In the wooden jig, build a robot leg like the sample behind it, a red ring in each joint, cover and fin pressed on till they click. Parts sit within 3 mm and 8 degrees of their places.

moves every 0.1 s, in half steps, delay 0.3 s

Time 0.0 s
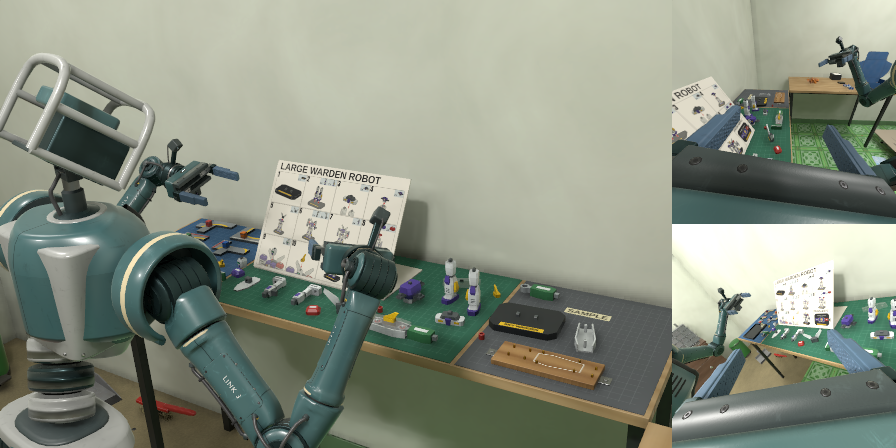C522 R496634553481520596596524513110e469686480 L425640663583509446445520419110e335680653

hold
R500494500 L500494500
R500482500e500482500 L500482500e500482500
R500464500e500464500 L500466500e500464500
R500454500e502454499 L500454500e501456502
R500452500e504454499 L500452500e501456504
R500456500e502458499 L500456500e501458502
R500462500e498462501 L500460500e500460500
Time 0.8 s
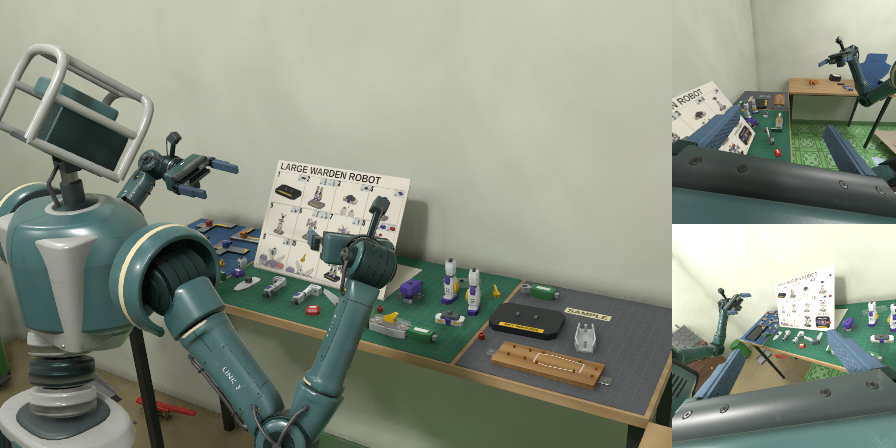C522 R496628553481520596596524513110e469681479 L425635663583509446445520419110e335676653

R500470500e492468502 L500470500e499464496
R500486500e492482502 L500486500e496480495
hold
hold
hold
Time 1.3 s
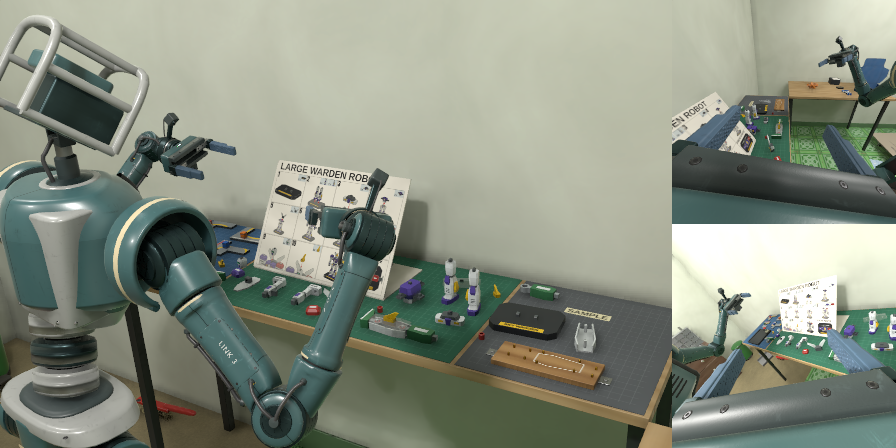C522 R496617553482520596596524513110e469670479 L425624663583509446445520419110e335665654

hold
hold
B503498500
B510493499
B517488498
B524483497
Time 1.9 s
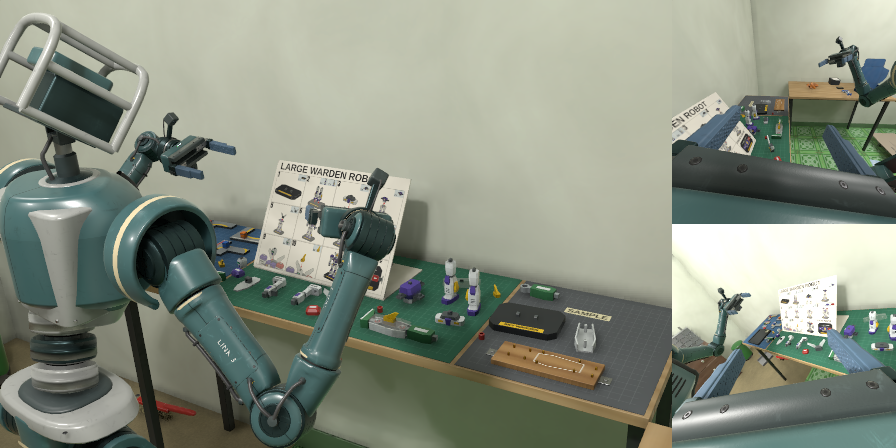C522 R496618553481520596596524513110e469670480 L425624663583509446445520419110e335664653

B531478496
B537474495
B542471494
B545468494
B548466494
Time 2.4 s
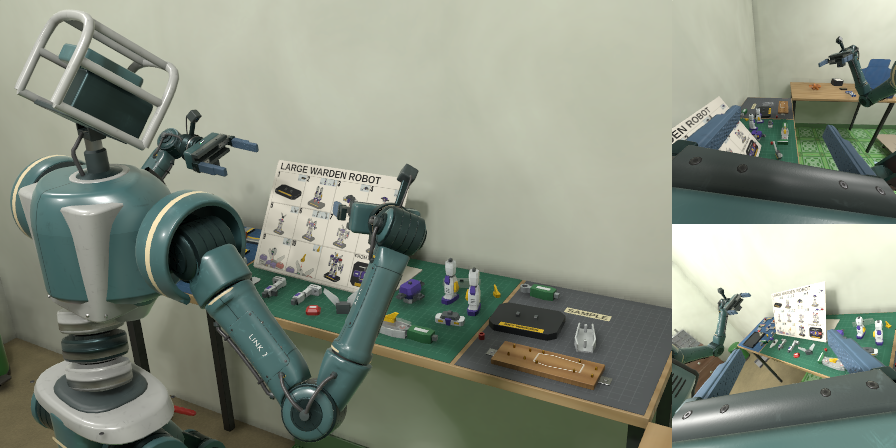C522 R510617555483520596596524512110e481670482 L441624666583509445444520419110e349664656

B550465494
B552464493
B551464493
B550465494
B548467494
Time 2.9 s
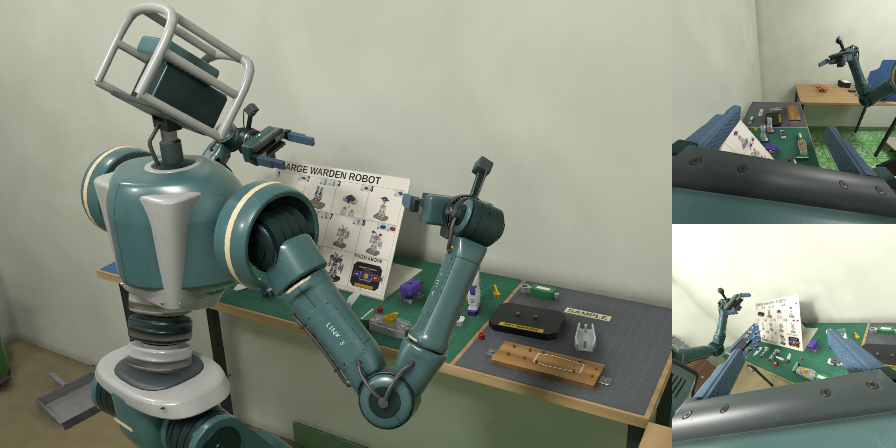C522 R542618559485520597597524510110e510670486 L476624671582509443442520421110e382664664

B544469494
B540472495
B535475496
B529480496
B523484497
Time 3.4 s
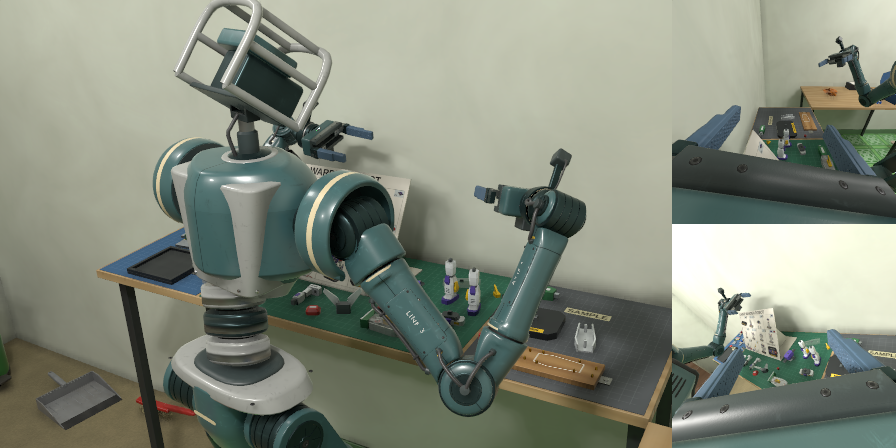C522 R575618563487520597597524508110e541669490 L511624676580509441440520422110e417664672

B516489498
B509494499
hold
hold
hold
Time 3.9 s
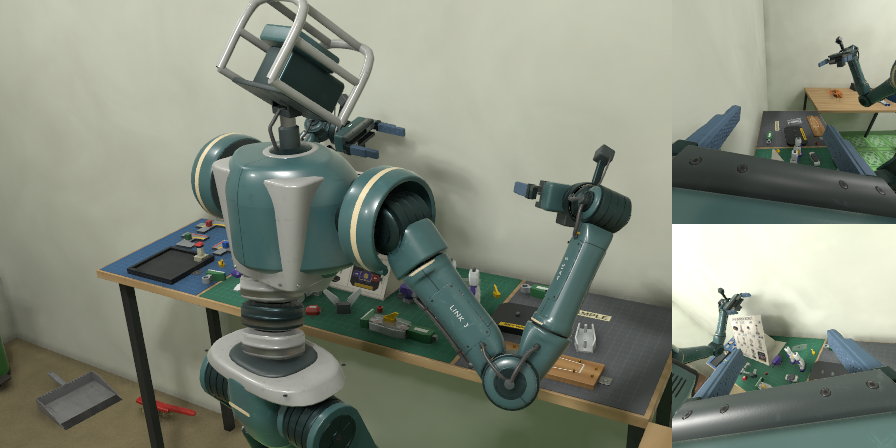C522 R591618564488520597597524507110e558669493 L528624678579509440439520423110e437664675

hold
hold
R511522507489502497460
R522548516475504495460
R528566517460506491460
R529578514447508489463
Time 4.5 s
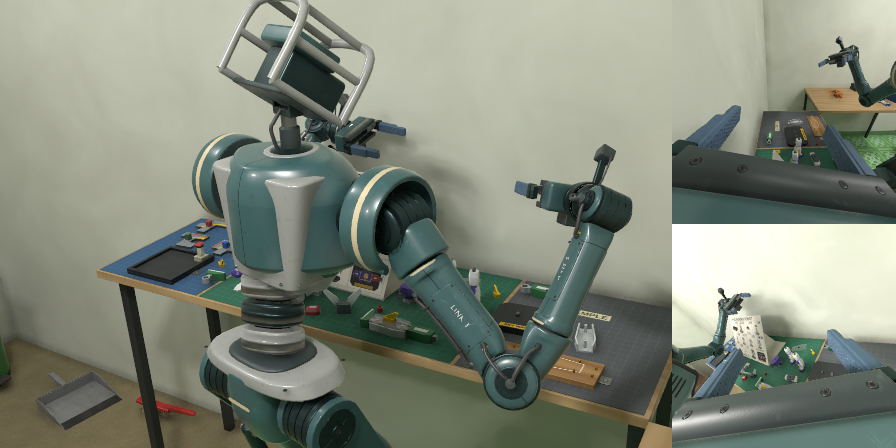C522 R590618564488520597597524507110e559670493 L528624678579509440439520423110e437664675

R528580510440510487500
R530582510439512485500
R533588511446514487500
R536596514453514489500
R537604518462512492500
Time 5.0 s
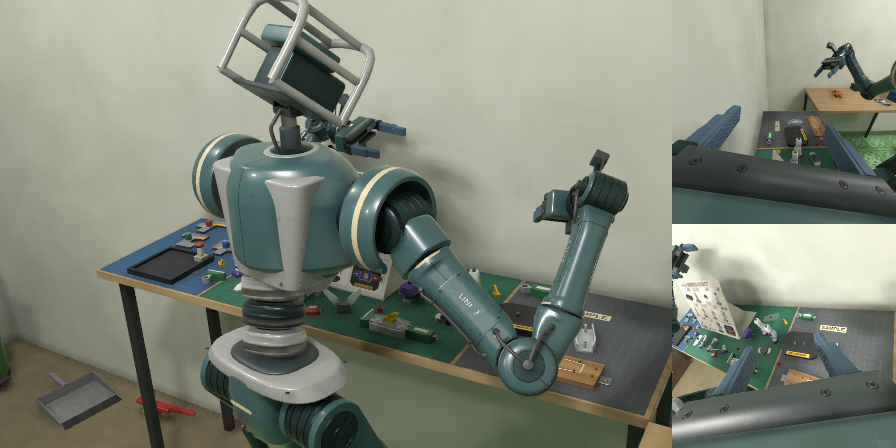C522 R598636568498558582599515492073e563658485 L528624678579509440439520423110e437664675

R537610520470512497500
R535610519477512499500
R533608519481512499500e524498524
R529610521489510503500e513542538
R523610522493506506500e504562543
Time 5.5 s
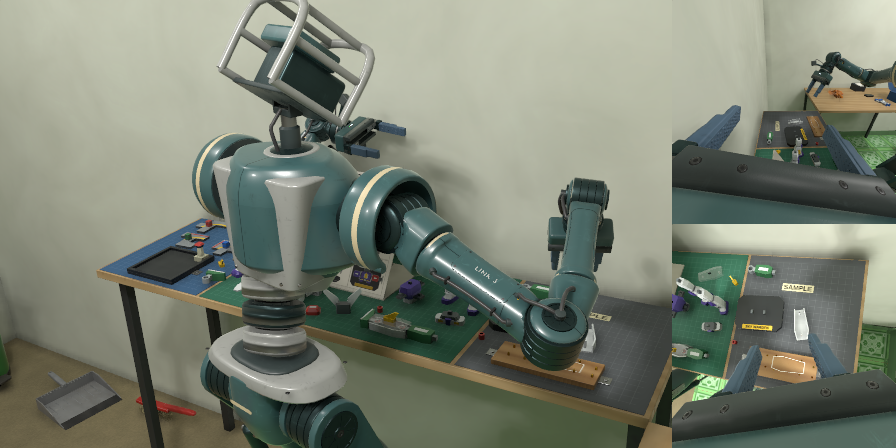C522 R608663573512586550597500477063e571642481 L528624678579509440439520423110e437664675

R516600520493504506500
R511582517491504505500
R508556512492504502500
R505536509496502499500
R501518504498502499500
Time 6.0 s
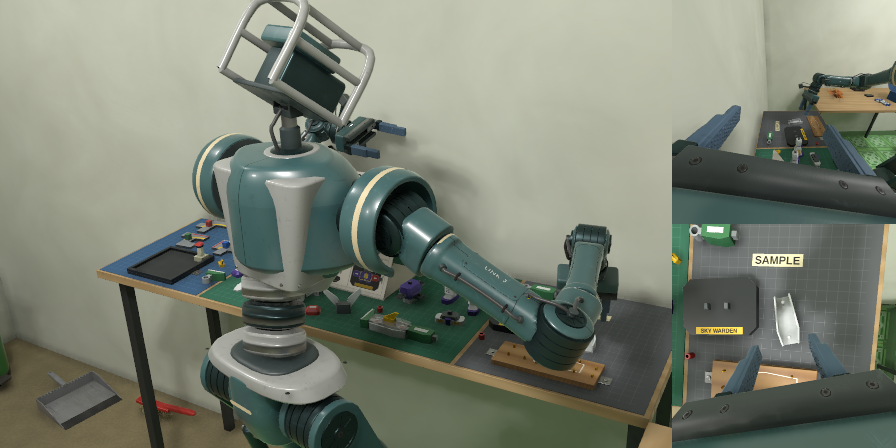C522 R616693577512592537595500469063e574650490 L528624678579509440439520423110e438664675

hold
hold
hold
hold
R506510507
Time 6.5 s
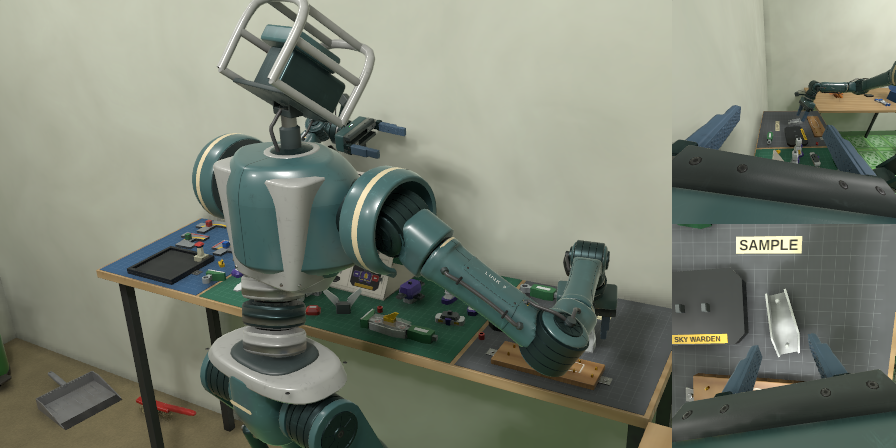C522 R617702579512594533594499467063e574655495 L528624679579509440439520423110e438664675

R509520510
R507526510
R503526510
R502520508
R504512505
hold
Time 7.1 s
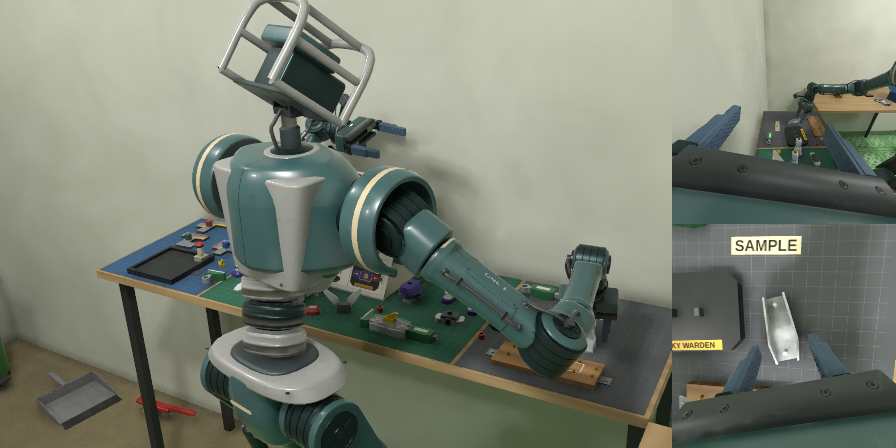C522 R618706581512594533594499467063e574658497 L528624679579509440439520423110e438664675

R498502501
R498500501500500500497
R500500500500500500496
hold
R500500500500500500497
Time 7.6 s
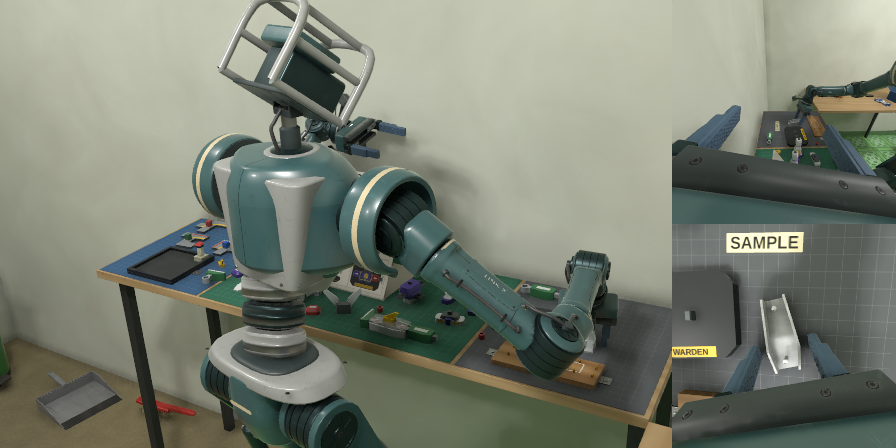C522 R619709582512594533594499467063e574659499 L528624678579509440439520423110e438664675

hold
R500500500500500500497
hold
R500500500500500500497
hold
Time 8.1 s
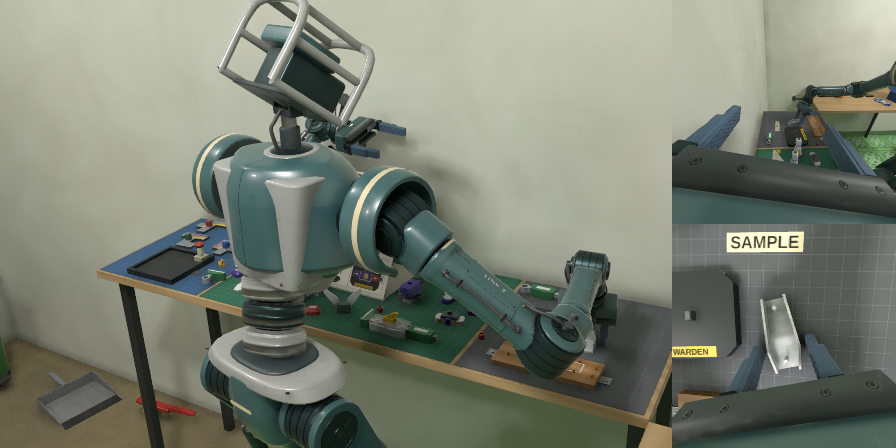C522 R619709582512594533594499467056e574659499 L528624678579509440439520423110e438664675

R500500500500500500497
hold
R500500500500500500497
hold
R500500500500500500497
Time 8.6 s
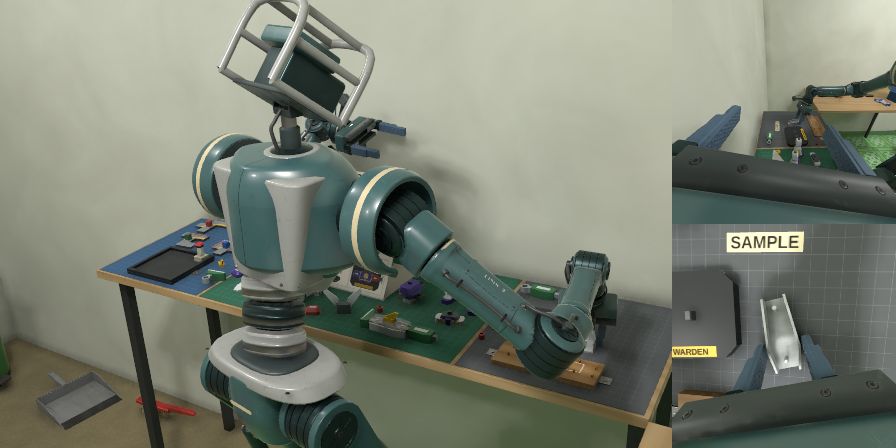C522 R619709582512594533594499467047e574659499 L528624678579509440439520423110e438664675

hold
hold
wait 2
R500490500
R499478498500504500500
R493466496497520503500
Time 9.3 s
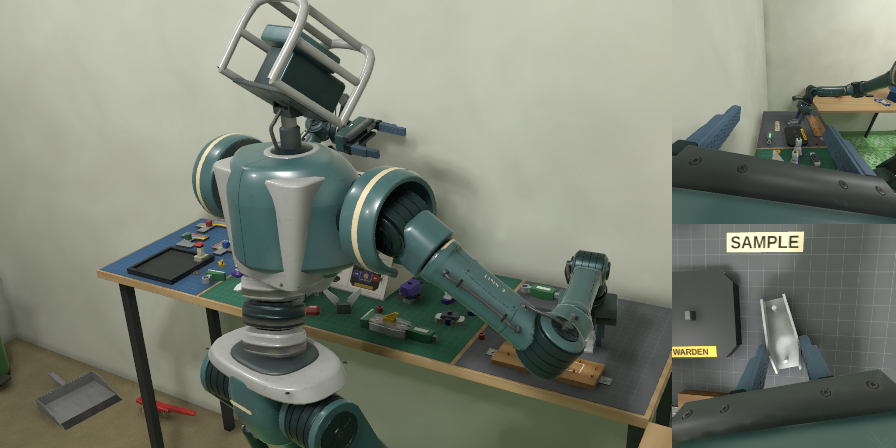C522 R619709582512594533594499467042e574659499 L528624678579509440439520423110e438664675

R485460492493540506500
R480460489492552507500
R475464487492560507500
R473468485495562506500e494512508
R473470485497562505500e492516509
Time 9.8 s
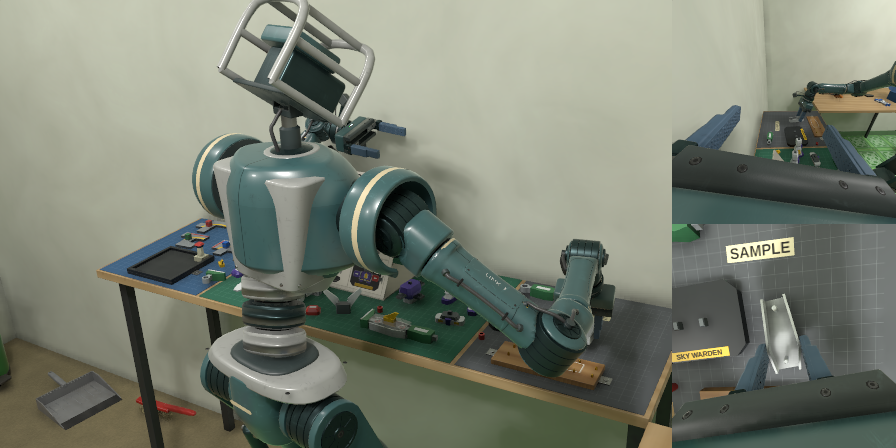C522 R617702581515595529588500453042e575658498 L528624678579509440439520423110e438664675

R472474483499564504500e493516511
R471476481499564504500e497512509
R469478480501564502500e506492500
R469478480500564500500e516472491
R466482477500562500500e521460485
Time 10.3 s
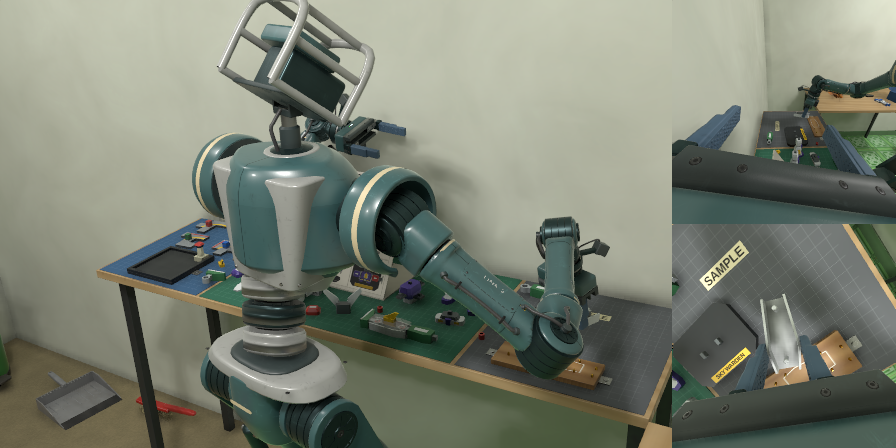C522 R609693577522596514547502412042e574660500 L528624678579509440439520423110e437664675

R463490474501562498500e518460484
R466512469499562496500e513468488
R474532468496560495500e510478497
R485542477494552493500e511488507
R493544485491542492500e511498516
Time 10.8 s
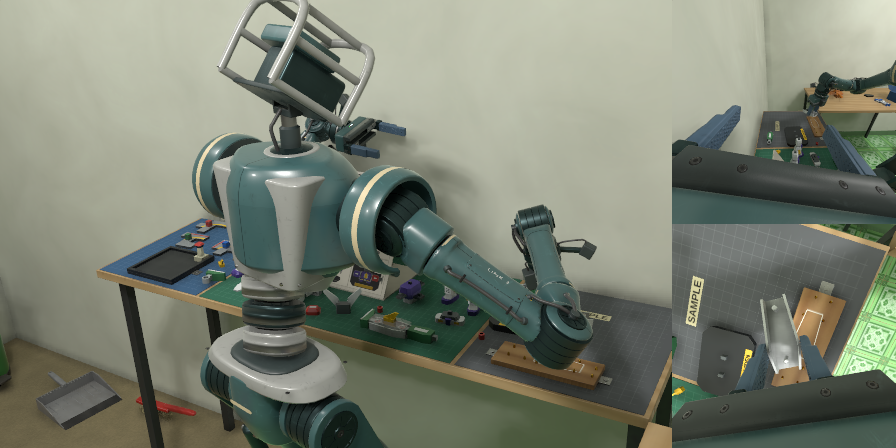C522 R600689571527596500489504401042e577653498 L528624678579509440439520423110e437664675

R498536492494528493500e507504515
R499526496499516496500e502504508
R499514498e499502504
R500504500500502500500e501500502
hold
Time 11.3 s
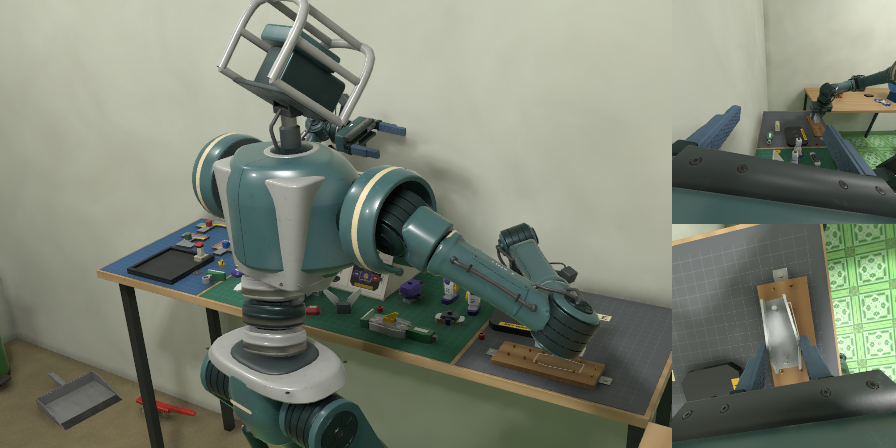C522 R596699565530594483447501415042e580651500 L528624679579509440439520423110e437664675

hold
hold
R500506500
R498510501
R498512499498500501500
R498512499
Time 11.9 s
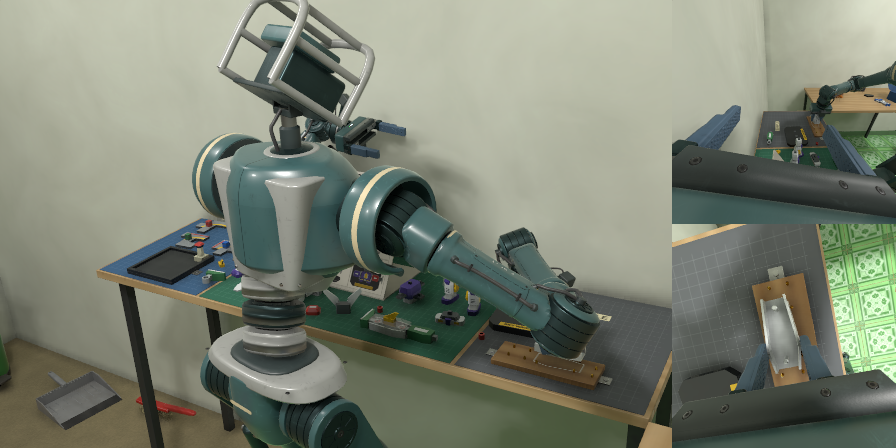C522 R596701565529594482444501417042e580651500 L528624678579509440439520423110e437664675

R500510500
R500510500
R500510500
R500510500
R500512500
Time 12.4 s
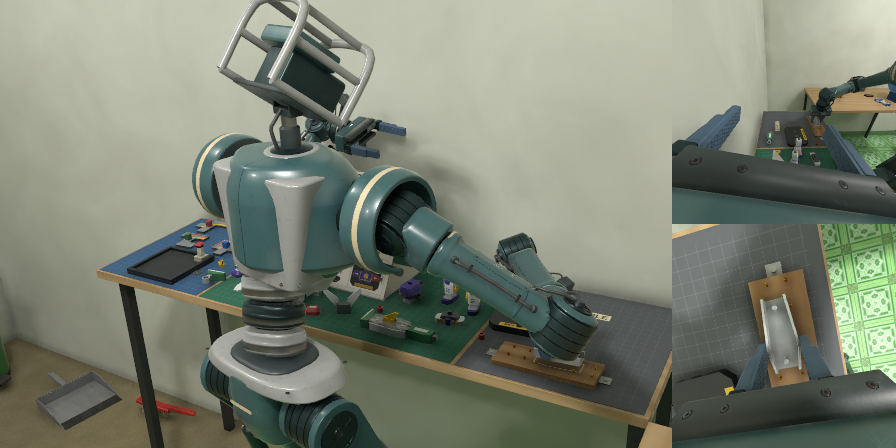C522 R596704565529594481444501417042e579652500 L528624678579509440439520423110e437664675

R500512500
hold
hold
R500502500500500500512
hold
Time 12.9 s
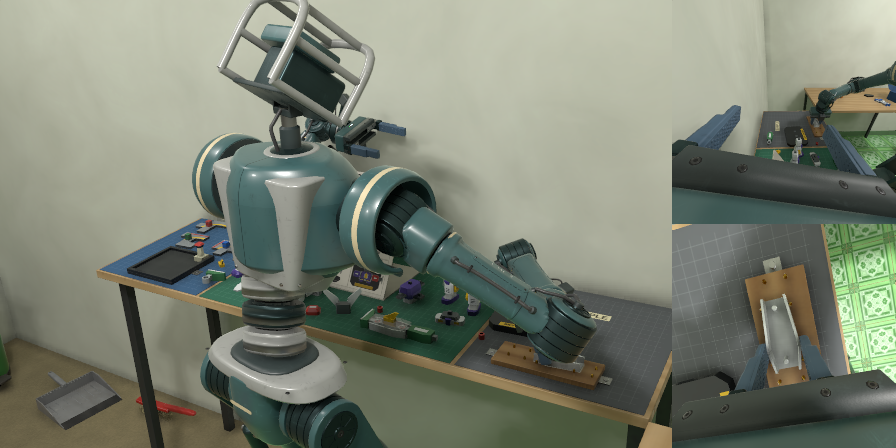C522 R596707565529594481444501417042e579653500 L528624678579509440439520423110e437664675

hold
hold
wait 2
R500478500
R497454503502498501500
R486450517509484503500
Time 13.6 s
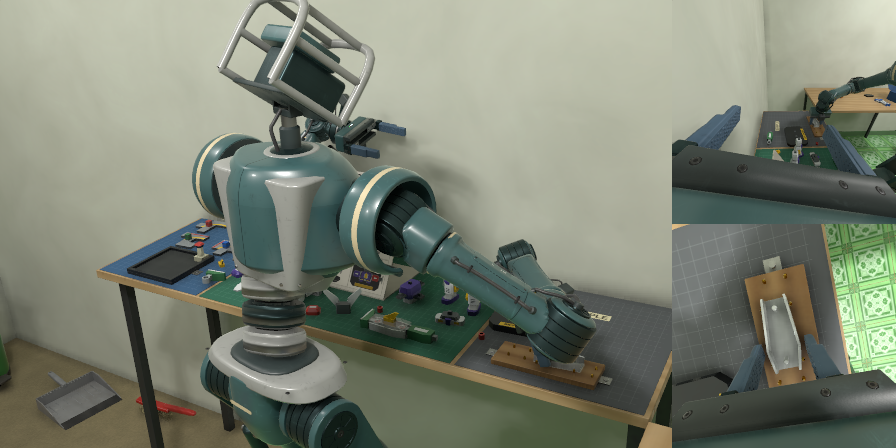C522 R596707565529594481444501417054e579653500 L528624678579509440439520423110e437664675

R472460531514466506480
R461474543519454507500
R454484549518446505500
R452492548511442503500
R451498544502440499500
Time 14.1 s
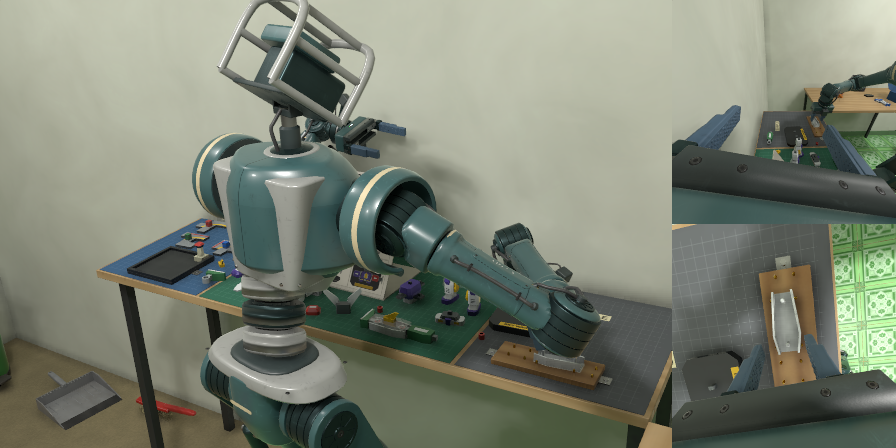C522 R592697569529595491456505410052e580650499 L528624678579509440439520423110e438664675

R451500544498438499500
R452502543495440497500
R451508544492440494500
R451512544489442493500
R456516540491452492500
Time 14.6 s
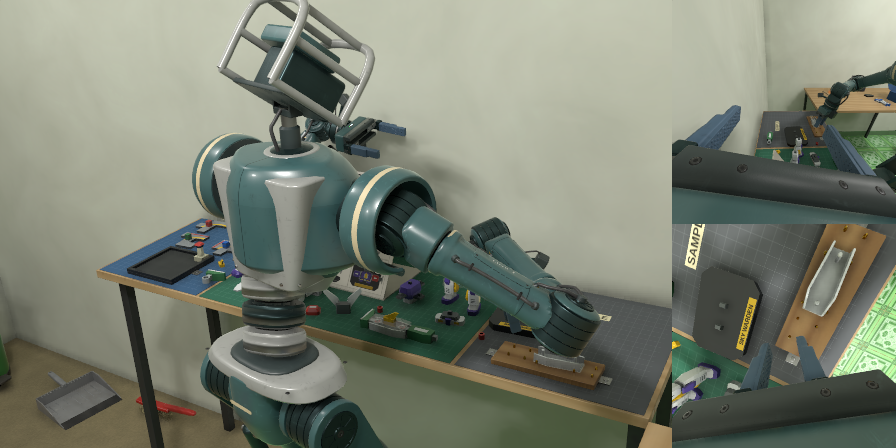C522 R579695581525596513510511401034e581651501 L528624678579509440439520423110e438664675

R464522532494462493500
R477524521497474497500
R491522513499486498500
R497512505501494498500
R500504500
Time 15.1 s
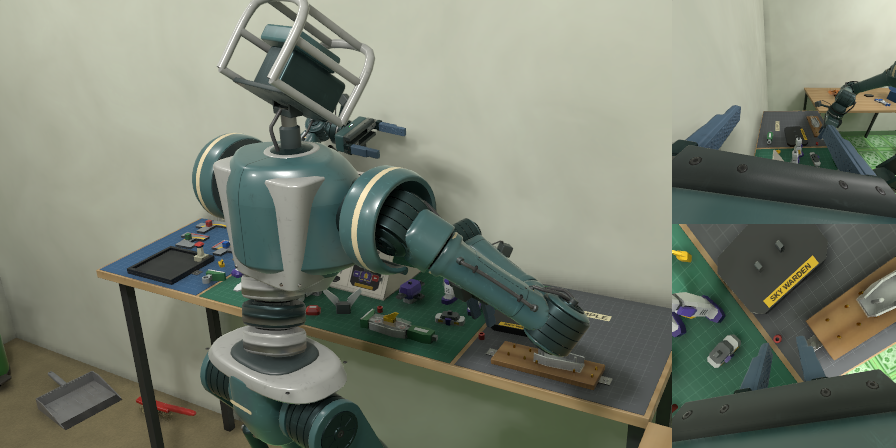C522 R567699592524596517556501417034e581659514 L528624679579509440439520423110e437664675

hold
hold
R503514503501500502500
R504528505
R505532503
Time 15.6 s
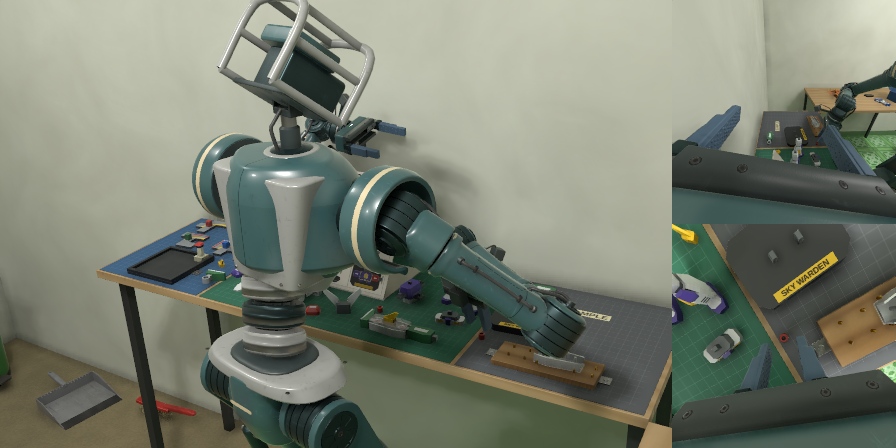C522 R566702594524595518562499421034e580660515 L528624678579509440439520423110e437664675

R506526505
R505518503
R502512501
hold
hold
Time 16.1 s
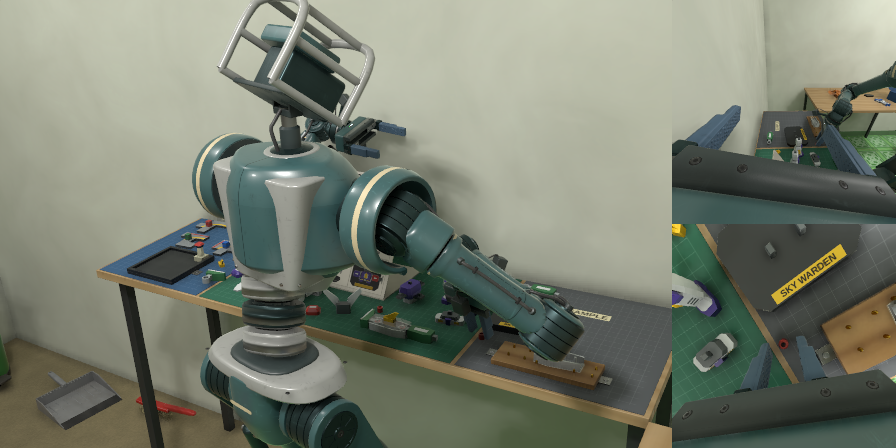C522 R567708595524595519562500421034e579662515 L528624678579509440439520423110e437664675

R499500502501500502473
hold
R500500500500500500500
hold
hold
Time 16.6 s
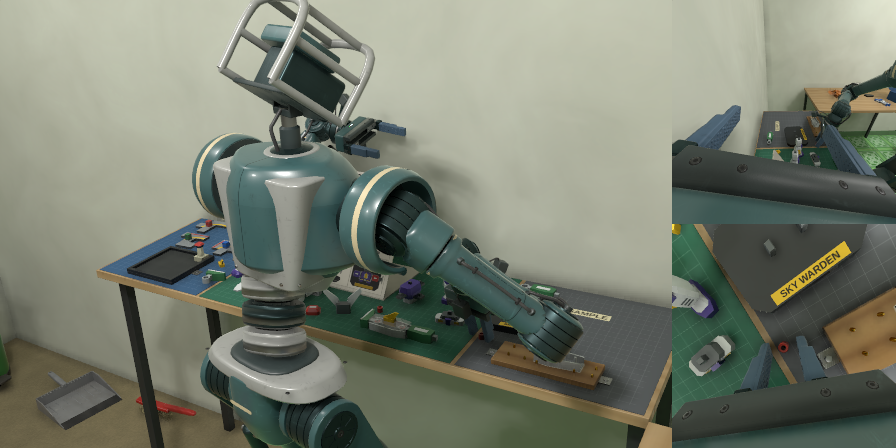C522 R567710595523595519562501421034e579662514 L528624678579509440439520423110e437664675

hold
hold
hold
R500490500
R503478497
R521462485500494500500
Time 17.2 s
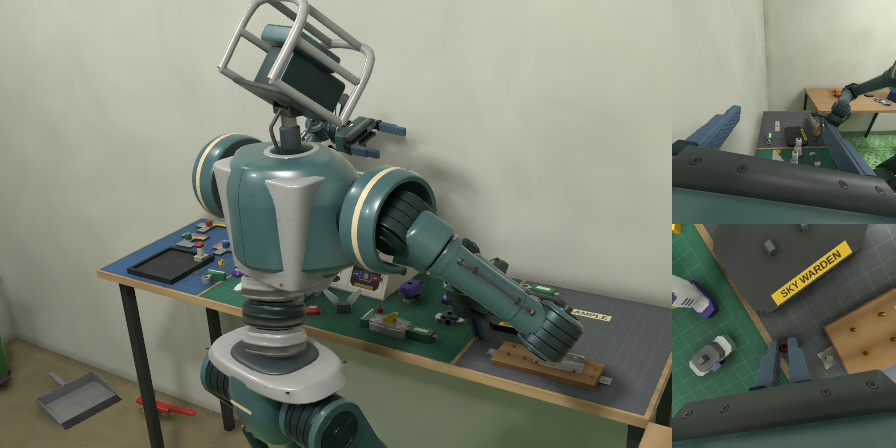C522 R567710595523595519562501421012e579662514 L528624678579509440439520423110e437664675

R539454471502488499500
R559460453499482498500
R572474439495478497500
R573484430494476495500
R567490426495476497500
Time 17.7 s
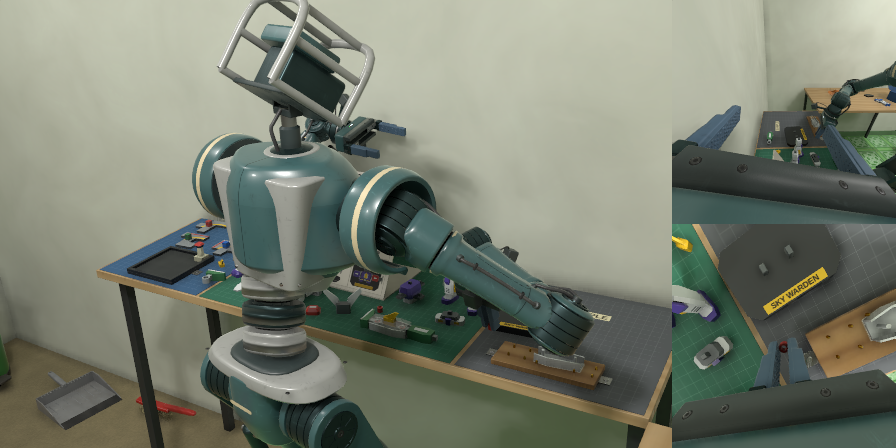C522 R573701591522595521567501425012e581656510 L528624679579509440439520423110e437664675

R553496432499480502500
R537500443504484505500
R521506460505490503500
R512510476502494501500
R505508490
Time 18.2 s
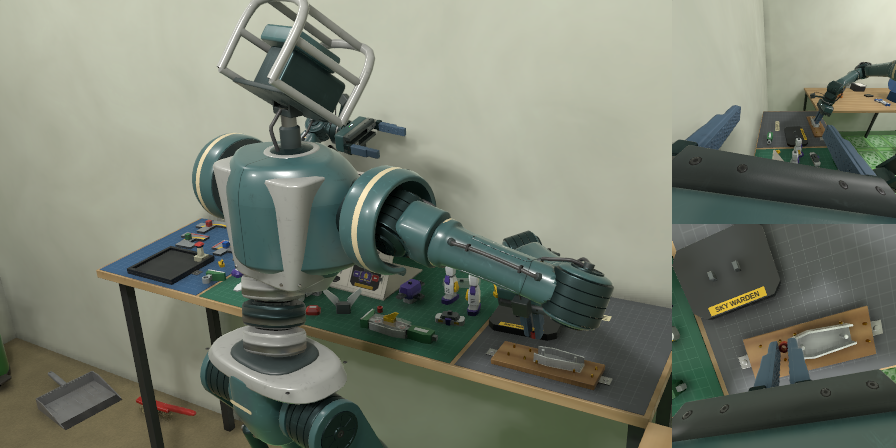C522 R590698572519596522581498441012e580632488 L528624678579509440439520423110e437664675

hold
hold
hold
R500502500
R498508499
R498512499
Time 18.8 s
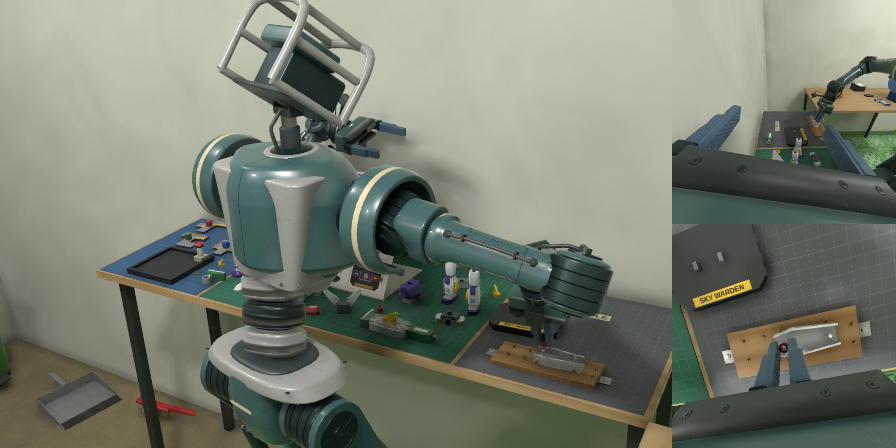C522 R593699567517595525583500444012e578624483 L528624678579509440439520423110e437664675

R500512500
R500510500
R500510500
R500512500
R498512501
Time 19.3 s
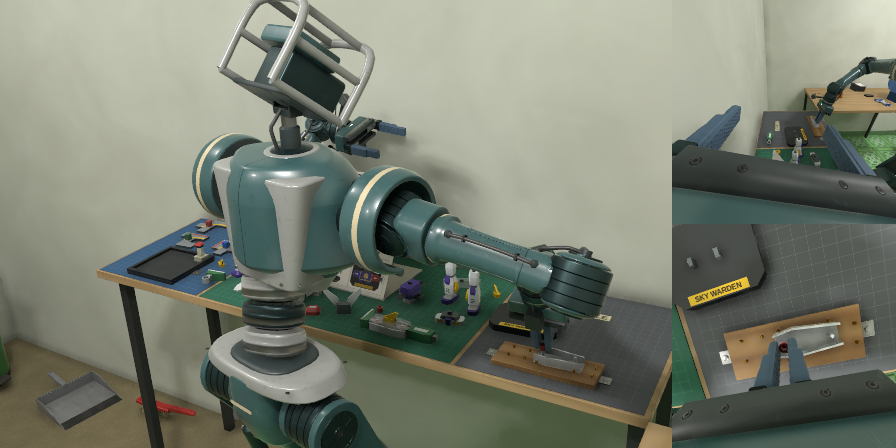C522 R593702567517595525583500444012e578625483 L528624678579509440439520423110e438664675

R500510500
R500510500
R500512500
R500510500
hold
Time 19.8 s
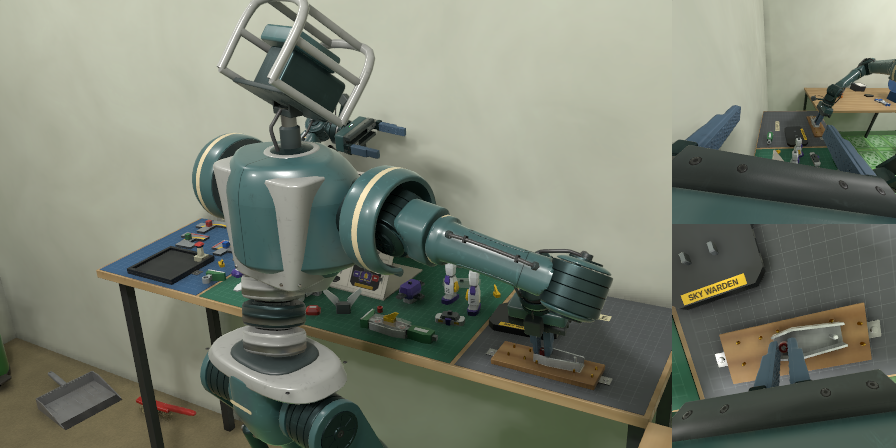C522 R592705567517595525583500444012e578627484 L528624678579509440439520423110e437664675

hold
R499502498500500500510
R500500500
R500500500
hold
hold
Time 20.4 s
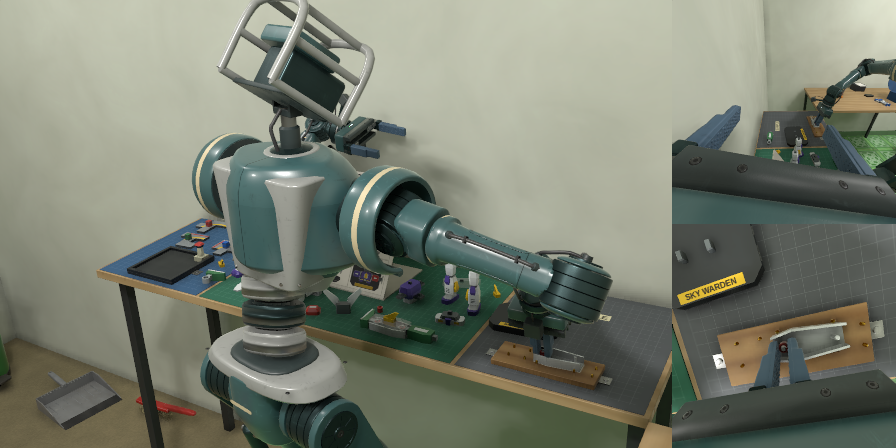C522 R592706567517595525583500444014e578627484 L528624679579509440439520423110e437664675

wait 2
R500476500
R497452505499500502500
R484444524495502504500
R468448547492504502511
R445460567492508502500e530572564
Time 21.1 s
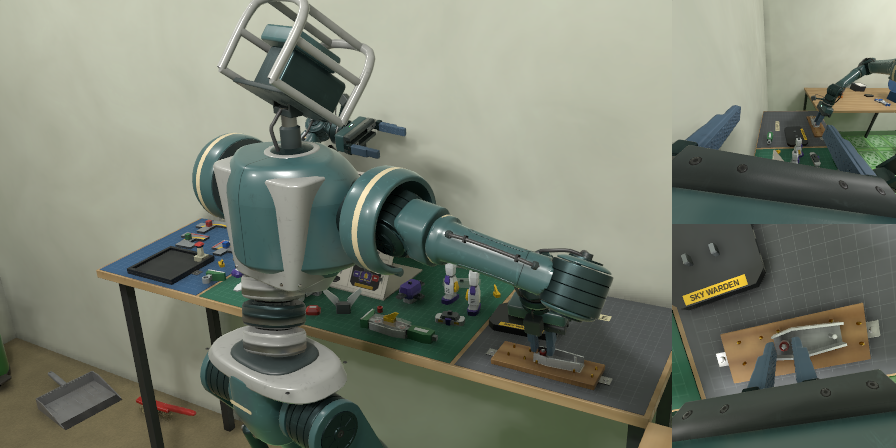C522 R592702567517595525583500444022e578626483 L528624678579509440439520423110e438664675

R424474575494510502500
R414484576500508500500
R411492573504510501500
R407494572506510507500
R405496572505510511500
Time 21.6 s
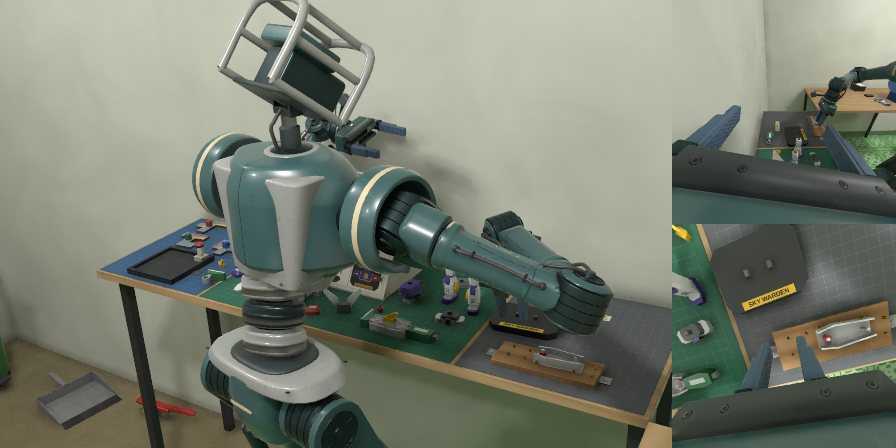C522 R578691583516597519579499439033e584639497 L528624678579509440439520423110e437664675

R405498572506510513500
R405500572505510515500e485538611
R407500574501508516500e496502618
R409502573495508518500e490494620
R412508570482508522500e482486620
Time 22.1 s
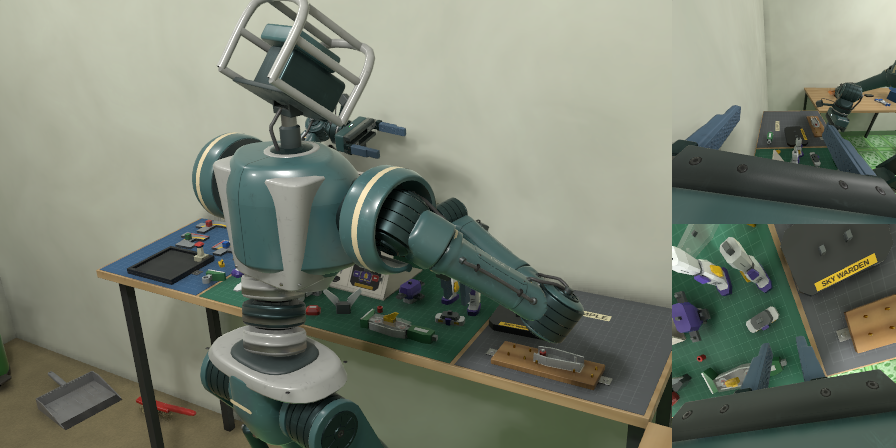C522 R552690603510597523573509432033e583660526 L528624678579509440439520423110e437664675

R416512567470506526500e476474622
R424516567462506526500e466470617
R432522564458504527500e454476606
R445530554465504521500e449492580
R462538541475502514500
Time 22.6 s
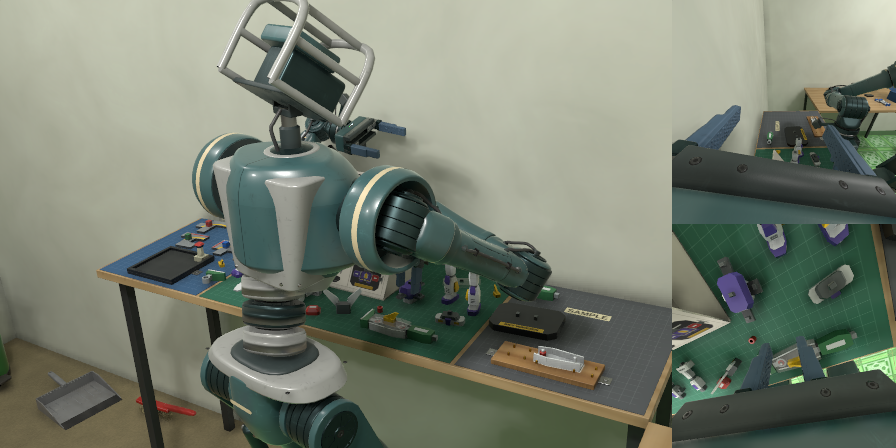C522 R528692623491599506565510425033e579658560 L528624678579509440439520423110e437664675

R478536523488502508500
R488528508495502506500
R494516502
R500506500
hold
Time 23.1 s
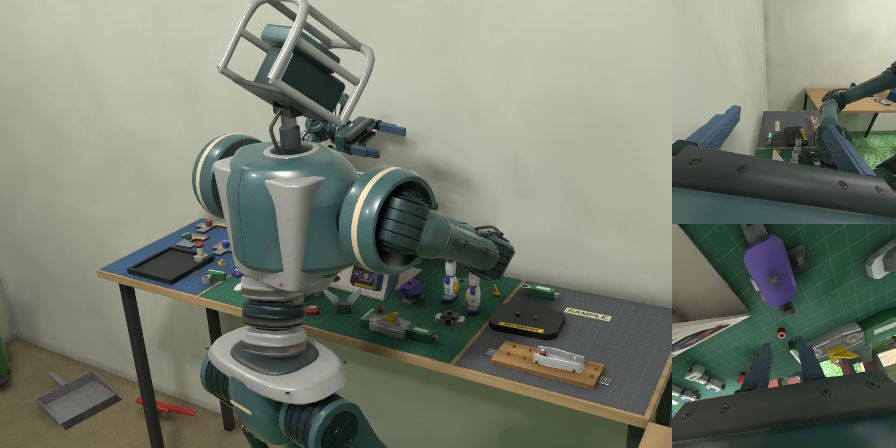C522 R517701635477595481562500421033e566656580 L528624679579509440439520423110e437664675

hold
R498516499
R494530495
R492532494
R494526495
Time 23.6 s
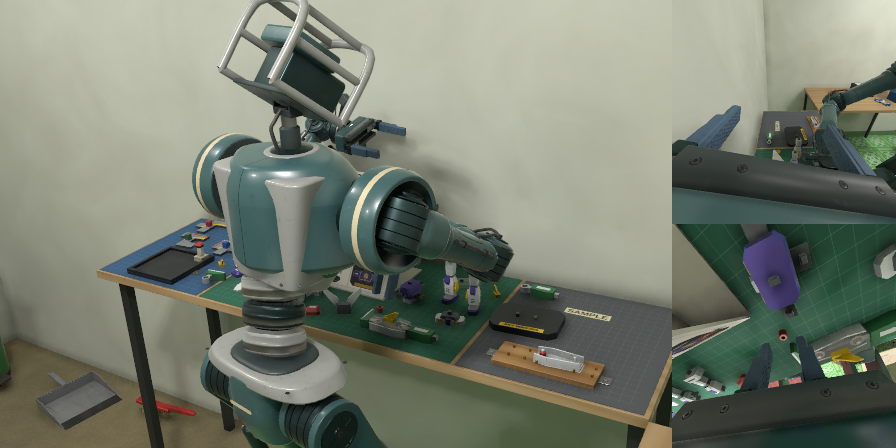C522 R516703635476595481562500421033e565657580 L528624678579509440439520423110e437664675

R495518497
R498512499
hold
hold
R500500500500500500474
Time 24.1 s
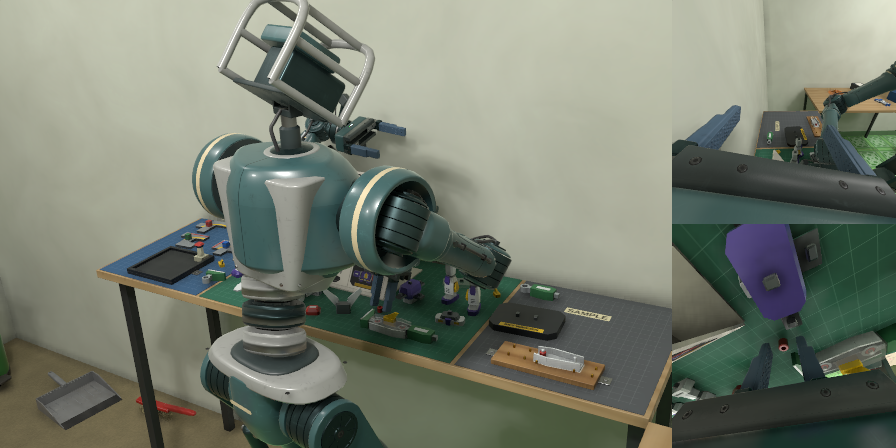C522 R515710633476595481562500421033e564660578 L528624678579509440439520423110e437664675

hold
hold
hold
hold
hold
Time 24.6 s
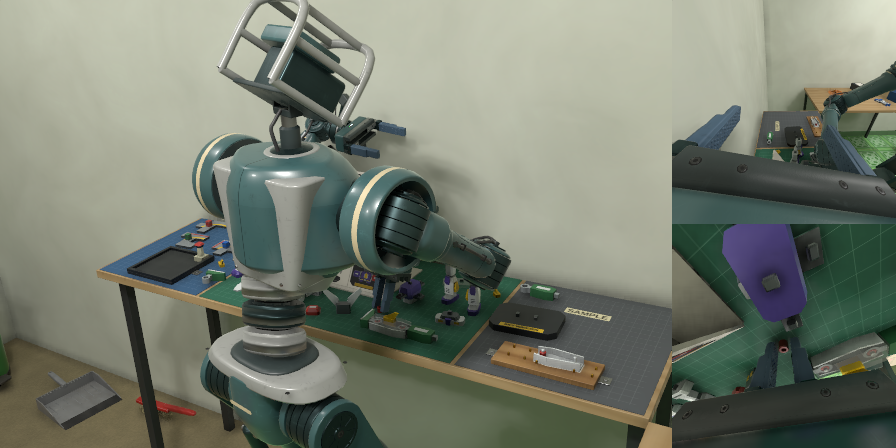C522 R515710633476595481562500421014e564660578 L528624678579509440439520423110e438664675

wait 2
R500490500
R502476499
R516448499505498496500
R535424498515498493500
R558418493527498486500
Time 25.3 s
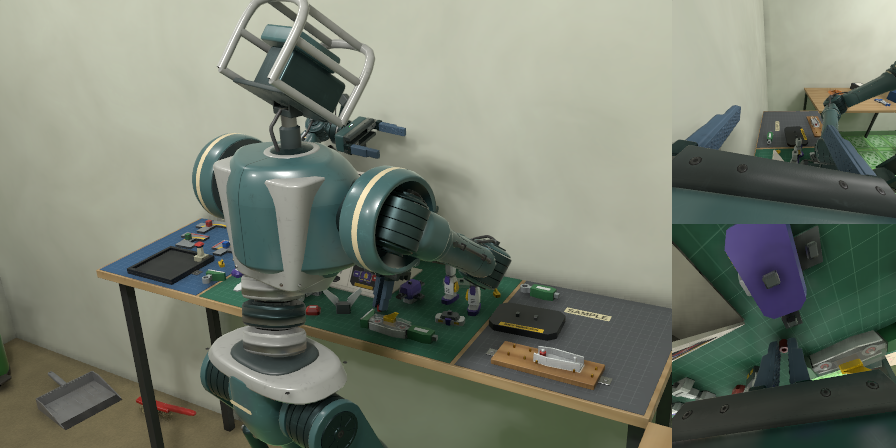C522 R514709633476595481562500421012e564660578 L528624678579509440439520423110e438664675

R575424486538496480500
R585434479543496475500
R592444472541496471500
R598454464537496470500
R601464455529494472500
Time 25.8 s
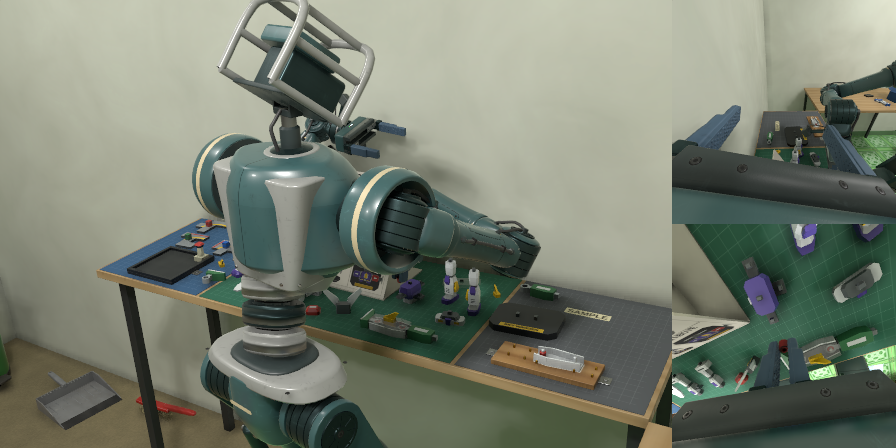C522 R529689631489599505565511425012e576651571 L528624679579509440439520423110e438664675

R604474442514494477500
R603484434501494481500
R602494428493492483500
R600502424490492486500
R597510419488494489500
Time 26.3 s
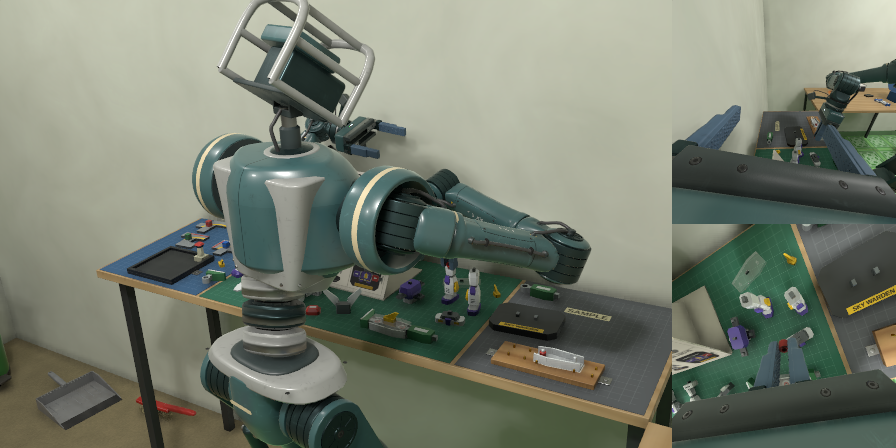C522 R557678618513594530572512431012e591642544 L528624678579509440439520423110e438664675

R592516416487494491500
R585522414477492501500
R578526412468492512500
R569530410461494522500
R560534409459494529500
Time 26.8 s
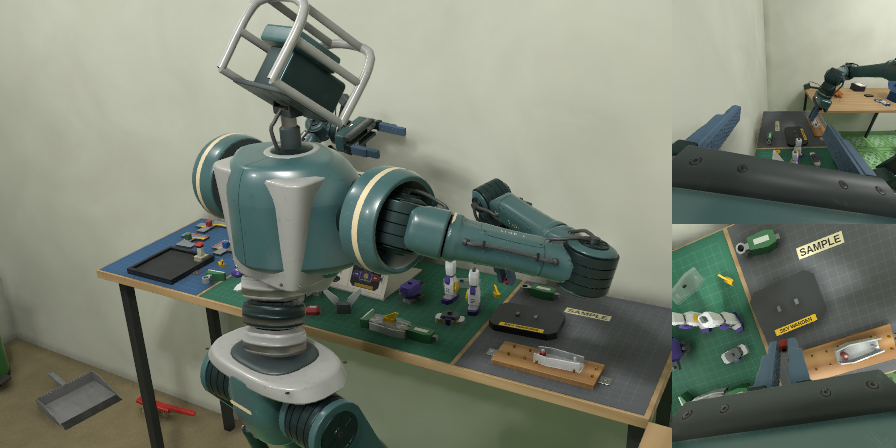C522 R583680595521596521577497436012e592634514 L528624678579509440439520423110e438664675

R552536409460494535500
R546540409462496534500
R537544422473496527500
R527544438484496517500
R515538460492498509500
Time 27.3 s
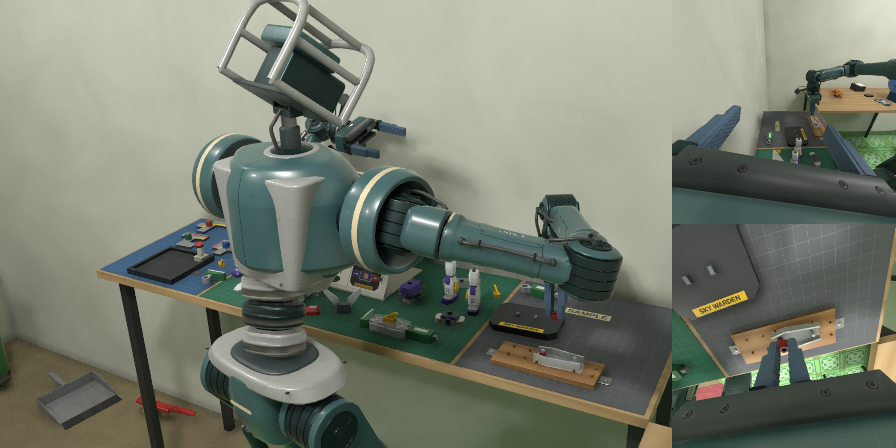C522 R601689570494599486582497442012e590630505 L528624678579509440439520423110e437664675

R505530482
R503516495498498501500
hold
hold
hold
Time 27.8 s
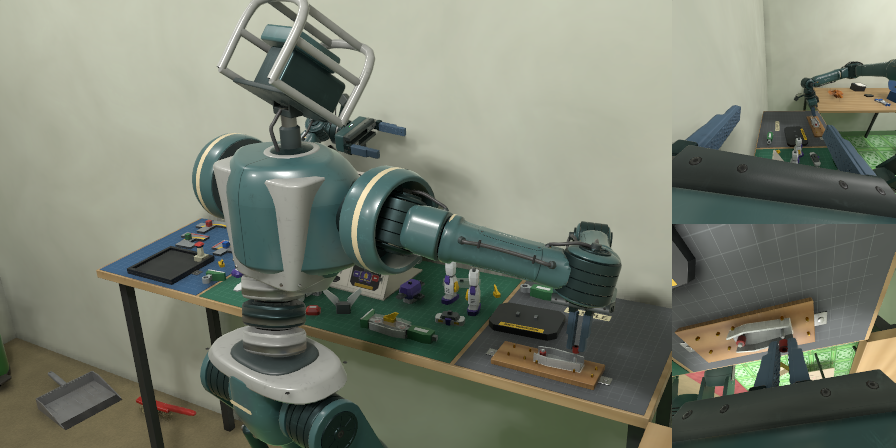C522 R606699558483595475583500444012e589632503 L528624678579509440439520423110e437664675

R498502501
R498508501501502498500
R498512501
R500510500
R500510500
R500512500
R500512500
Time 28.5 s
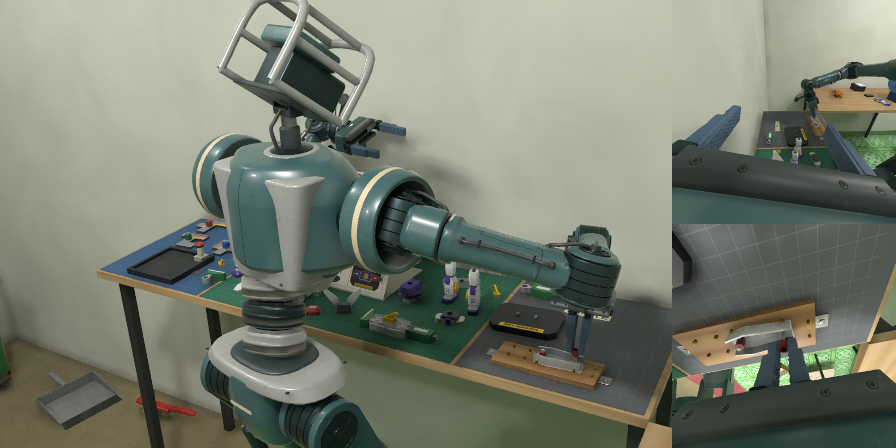C522 R605701558484595475583500444012e589633504 L528624678579509440439520423110e437664675

R500510500
R500510500
R500512500
R500512500
R500508500
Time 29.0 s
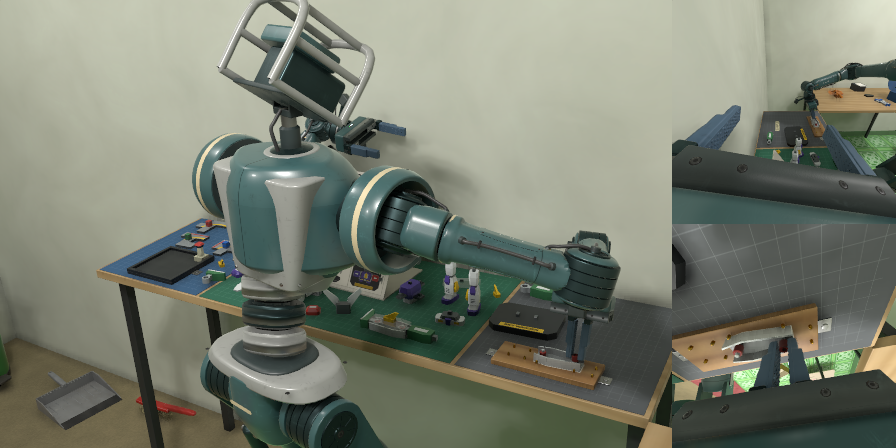C522 R606704558484595475583499444012e589634504 L528624678579509440439520423110e438664675

hold
hold
R499502502500500500510
hold
R500502500
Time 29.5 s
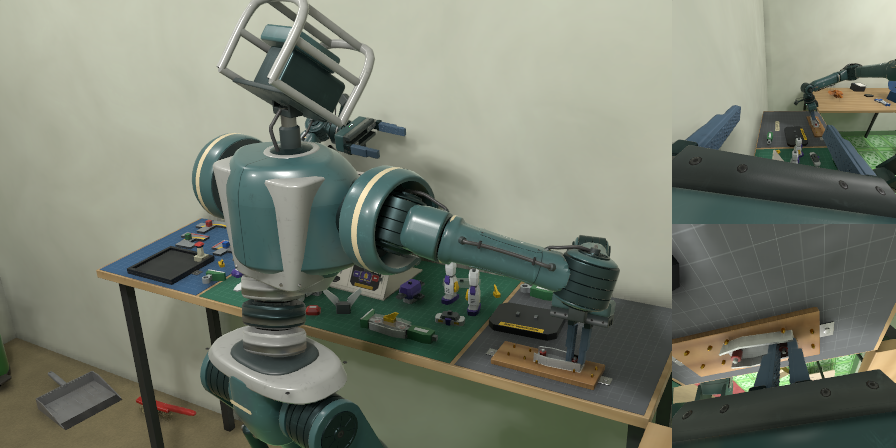C522 R606706558484595475583499444012e589634504 L528624678579509440439520423110e438664675

hold
hold
hold
R500476500
R501452504502498499500e502478491
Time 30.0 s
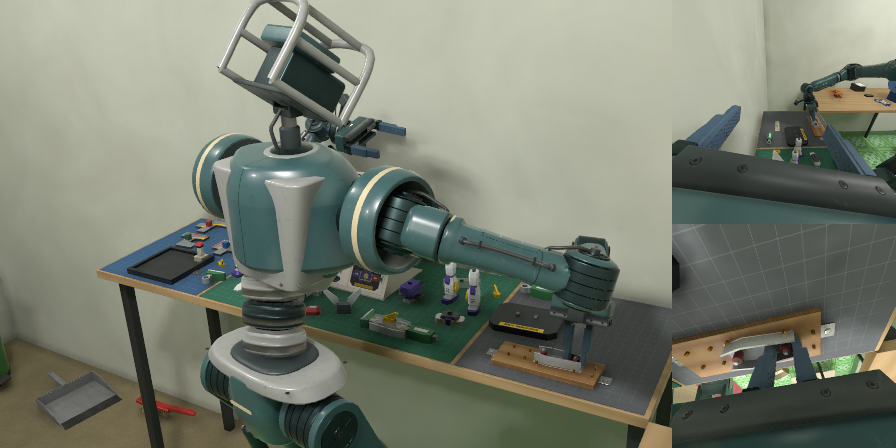C522 R605706558484595475583499444022e589635505 L528624678579509440439520423110e438664675

R505444524510488491500e502476491
R510448547520478482530e503478495
R513462565529470471500e501486496
R514476575533466463500
R513484580535464462500
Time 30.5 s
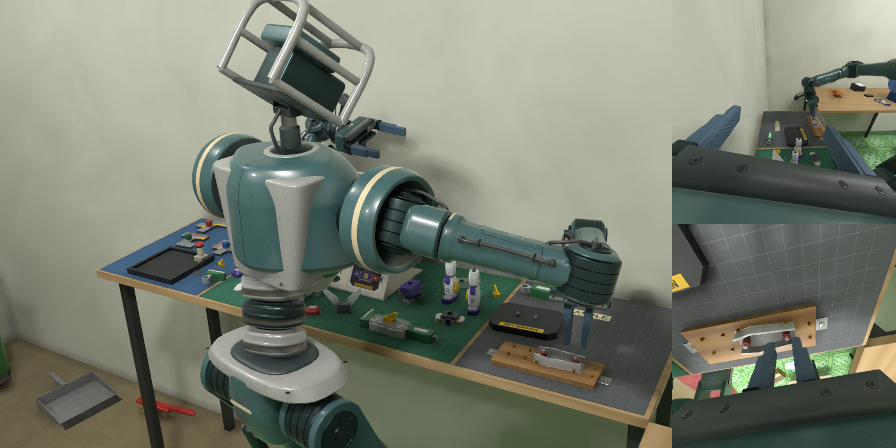C522 R606696562490597479586498449022e589631503 L528624678579509440439520423110e437664675

R513486584531460464500
R510488589522454470500
R507492594512448478500
R506496596502444485500
R504498597493444490500
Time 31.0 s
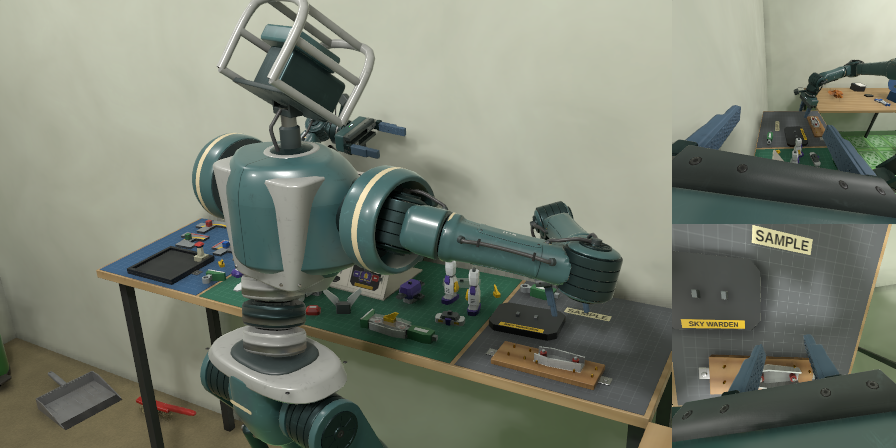C522 R610690583525596511595478479052e589630503 L528624678579509440439520423110e438664675

R504500597491444490500
R501504596487444491500
R502508589476448497500
R499514582466454504500
R500518575458458506500
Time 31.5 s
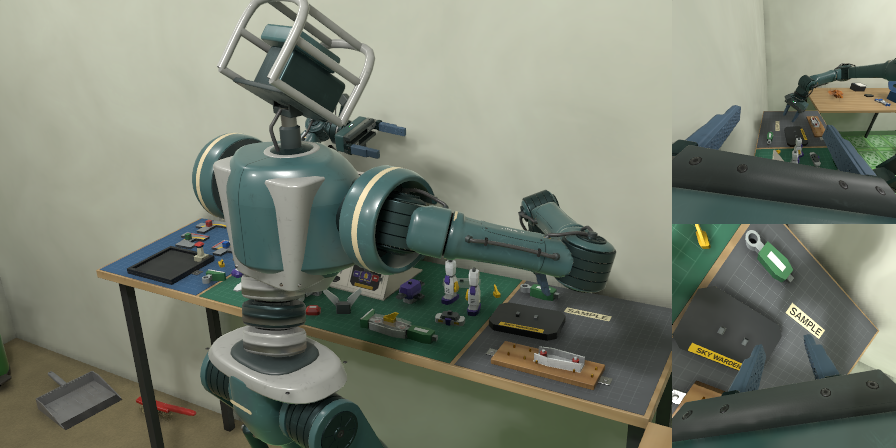C522 R611689610528593523589466531052e593634521 L528624678579509440439520423110e437664675

R500520569456462507500
R501524560462470507500
R503530551472476504500
R505532532484484501500
R506528513491490498500
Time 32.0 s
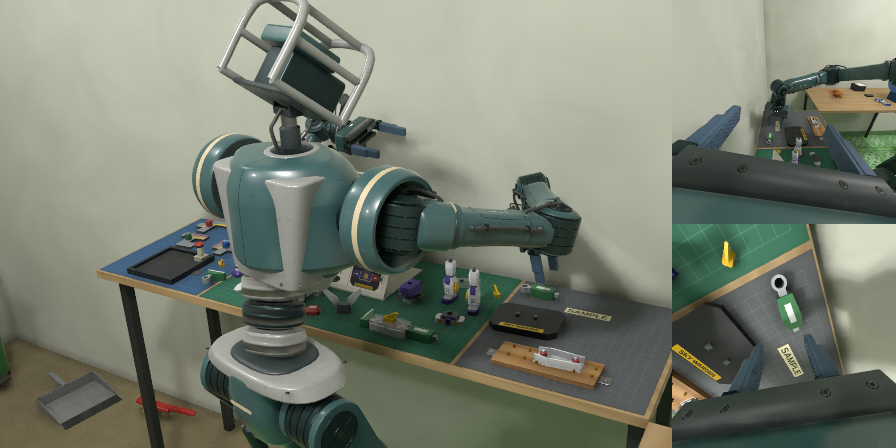C522 R612694632518598498569490572052e591634556 L528624679579509440439520423110e437664675

R504518501
hold
R502502499
hold
hold
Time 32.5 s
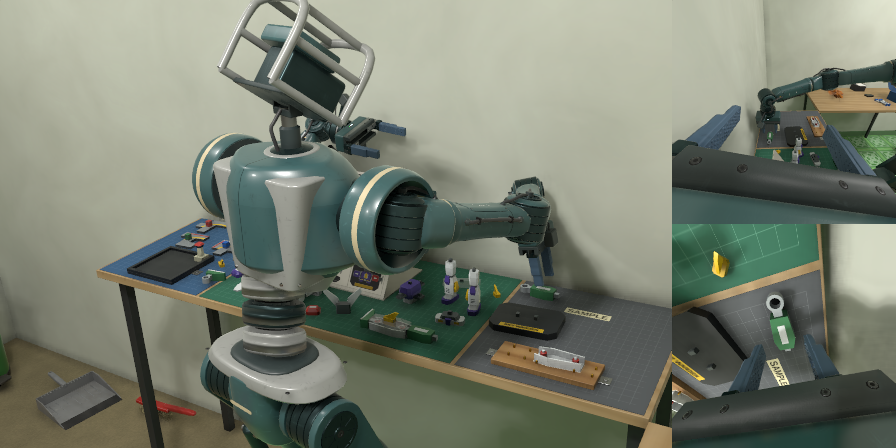C522 R612700638517598488560499580052e582635574 L528624678579509440439520423110e437664675

R502512499
R505524496502502501500
R507530496
R507528496
R503522497
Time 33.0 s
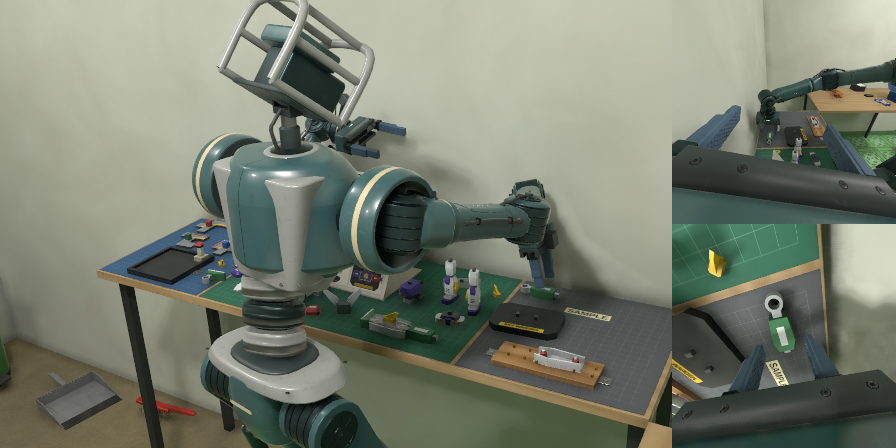C522 R613703638517598488560499580052e582636574 L528624678579509440439520423110e437664675

R502512499
R500506500
R500502500
hold
R500500500500500500474
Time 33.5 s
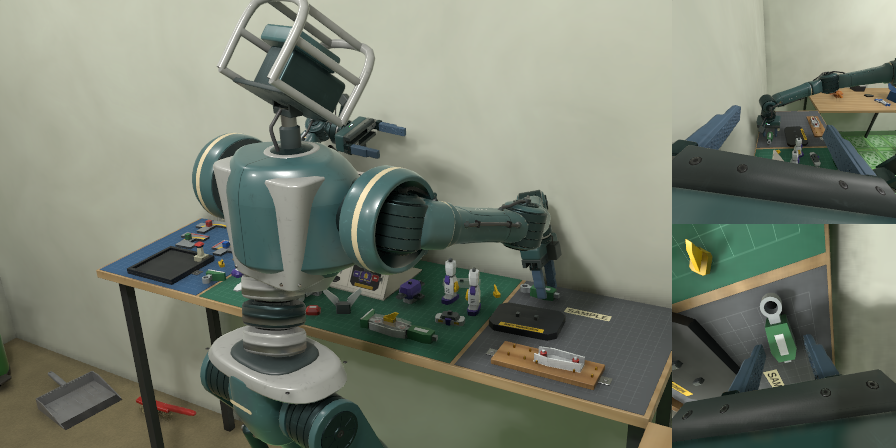C522 R614708637517598489561499579052e581638574 L528624678579509440439520423110e437664675

hold
hold
hold
hold
hold
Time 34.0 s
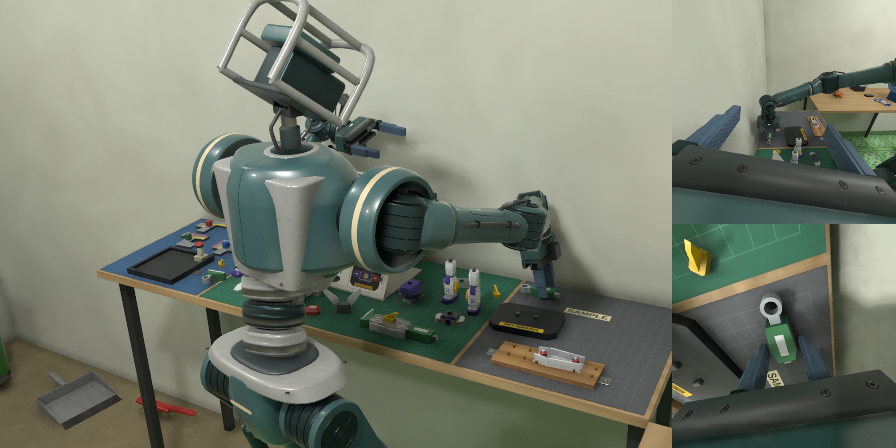C522 R614708637517598489561499579035e581639574 L528624678579509440439520423110e437664675

R500500500500500500495
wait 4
R500490500
R499478498502502499500
R498460492512518498500
R492446488522536498500
R487448477533548498500
R483458470539552497500
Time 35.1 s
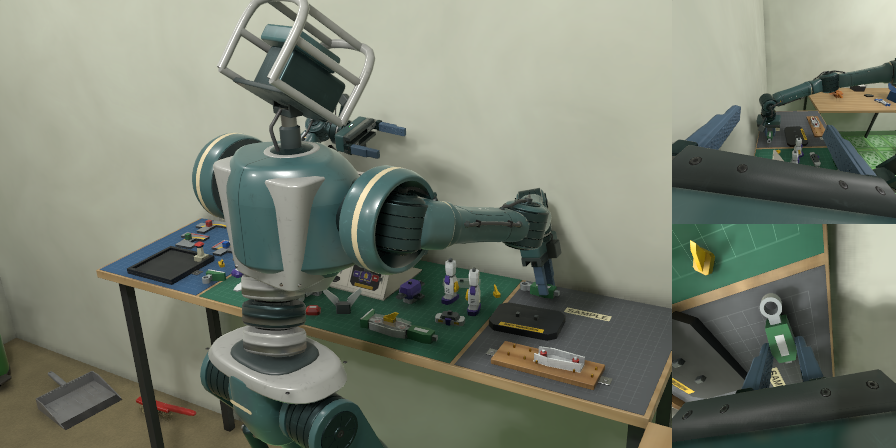C522 R614706637517598489561498579031e582638573 L528624679579509440439520423110e437664675

R481470464539554499500
R480476462538556501500
R480482460535560504500
R479486458531562505500
R479490458526562509500
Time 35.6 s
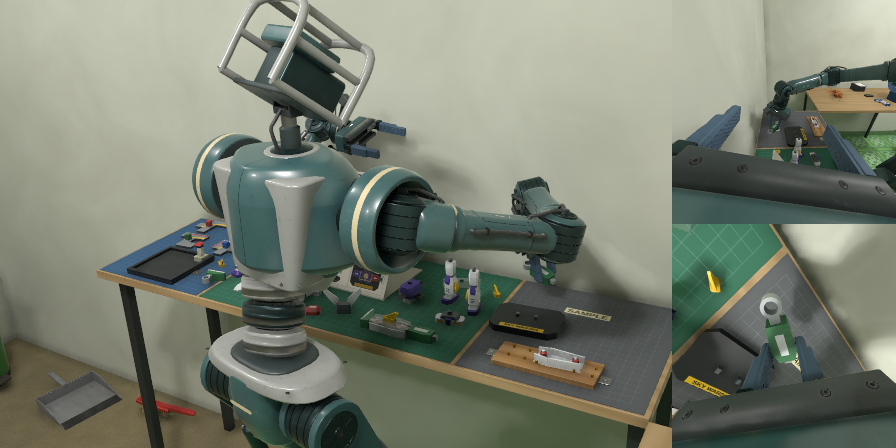C522 R610694630520597512588477542031e592636549 L528624678579509440439520423110e437664675

R479492456522564512500
R478494454517564516500
R478496454516564518500
R478498454514566519500
R478500454513566517500
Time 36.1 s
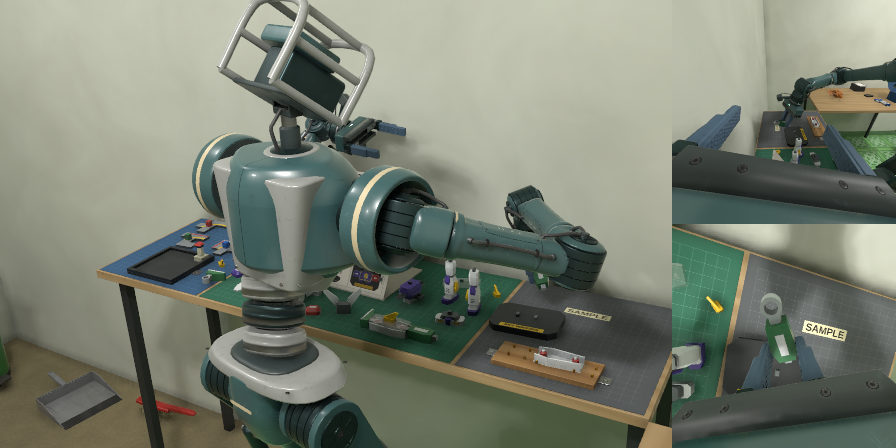C522 R604690618526593526596479479031e593639529 L528624678579509440439520423110e437664675

R478500454513566517500
R480502454513566517500
R479504452513564517500e492494461
R477504452512564519500
R476506453507564525500
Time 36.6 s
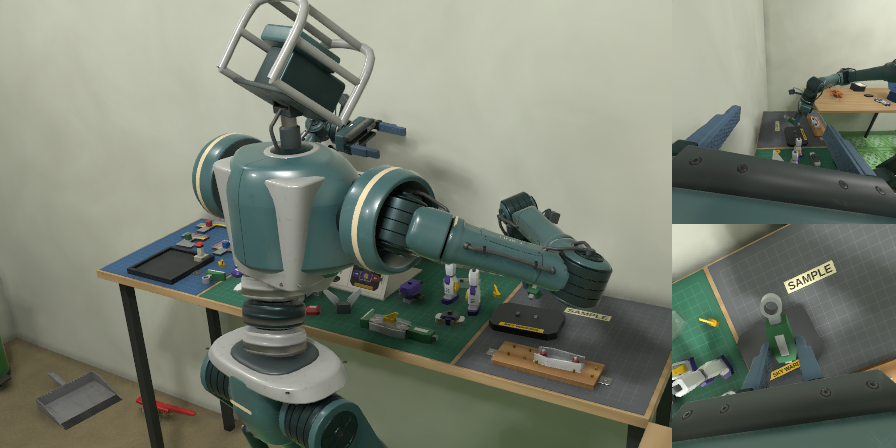C522 R598689605526594523566501425031e591641518 L528624679579509440439520423110e437664675

R473508452503562530500
R471510450500560534500
R471512450496558537500
R468514449495554539500
R468516449495552539500
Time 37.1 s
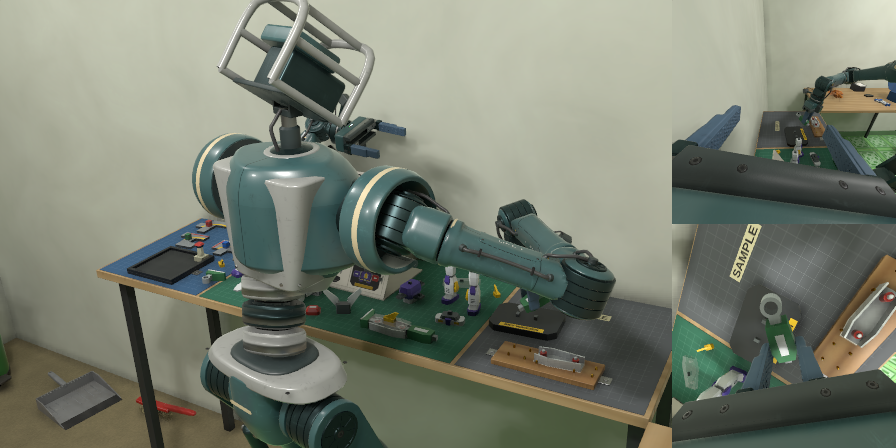C522 R592691592518597518509517402031e589639508 L528624679579509440439520423110e438664675

R472520454496546535500
R476524463495538526500
R484524475497526518500
R492520488498516509500
R496512495499508502500
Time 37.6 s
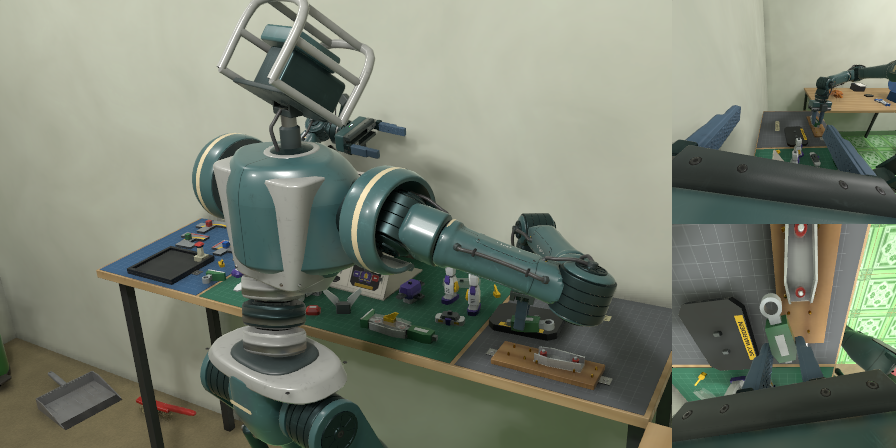C522 R583695578490599513455507411031e585636497 L528624678579509440439520423110e438664675

R499504498
hold
hold
R500502500
R502508499
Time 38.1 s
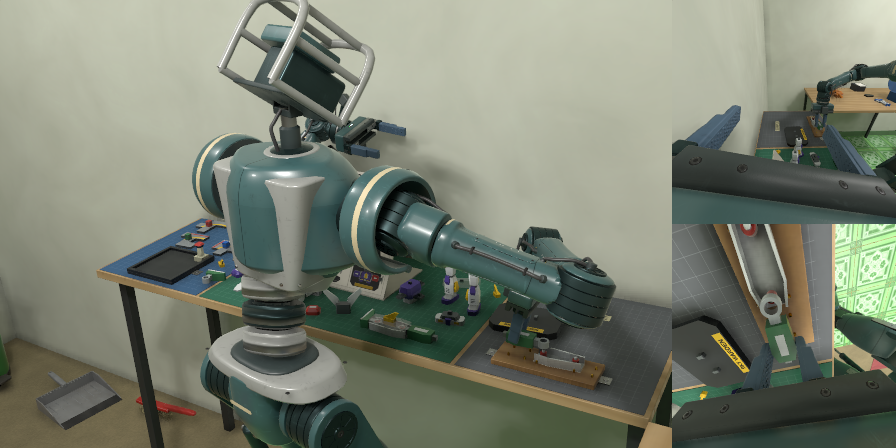C522 R581699575484598513442501418031e583635494 L528624678579509440439520423110e437664675

R502512499498498501500
R500510500
R500510500
R500512500
R498510501
R498508501
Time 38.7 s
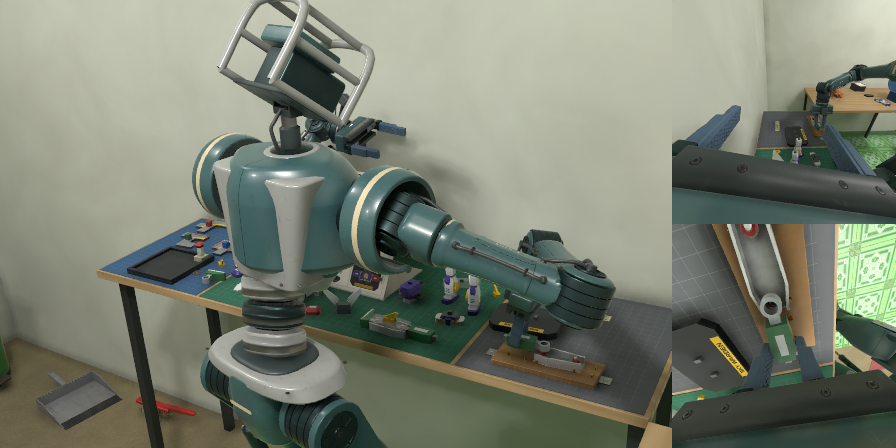C522 R581701575484598512443500418031e584636495 L528624678579509440439520423110e437664675

R498508501
R500510500
R500512500
R500510500
R500506500
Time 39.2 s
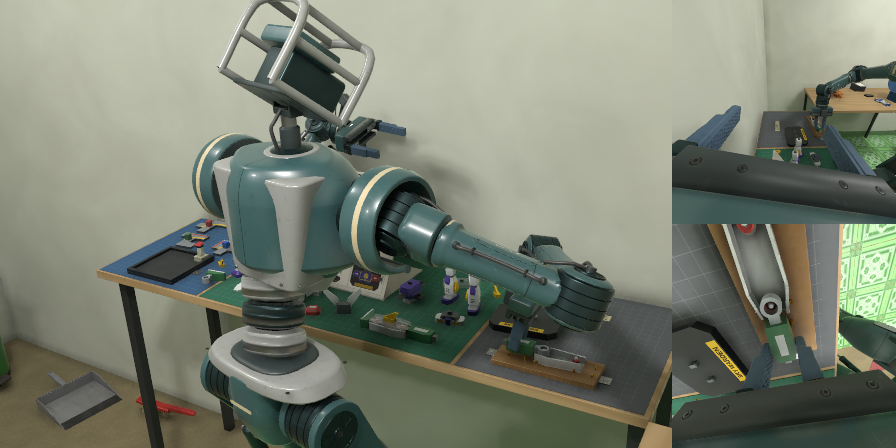C522 R581704575484598512443500418031e583637495 L528624678579509440439520423110e437664675

hold
hold
R500502500500500500513
hold
R500500500
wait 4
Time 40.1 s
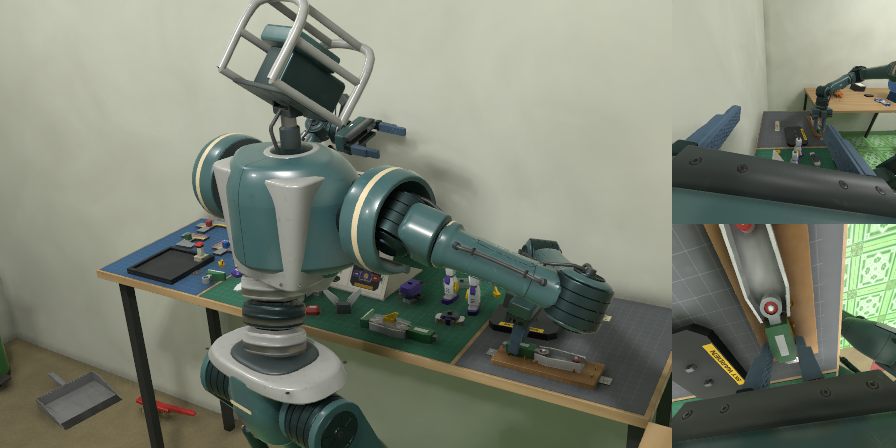C522 R581706575484598512443501418031e583638495 L528624678579509440439520423110e437664675

hold
R500480500
R502460501501500498500
R511446509502502487500
R518442520505502474500
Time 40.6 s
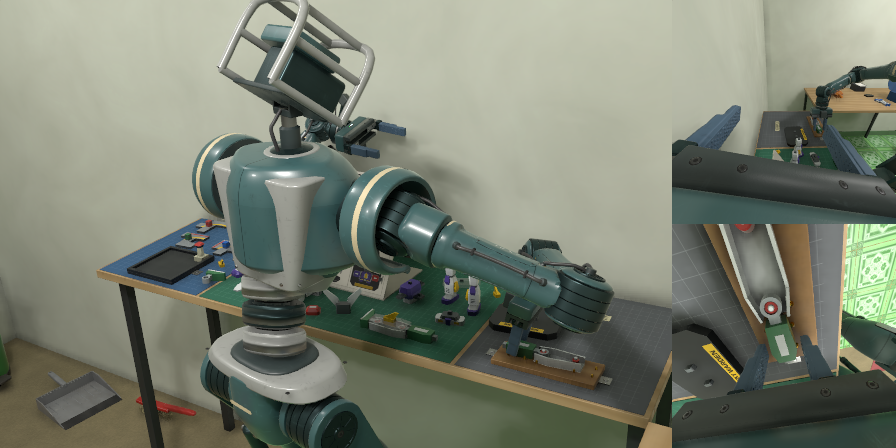C522 R581706575484598512443501418044e583638495 L528624678579509440439520423110e438664675

R528438529508502462500
R533438534508504458500e512492519
R531446535508504462500
R526456530506502471500
R519470521504502480500
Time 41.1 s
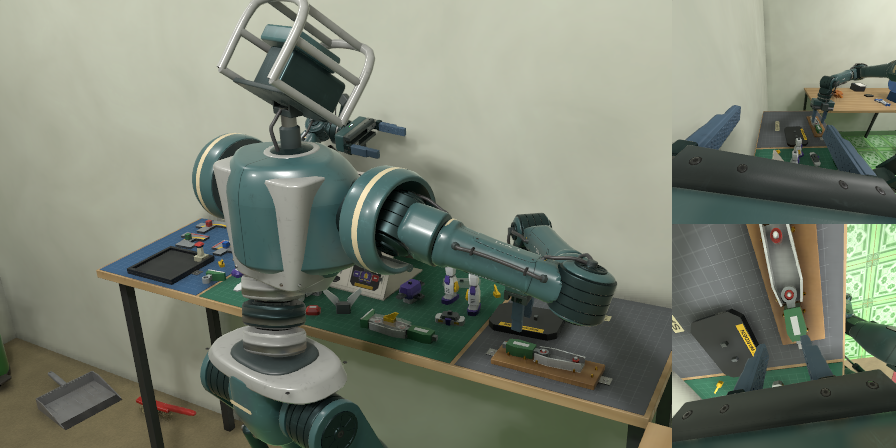C522 R585691579502599516443514419044e584634495 L528624678579509440439520423110e438664675

R513484515503500489500
R507494508501500496500
hold
hold
hold
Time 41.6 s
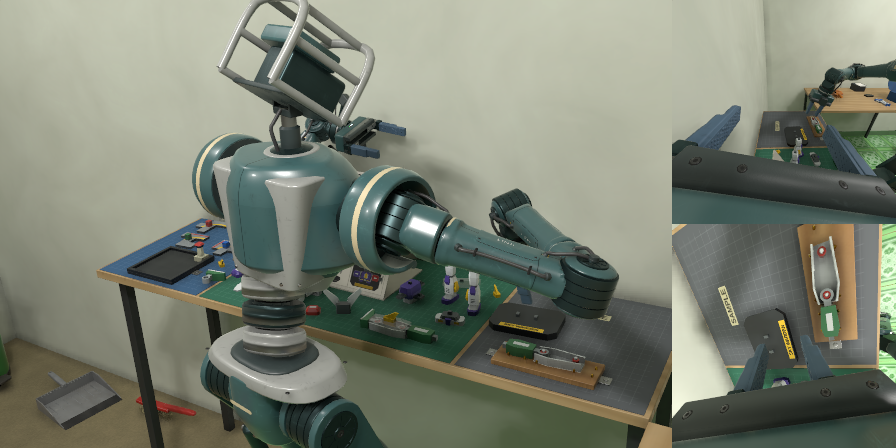C522 R591681586526594520447532421044e587635501 L528624678579509440439520423110e437664675

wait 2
B499502500
B499504500
B499506500
B498509500
B498512500
B497514500
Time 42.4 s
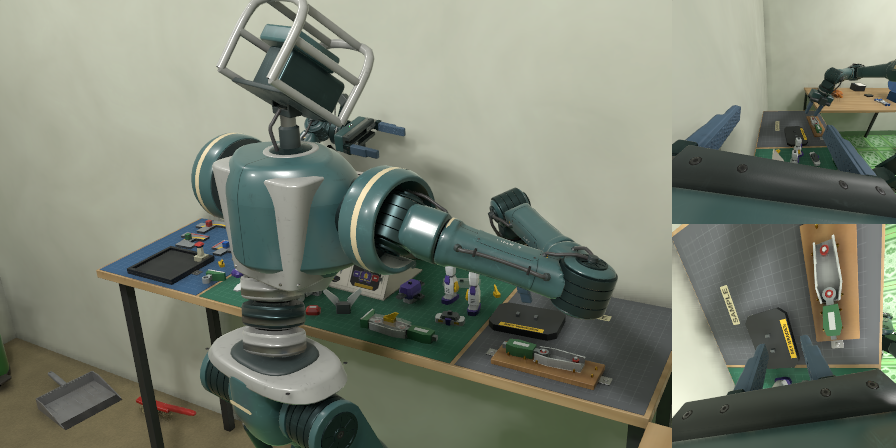C522 R590680586527594520447532421044e586635502 L527624679579509440439520423110e437664676

B497516500
B496519500
B496521500
B496523500
B495526500
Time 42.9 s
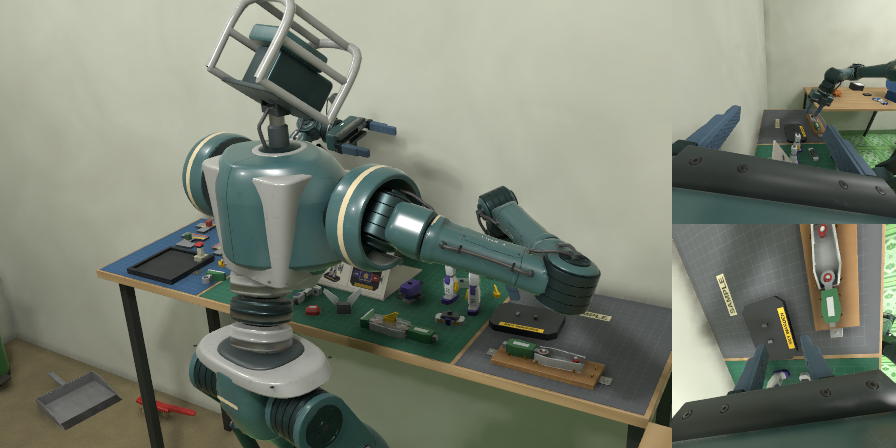C522 R585680590527594520447532421044e581635506 L522624683579509440439520423110e431664680

B494528500
B494529500
B494530500
B494532500
B494534500
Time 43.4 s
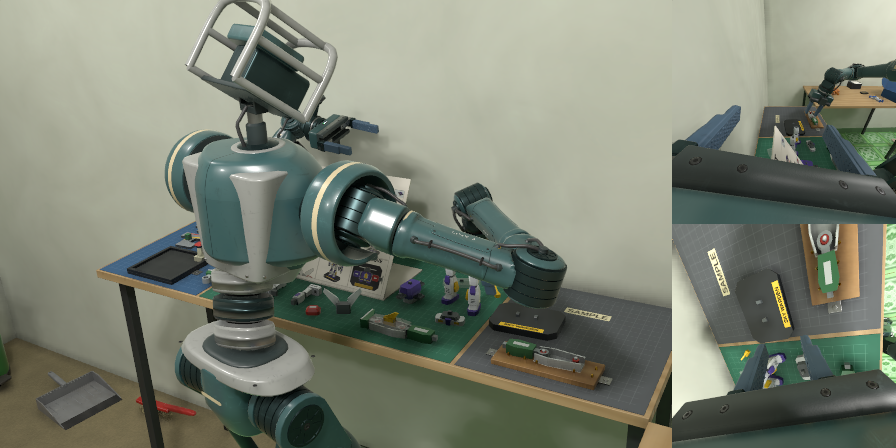C522 R573680598527594520447532421044e569635513 L510624691579509440439520423110e420664688

B494535500
B493536500
B493537500
B493538499
B492538499
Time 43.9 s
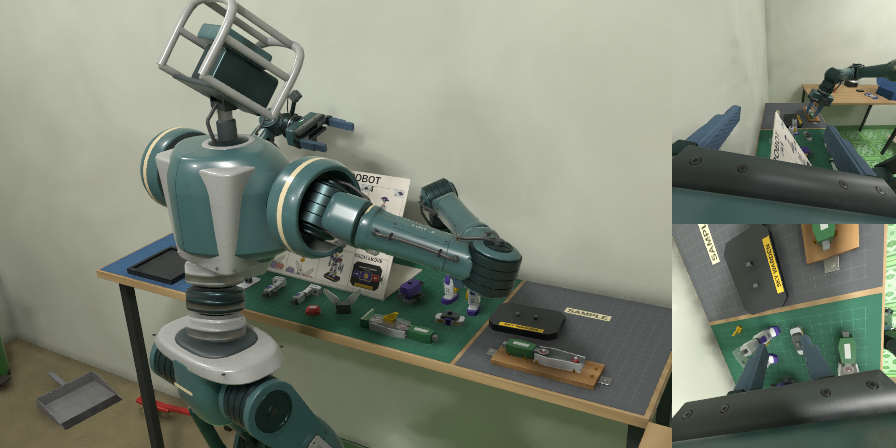C522 R558680609527594520447532421044e554635524 L495624701579509440439520423110e405664698

B492539500
B492539500
B493539500
B493539500
B493538500
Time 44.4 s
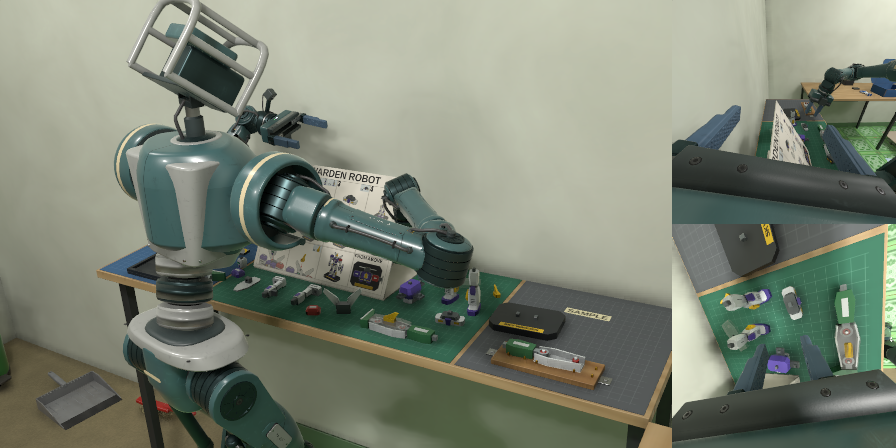C522 R540680621527594520447532421044e536635536 L478624713579509440439520423110e387664710

B492538500
B492538500
B493537500
B493535500
B493534500
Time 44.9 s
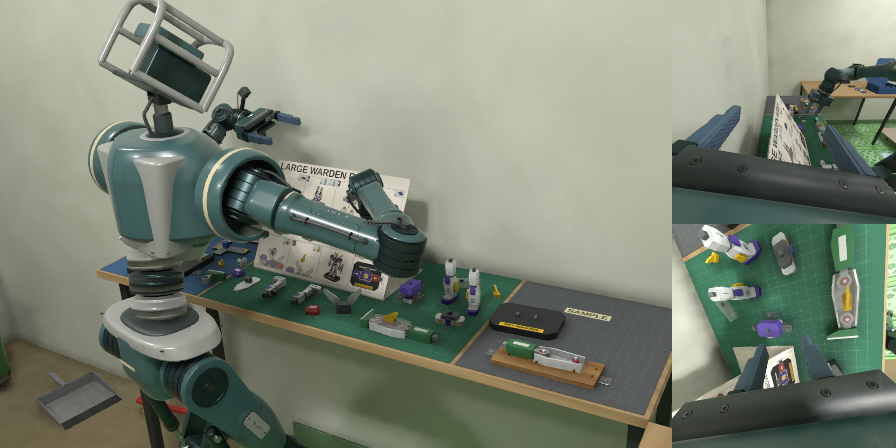C522 R522680633527594520447532421044e518635549 L460624726579509440439520423110e369664723

B494533500
B494532500
B494530500
B495529500
B495527500
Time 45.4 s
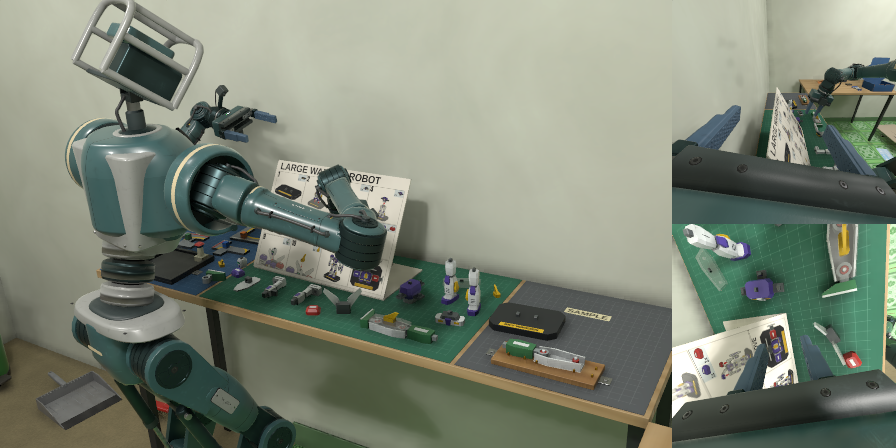C522 R506680645527594520447532421044e502635560 L443624737579509440439520423110e352664734

B495524500
B495522500
B496520500
B497518500
B497516500
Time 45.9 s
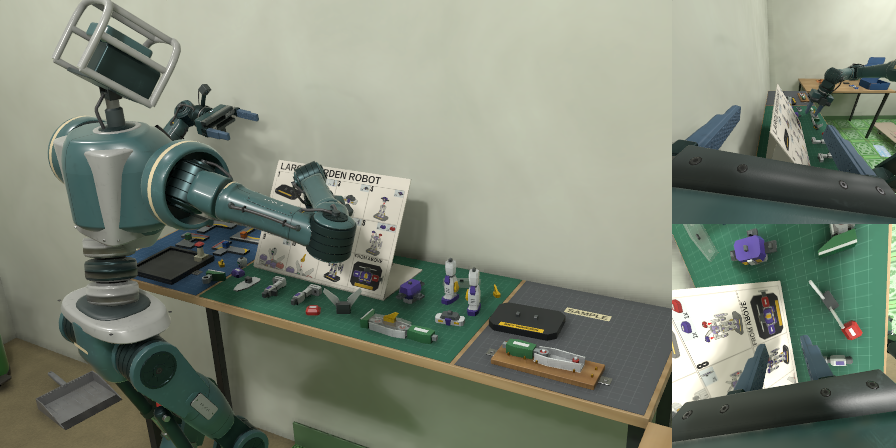C522 R493680654527594520447532421044e489635569 L430624747579509440439520423110e339664743

B498513500
B498510500
B498508500
B499506500
hold
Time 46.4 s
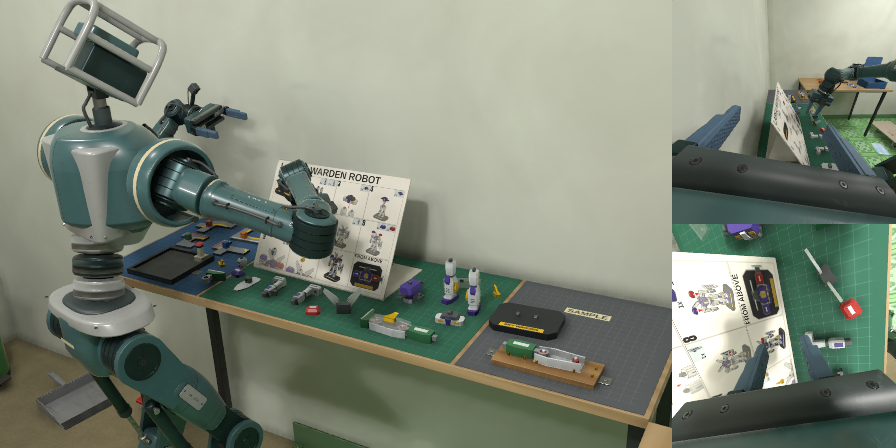C522 R485680659527594520447532421044e481635575 L422624752579509440439520423110e331664749

hold
hold
hold
hold
R477496515499500504523
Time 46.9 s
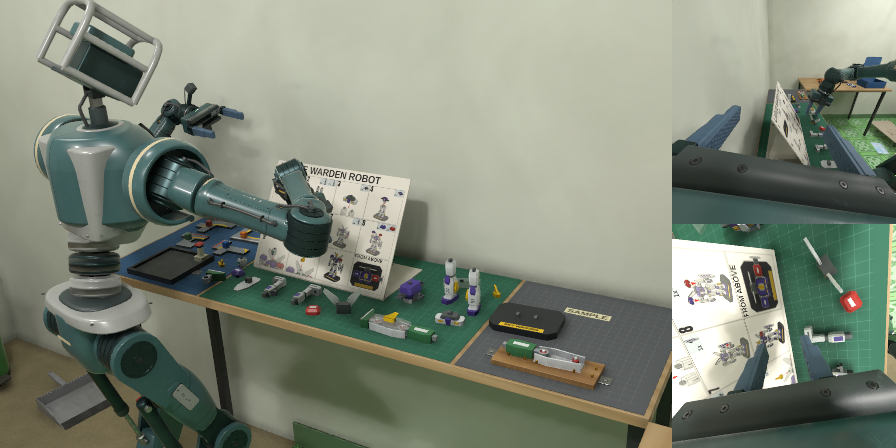C522 R483680661527594520447532421044e479635576 L420624754579509440439520423110e329664751

R453494531500498508500
R424504546501496510500
R401516555503494511500
R391522555505494511500
R388524550506494513500
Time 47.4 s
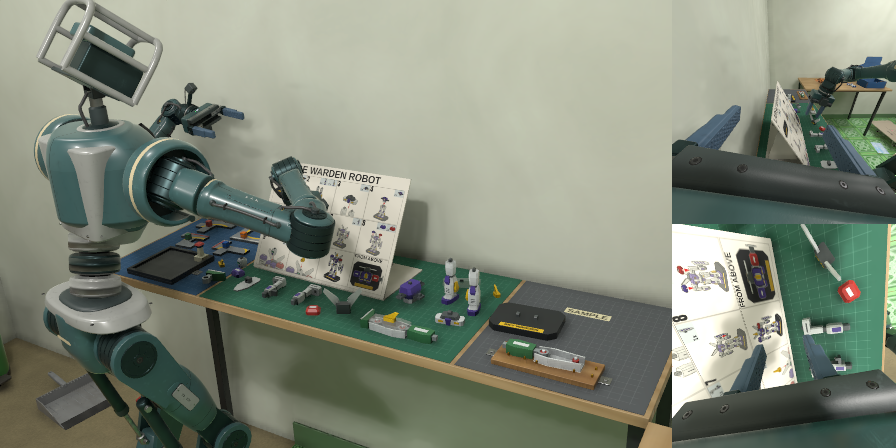C522 R478680664524595520447530421054e480638580 L420624753579509440439520423110e329664750

R387524546506492513500e488548579
R385524543505492515500
R384524539501492518500
R384526537499492523500
R384530531495490531500
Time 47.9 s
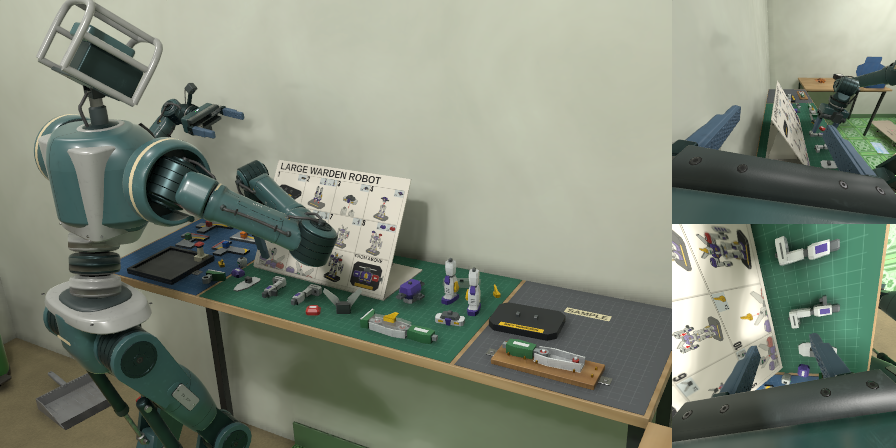C522 R448686679512596525448528419067e479652603 L420624753579509440439520423110e329664751

R389534527491490538500
R406538522489492534500
R429540515492494528500
R457534509495496518500
R478526504
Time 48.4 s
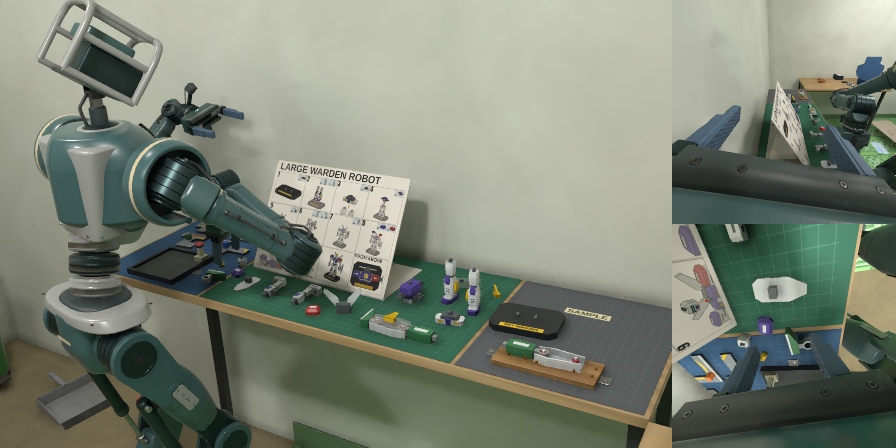C522 R416694688485596522450512414067e469666621 L420624753579509440439520423110e329664751

R490514503501500502500
hold
hold
R502500499
hold
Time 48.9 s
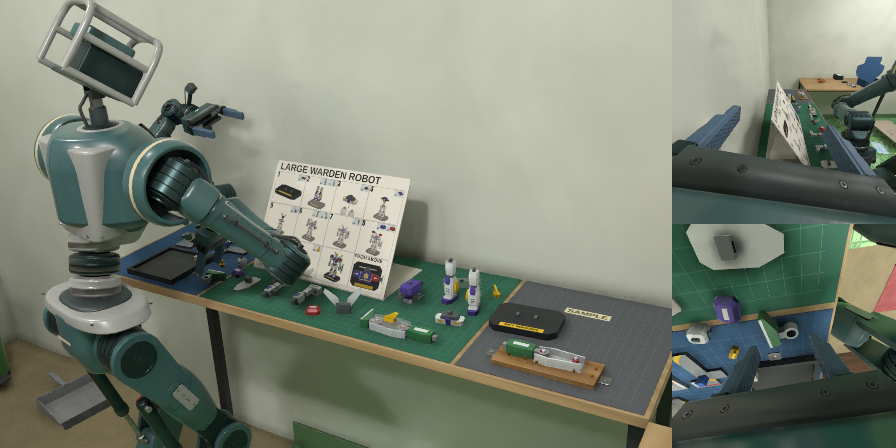C522 R405702691471594517452501412067e463672623 L420624753579509440439520423110e329664751

hold
R502514499e503496497
R502528499500498500500
R501530502
R494524502
R494514502
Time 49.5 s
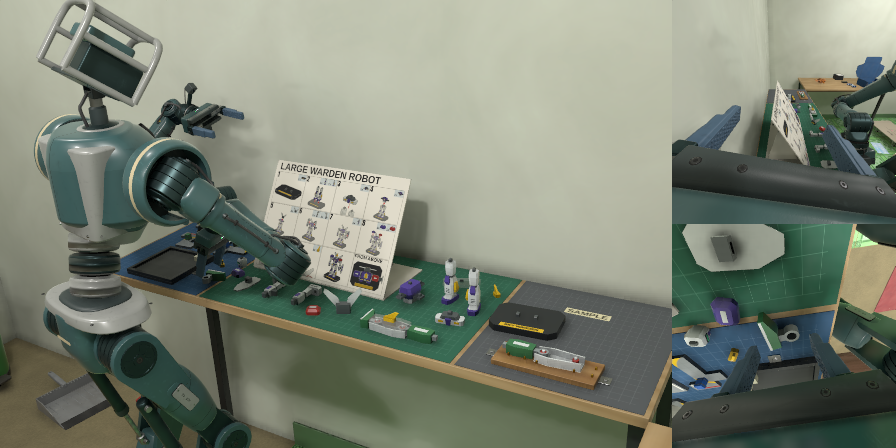C522 R406704691471594517452501412067e463671622 L420624753579509440439520423110e329664751

R497508503
hold
R500502500
R500500500500500500473
hold
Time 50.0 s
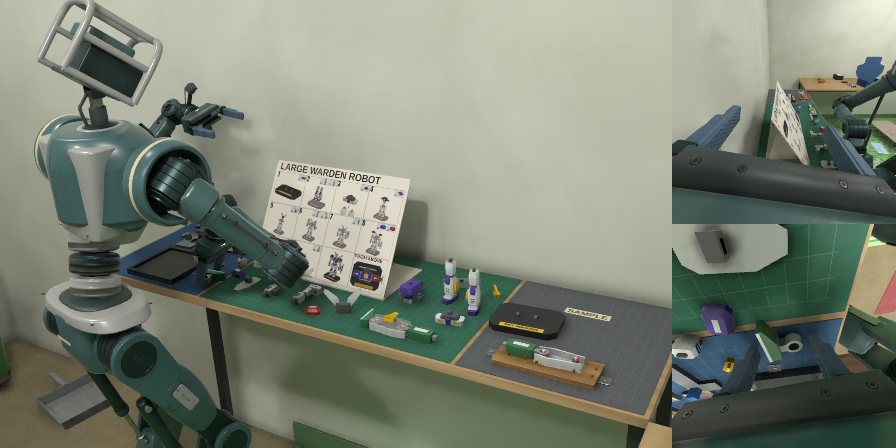C522 R405709692470594517452501412067e462673621 L420624753579509440439520423110e329664751

hold
hold
hold
hold
hold
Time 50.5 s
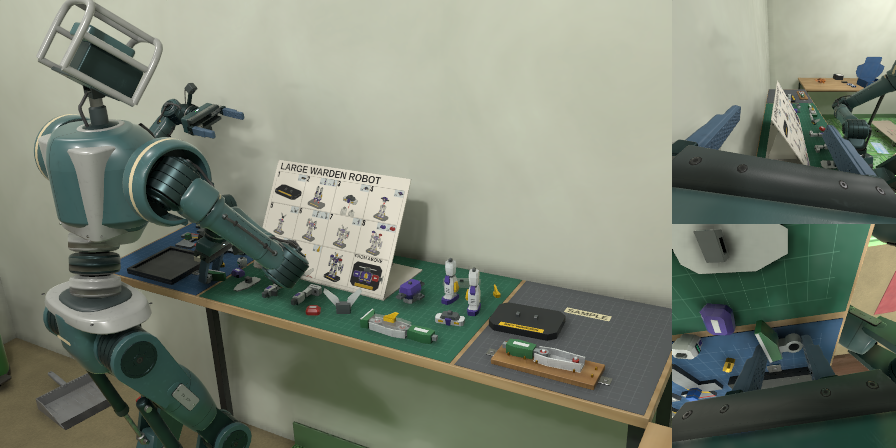C522 R405709692470594517452501412046e462673621 L420624753579509440439520423110e329664751

hold
R500490500
R502476499499500498500
R506454505503502491500
R512432513509504483500
R526422525513504475500
R538422537516504468500
R538434543514504471500
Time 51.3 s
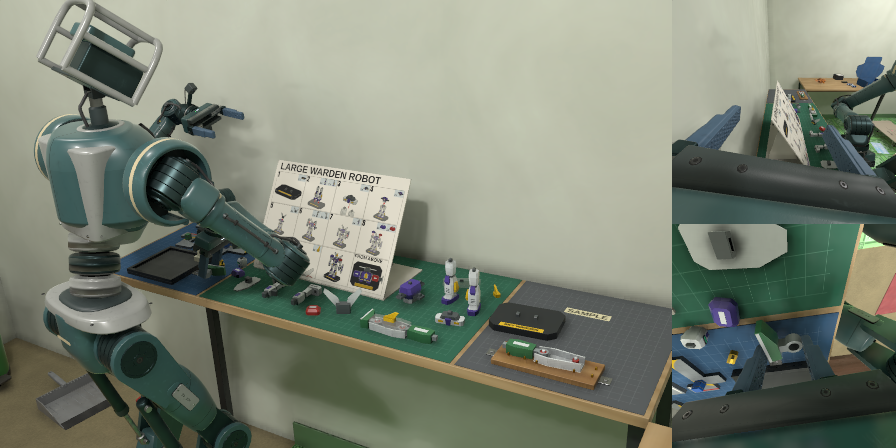C522 R405703692473595518452503412046e463671624 L420624753579509440439520423110e329664751

R529450539512504478500
R517466528508504485500
R507478517506502492500
R503490510
hold
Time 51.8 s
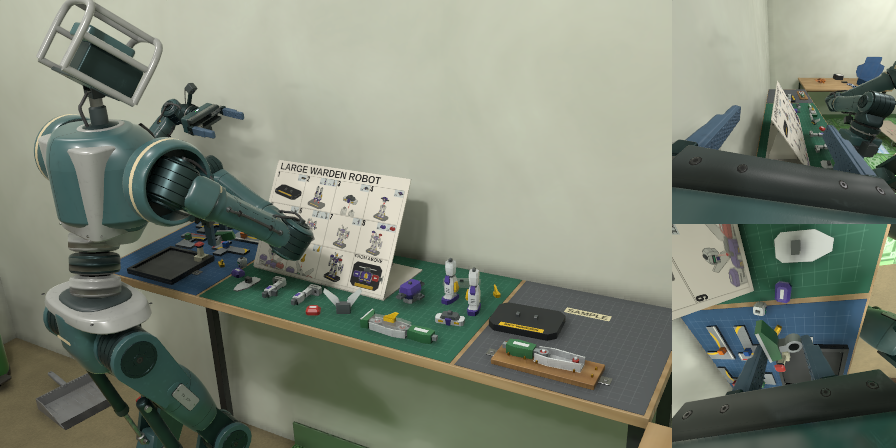C522 R413684701498595531452526416046e465662638 L420624753579509440439520423110e329664751

hold
hold
R499496498e502490501 L500496500
R499482498e502478501 L500482500e500482500
R500466500e501466502 L500466500e500466500
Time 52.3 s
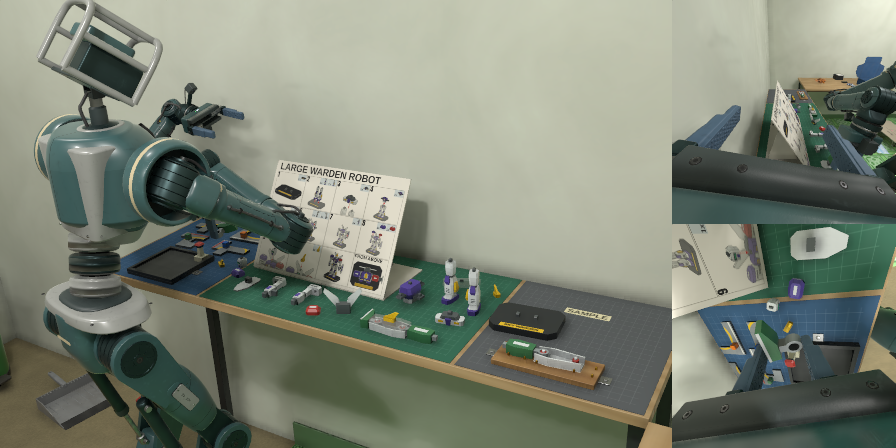C522 R414681704502594534452530417046e465661640 L420624753579509440439520423110e329664751

R500456500e499458504 L500456500e501458502
R500450500e500456506 L500450500e503456503
R500456500e499460504 L500456500e501458502
R500464500e498462501 L500462500e500462500
R500474500e498466494 L500474500e498468494
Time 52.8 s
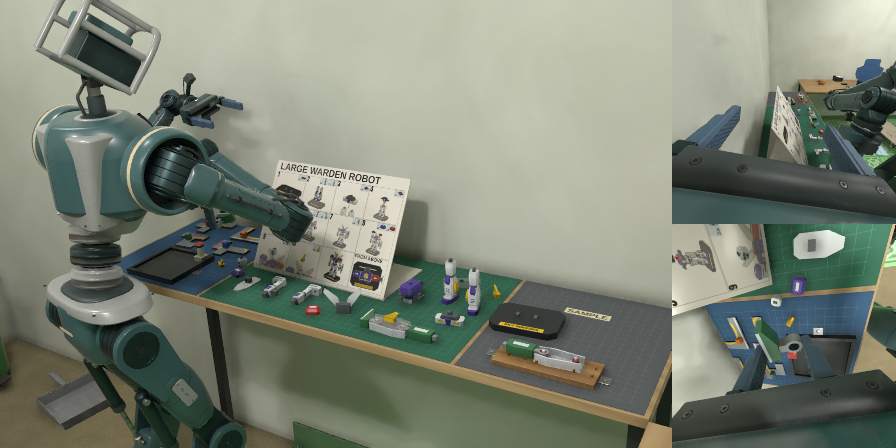C522 R414673703502594534452530417046e465654641 L420616753579509440439520423110e329658751

Re498480494 Le496482495
hold
hold
L500498500
hold
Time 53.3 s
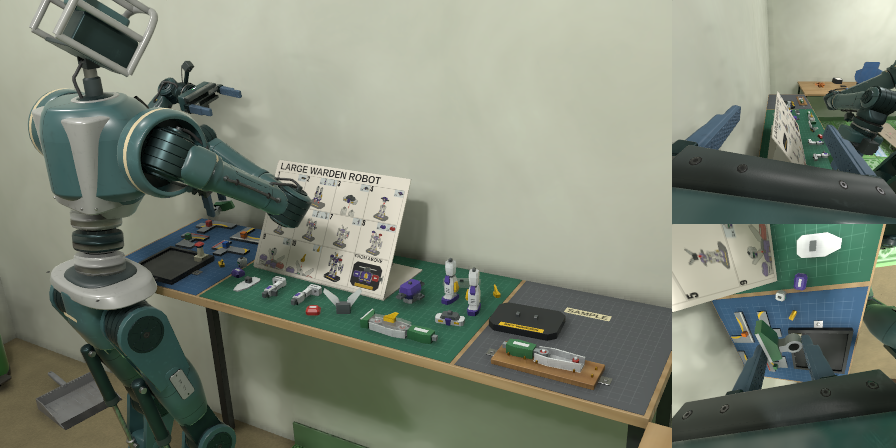C522 R414666703502594533453530417046e465644641 L420609753579509440439520423110e329649750

hold
B500498500
B501494500
B502490500
B503487500
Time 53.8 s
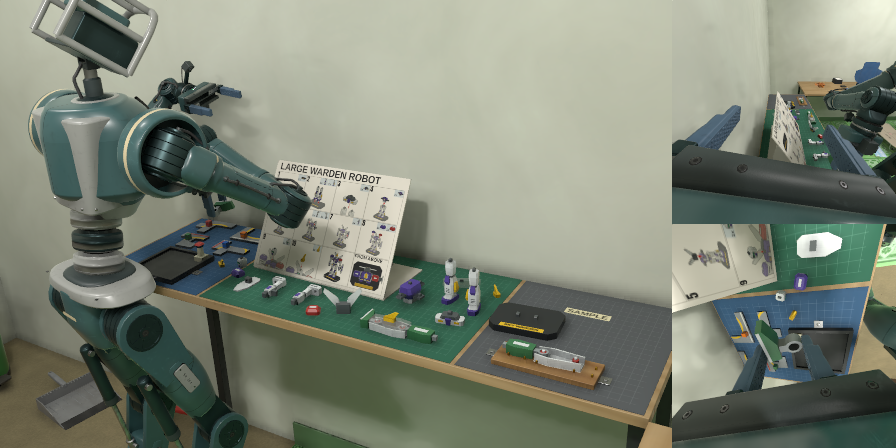C522 R414666703502594533452530417046e465645640 L420609753579509440439520423110e329649751

B504484500
B504481500
B504478500
B505475499
B506472499
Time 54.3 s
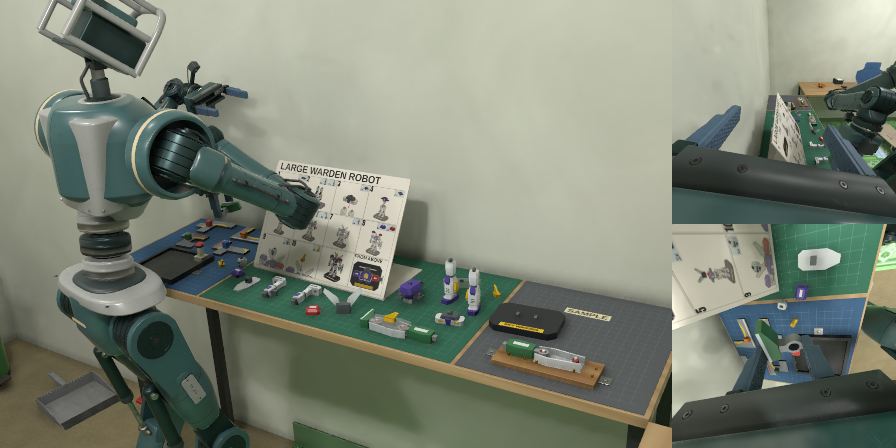C522 R420666700502594533453530417046e470645637 L426609750579509440439520423110e334649747

B507469500
B507467500
B507466500
B507465500
B508464500
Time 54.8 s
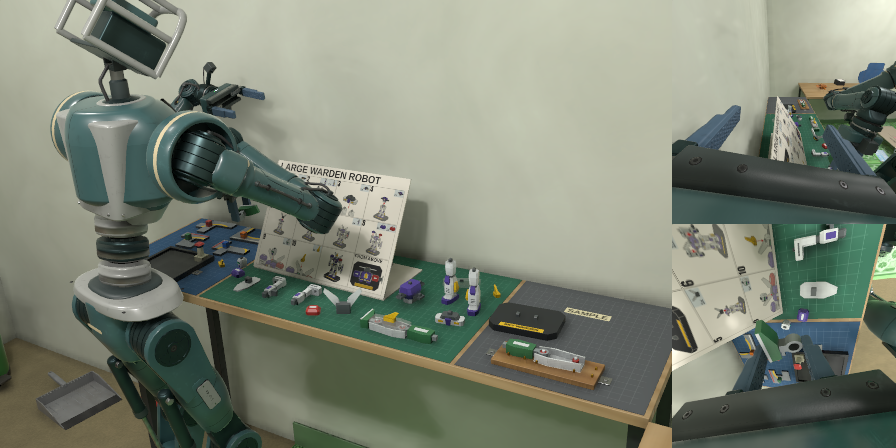C522 R433666691502594533452530417046e483645629 L439609741579509440439520423110e347649739

B508463500
B508462499
B507462499
B507463500
B508463500
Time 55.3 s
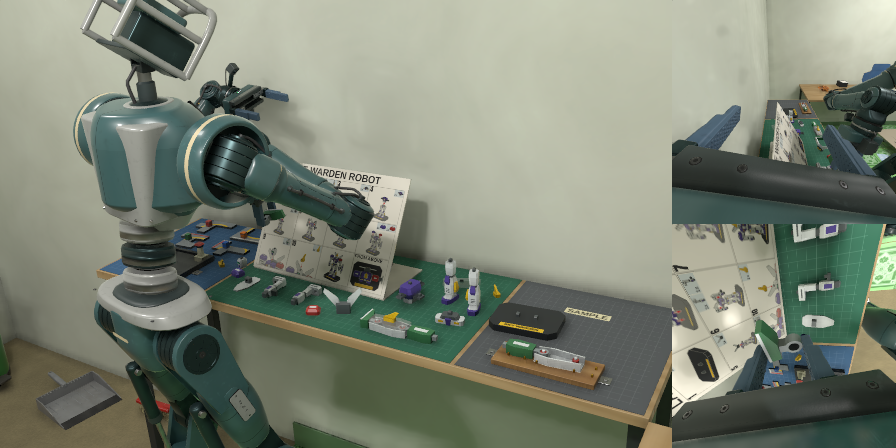C522 R450666679502594533452530417046e500645617 L456609729579509440439520423110e363649728

B508464500
B507465500
B507467500
B507469499
B506472499
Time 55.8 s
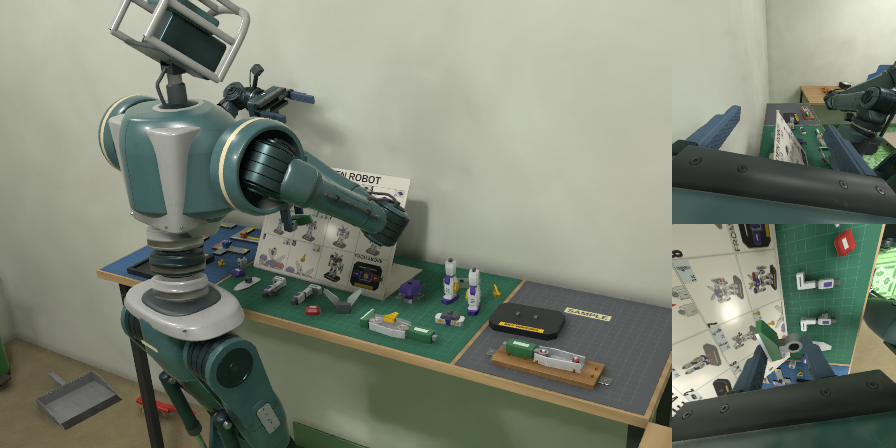C522 R468666667502594533452530417046e517645605 L474609717579509440439520423110e381649716

B505474500
B505476500
B504479500
B504483500
B503486500
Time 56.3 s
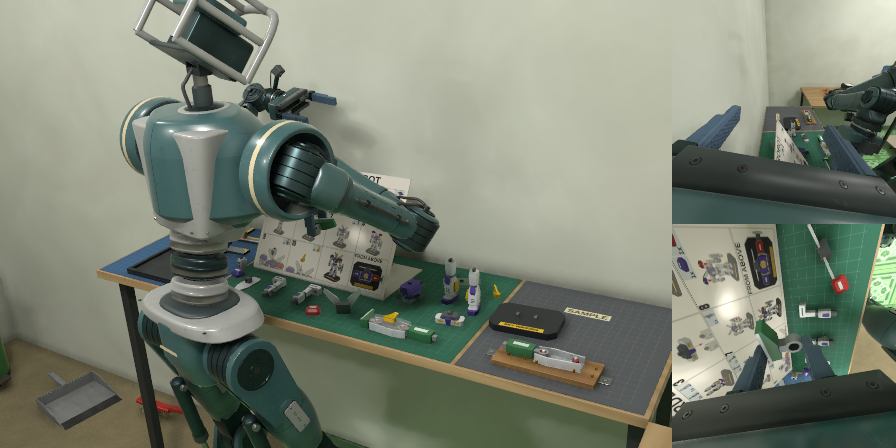C522 R482666658502594534452530418046e531645596 L488609708579509439439520423110e396649706

B502489500
B501493500
B501497500
hold
hold
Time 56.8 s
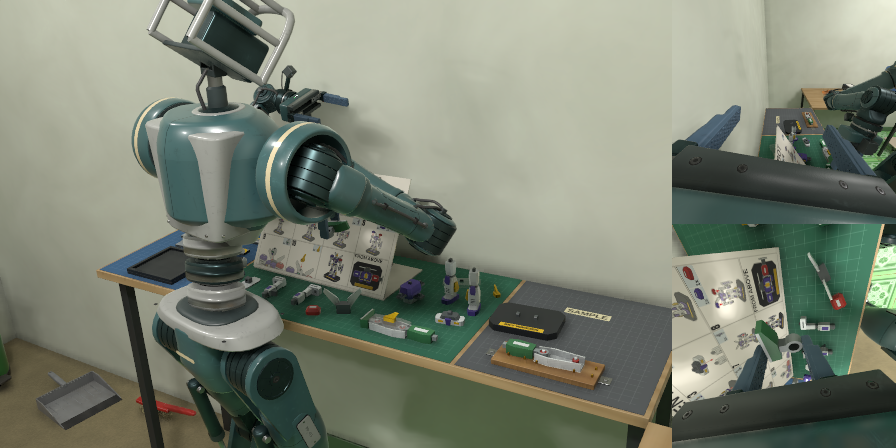C522 R489666653502594534452530418046e539645590 L495609703579509439439520423110e403649701

hold
hold
hold
R522486491500504500500
R551474481501510502500
R583482471499516504500
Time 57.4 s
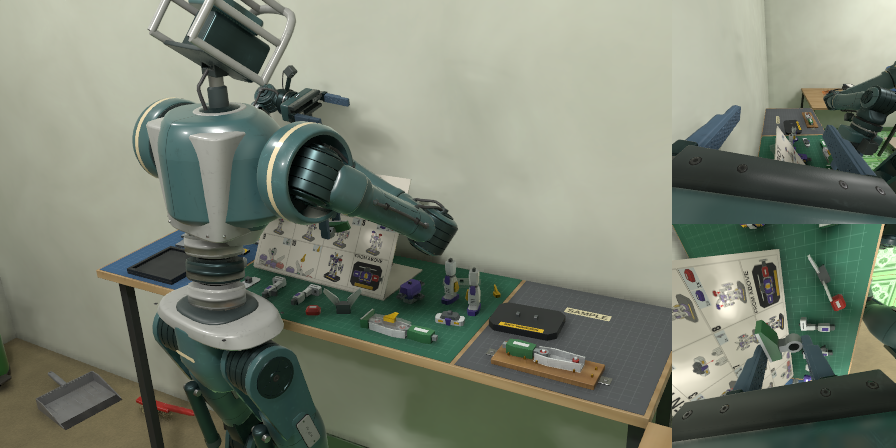C522 R489666653502594533452530418046e540645590 L495609703579509439439520423110e404649701

R608496463499522504500
R619506458499526504500
R618510456499528502500
R616514455498532501500
R615516451498534501500
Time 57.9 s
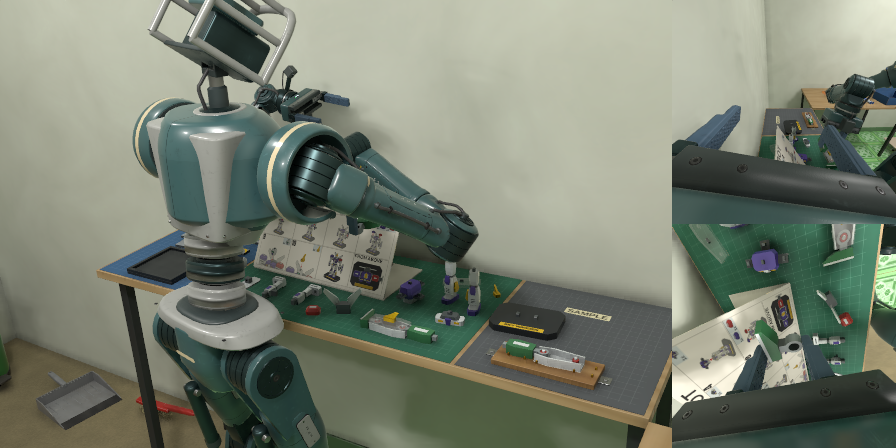C522 R509662646503594533440529425046e547642576 L495609703579509439439520423110e404649701

R614518447499536502500e510472407
R611518446501538502500
R609518445501540504500
R608520441501540504500
R604522437501540504500
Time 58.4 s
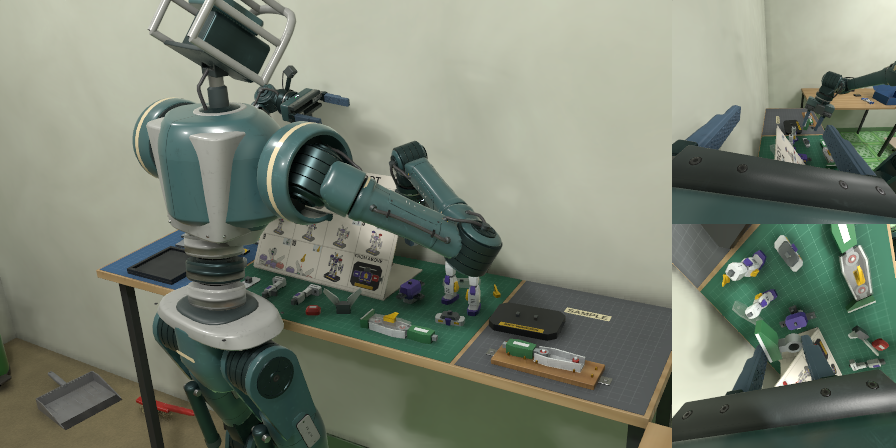C522 R542666632511595530419526448046e553637548 L495609703579509439439520423110e404649701

R602522436502542506500
R599522433504542505500
R595524428504540505500
R592524422504540505500e488464452
R589526419504540505500e489462457
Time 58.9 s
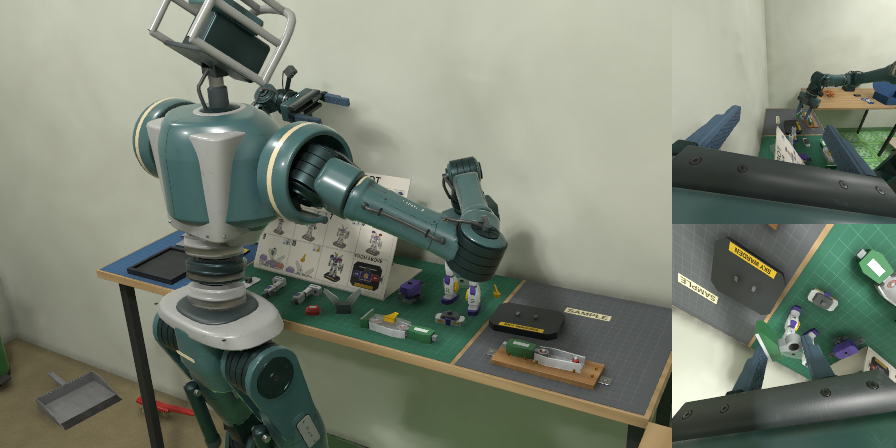C522 R571672615518595526404522484046e551630528 L495609703579509439439520423110e404649701

R583528415506538507500
R576532411509538510500
R568534407509536510500
R560536401509532510500
R546540396511530509500
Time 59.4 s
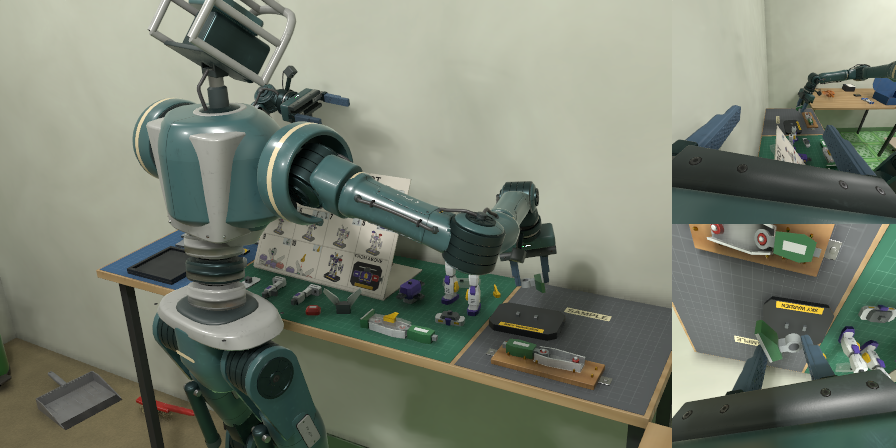C522 R595679592521595524404516522046e547620516 L495609703579509439439520423110e404649701

R532546397511528509500
R517548409509522508500
R504546430506516505500
R498538457502510501500
R496528478501506502500
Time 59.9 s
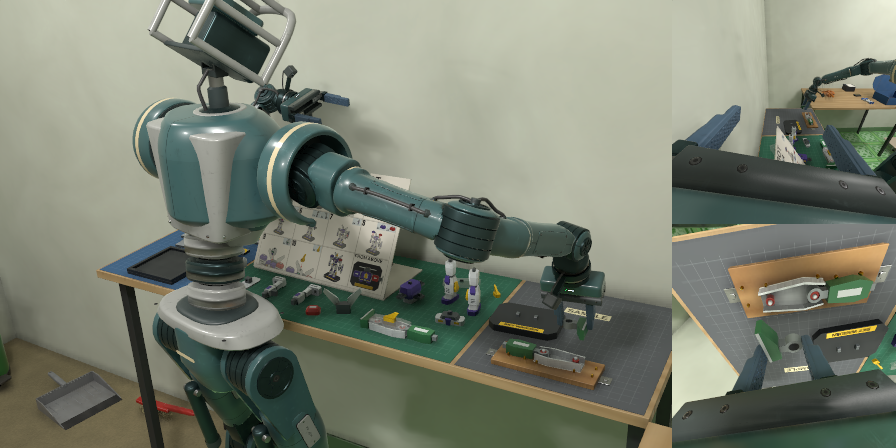C522 R609690565519594528414503550046e543611507 L495608703579509439439520423110e404649701

R498516492
hold
hold
hold
R498500501
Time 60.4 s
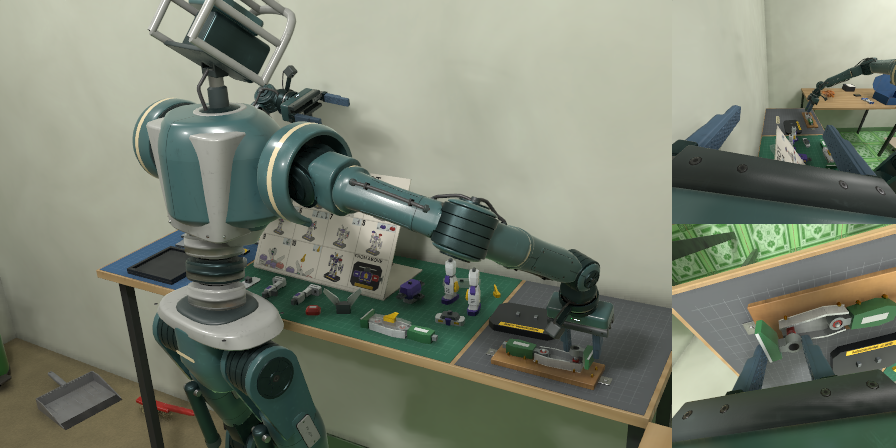C522 R609698556519594529417500556046e542610506 L495609703579509439439520423110e404649701

hold
R502504501
R503508503501498498500
R503510503
R501512502
R500510500
R500510500
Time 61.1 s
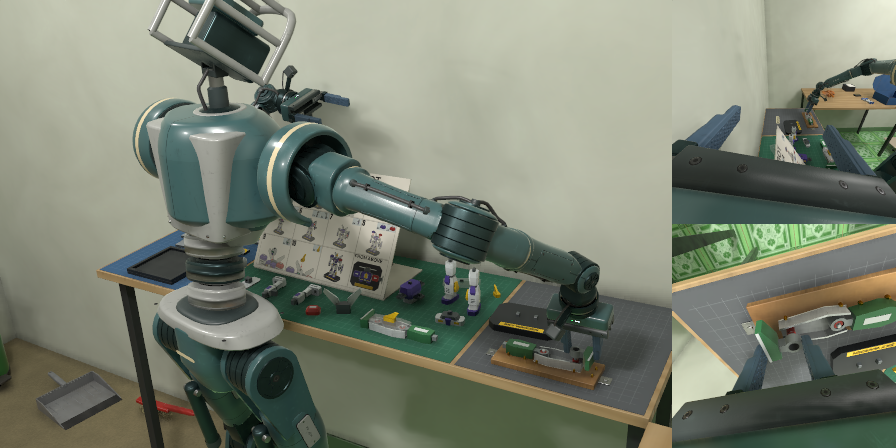C522 R609699557520593529417501555046e542611506 L495609703579509439439520423110e404649701

R500512500
R498510501
R498508501
R498510501
R500510500
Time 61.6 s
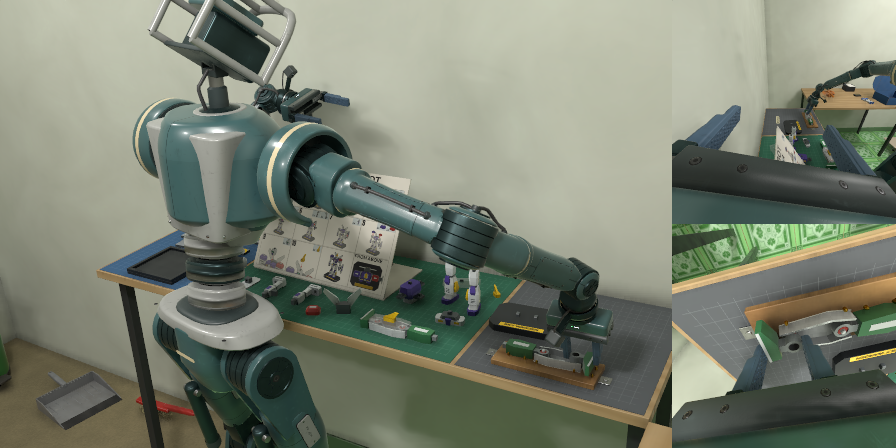C522 R609702557520593529417501555046e542614507 L495609703579509439439520423110e404649701

R500510500
hold
hold
R500502500500500500510
hold
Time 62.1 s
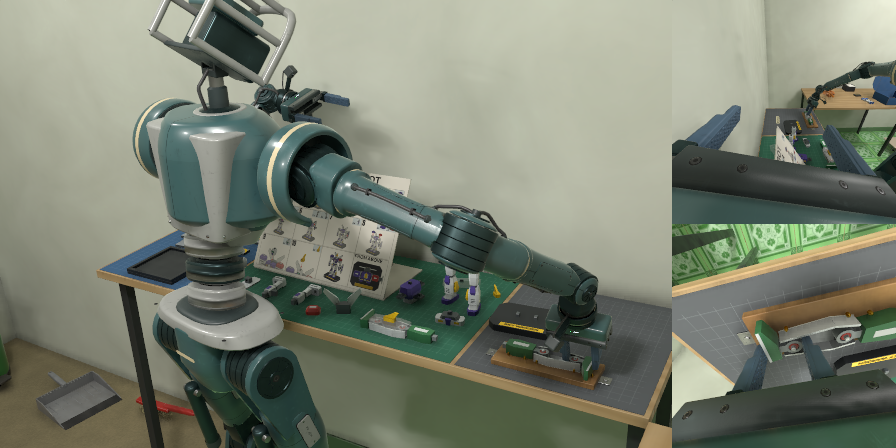C522 R609705557520593529417501555046e542616507 L495609703579509439439520423110e404649701

hold
hold
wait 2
R502476499
R503452503500498500500
R510442526493490496500
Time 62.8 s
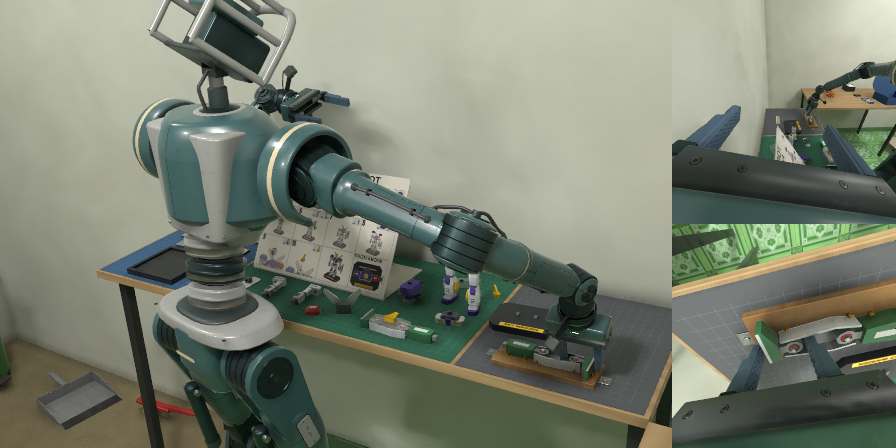C522 R609705557520593529417501555056e542616507 L495609703579509439439520423110e404649701

R517444556486482489469
R514456581478474484500
R508468596473468479500
R499476602473464479500
R492482605475460478500
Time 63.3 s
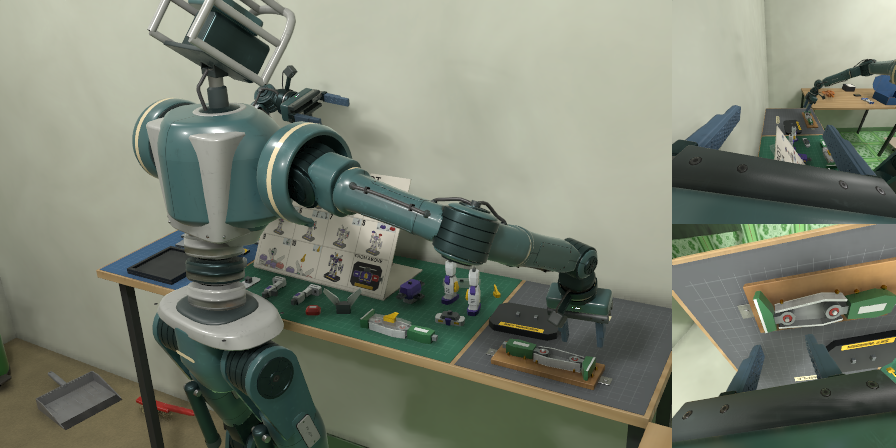C522 R611694563522594526413507549054e543613508 L495608703579509439439520423110e404649701

R483488605478456482500
R477490605481452487500
R470492603485450492500
R463496601488448493500
R459498600489446493500
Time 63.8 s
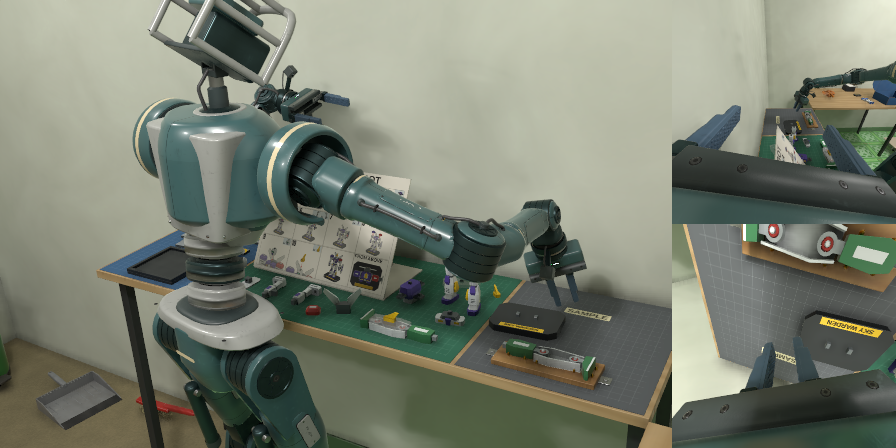C522 R609687591533593513406532511025e549627523 L495609703579509439439520423110e404649701

R456500599490446495500
R453502595488448495500
R451506594488448493500e507508567
R446508591486448494500
R443510588482450495500
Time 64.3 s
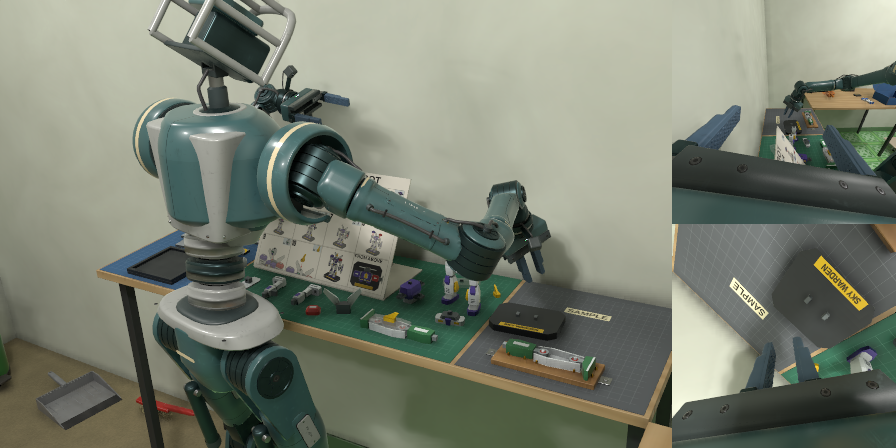C522 R599686619532593517416537460025e552635540 L495609703579509439439520423110e404649701

R440516585475454495500
R437520582469458495500
R434526574465462496500
R437532567465466496500
R445540554469472495500
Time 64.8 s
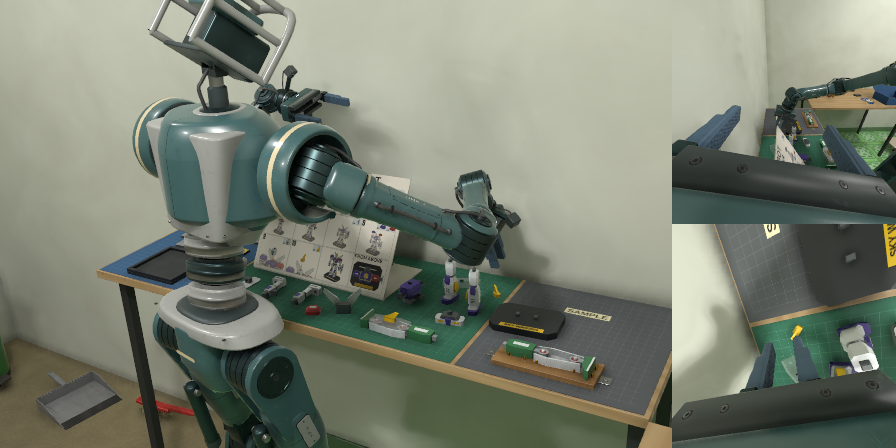C522 R584689644529594515447529420025e553637562 L495609703579509439439520423110e404649701

R457544538478480496500
R477540521487486500500
R494530508494492500500
R499516502
R500506500
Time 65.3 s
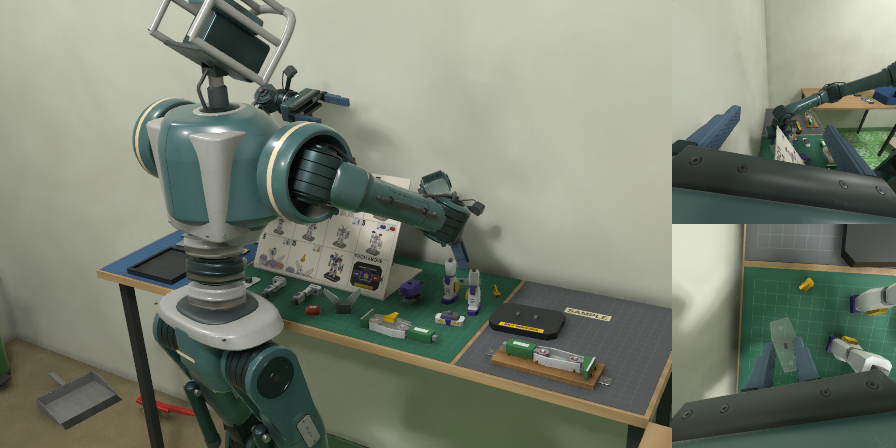C522 R569699661531595496474504403025e545638589 L495609703579509439439520423110e404649701

R500500500500500500500
hold
R500500500
R501510498
R503518495501502502500
R503522497
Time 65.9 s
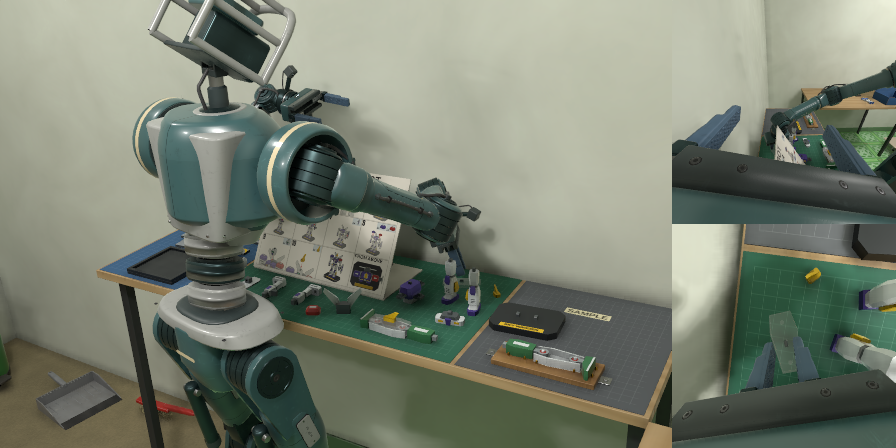C522 R568703662531595494478501402025e542639592 L495609703579509439439520423110e404649701

R504520499
R504514499
R502508499
hold
hold
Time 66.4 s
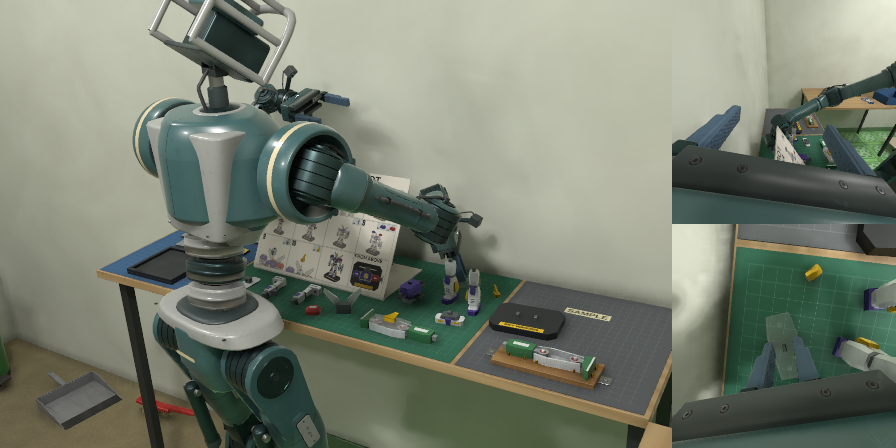C522 R569707661531595493477501403025e541640592 L495609703579509439439520423110e404649701

R500500500500500500475
hold
hold
hold
hold
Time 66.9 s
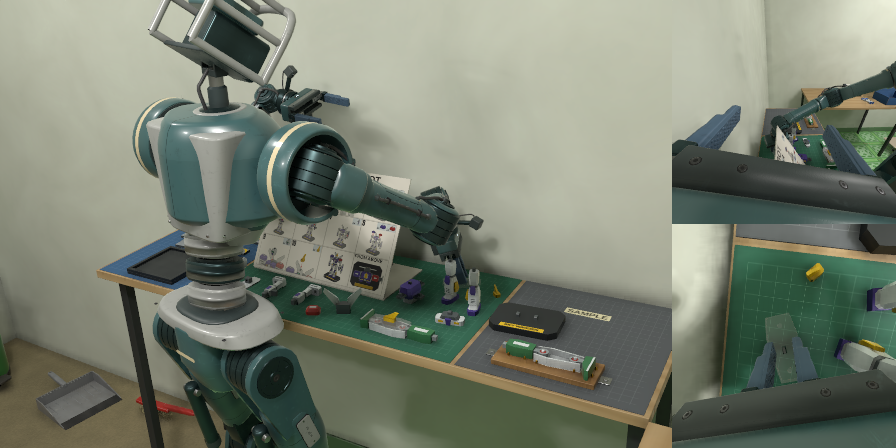C522 R569708661531595494477501403019e541640592 L495609703579509439439520423110e404649701

hold
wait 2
R500490500
R504476501500496500500
R515450500501486504500
R526430496500472508500
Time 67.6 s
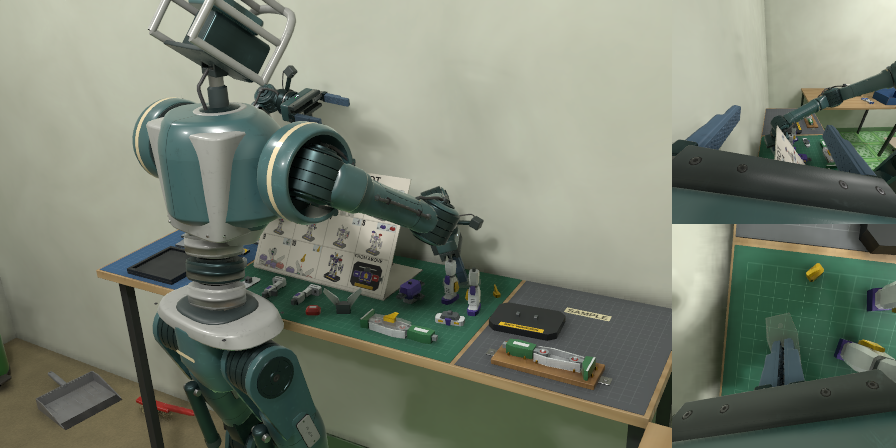C522 R569708661531595494477501403004e541640592 L495609703579509439439520423110e404649701

R545424482502460508500
R559434466506450507500
R565448451507446504500
R562458444504444499500
R559470439500440494500
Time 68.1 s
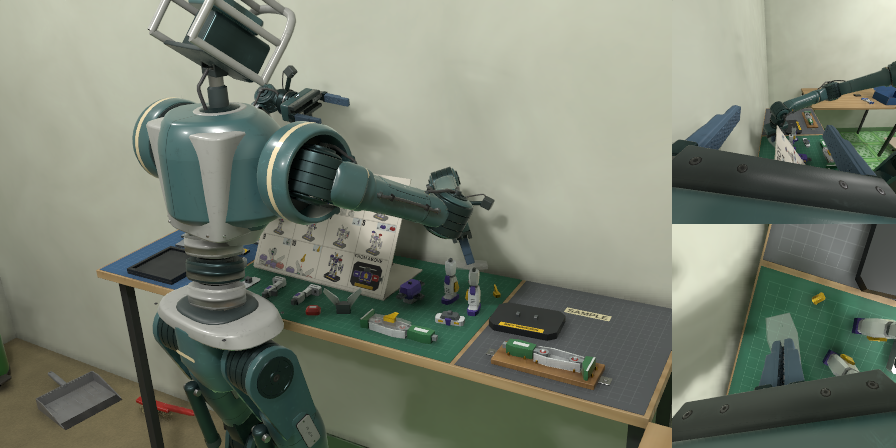C522 R575694660528596500497501400004e549634586 L495609703579509439439520423110e404649701

R553480434495440491500
R548488429488440489500
R543490427484440490500
R538494424483440491500
R534500425483440493500
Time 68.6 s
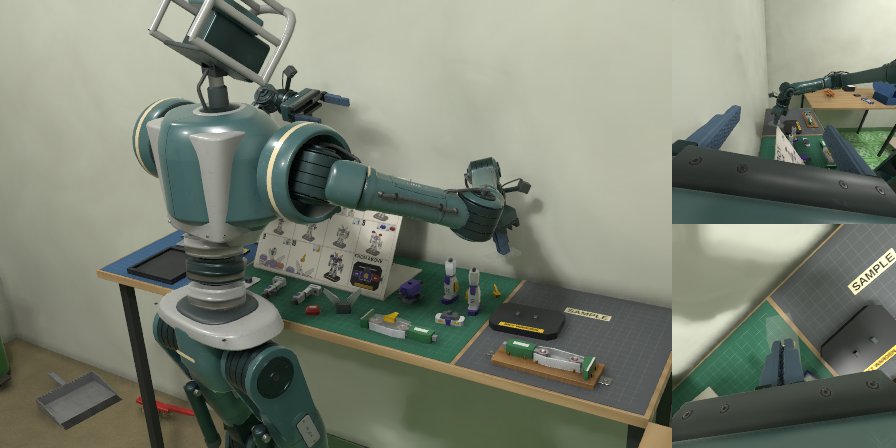C522 R591683644525595516550502413004e557627563 L495609703579509439439520423110e404649701

R530504424481440493500
R527504423481440493500
R523506422481440493500
R520510421482438495500
R516512420483438499500
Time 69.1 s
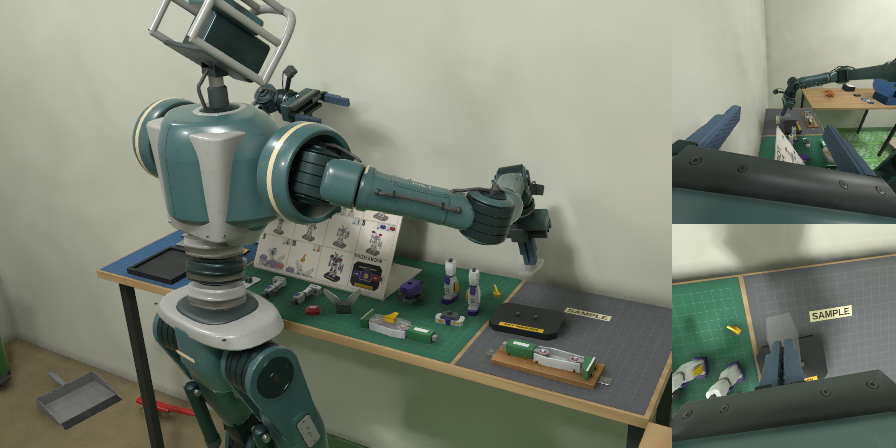C522 R601682623525596515588484455004e559622546 L495609703579509439439520423110e404649701

R511512419484440503500
R504514417486440508500
R500516416490440516500
R494518418496440522500
R488518418499442525500
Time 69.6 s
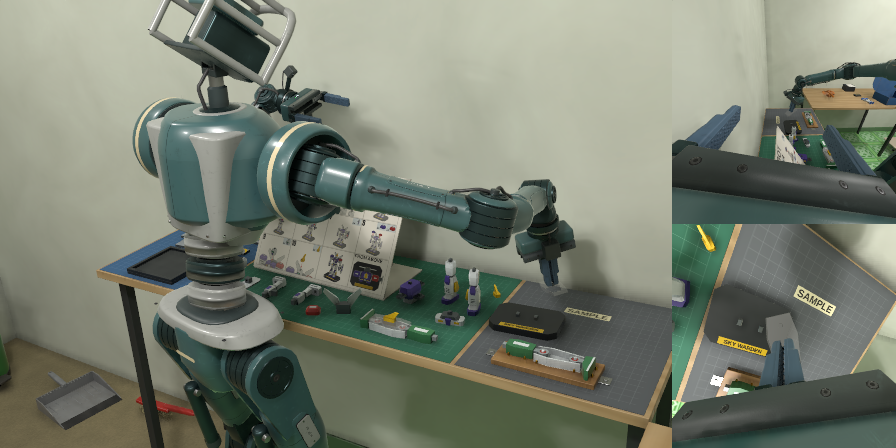C522 R606685601520597512597478514004e556617532 L495609703579509439439520423110e404649701

R481520416506446527500
R477522417511448528500
R476524426511456524500
R475526443511466517500
R480526462507478508500
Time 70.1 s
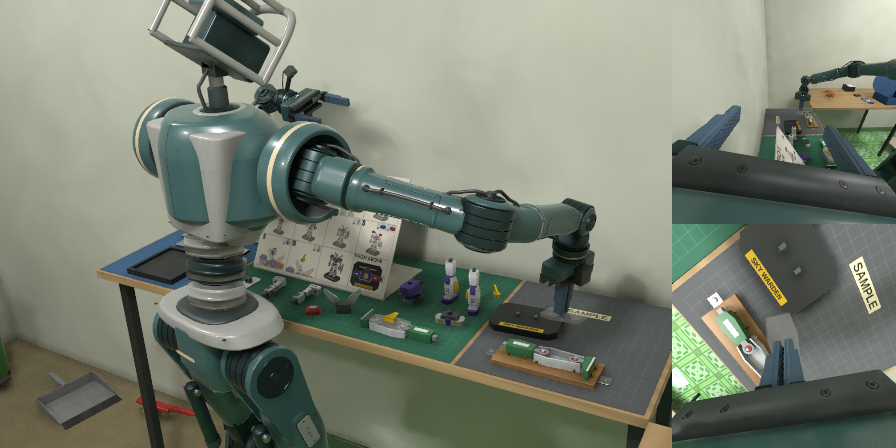C522 R604690578493599514577496563004e553615523 L495609703579509439439520423110e404649701

R490522480503486503500
R496514493
hold
hold
hold
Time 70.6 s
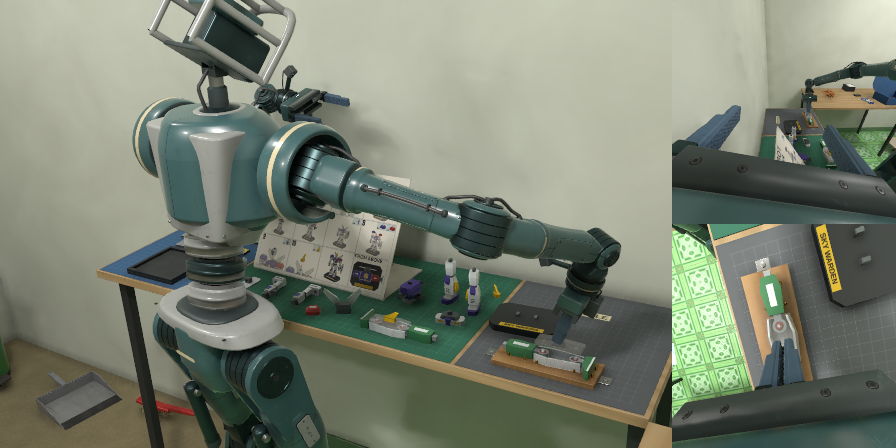C522 R598696564475595518556499583004e551617520 L495608703579509439439520423110e404649701

R500502500502500499500
R499506498
R499510496
R499512498
R500512500
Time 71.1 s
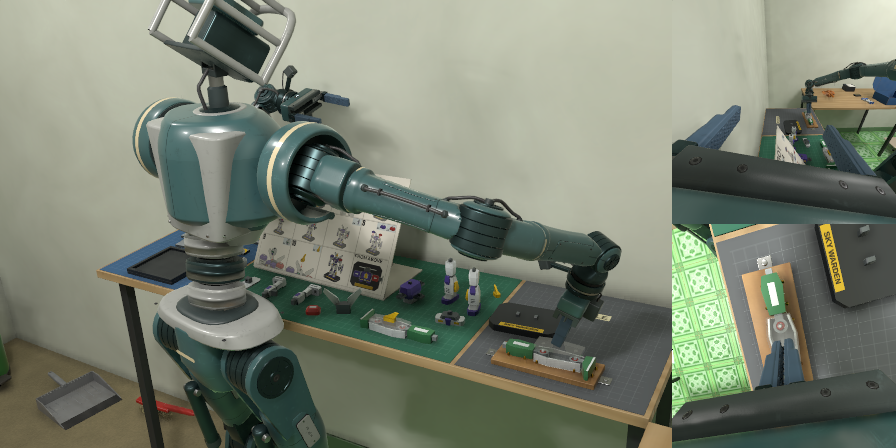C522 R598698564475595518556499583004e551617520 L495609703579509439439520423110e404649701

R500510500
R498510501
hold
hold
hold
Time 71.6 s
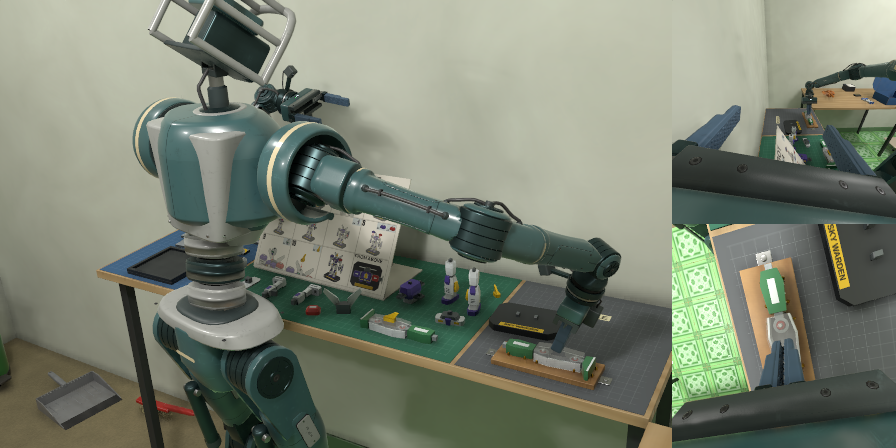C522 R598700563475595518556499583004e551618521 L495609703579509439439520423110e404649701

R500508500
R500512500
R500514500
R498518501
R498522501
R498524499
R498526499
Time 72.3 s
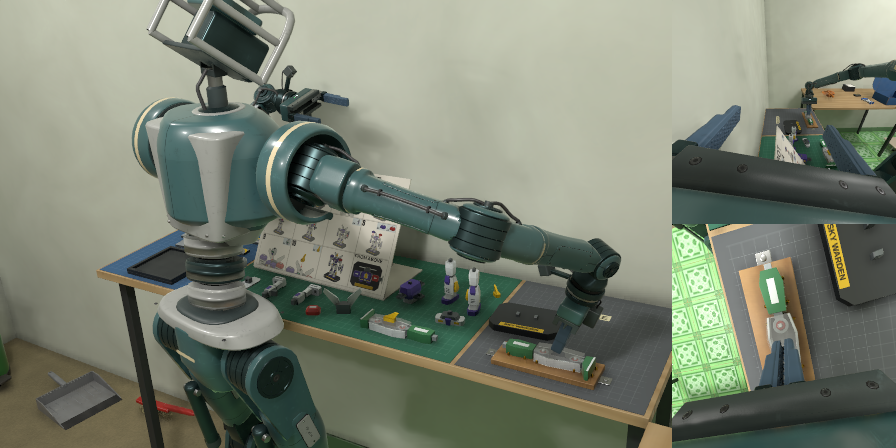C522 R598701563475595518556498583004e551619522 L494608703579509439439520423110e404649701

hold
hold
hold
R498512499
R498502499498500501513
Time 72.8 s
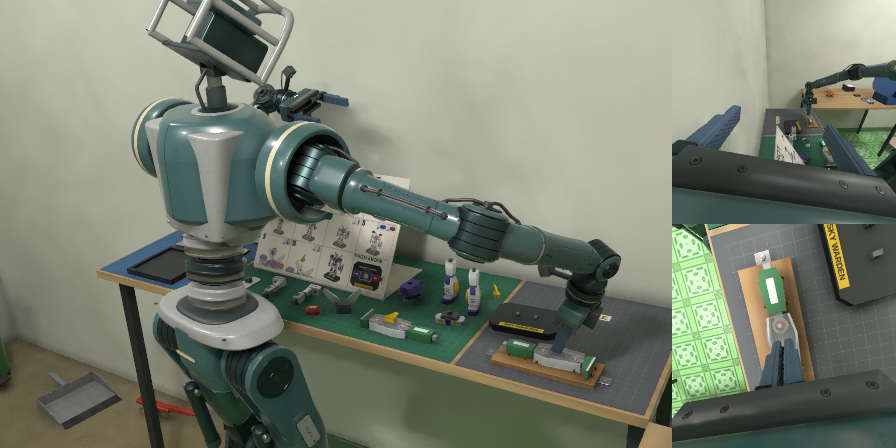C522 R598701563476595519556498583004e551619522 L494609703579509439439520423110e404649700

R498500499
hold
hold
R500500500
hold
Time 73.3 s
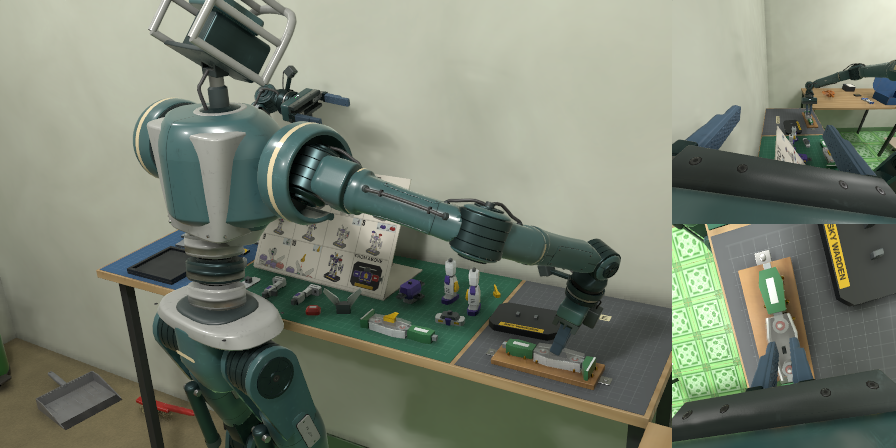C522 R598701563475595518556499583017e551618521 L495609703579509439439520423110e404649701

hold
R501476502
R503454503499500498500
R516446510498500486500
R531446520496500472500
R545450532493502462500
R552454543491504457500
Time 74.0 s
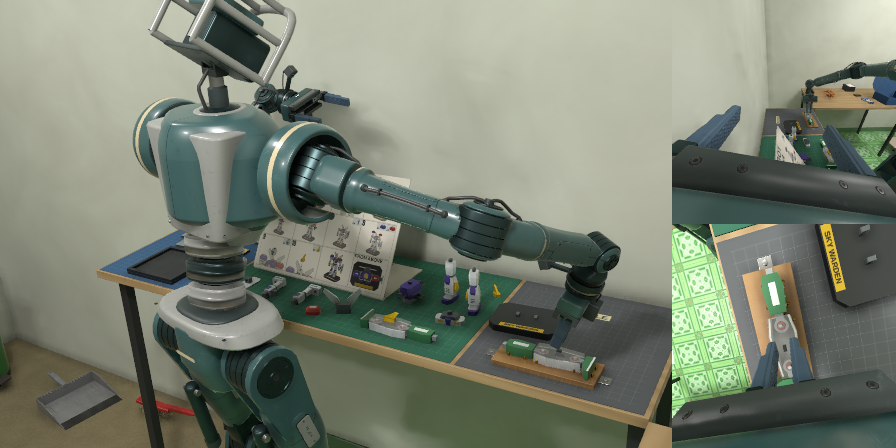C522 R598696563476595518556499583017e551616519 L495608703579509439439520423110e404649701

R554452549493504454500
R548448548494502454500
R533448542496502459500
R520454532497502468500
R511470522498502478500
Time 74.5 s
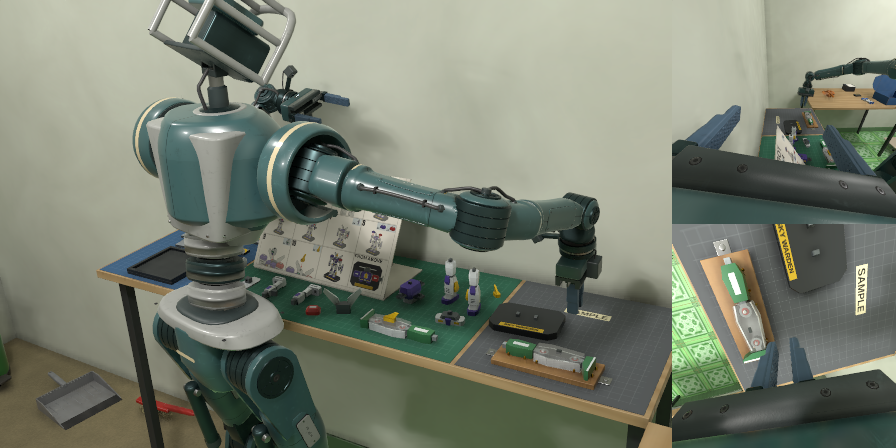C522 R610682573511599511555484582017e550611517 L495609703579509439439520423110e404649701

R504484513498500486500
R500494506
R501500502499500498500
R500502500
hold
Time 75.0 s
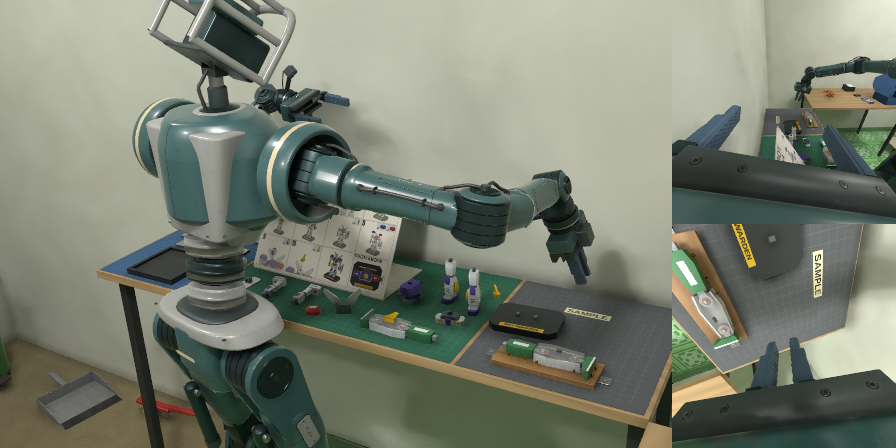C522 R615671581538592508550473582017e550610517 L495609703579509439439520423110e404649701

hold
hold
hold
R499502498
hold
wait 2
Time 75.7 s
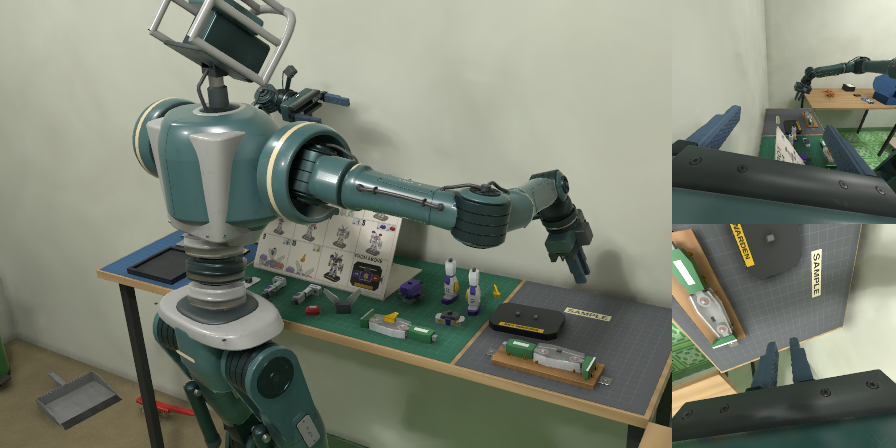C522 R615671581538592508550472582017e550610517 L495609703579509439439520423110e404649701

B500502500
B499506500
B498511500
B496517500
B495522500
B495527500
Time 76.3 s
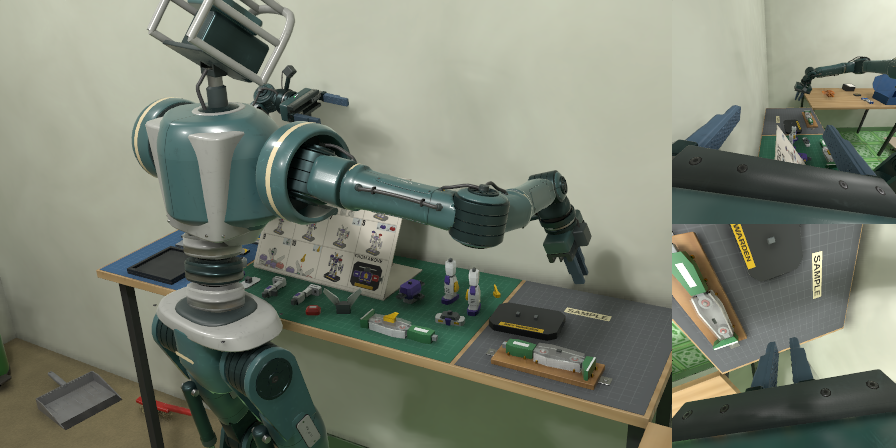C522 R614672582538592508550472582017e549610518 L494609704579509439439520423110e403649701

B495530500
B494533499
B493534499
B493535500
B493534500
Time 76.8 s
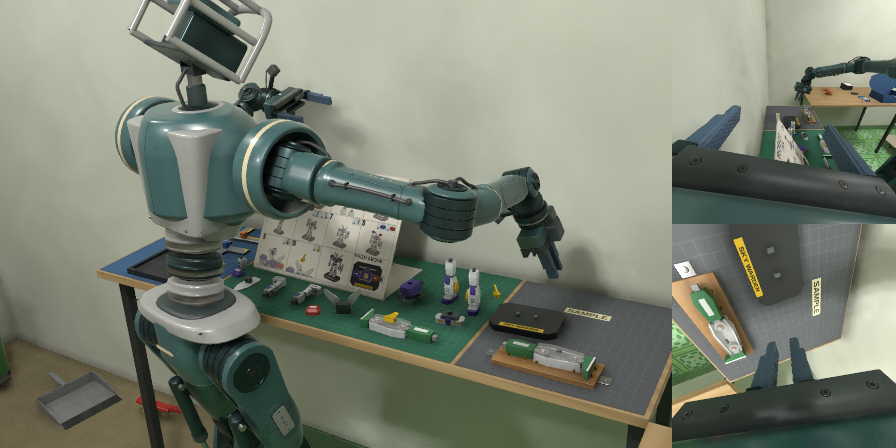C522 R602671590538592508550472582017e539610525 L482609712579509439439520423110e392649709

B494532500
R500500500 B494530500
B495526500
B496521499
B497516500
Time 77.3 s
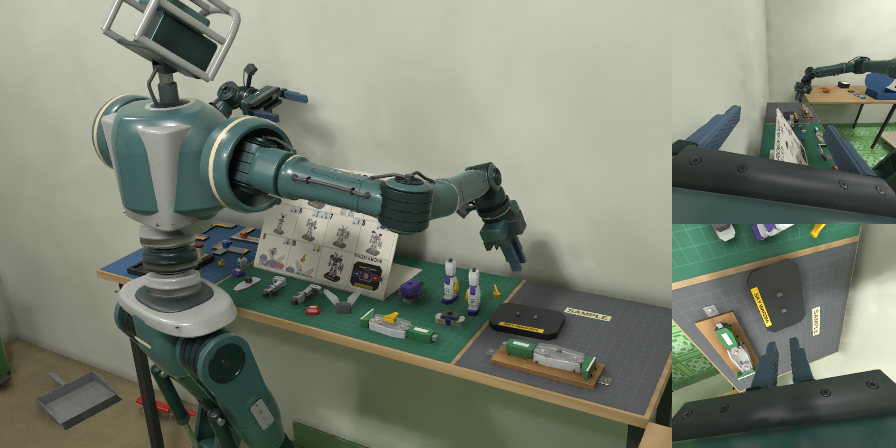C522 R586671601538592507550472582017e523610536 L466609723579509439439520423110e377649720

B498511500
B499506500
hold
hold
hold
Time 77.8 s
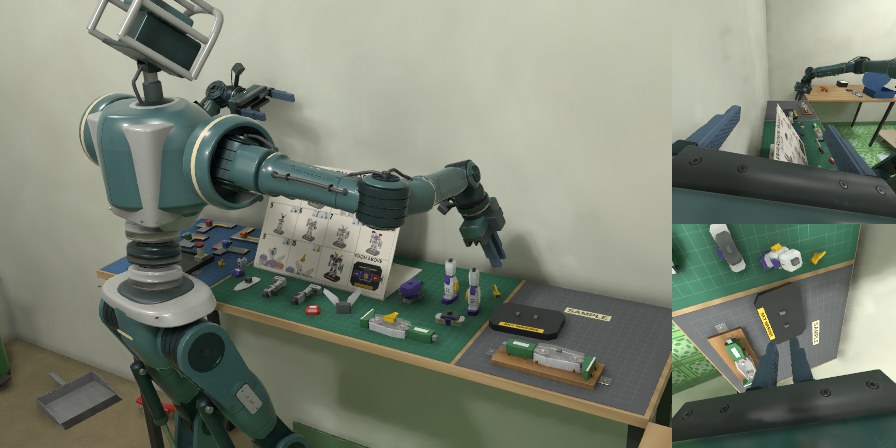C522 R578671606539592507550472582017e514610542 L458609729579509439439520424110e368649726

hold
hold
R486480510501502502507
R467460522503502503500
R437460540503504503500
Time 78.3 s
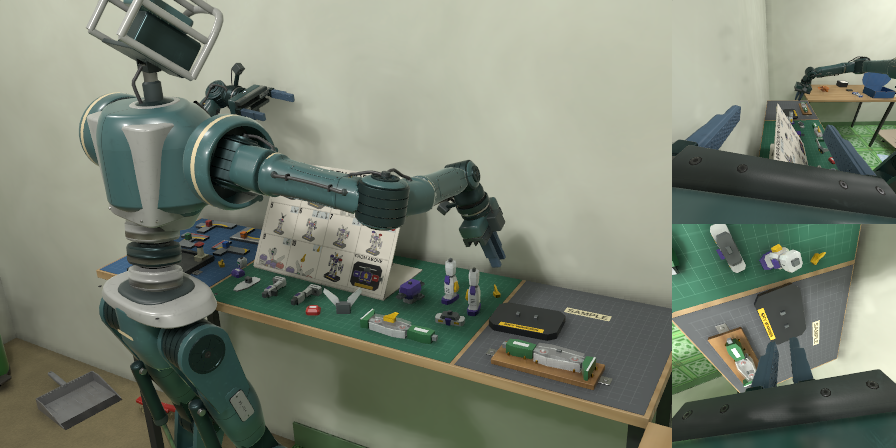C522 R578671606538592507550472582017e513610542 L458609729579509439439520424110e367649726

R413470557506506505500
R401482565506506507500
R397490566509508508500
R397496568511508509500
R397498568511508509500
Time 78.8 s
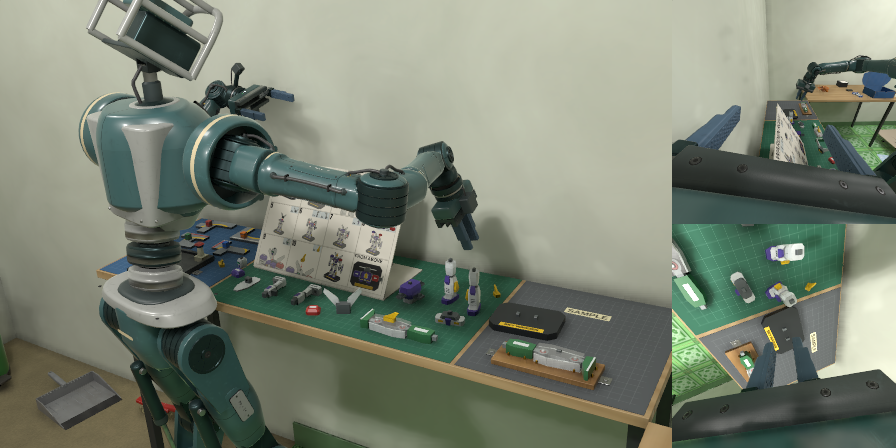C522 R562663617536593510554471579024e513609542 L458609729579509439439520424110e367649727

R397502568511508509500
R397504566512508511500
R397506566514508511500e517524556
R397508568514510511500e517526564
R397508566512510511500
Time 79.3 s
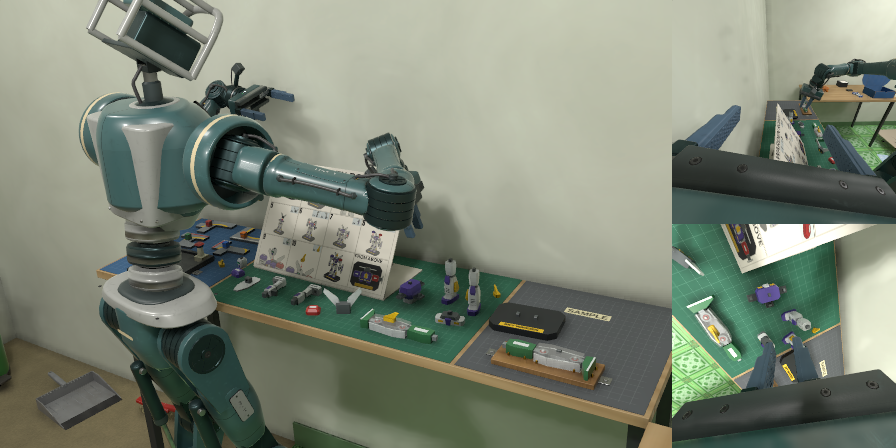C522 R534662636529594517562468571024e517614550 L458609729579509439439520424110e367649727

R397510566510510514500
R399512566510510514500
R396514564510510514500
R396514564508510514500
R397516566508510514500
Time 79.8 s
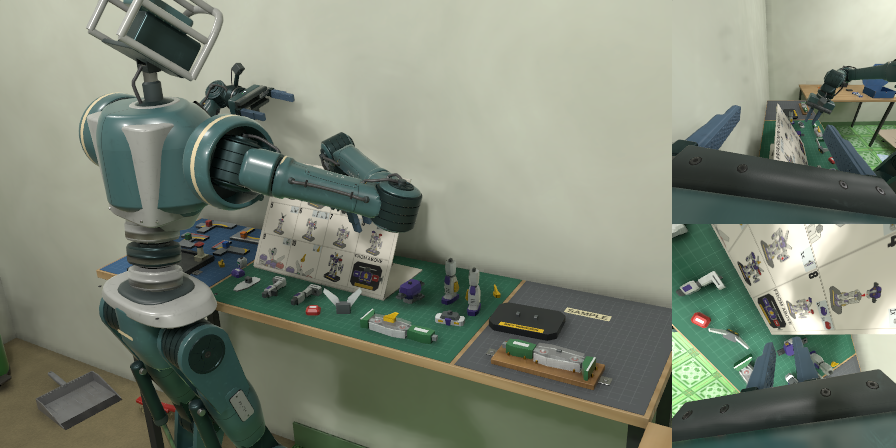C522 R505665654521595525572468562024e521622569 L458609729579509439439520424110e367649727

R399518566508508514500
R398520564507508515500
R397522562505510515500
R396522563505510515500
R398524564503508516500
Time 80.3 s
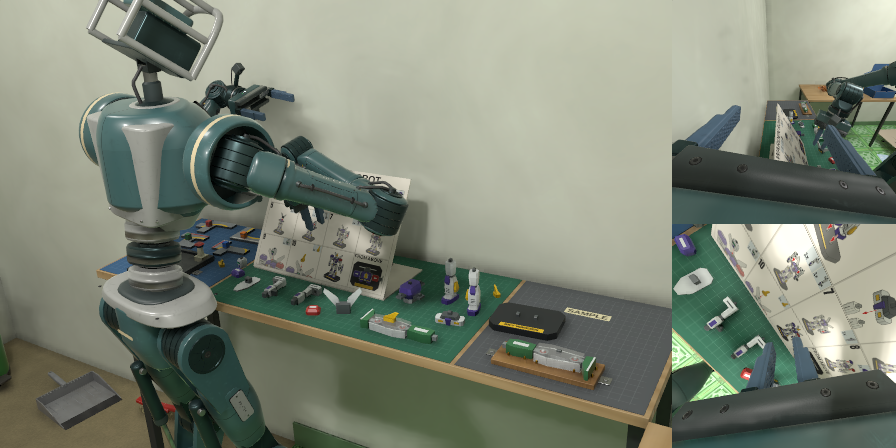C522 R476670673511594531581474552024e516635596 L458609729579509439439520424110e367649727

R400526563502506514500
R399530561500506513500
R399532561500508513500
R401538559500508513500
R405542560500506513500
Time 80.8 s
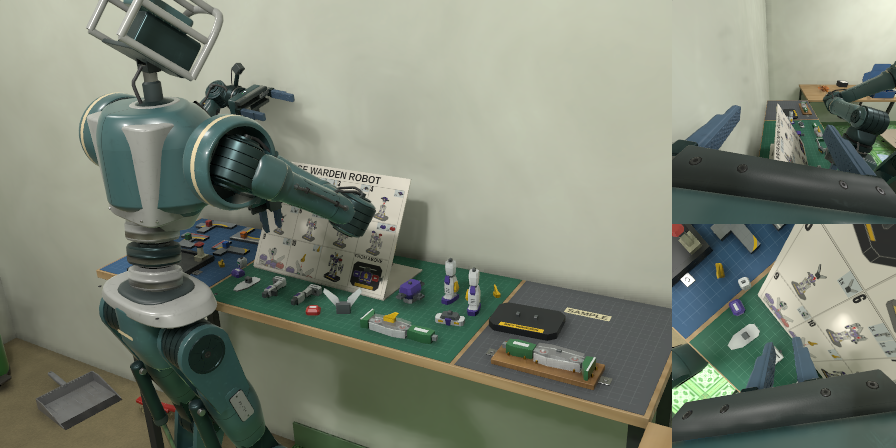C522 R448677691500595532588485545024e501644619 L458609729579509439439520424110e367649727

R407548559502504512500
R412552555501504510500
R429554548502504508500
R449550538502502506500
R472542525501502504500
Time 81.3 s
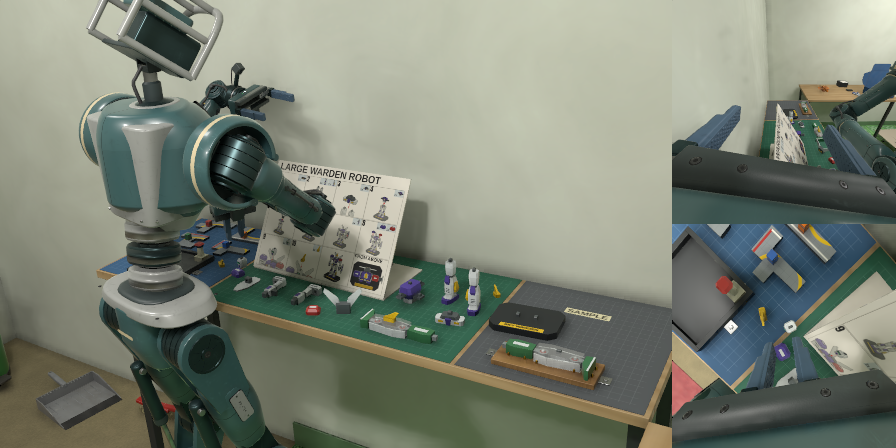C522 R421689707491594532592495540024e479649635 L458609729579509439439520424110e367649727

R488530514
R495516506502500501500
hold
hold
hold
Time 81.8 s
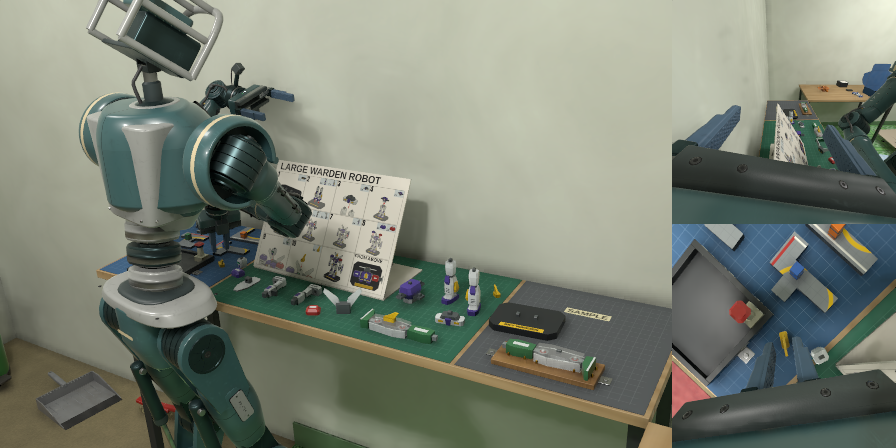C522 R411700715488594532593499537024e465650640 L458609729579509439439520424110e367649727

hold
hold
R502500501
hold
hold
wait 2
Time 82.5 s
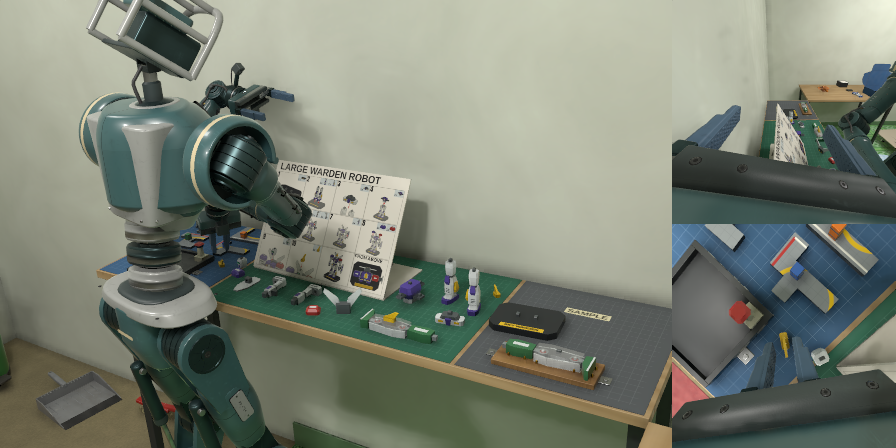C522 R411700715488594533593499538024e465651640 L458609729579509439439520424110e367649727

Re517478514
Re528458525
Re527450527
Re520450525
R500504500e515454523
R498518501498500501500e502478514
R497530503496500501500
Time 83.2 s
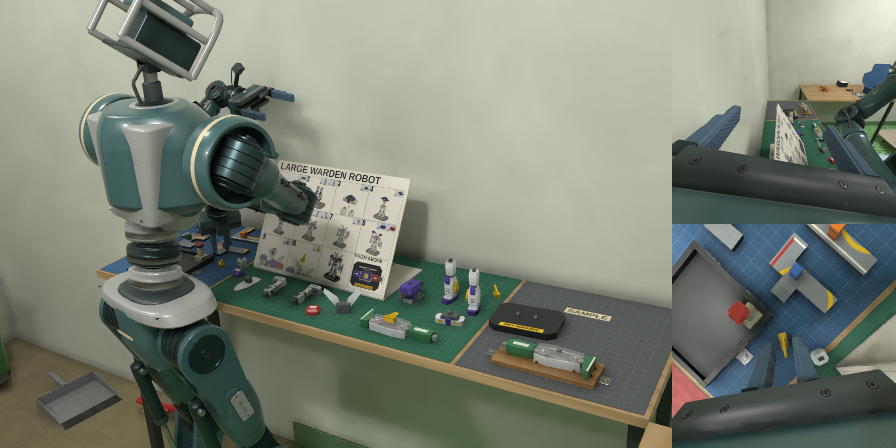C522 R411700715488594533593498537024e470643644 L458609729579509439439520424110e367649727

R493534506
R494532508
R496522507
R499514504e494496502
R499506502e499492502
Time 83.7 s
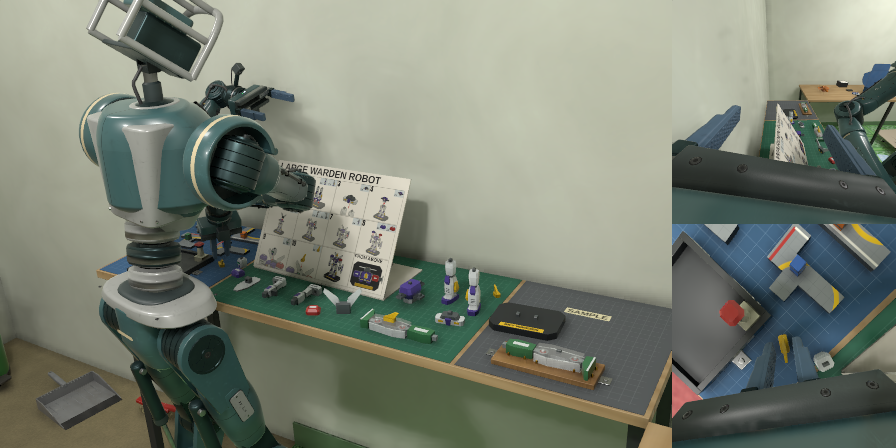C522 R410705716488594531593500537024e469639647 L458609729579509439439520424110e367649727

Re501496502
hold
R500500500500500500476
hold
hold
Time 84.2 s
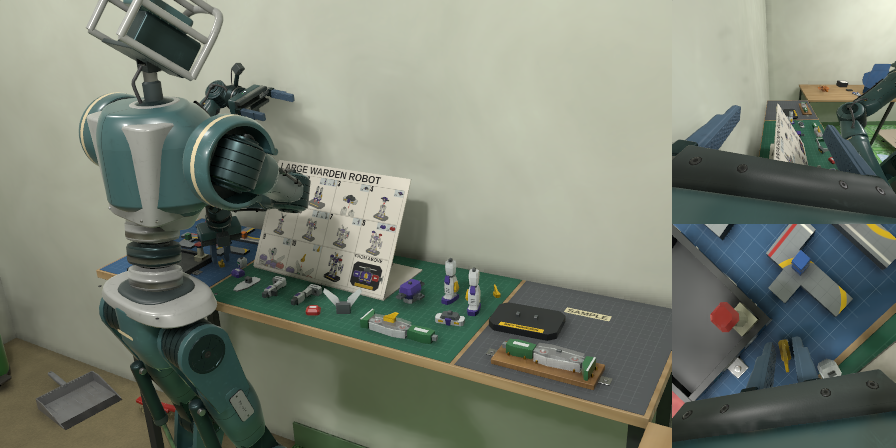C522 R410709717488594532593500537024e467639648 L458609729579509439439520424110e367649727

hold
hold
hold
hold
hold
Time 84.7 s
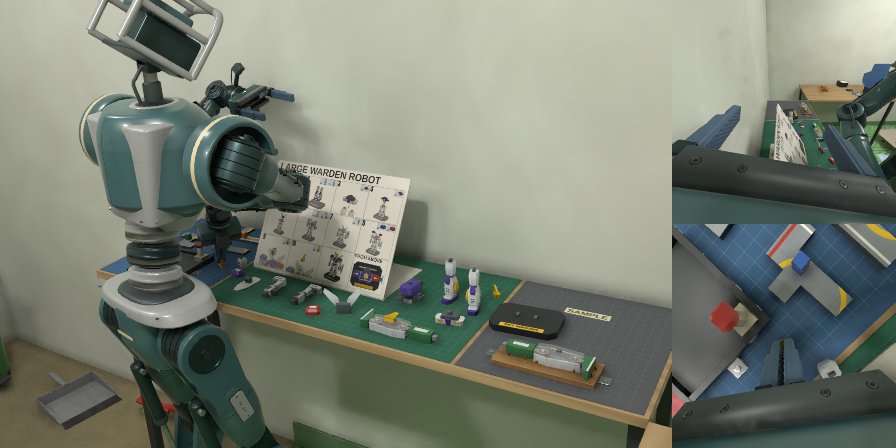C522 R410709717488594532593500537003e467639648 L458609729579509439439520424110e367649727

R500490500
R503478497
R526458488499508502500
R553442476497514503500
R580442459494520502500
R595452449494524502500
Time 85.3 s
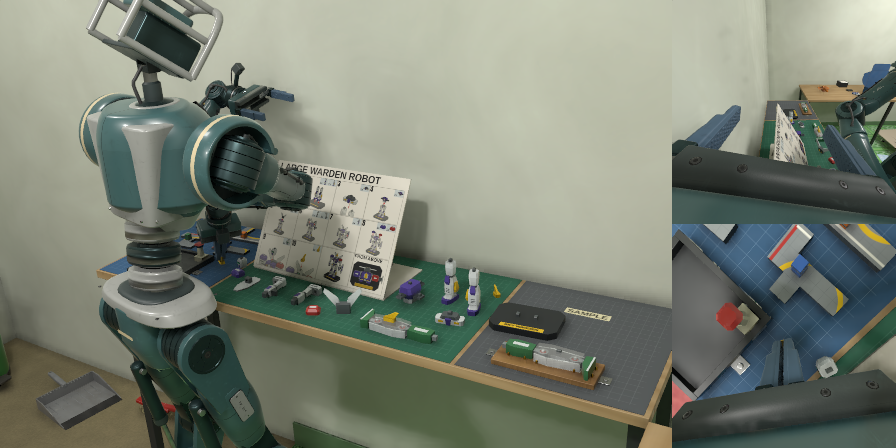C522 R410705717488594532593500537003e468638648 L458609729579509439439520424110e367649727

R602460442494528502500
R605468439494530502500
R606474437496532501500
R606476437496534501500
R604480436498536499500
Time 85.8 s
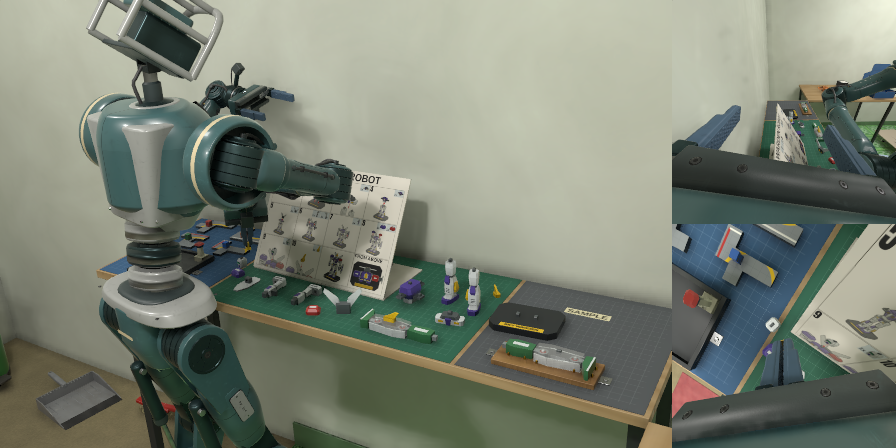C522 R434691704492595531599503515003e491633639 L458609729579509439439520424110e367649727

R603484434499538498500
R605486431500538500500
R605486431500538500500e547478407
R600488430499540498500
R600490430499542498500
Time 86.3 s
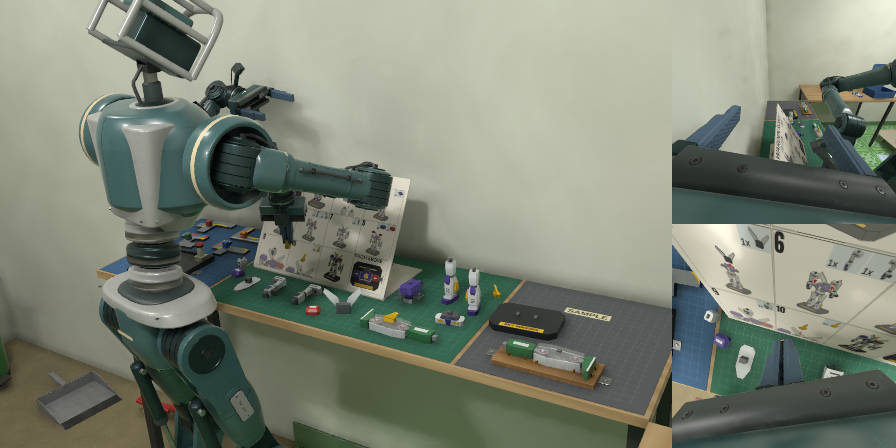C522 R463685686502595531598504481003e511630617 L458609729579509439439520424110e367649727

R600490428498542501500
R600490428499542502500
R597494427498542501500
R595494426500542500500e502468410
R595494426500544500500
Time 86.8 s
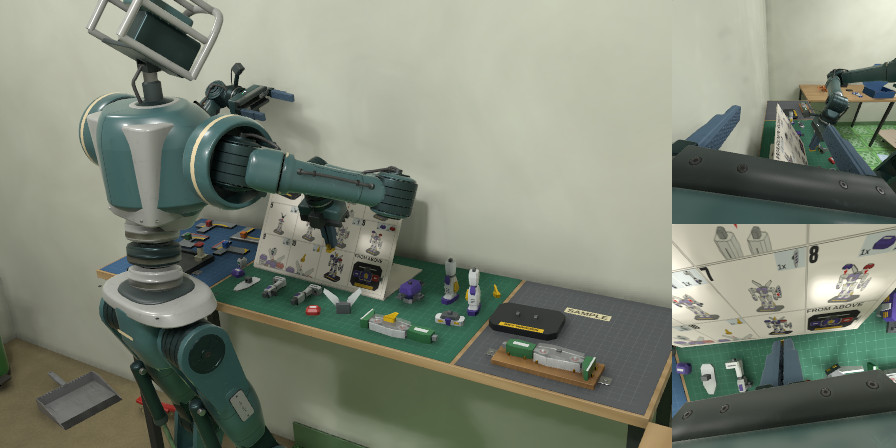C522 R491681666514595528583504445003e521624589 L458609729579509439439520424110e367649727

R597496425500544500500
R596498423500542500500
R595498421500542500500
R594498422500542500500
R594500422501542498500
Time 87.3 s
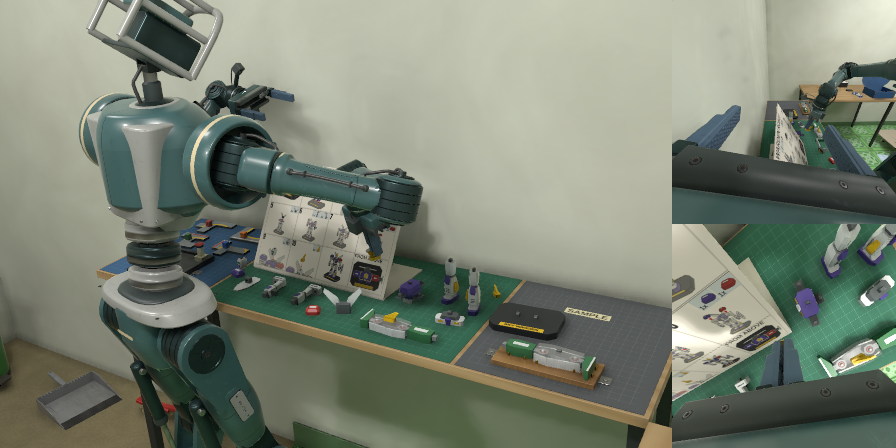C522 R518680645523595521554505416003e521617564 L458609729579509439439520424110e367649727

R591500421501540498500
R590502419500540500500
R590504419499540502500
R590504417496538501500
R589506415496538501500
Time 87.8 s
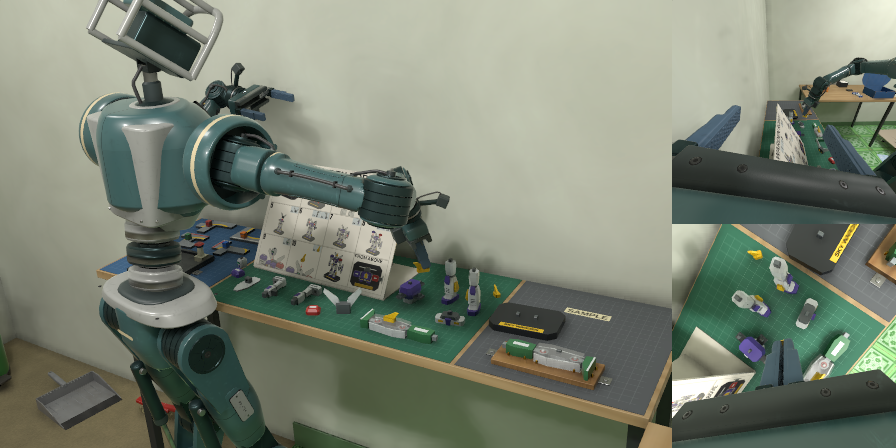C522 R544679622530595511517506402003e515611546 L458609729579509439439520424110e367649727

R587508413496538501500
R584510412494534502500e502492501
R586512410494532500500
R586512410493532498500
R581518409493530498500
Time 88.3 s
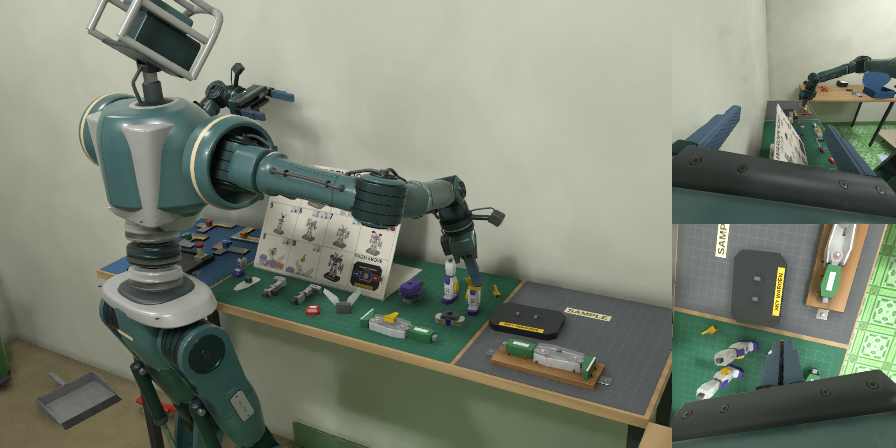C522 R568681598529596498480503402003e512609540 L458609729579509439439520424110e367649727

R579524409495528497500
R574530411496524495500
R561534423498518494500
R544536439498514494500
R525536463499510496500
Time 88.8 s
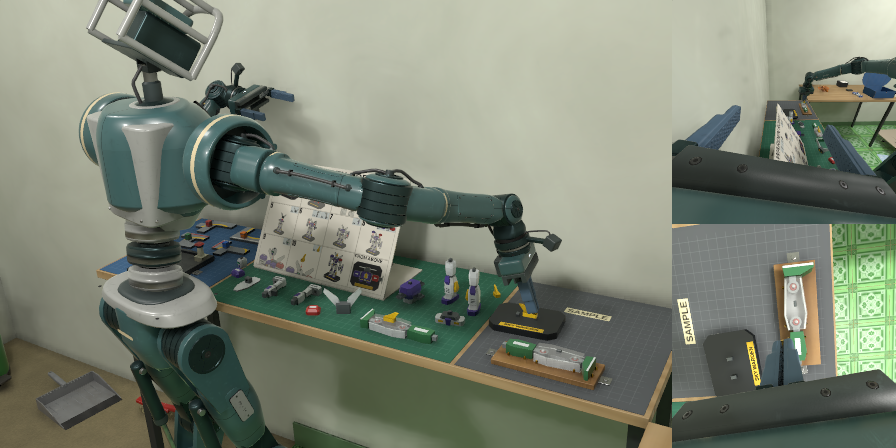C522 R591686573527595485453499412003e514610545 L458609729579509439439520424110e367649727

R510530484
R503516495
hold
hold
R500500500500502500500
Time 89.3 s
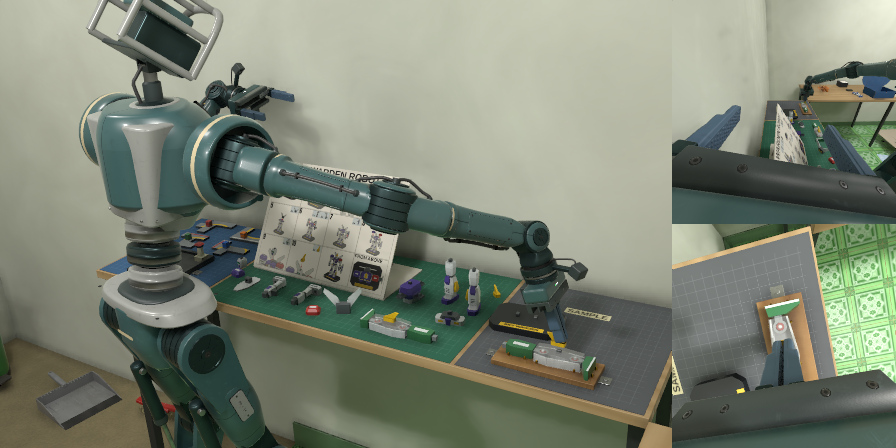C522 R600695561528594481444500417003e517616551 L458609729579509439439520424110e367649727

R500500500
R501502502
R503508503499500498500
R504510505
R501512504499500498500
R500512500
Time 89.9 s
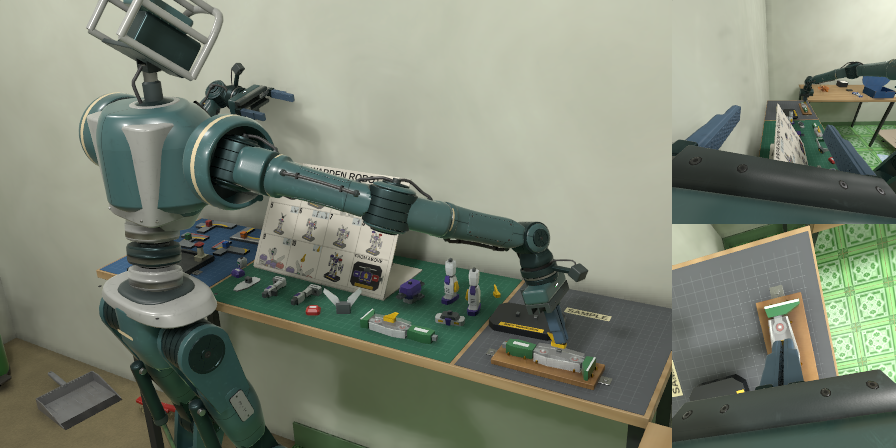C522 R600695561528594481443500418003e517616552 L458609729579509439439520424110e367649727

R500510500
R500508500
R500506500
hold
hold
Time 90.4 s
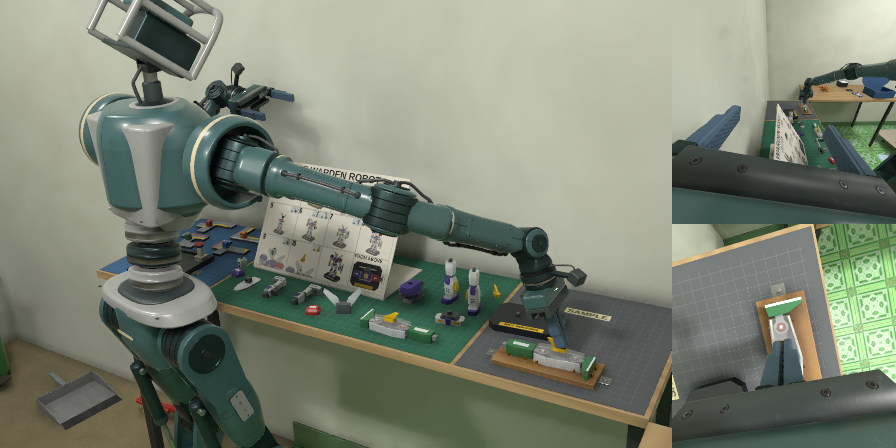C522 R600698561529594481443501418003e517618553 L458609729579509439439520424110e367649727

R500508500
R500512500
R500514500
R500518500
R500520500
R500522500
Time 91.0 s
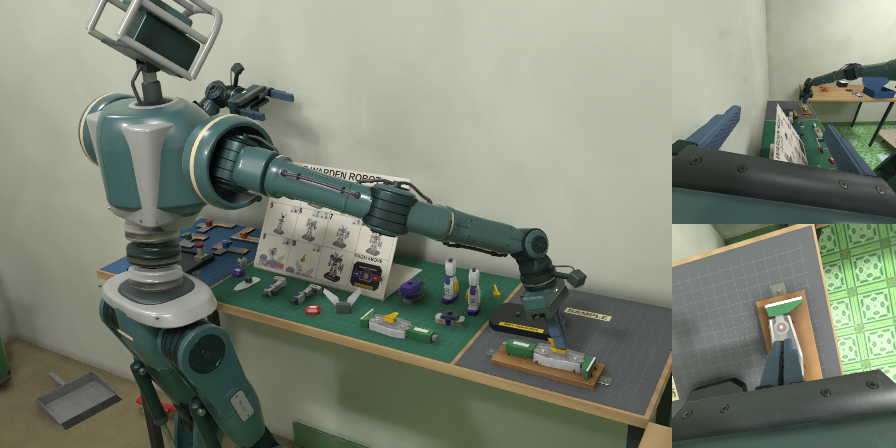C522 R600698561530594481443501418003e517618554 L458608729579509439439520424110e367649727

R500524500
hold
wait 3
R500510500
R500500500501500502513
R500498500
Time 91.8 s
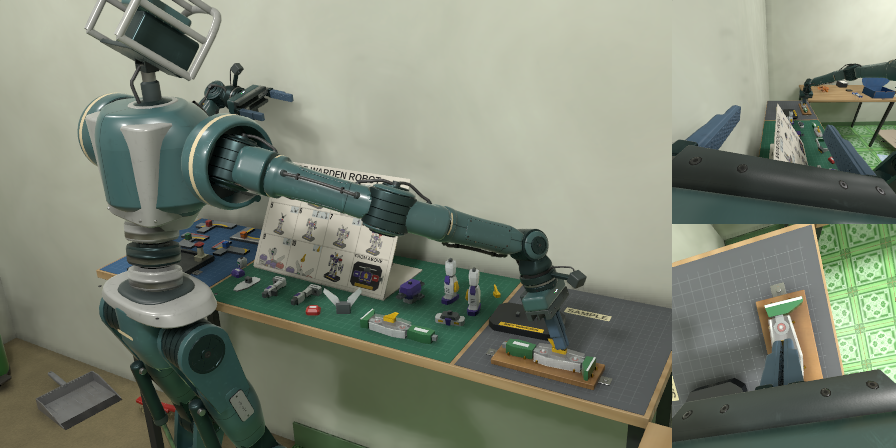C522 R600698561530594481443502418003e517619554 L458609729579509439439520424110e367649726

hold
hold
hold
R500500500
hold
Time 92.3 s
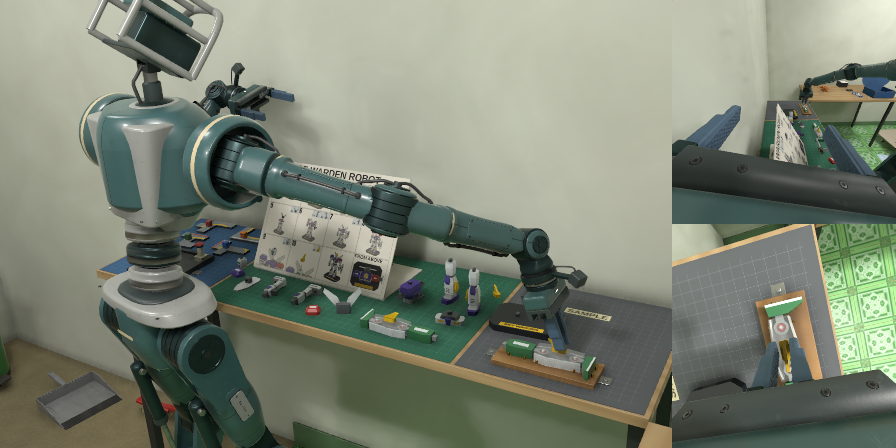C522 R600698561529594481443501418016e517618554 L458608729579509439439520424110e367649727

hold
R500478500
R501456502501498498500
R507434508508498493500
R513424515514498490540
R514424519517496487540
R514432519517496487540
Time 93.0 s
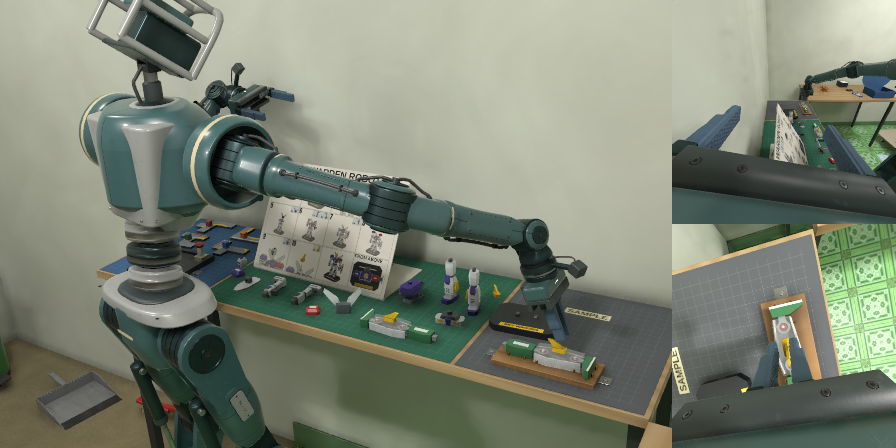C522 R600692562531594483444503417016e517616551 L458609729579509439439520424110e367649727

R511450516512498490535
R507470510507498494500
R504488505
hold
hold
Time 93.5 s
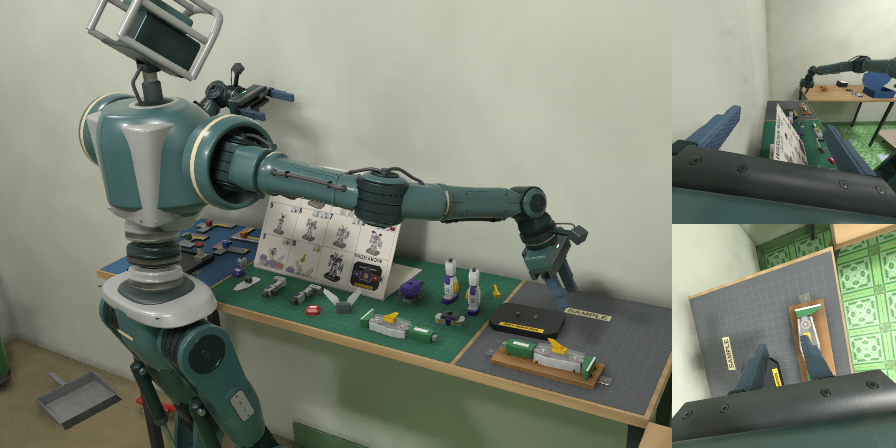C522 R604674566541591496447520417048e513608542 L458608729579509439439520424110e367649727

hold
hold
hold
hold
hold
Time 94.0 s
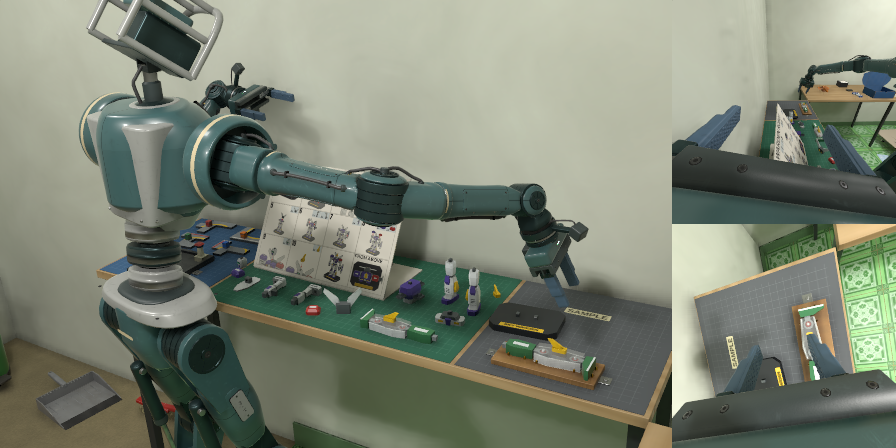C522 R604673567542591496448521417060e513608542 L458609729579509439439520424110e367649727

hold
hold
hold
hold
hold
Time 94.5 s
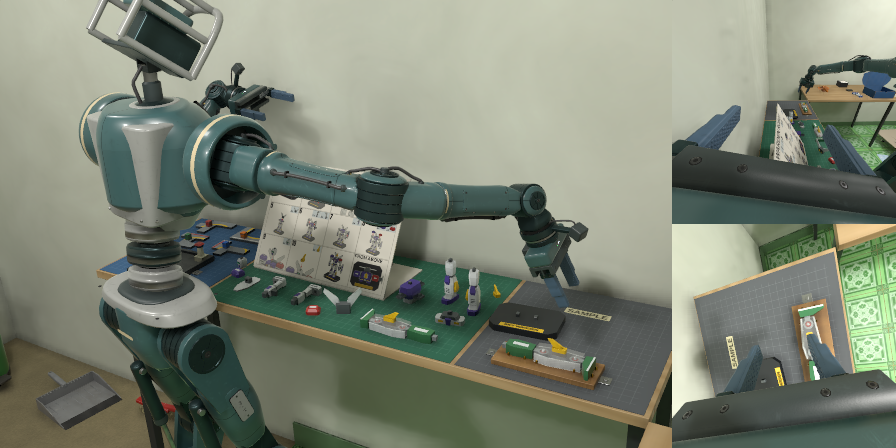C522 R604673567542591496448521417060e513608542 L458609729579509439439520424110e367649727

done
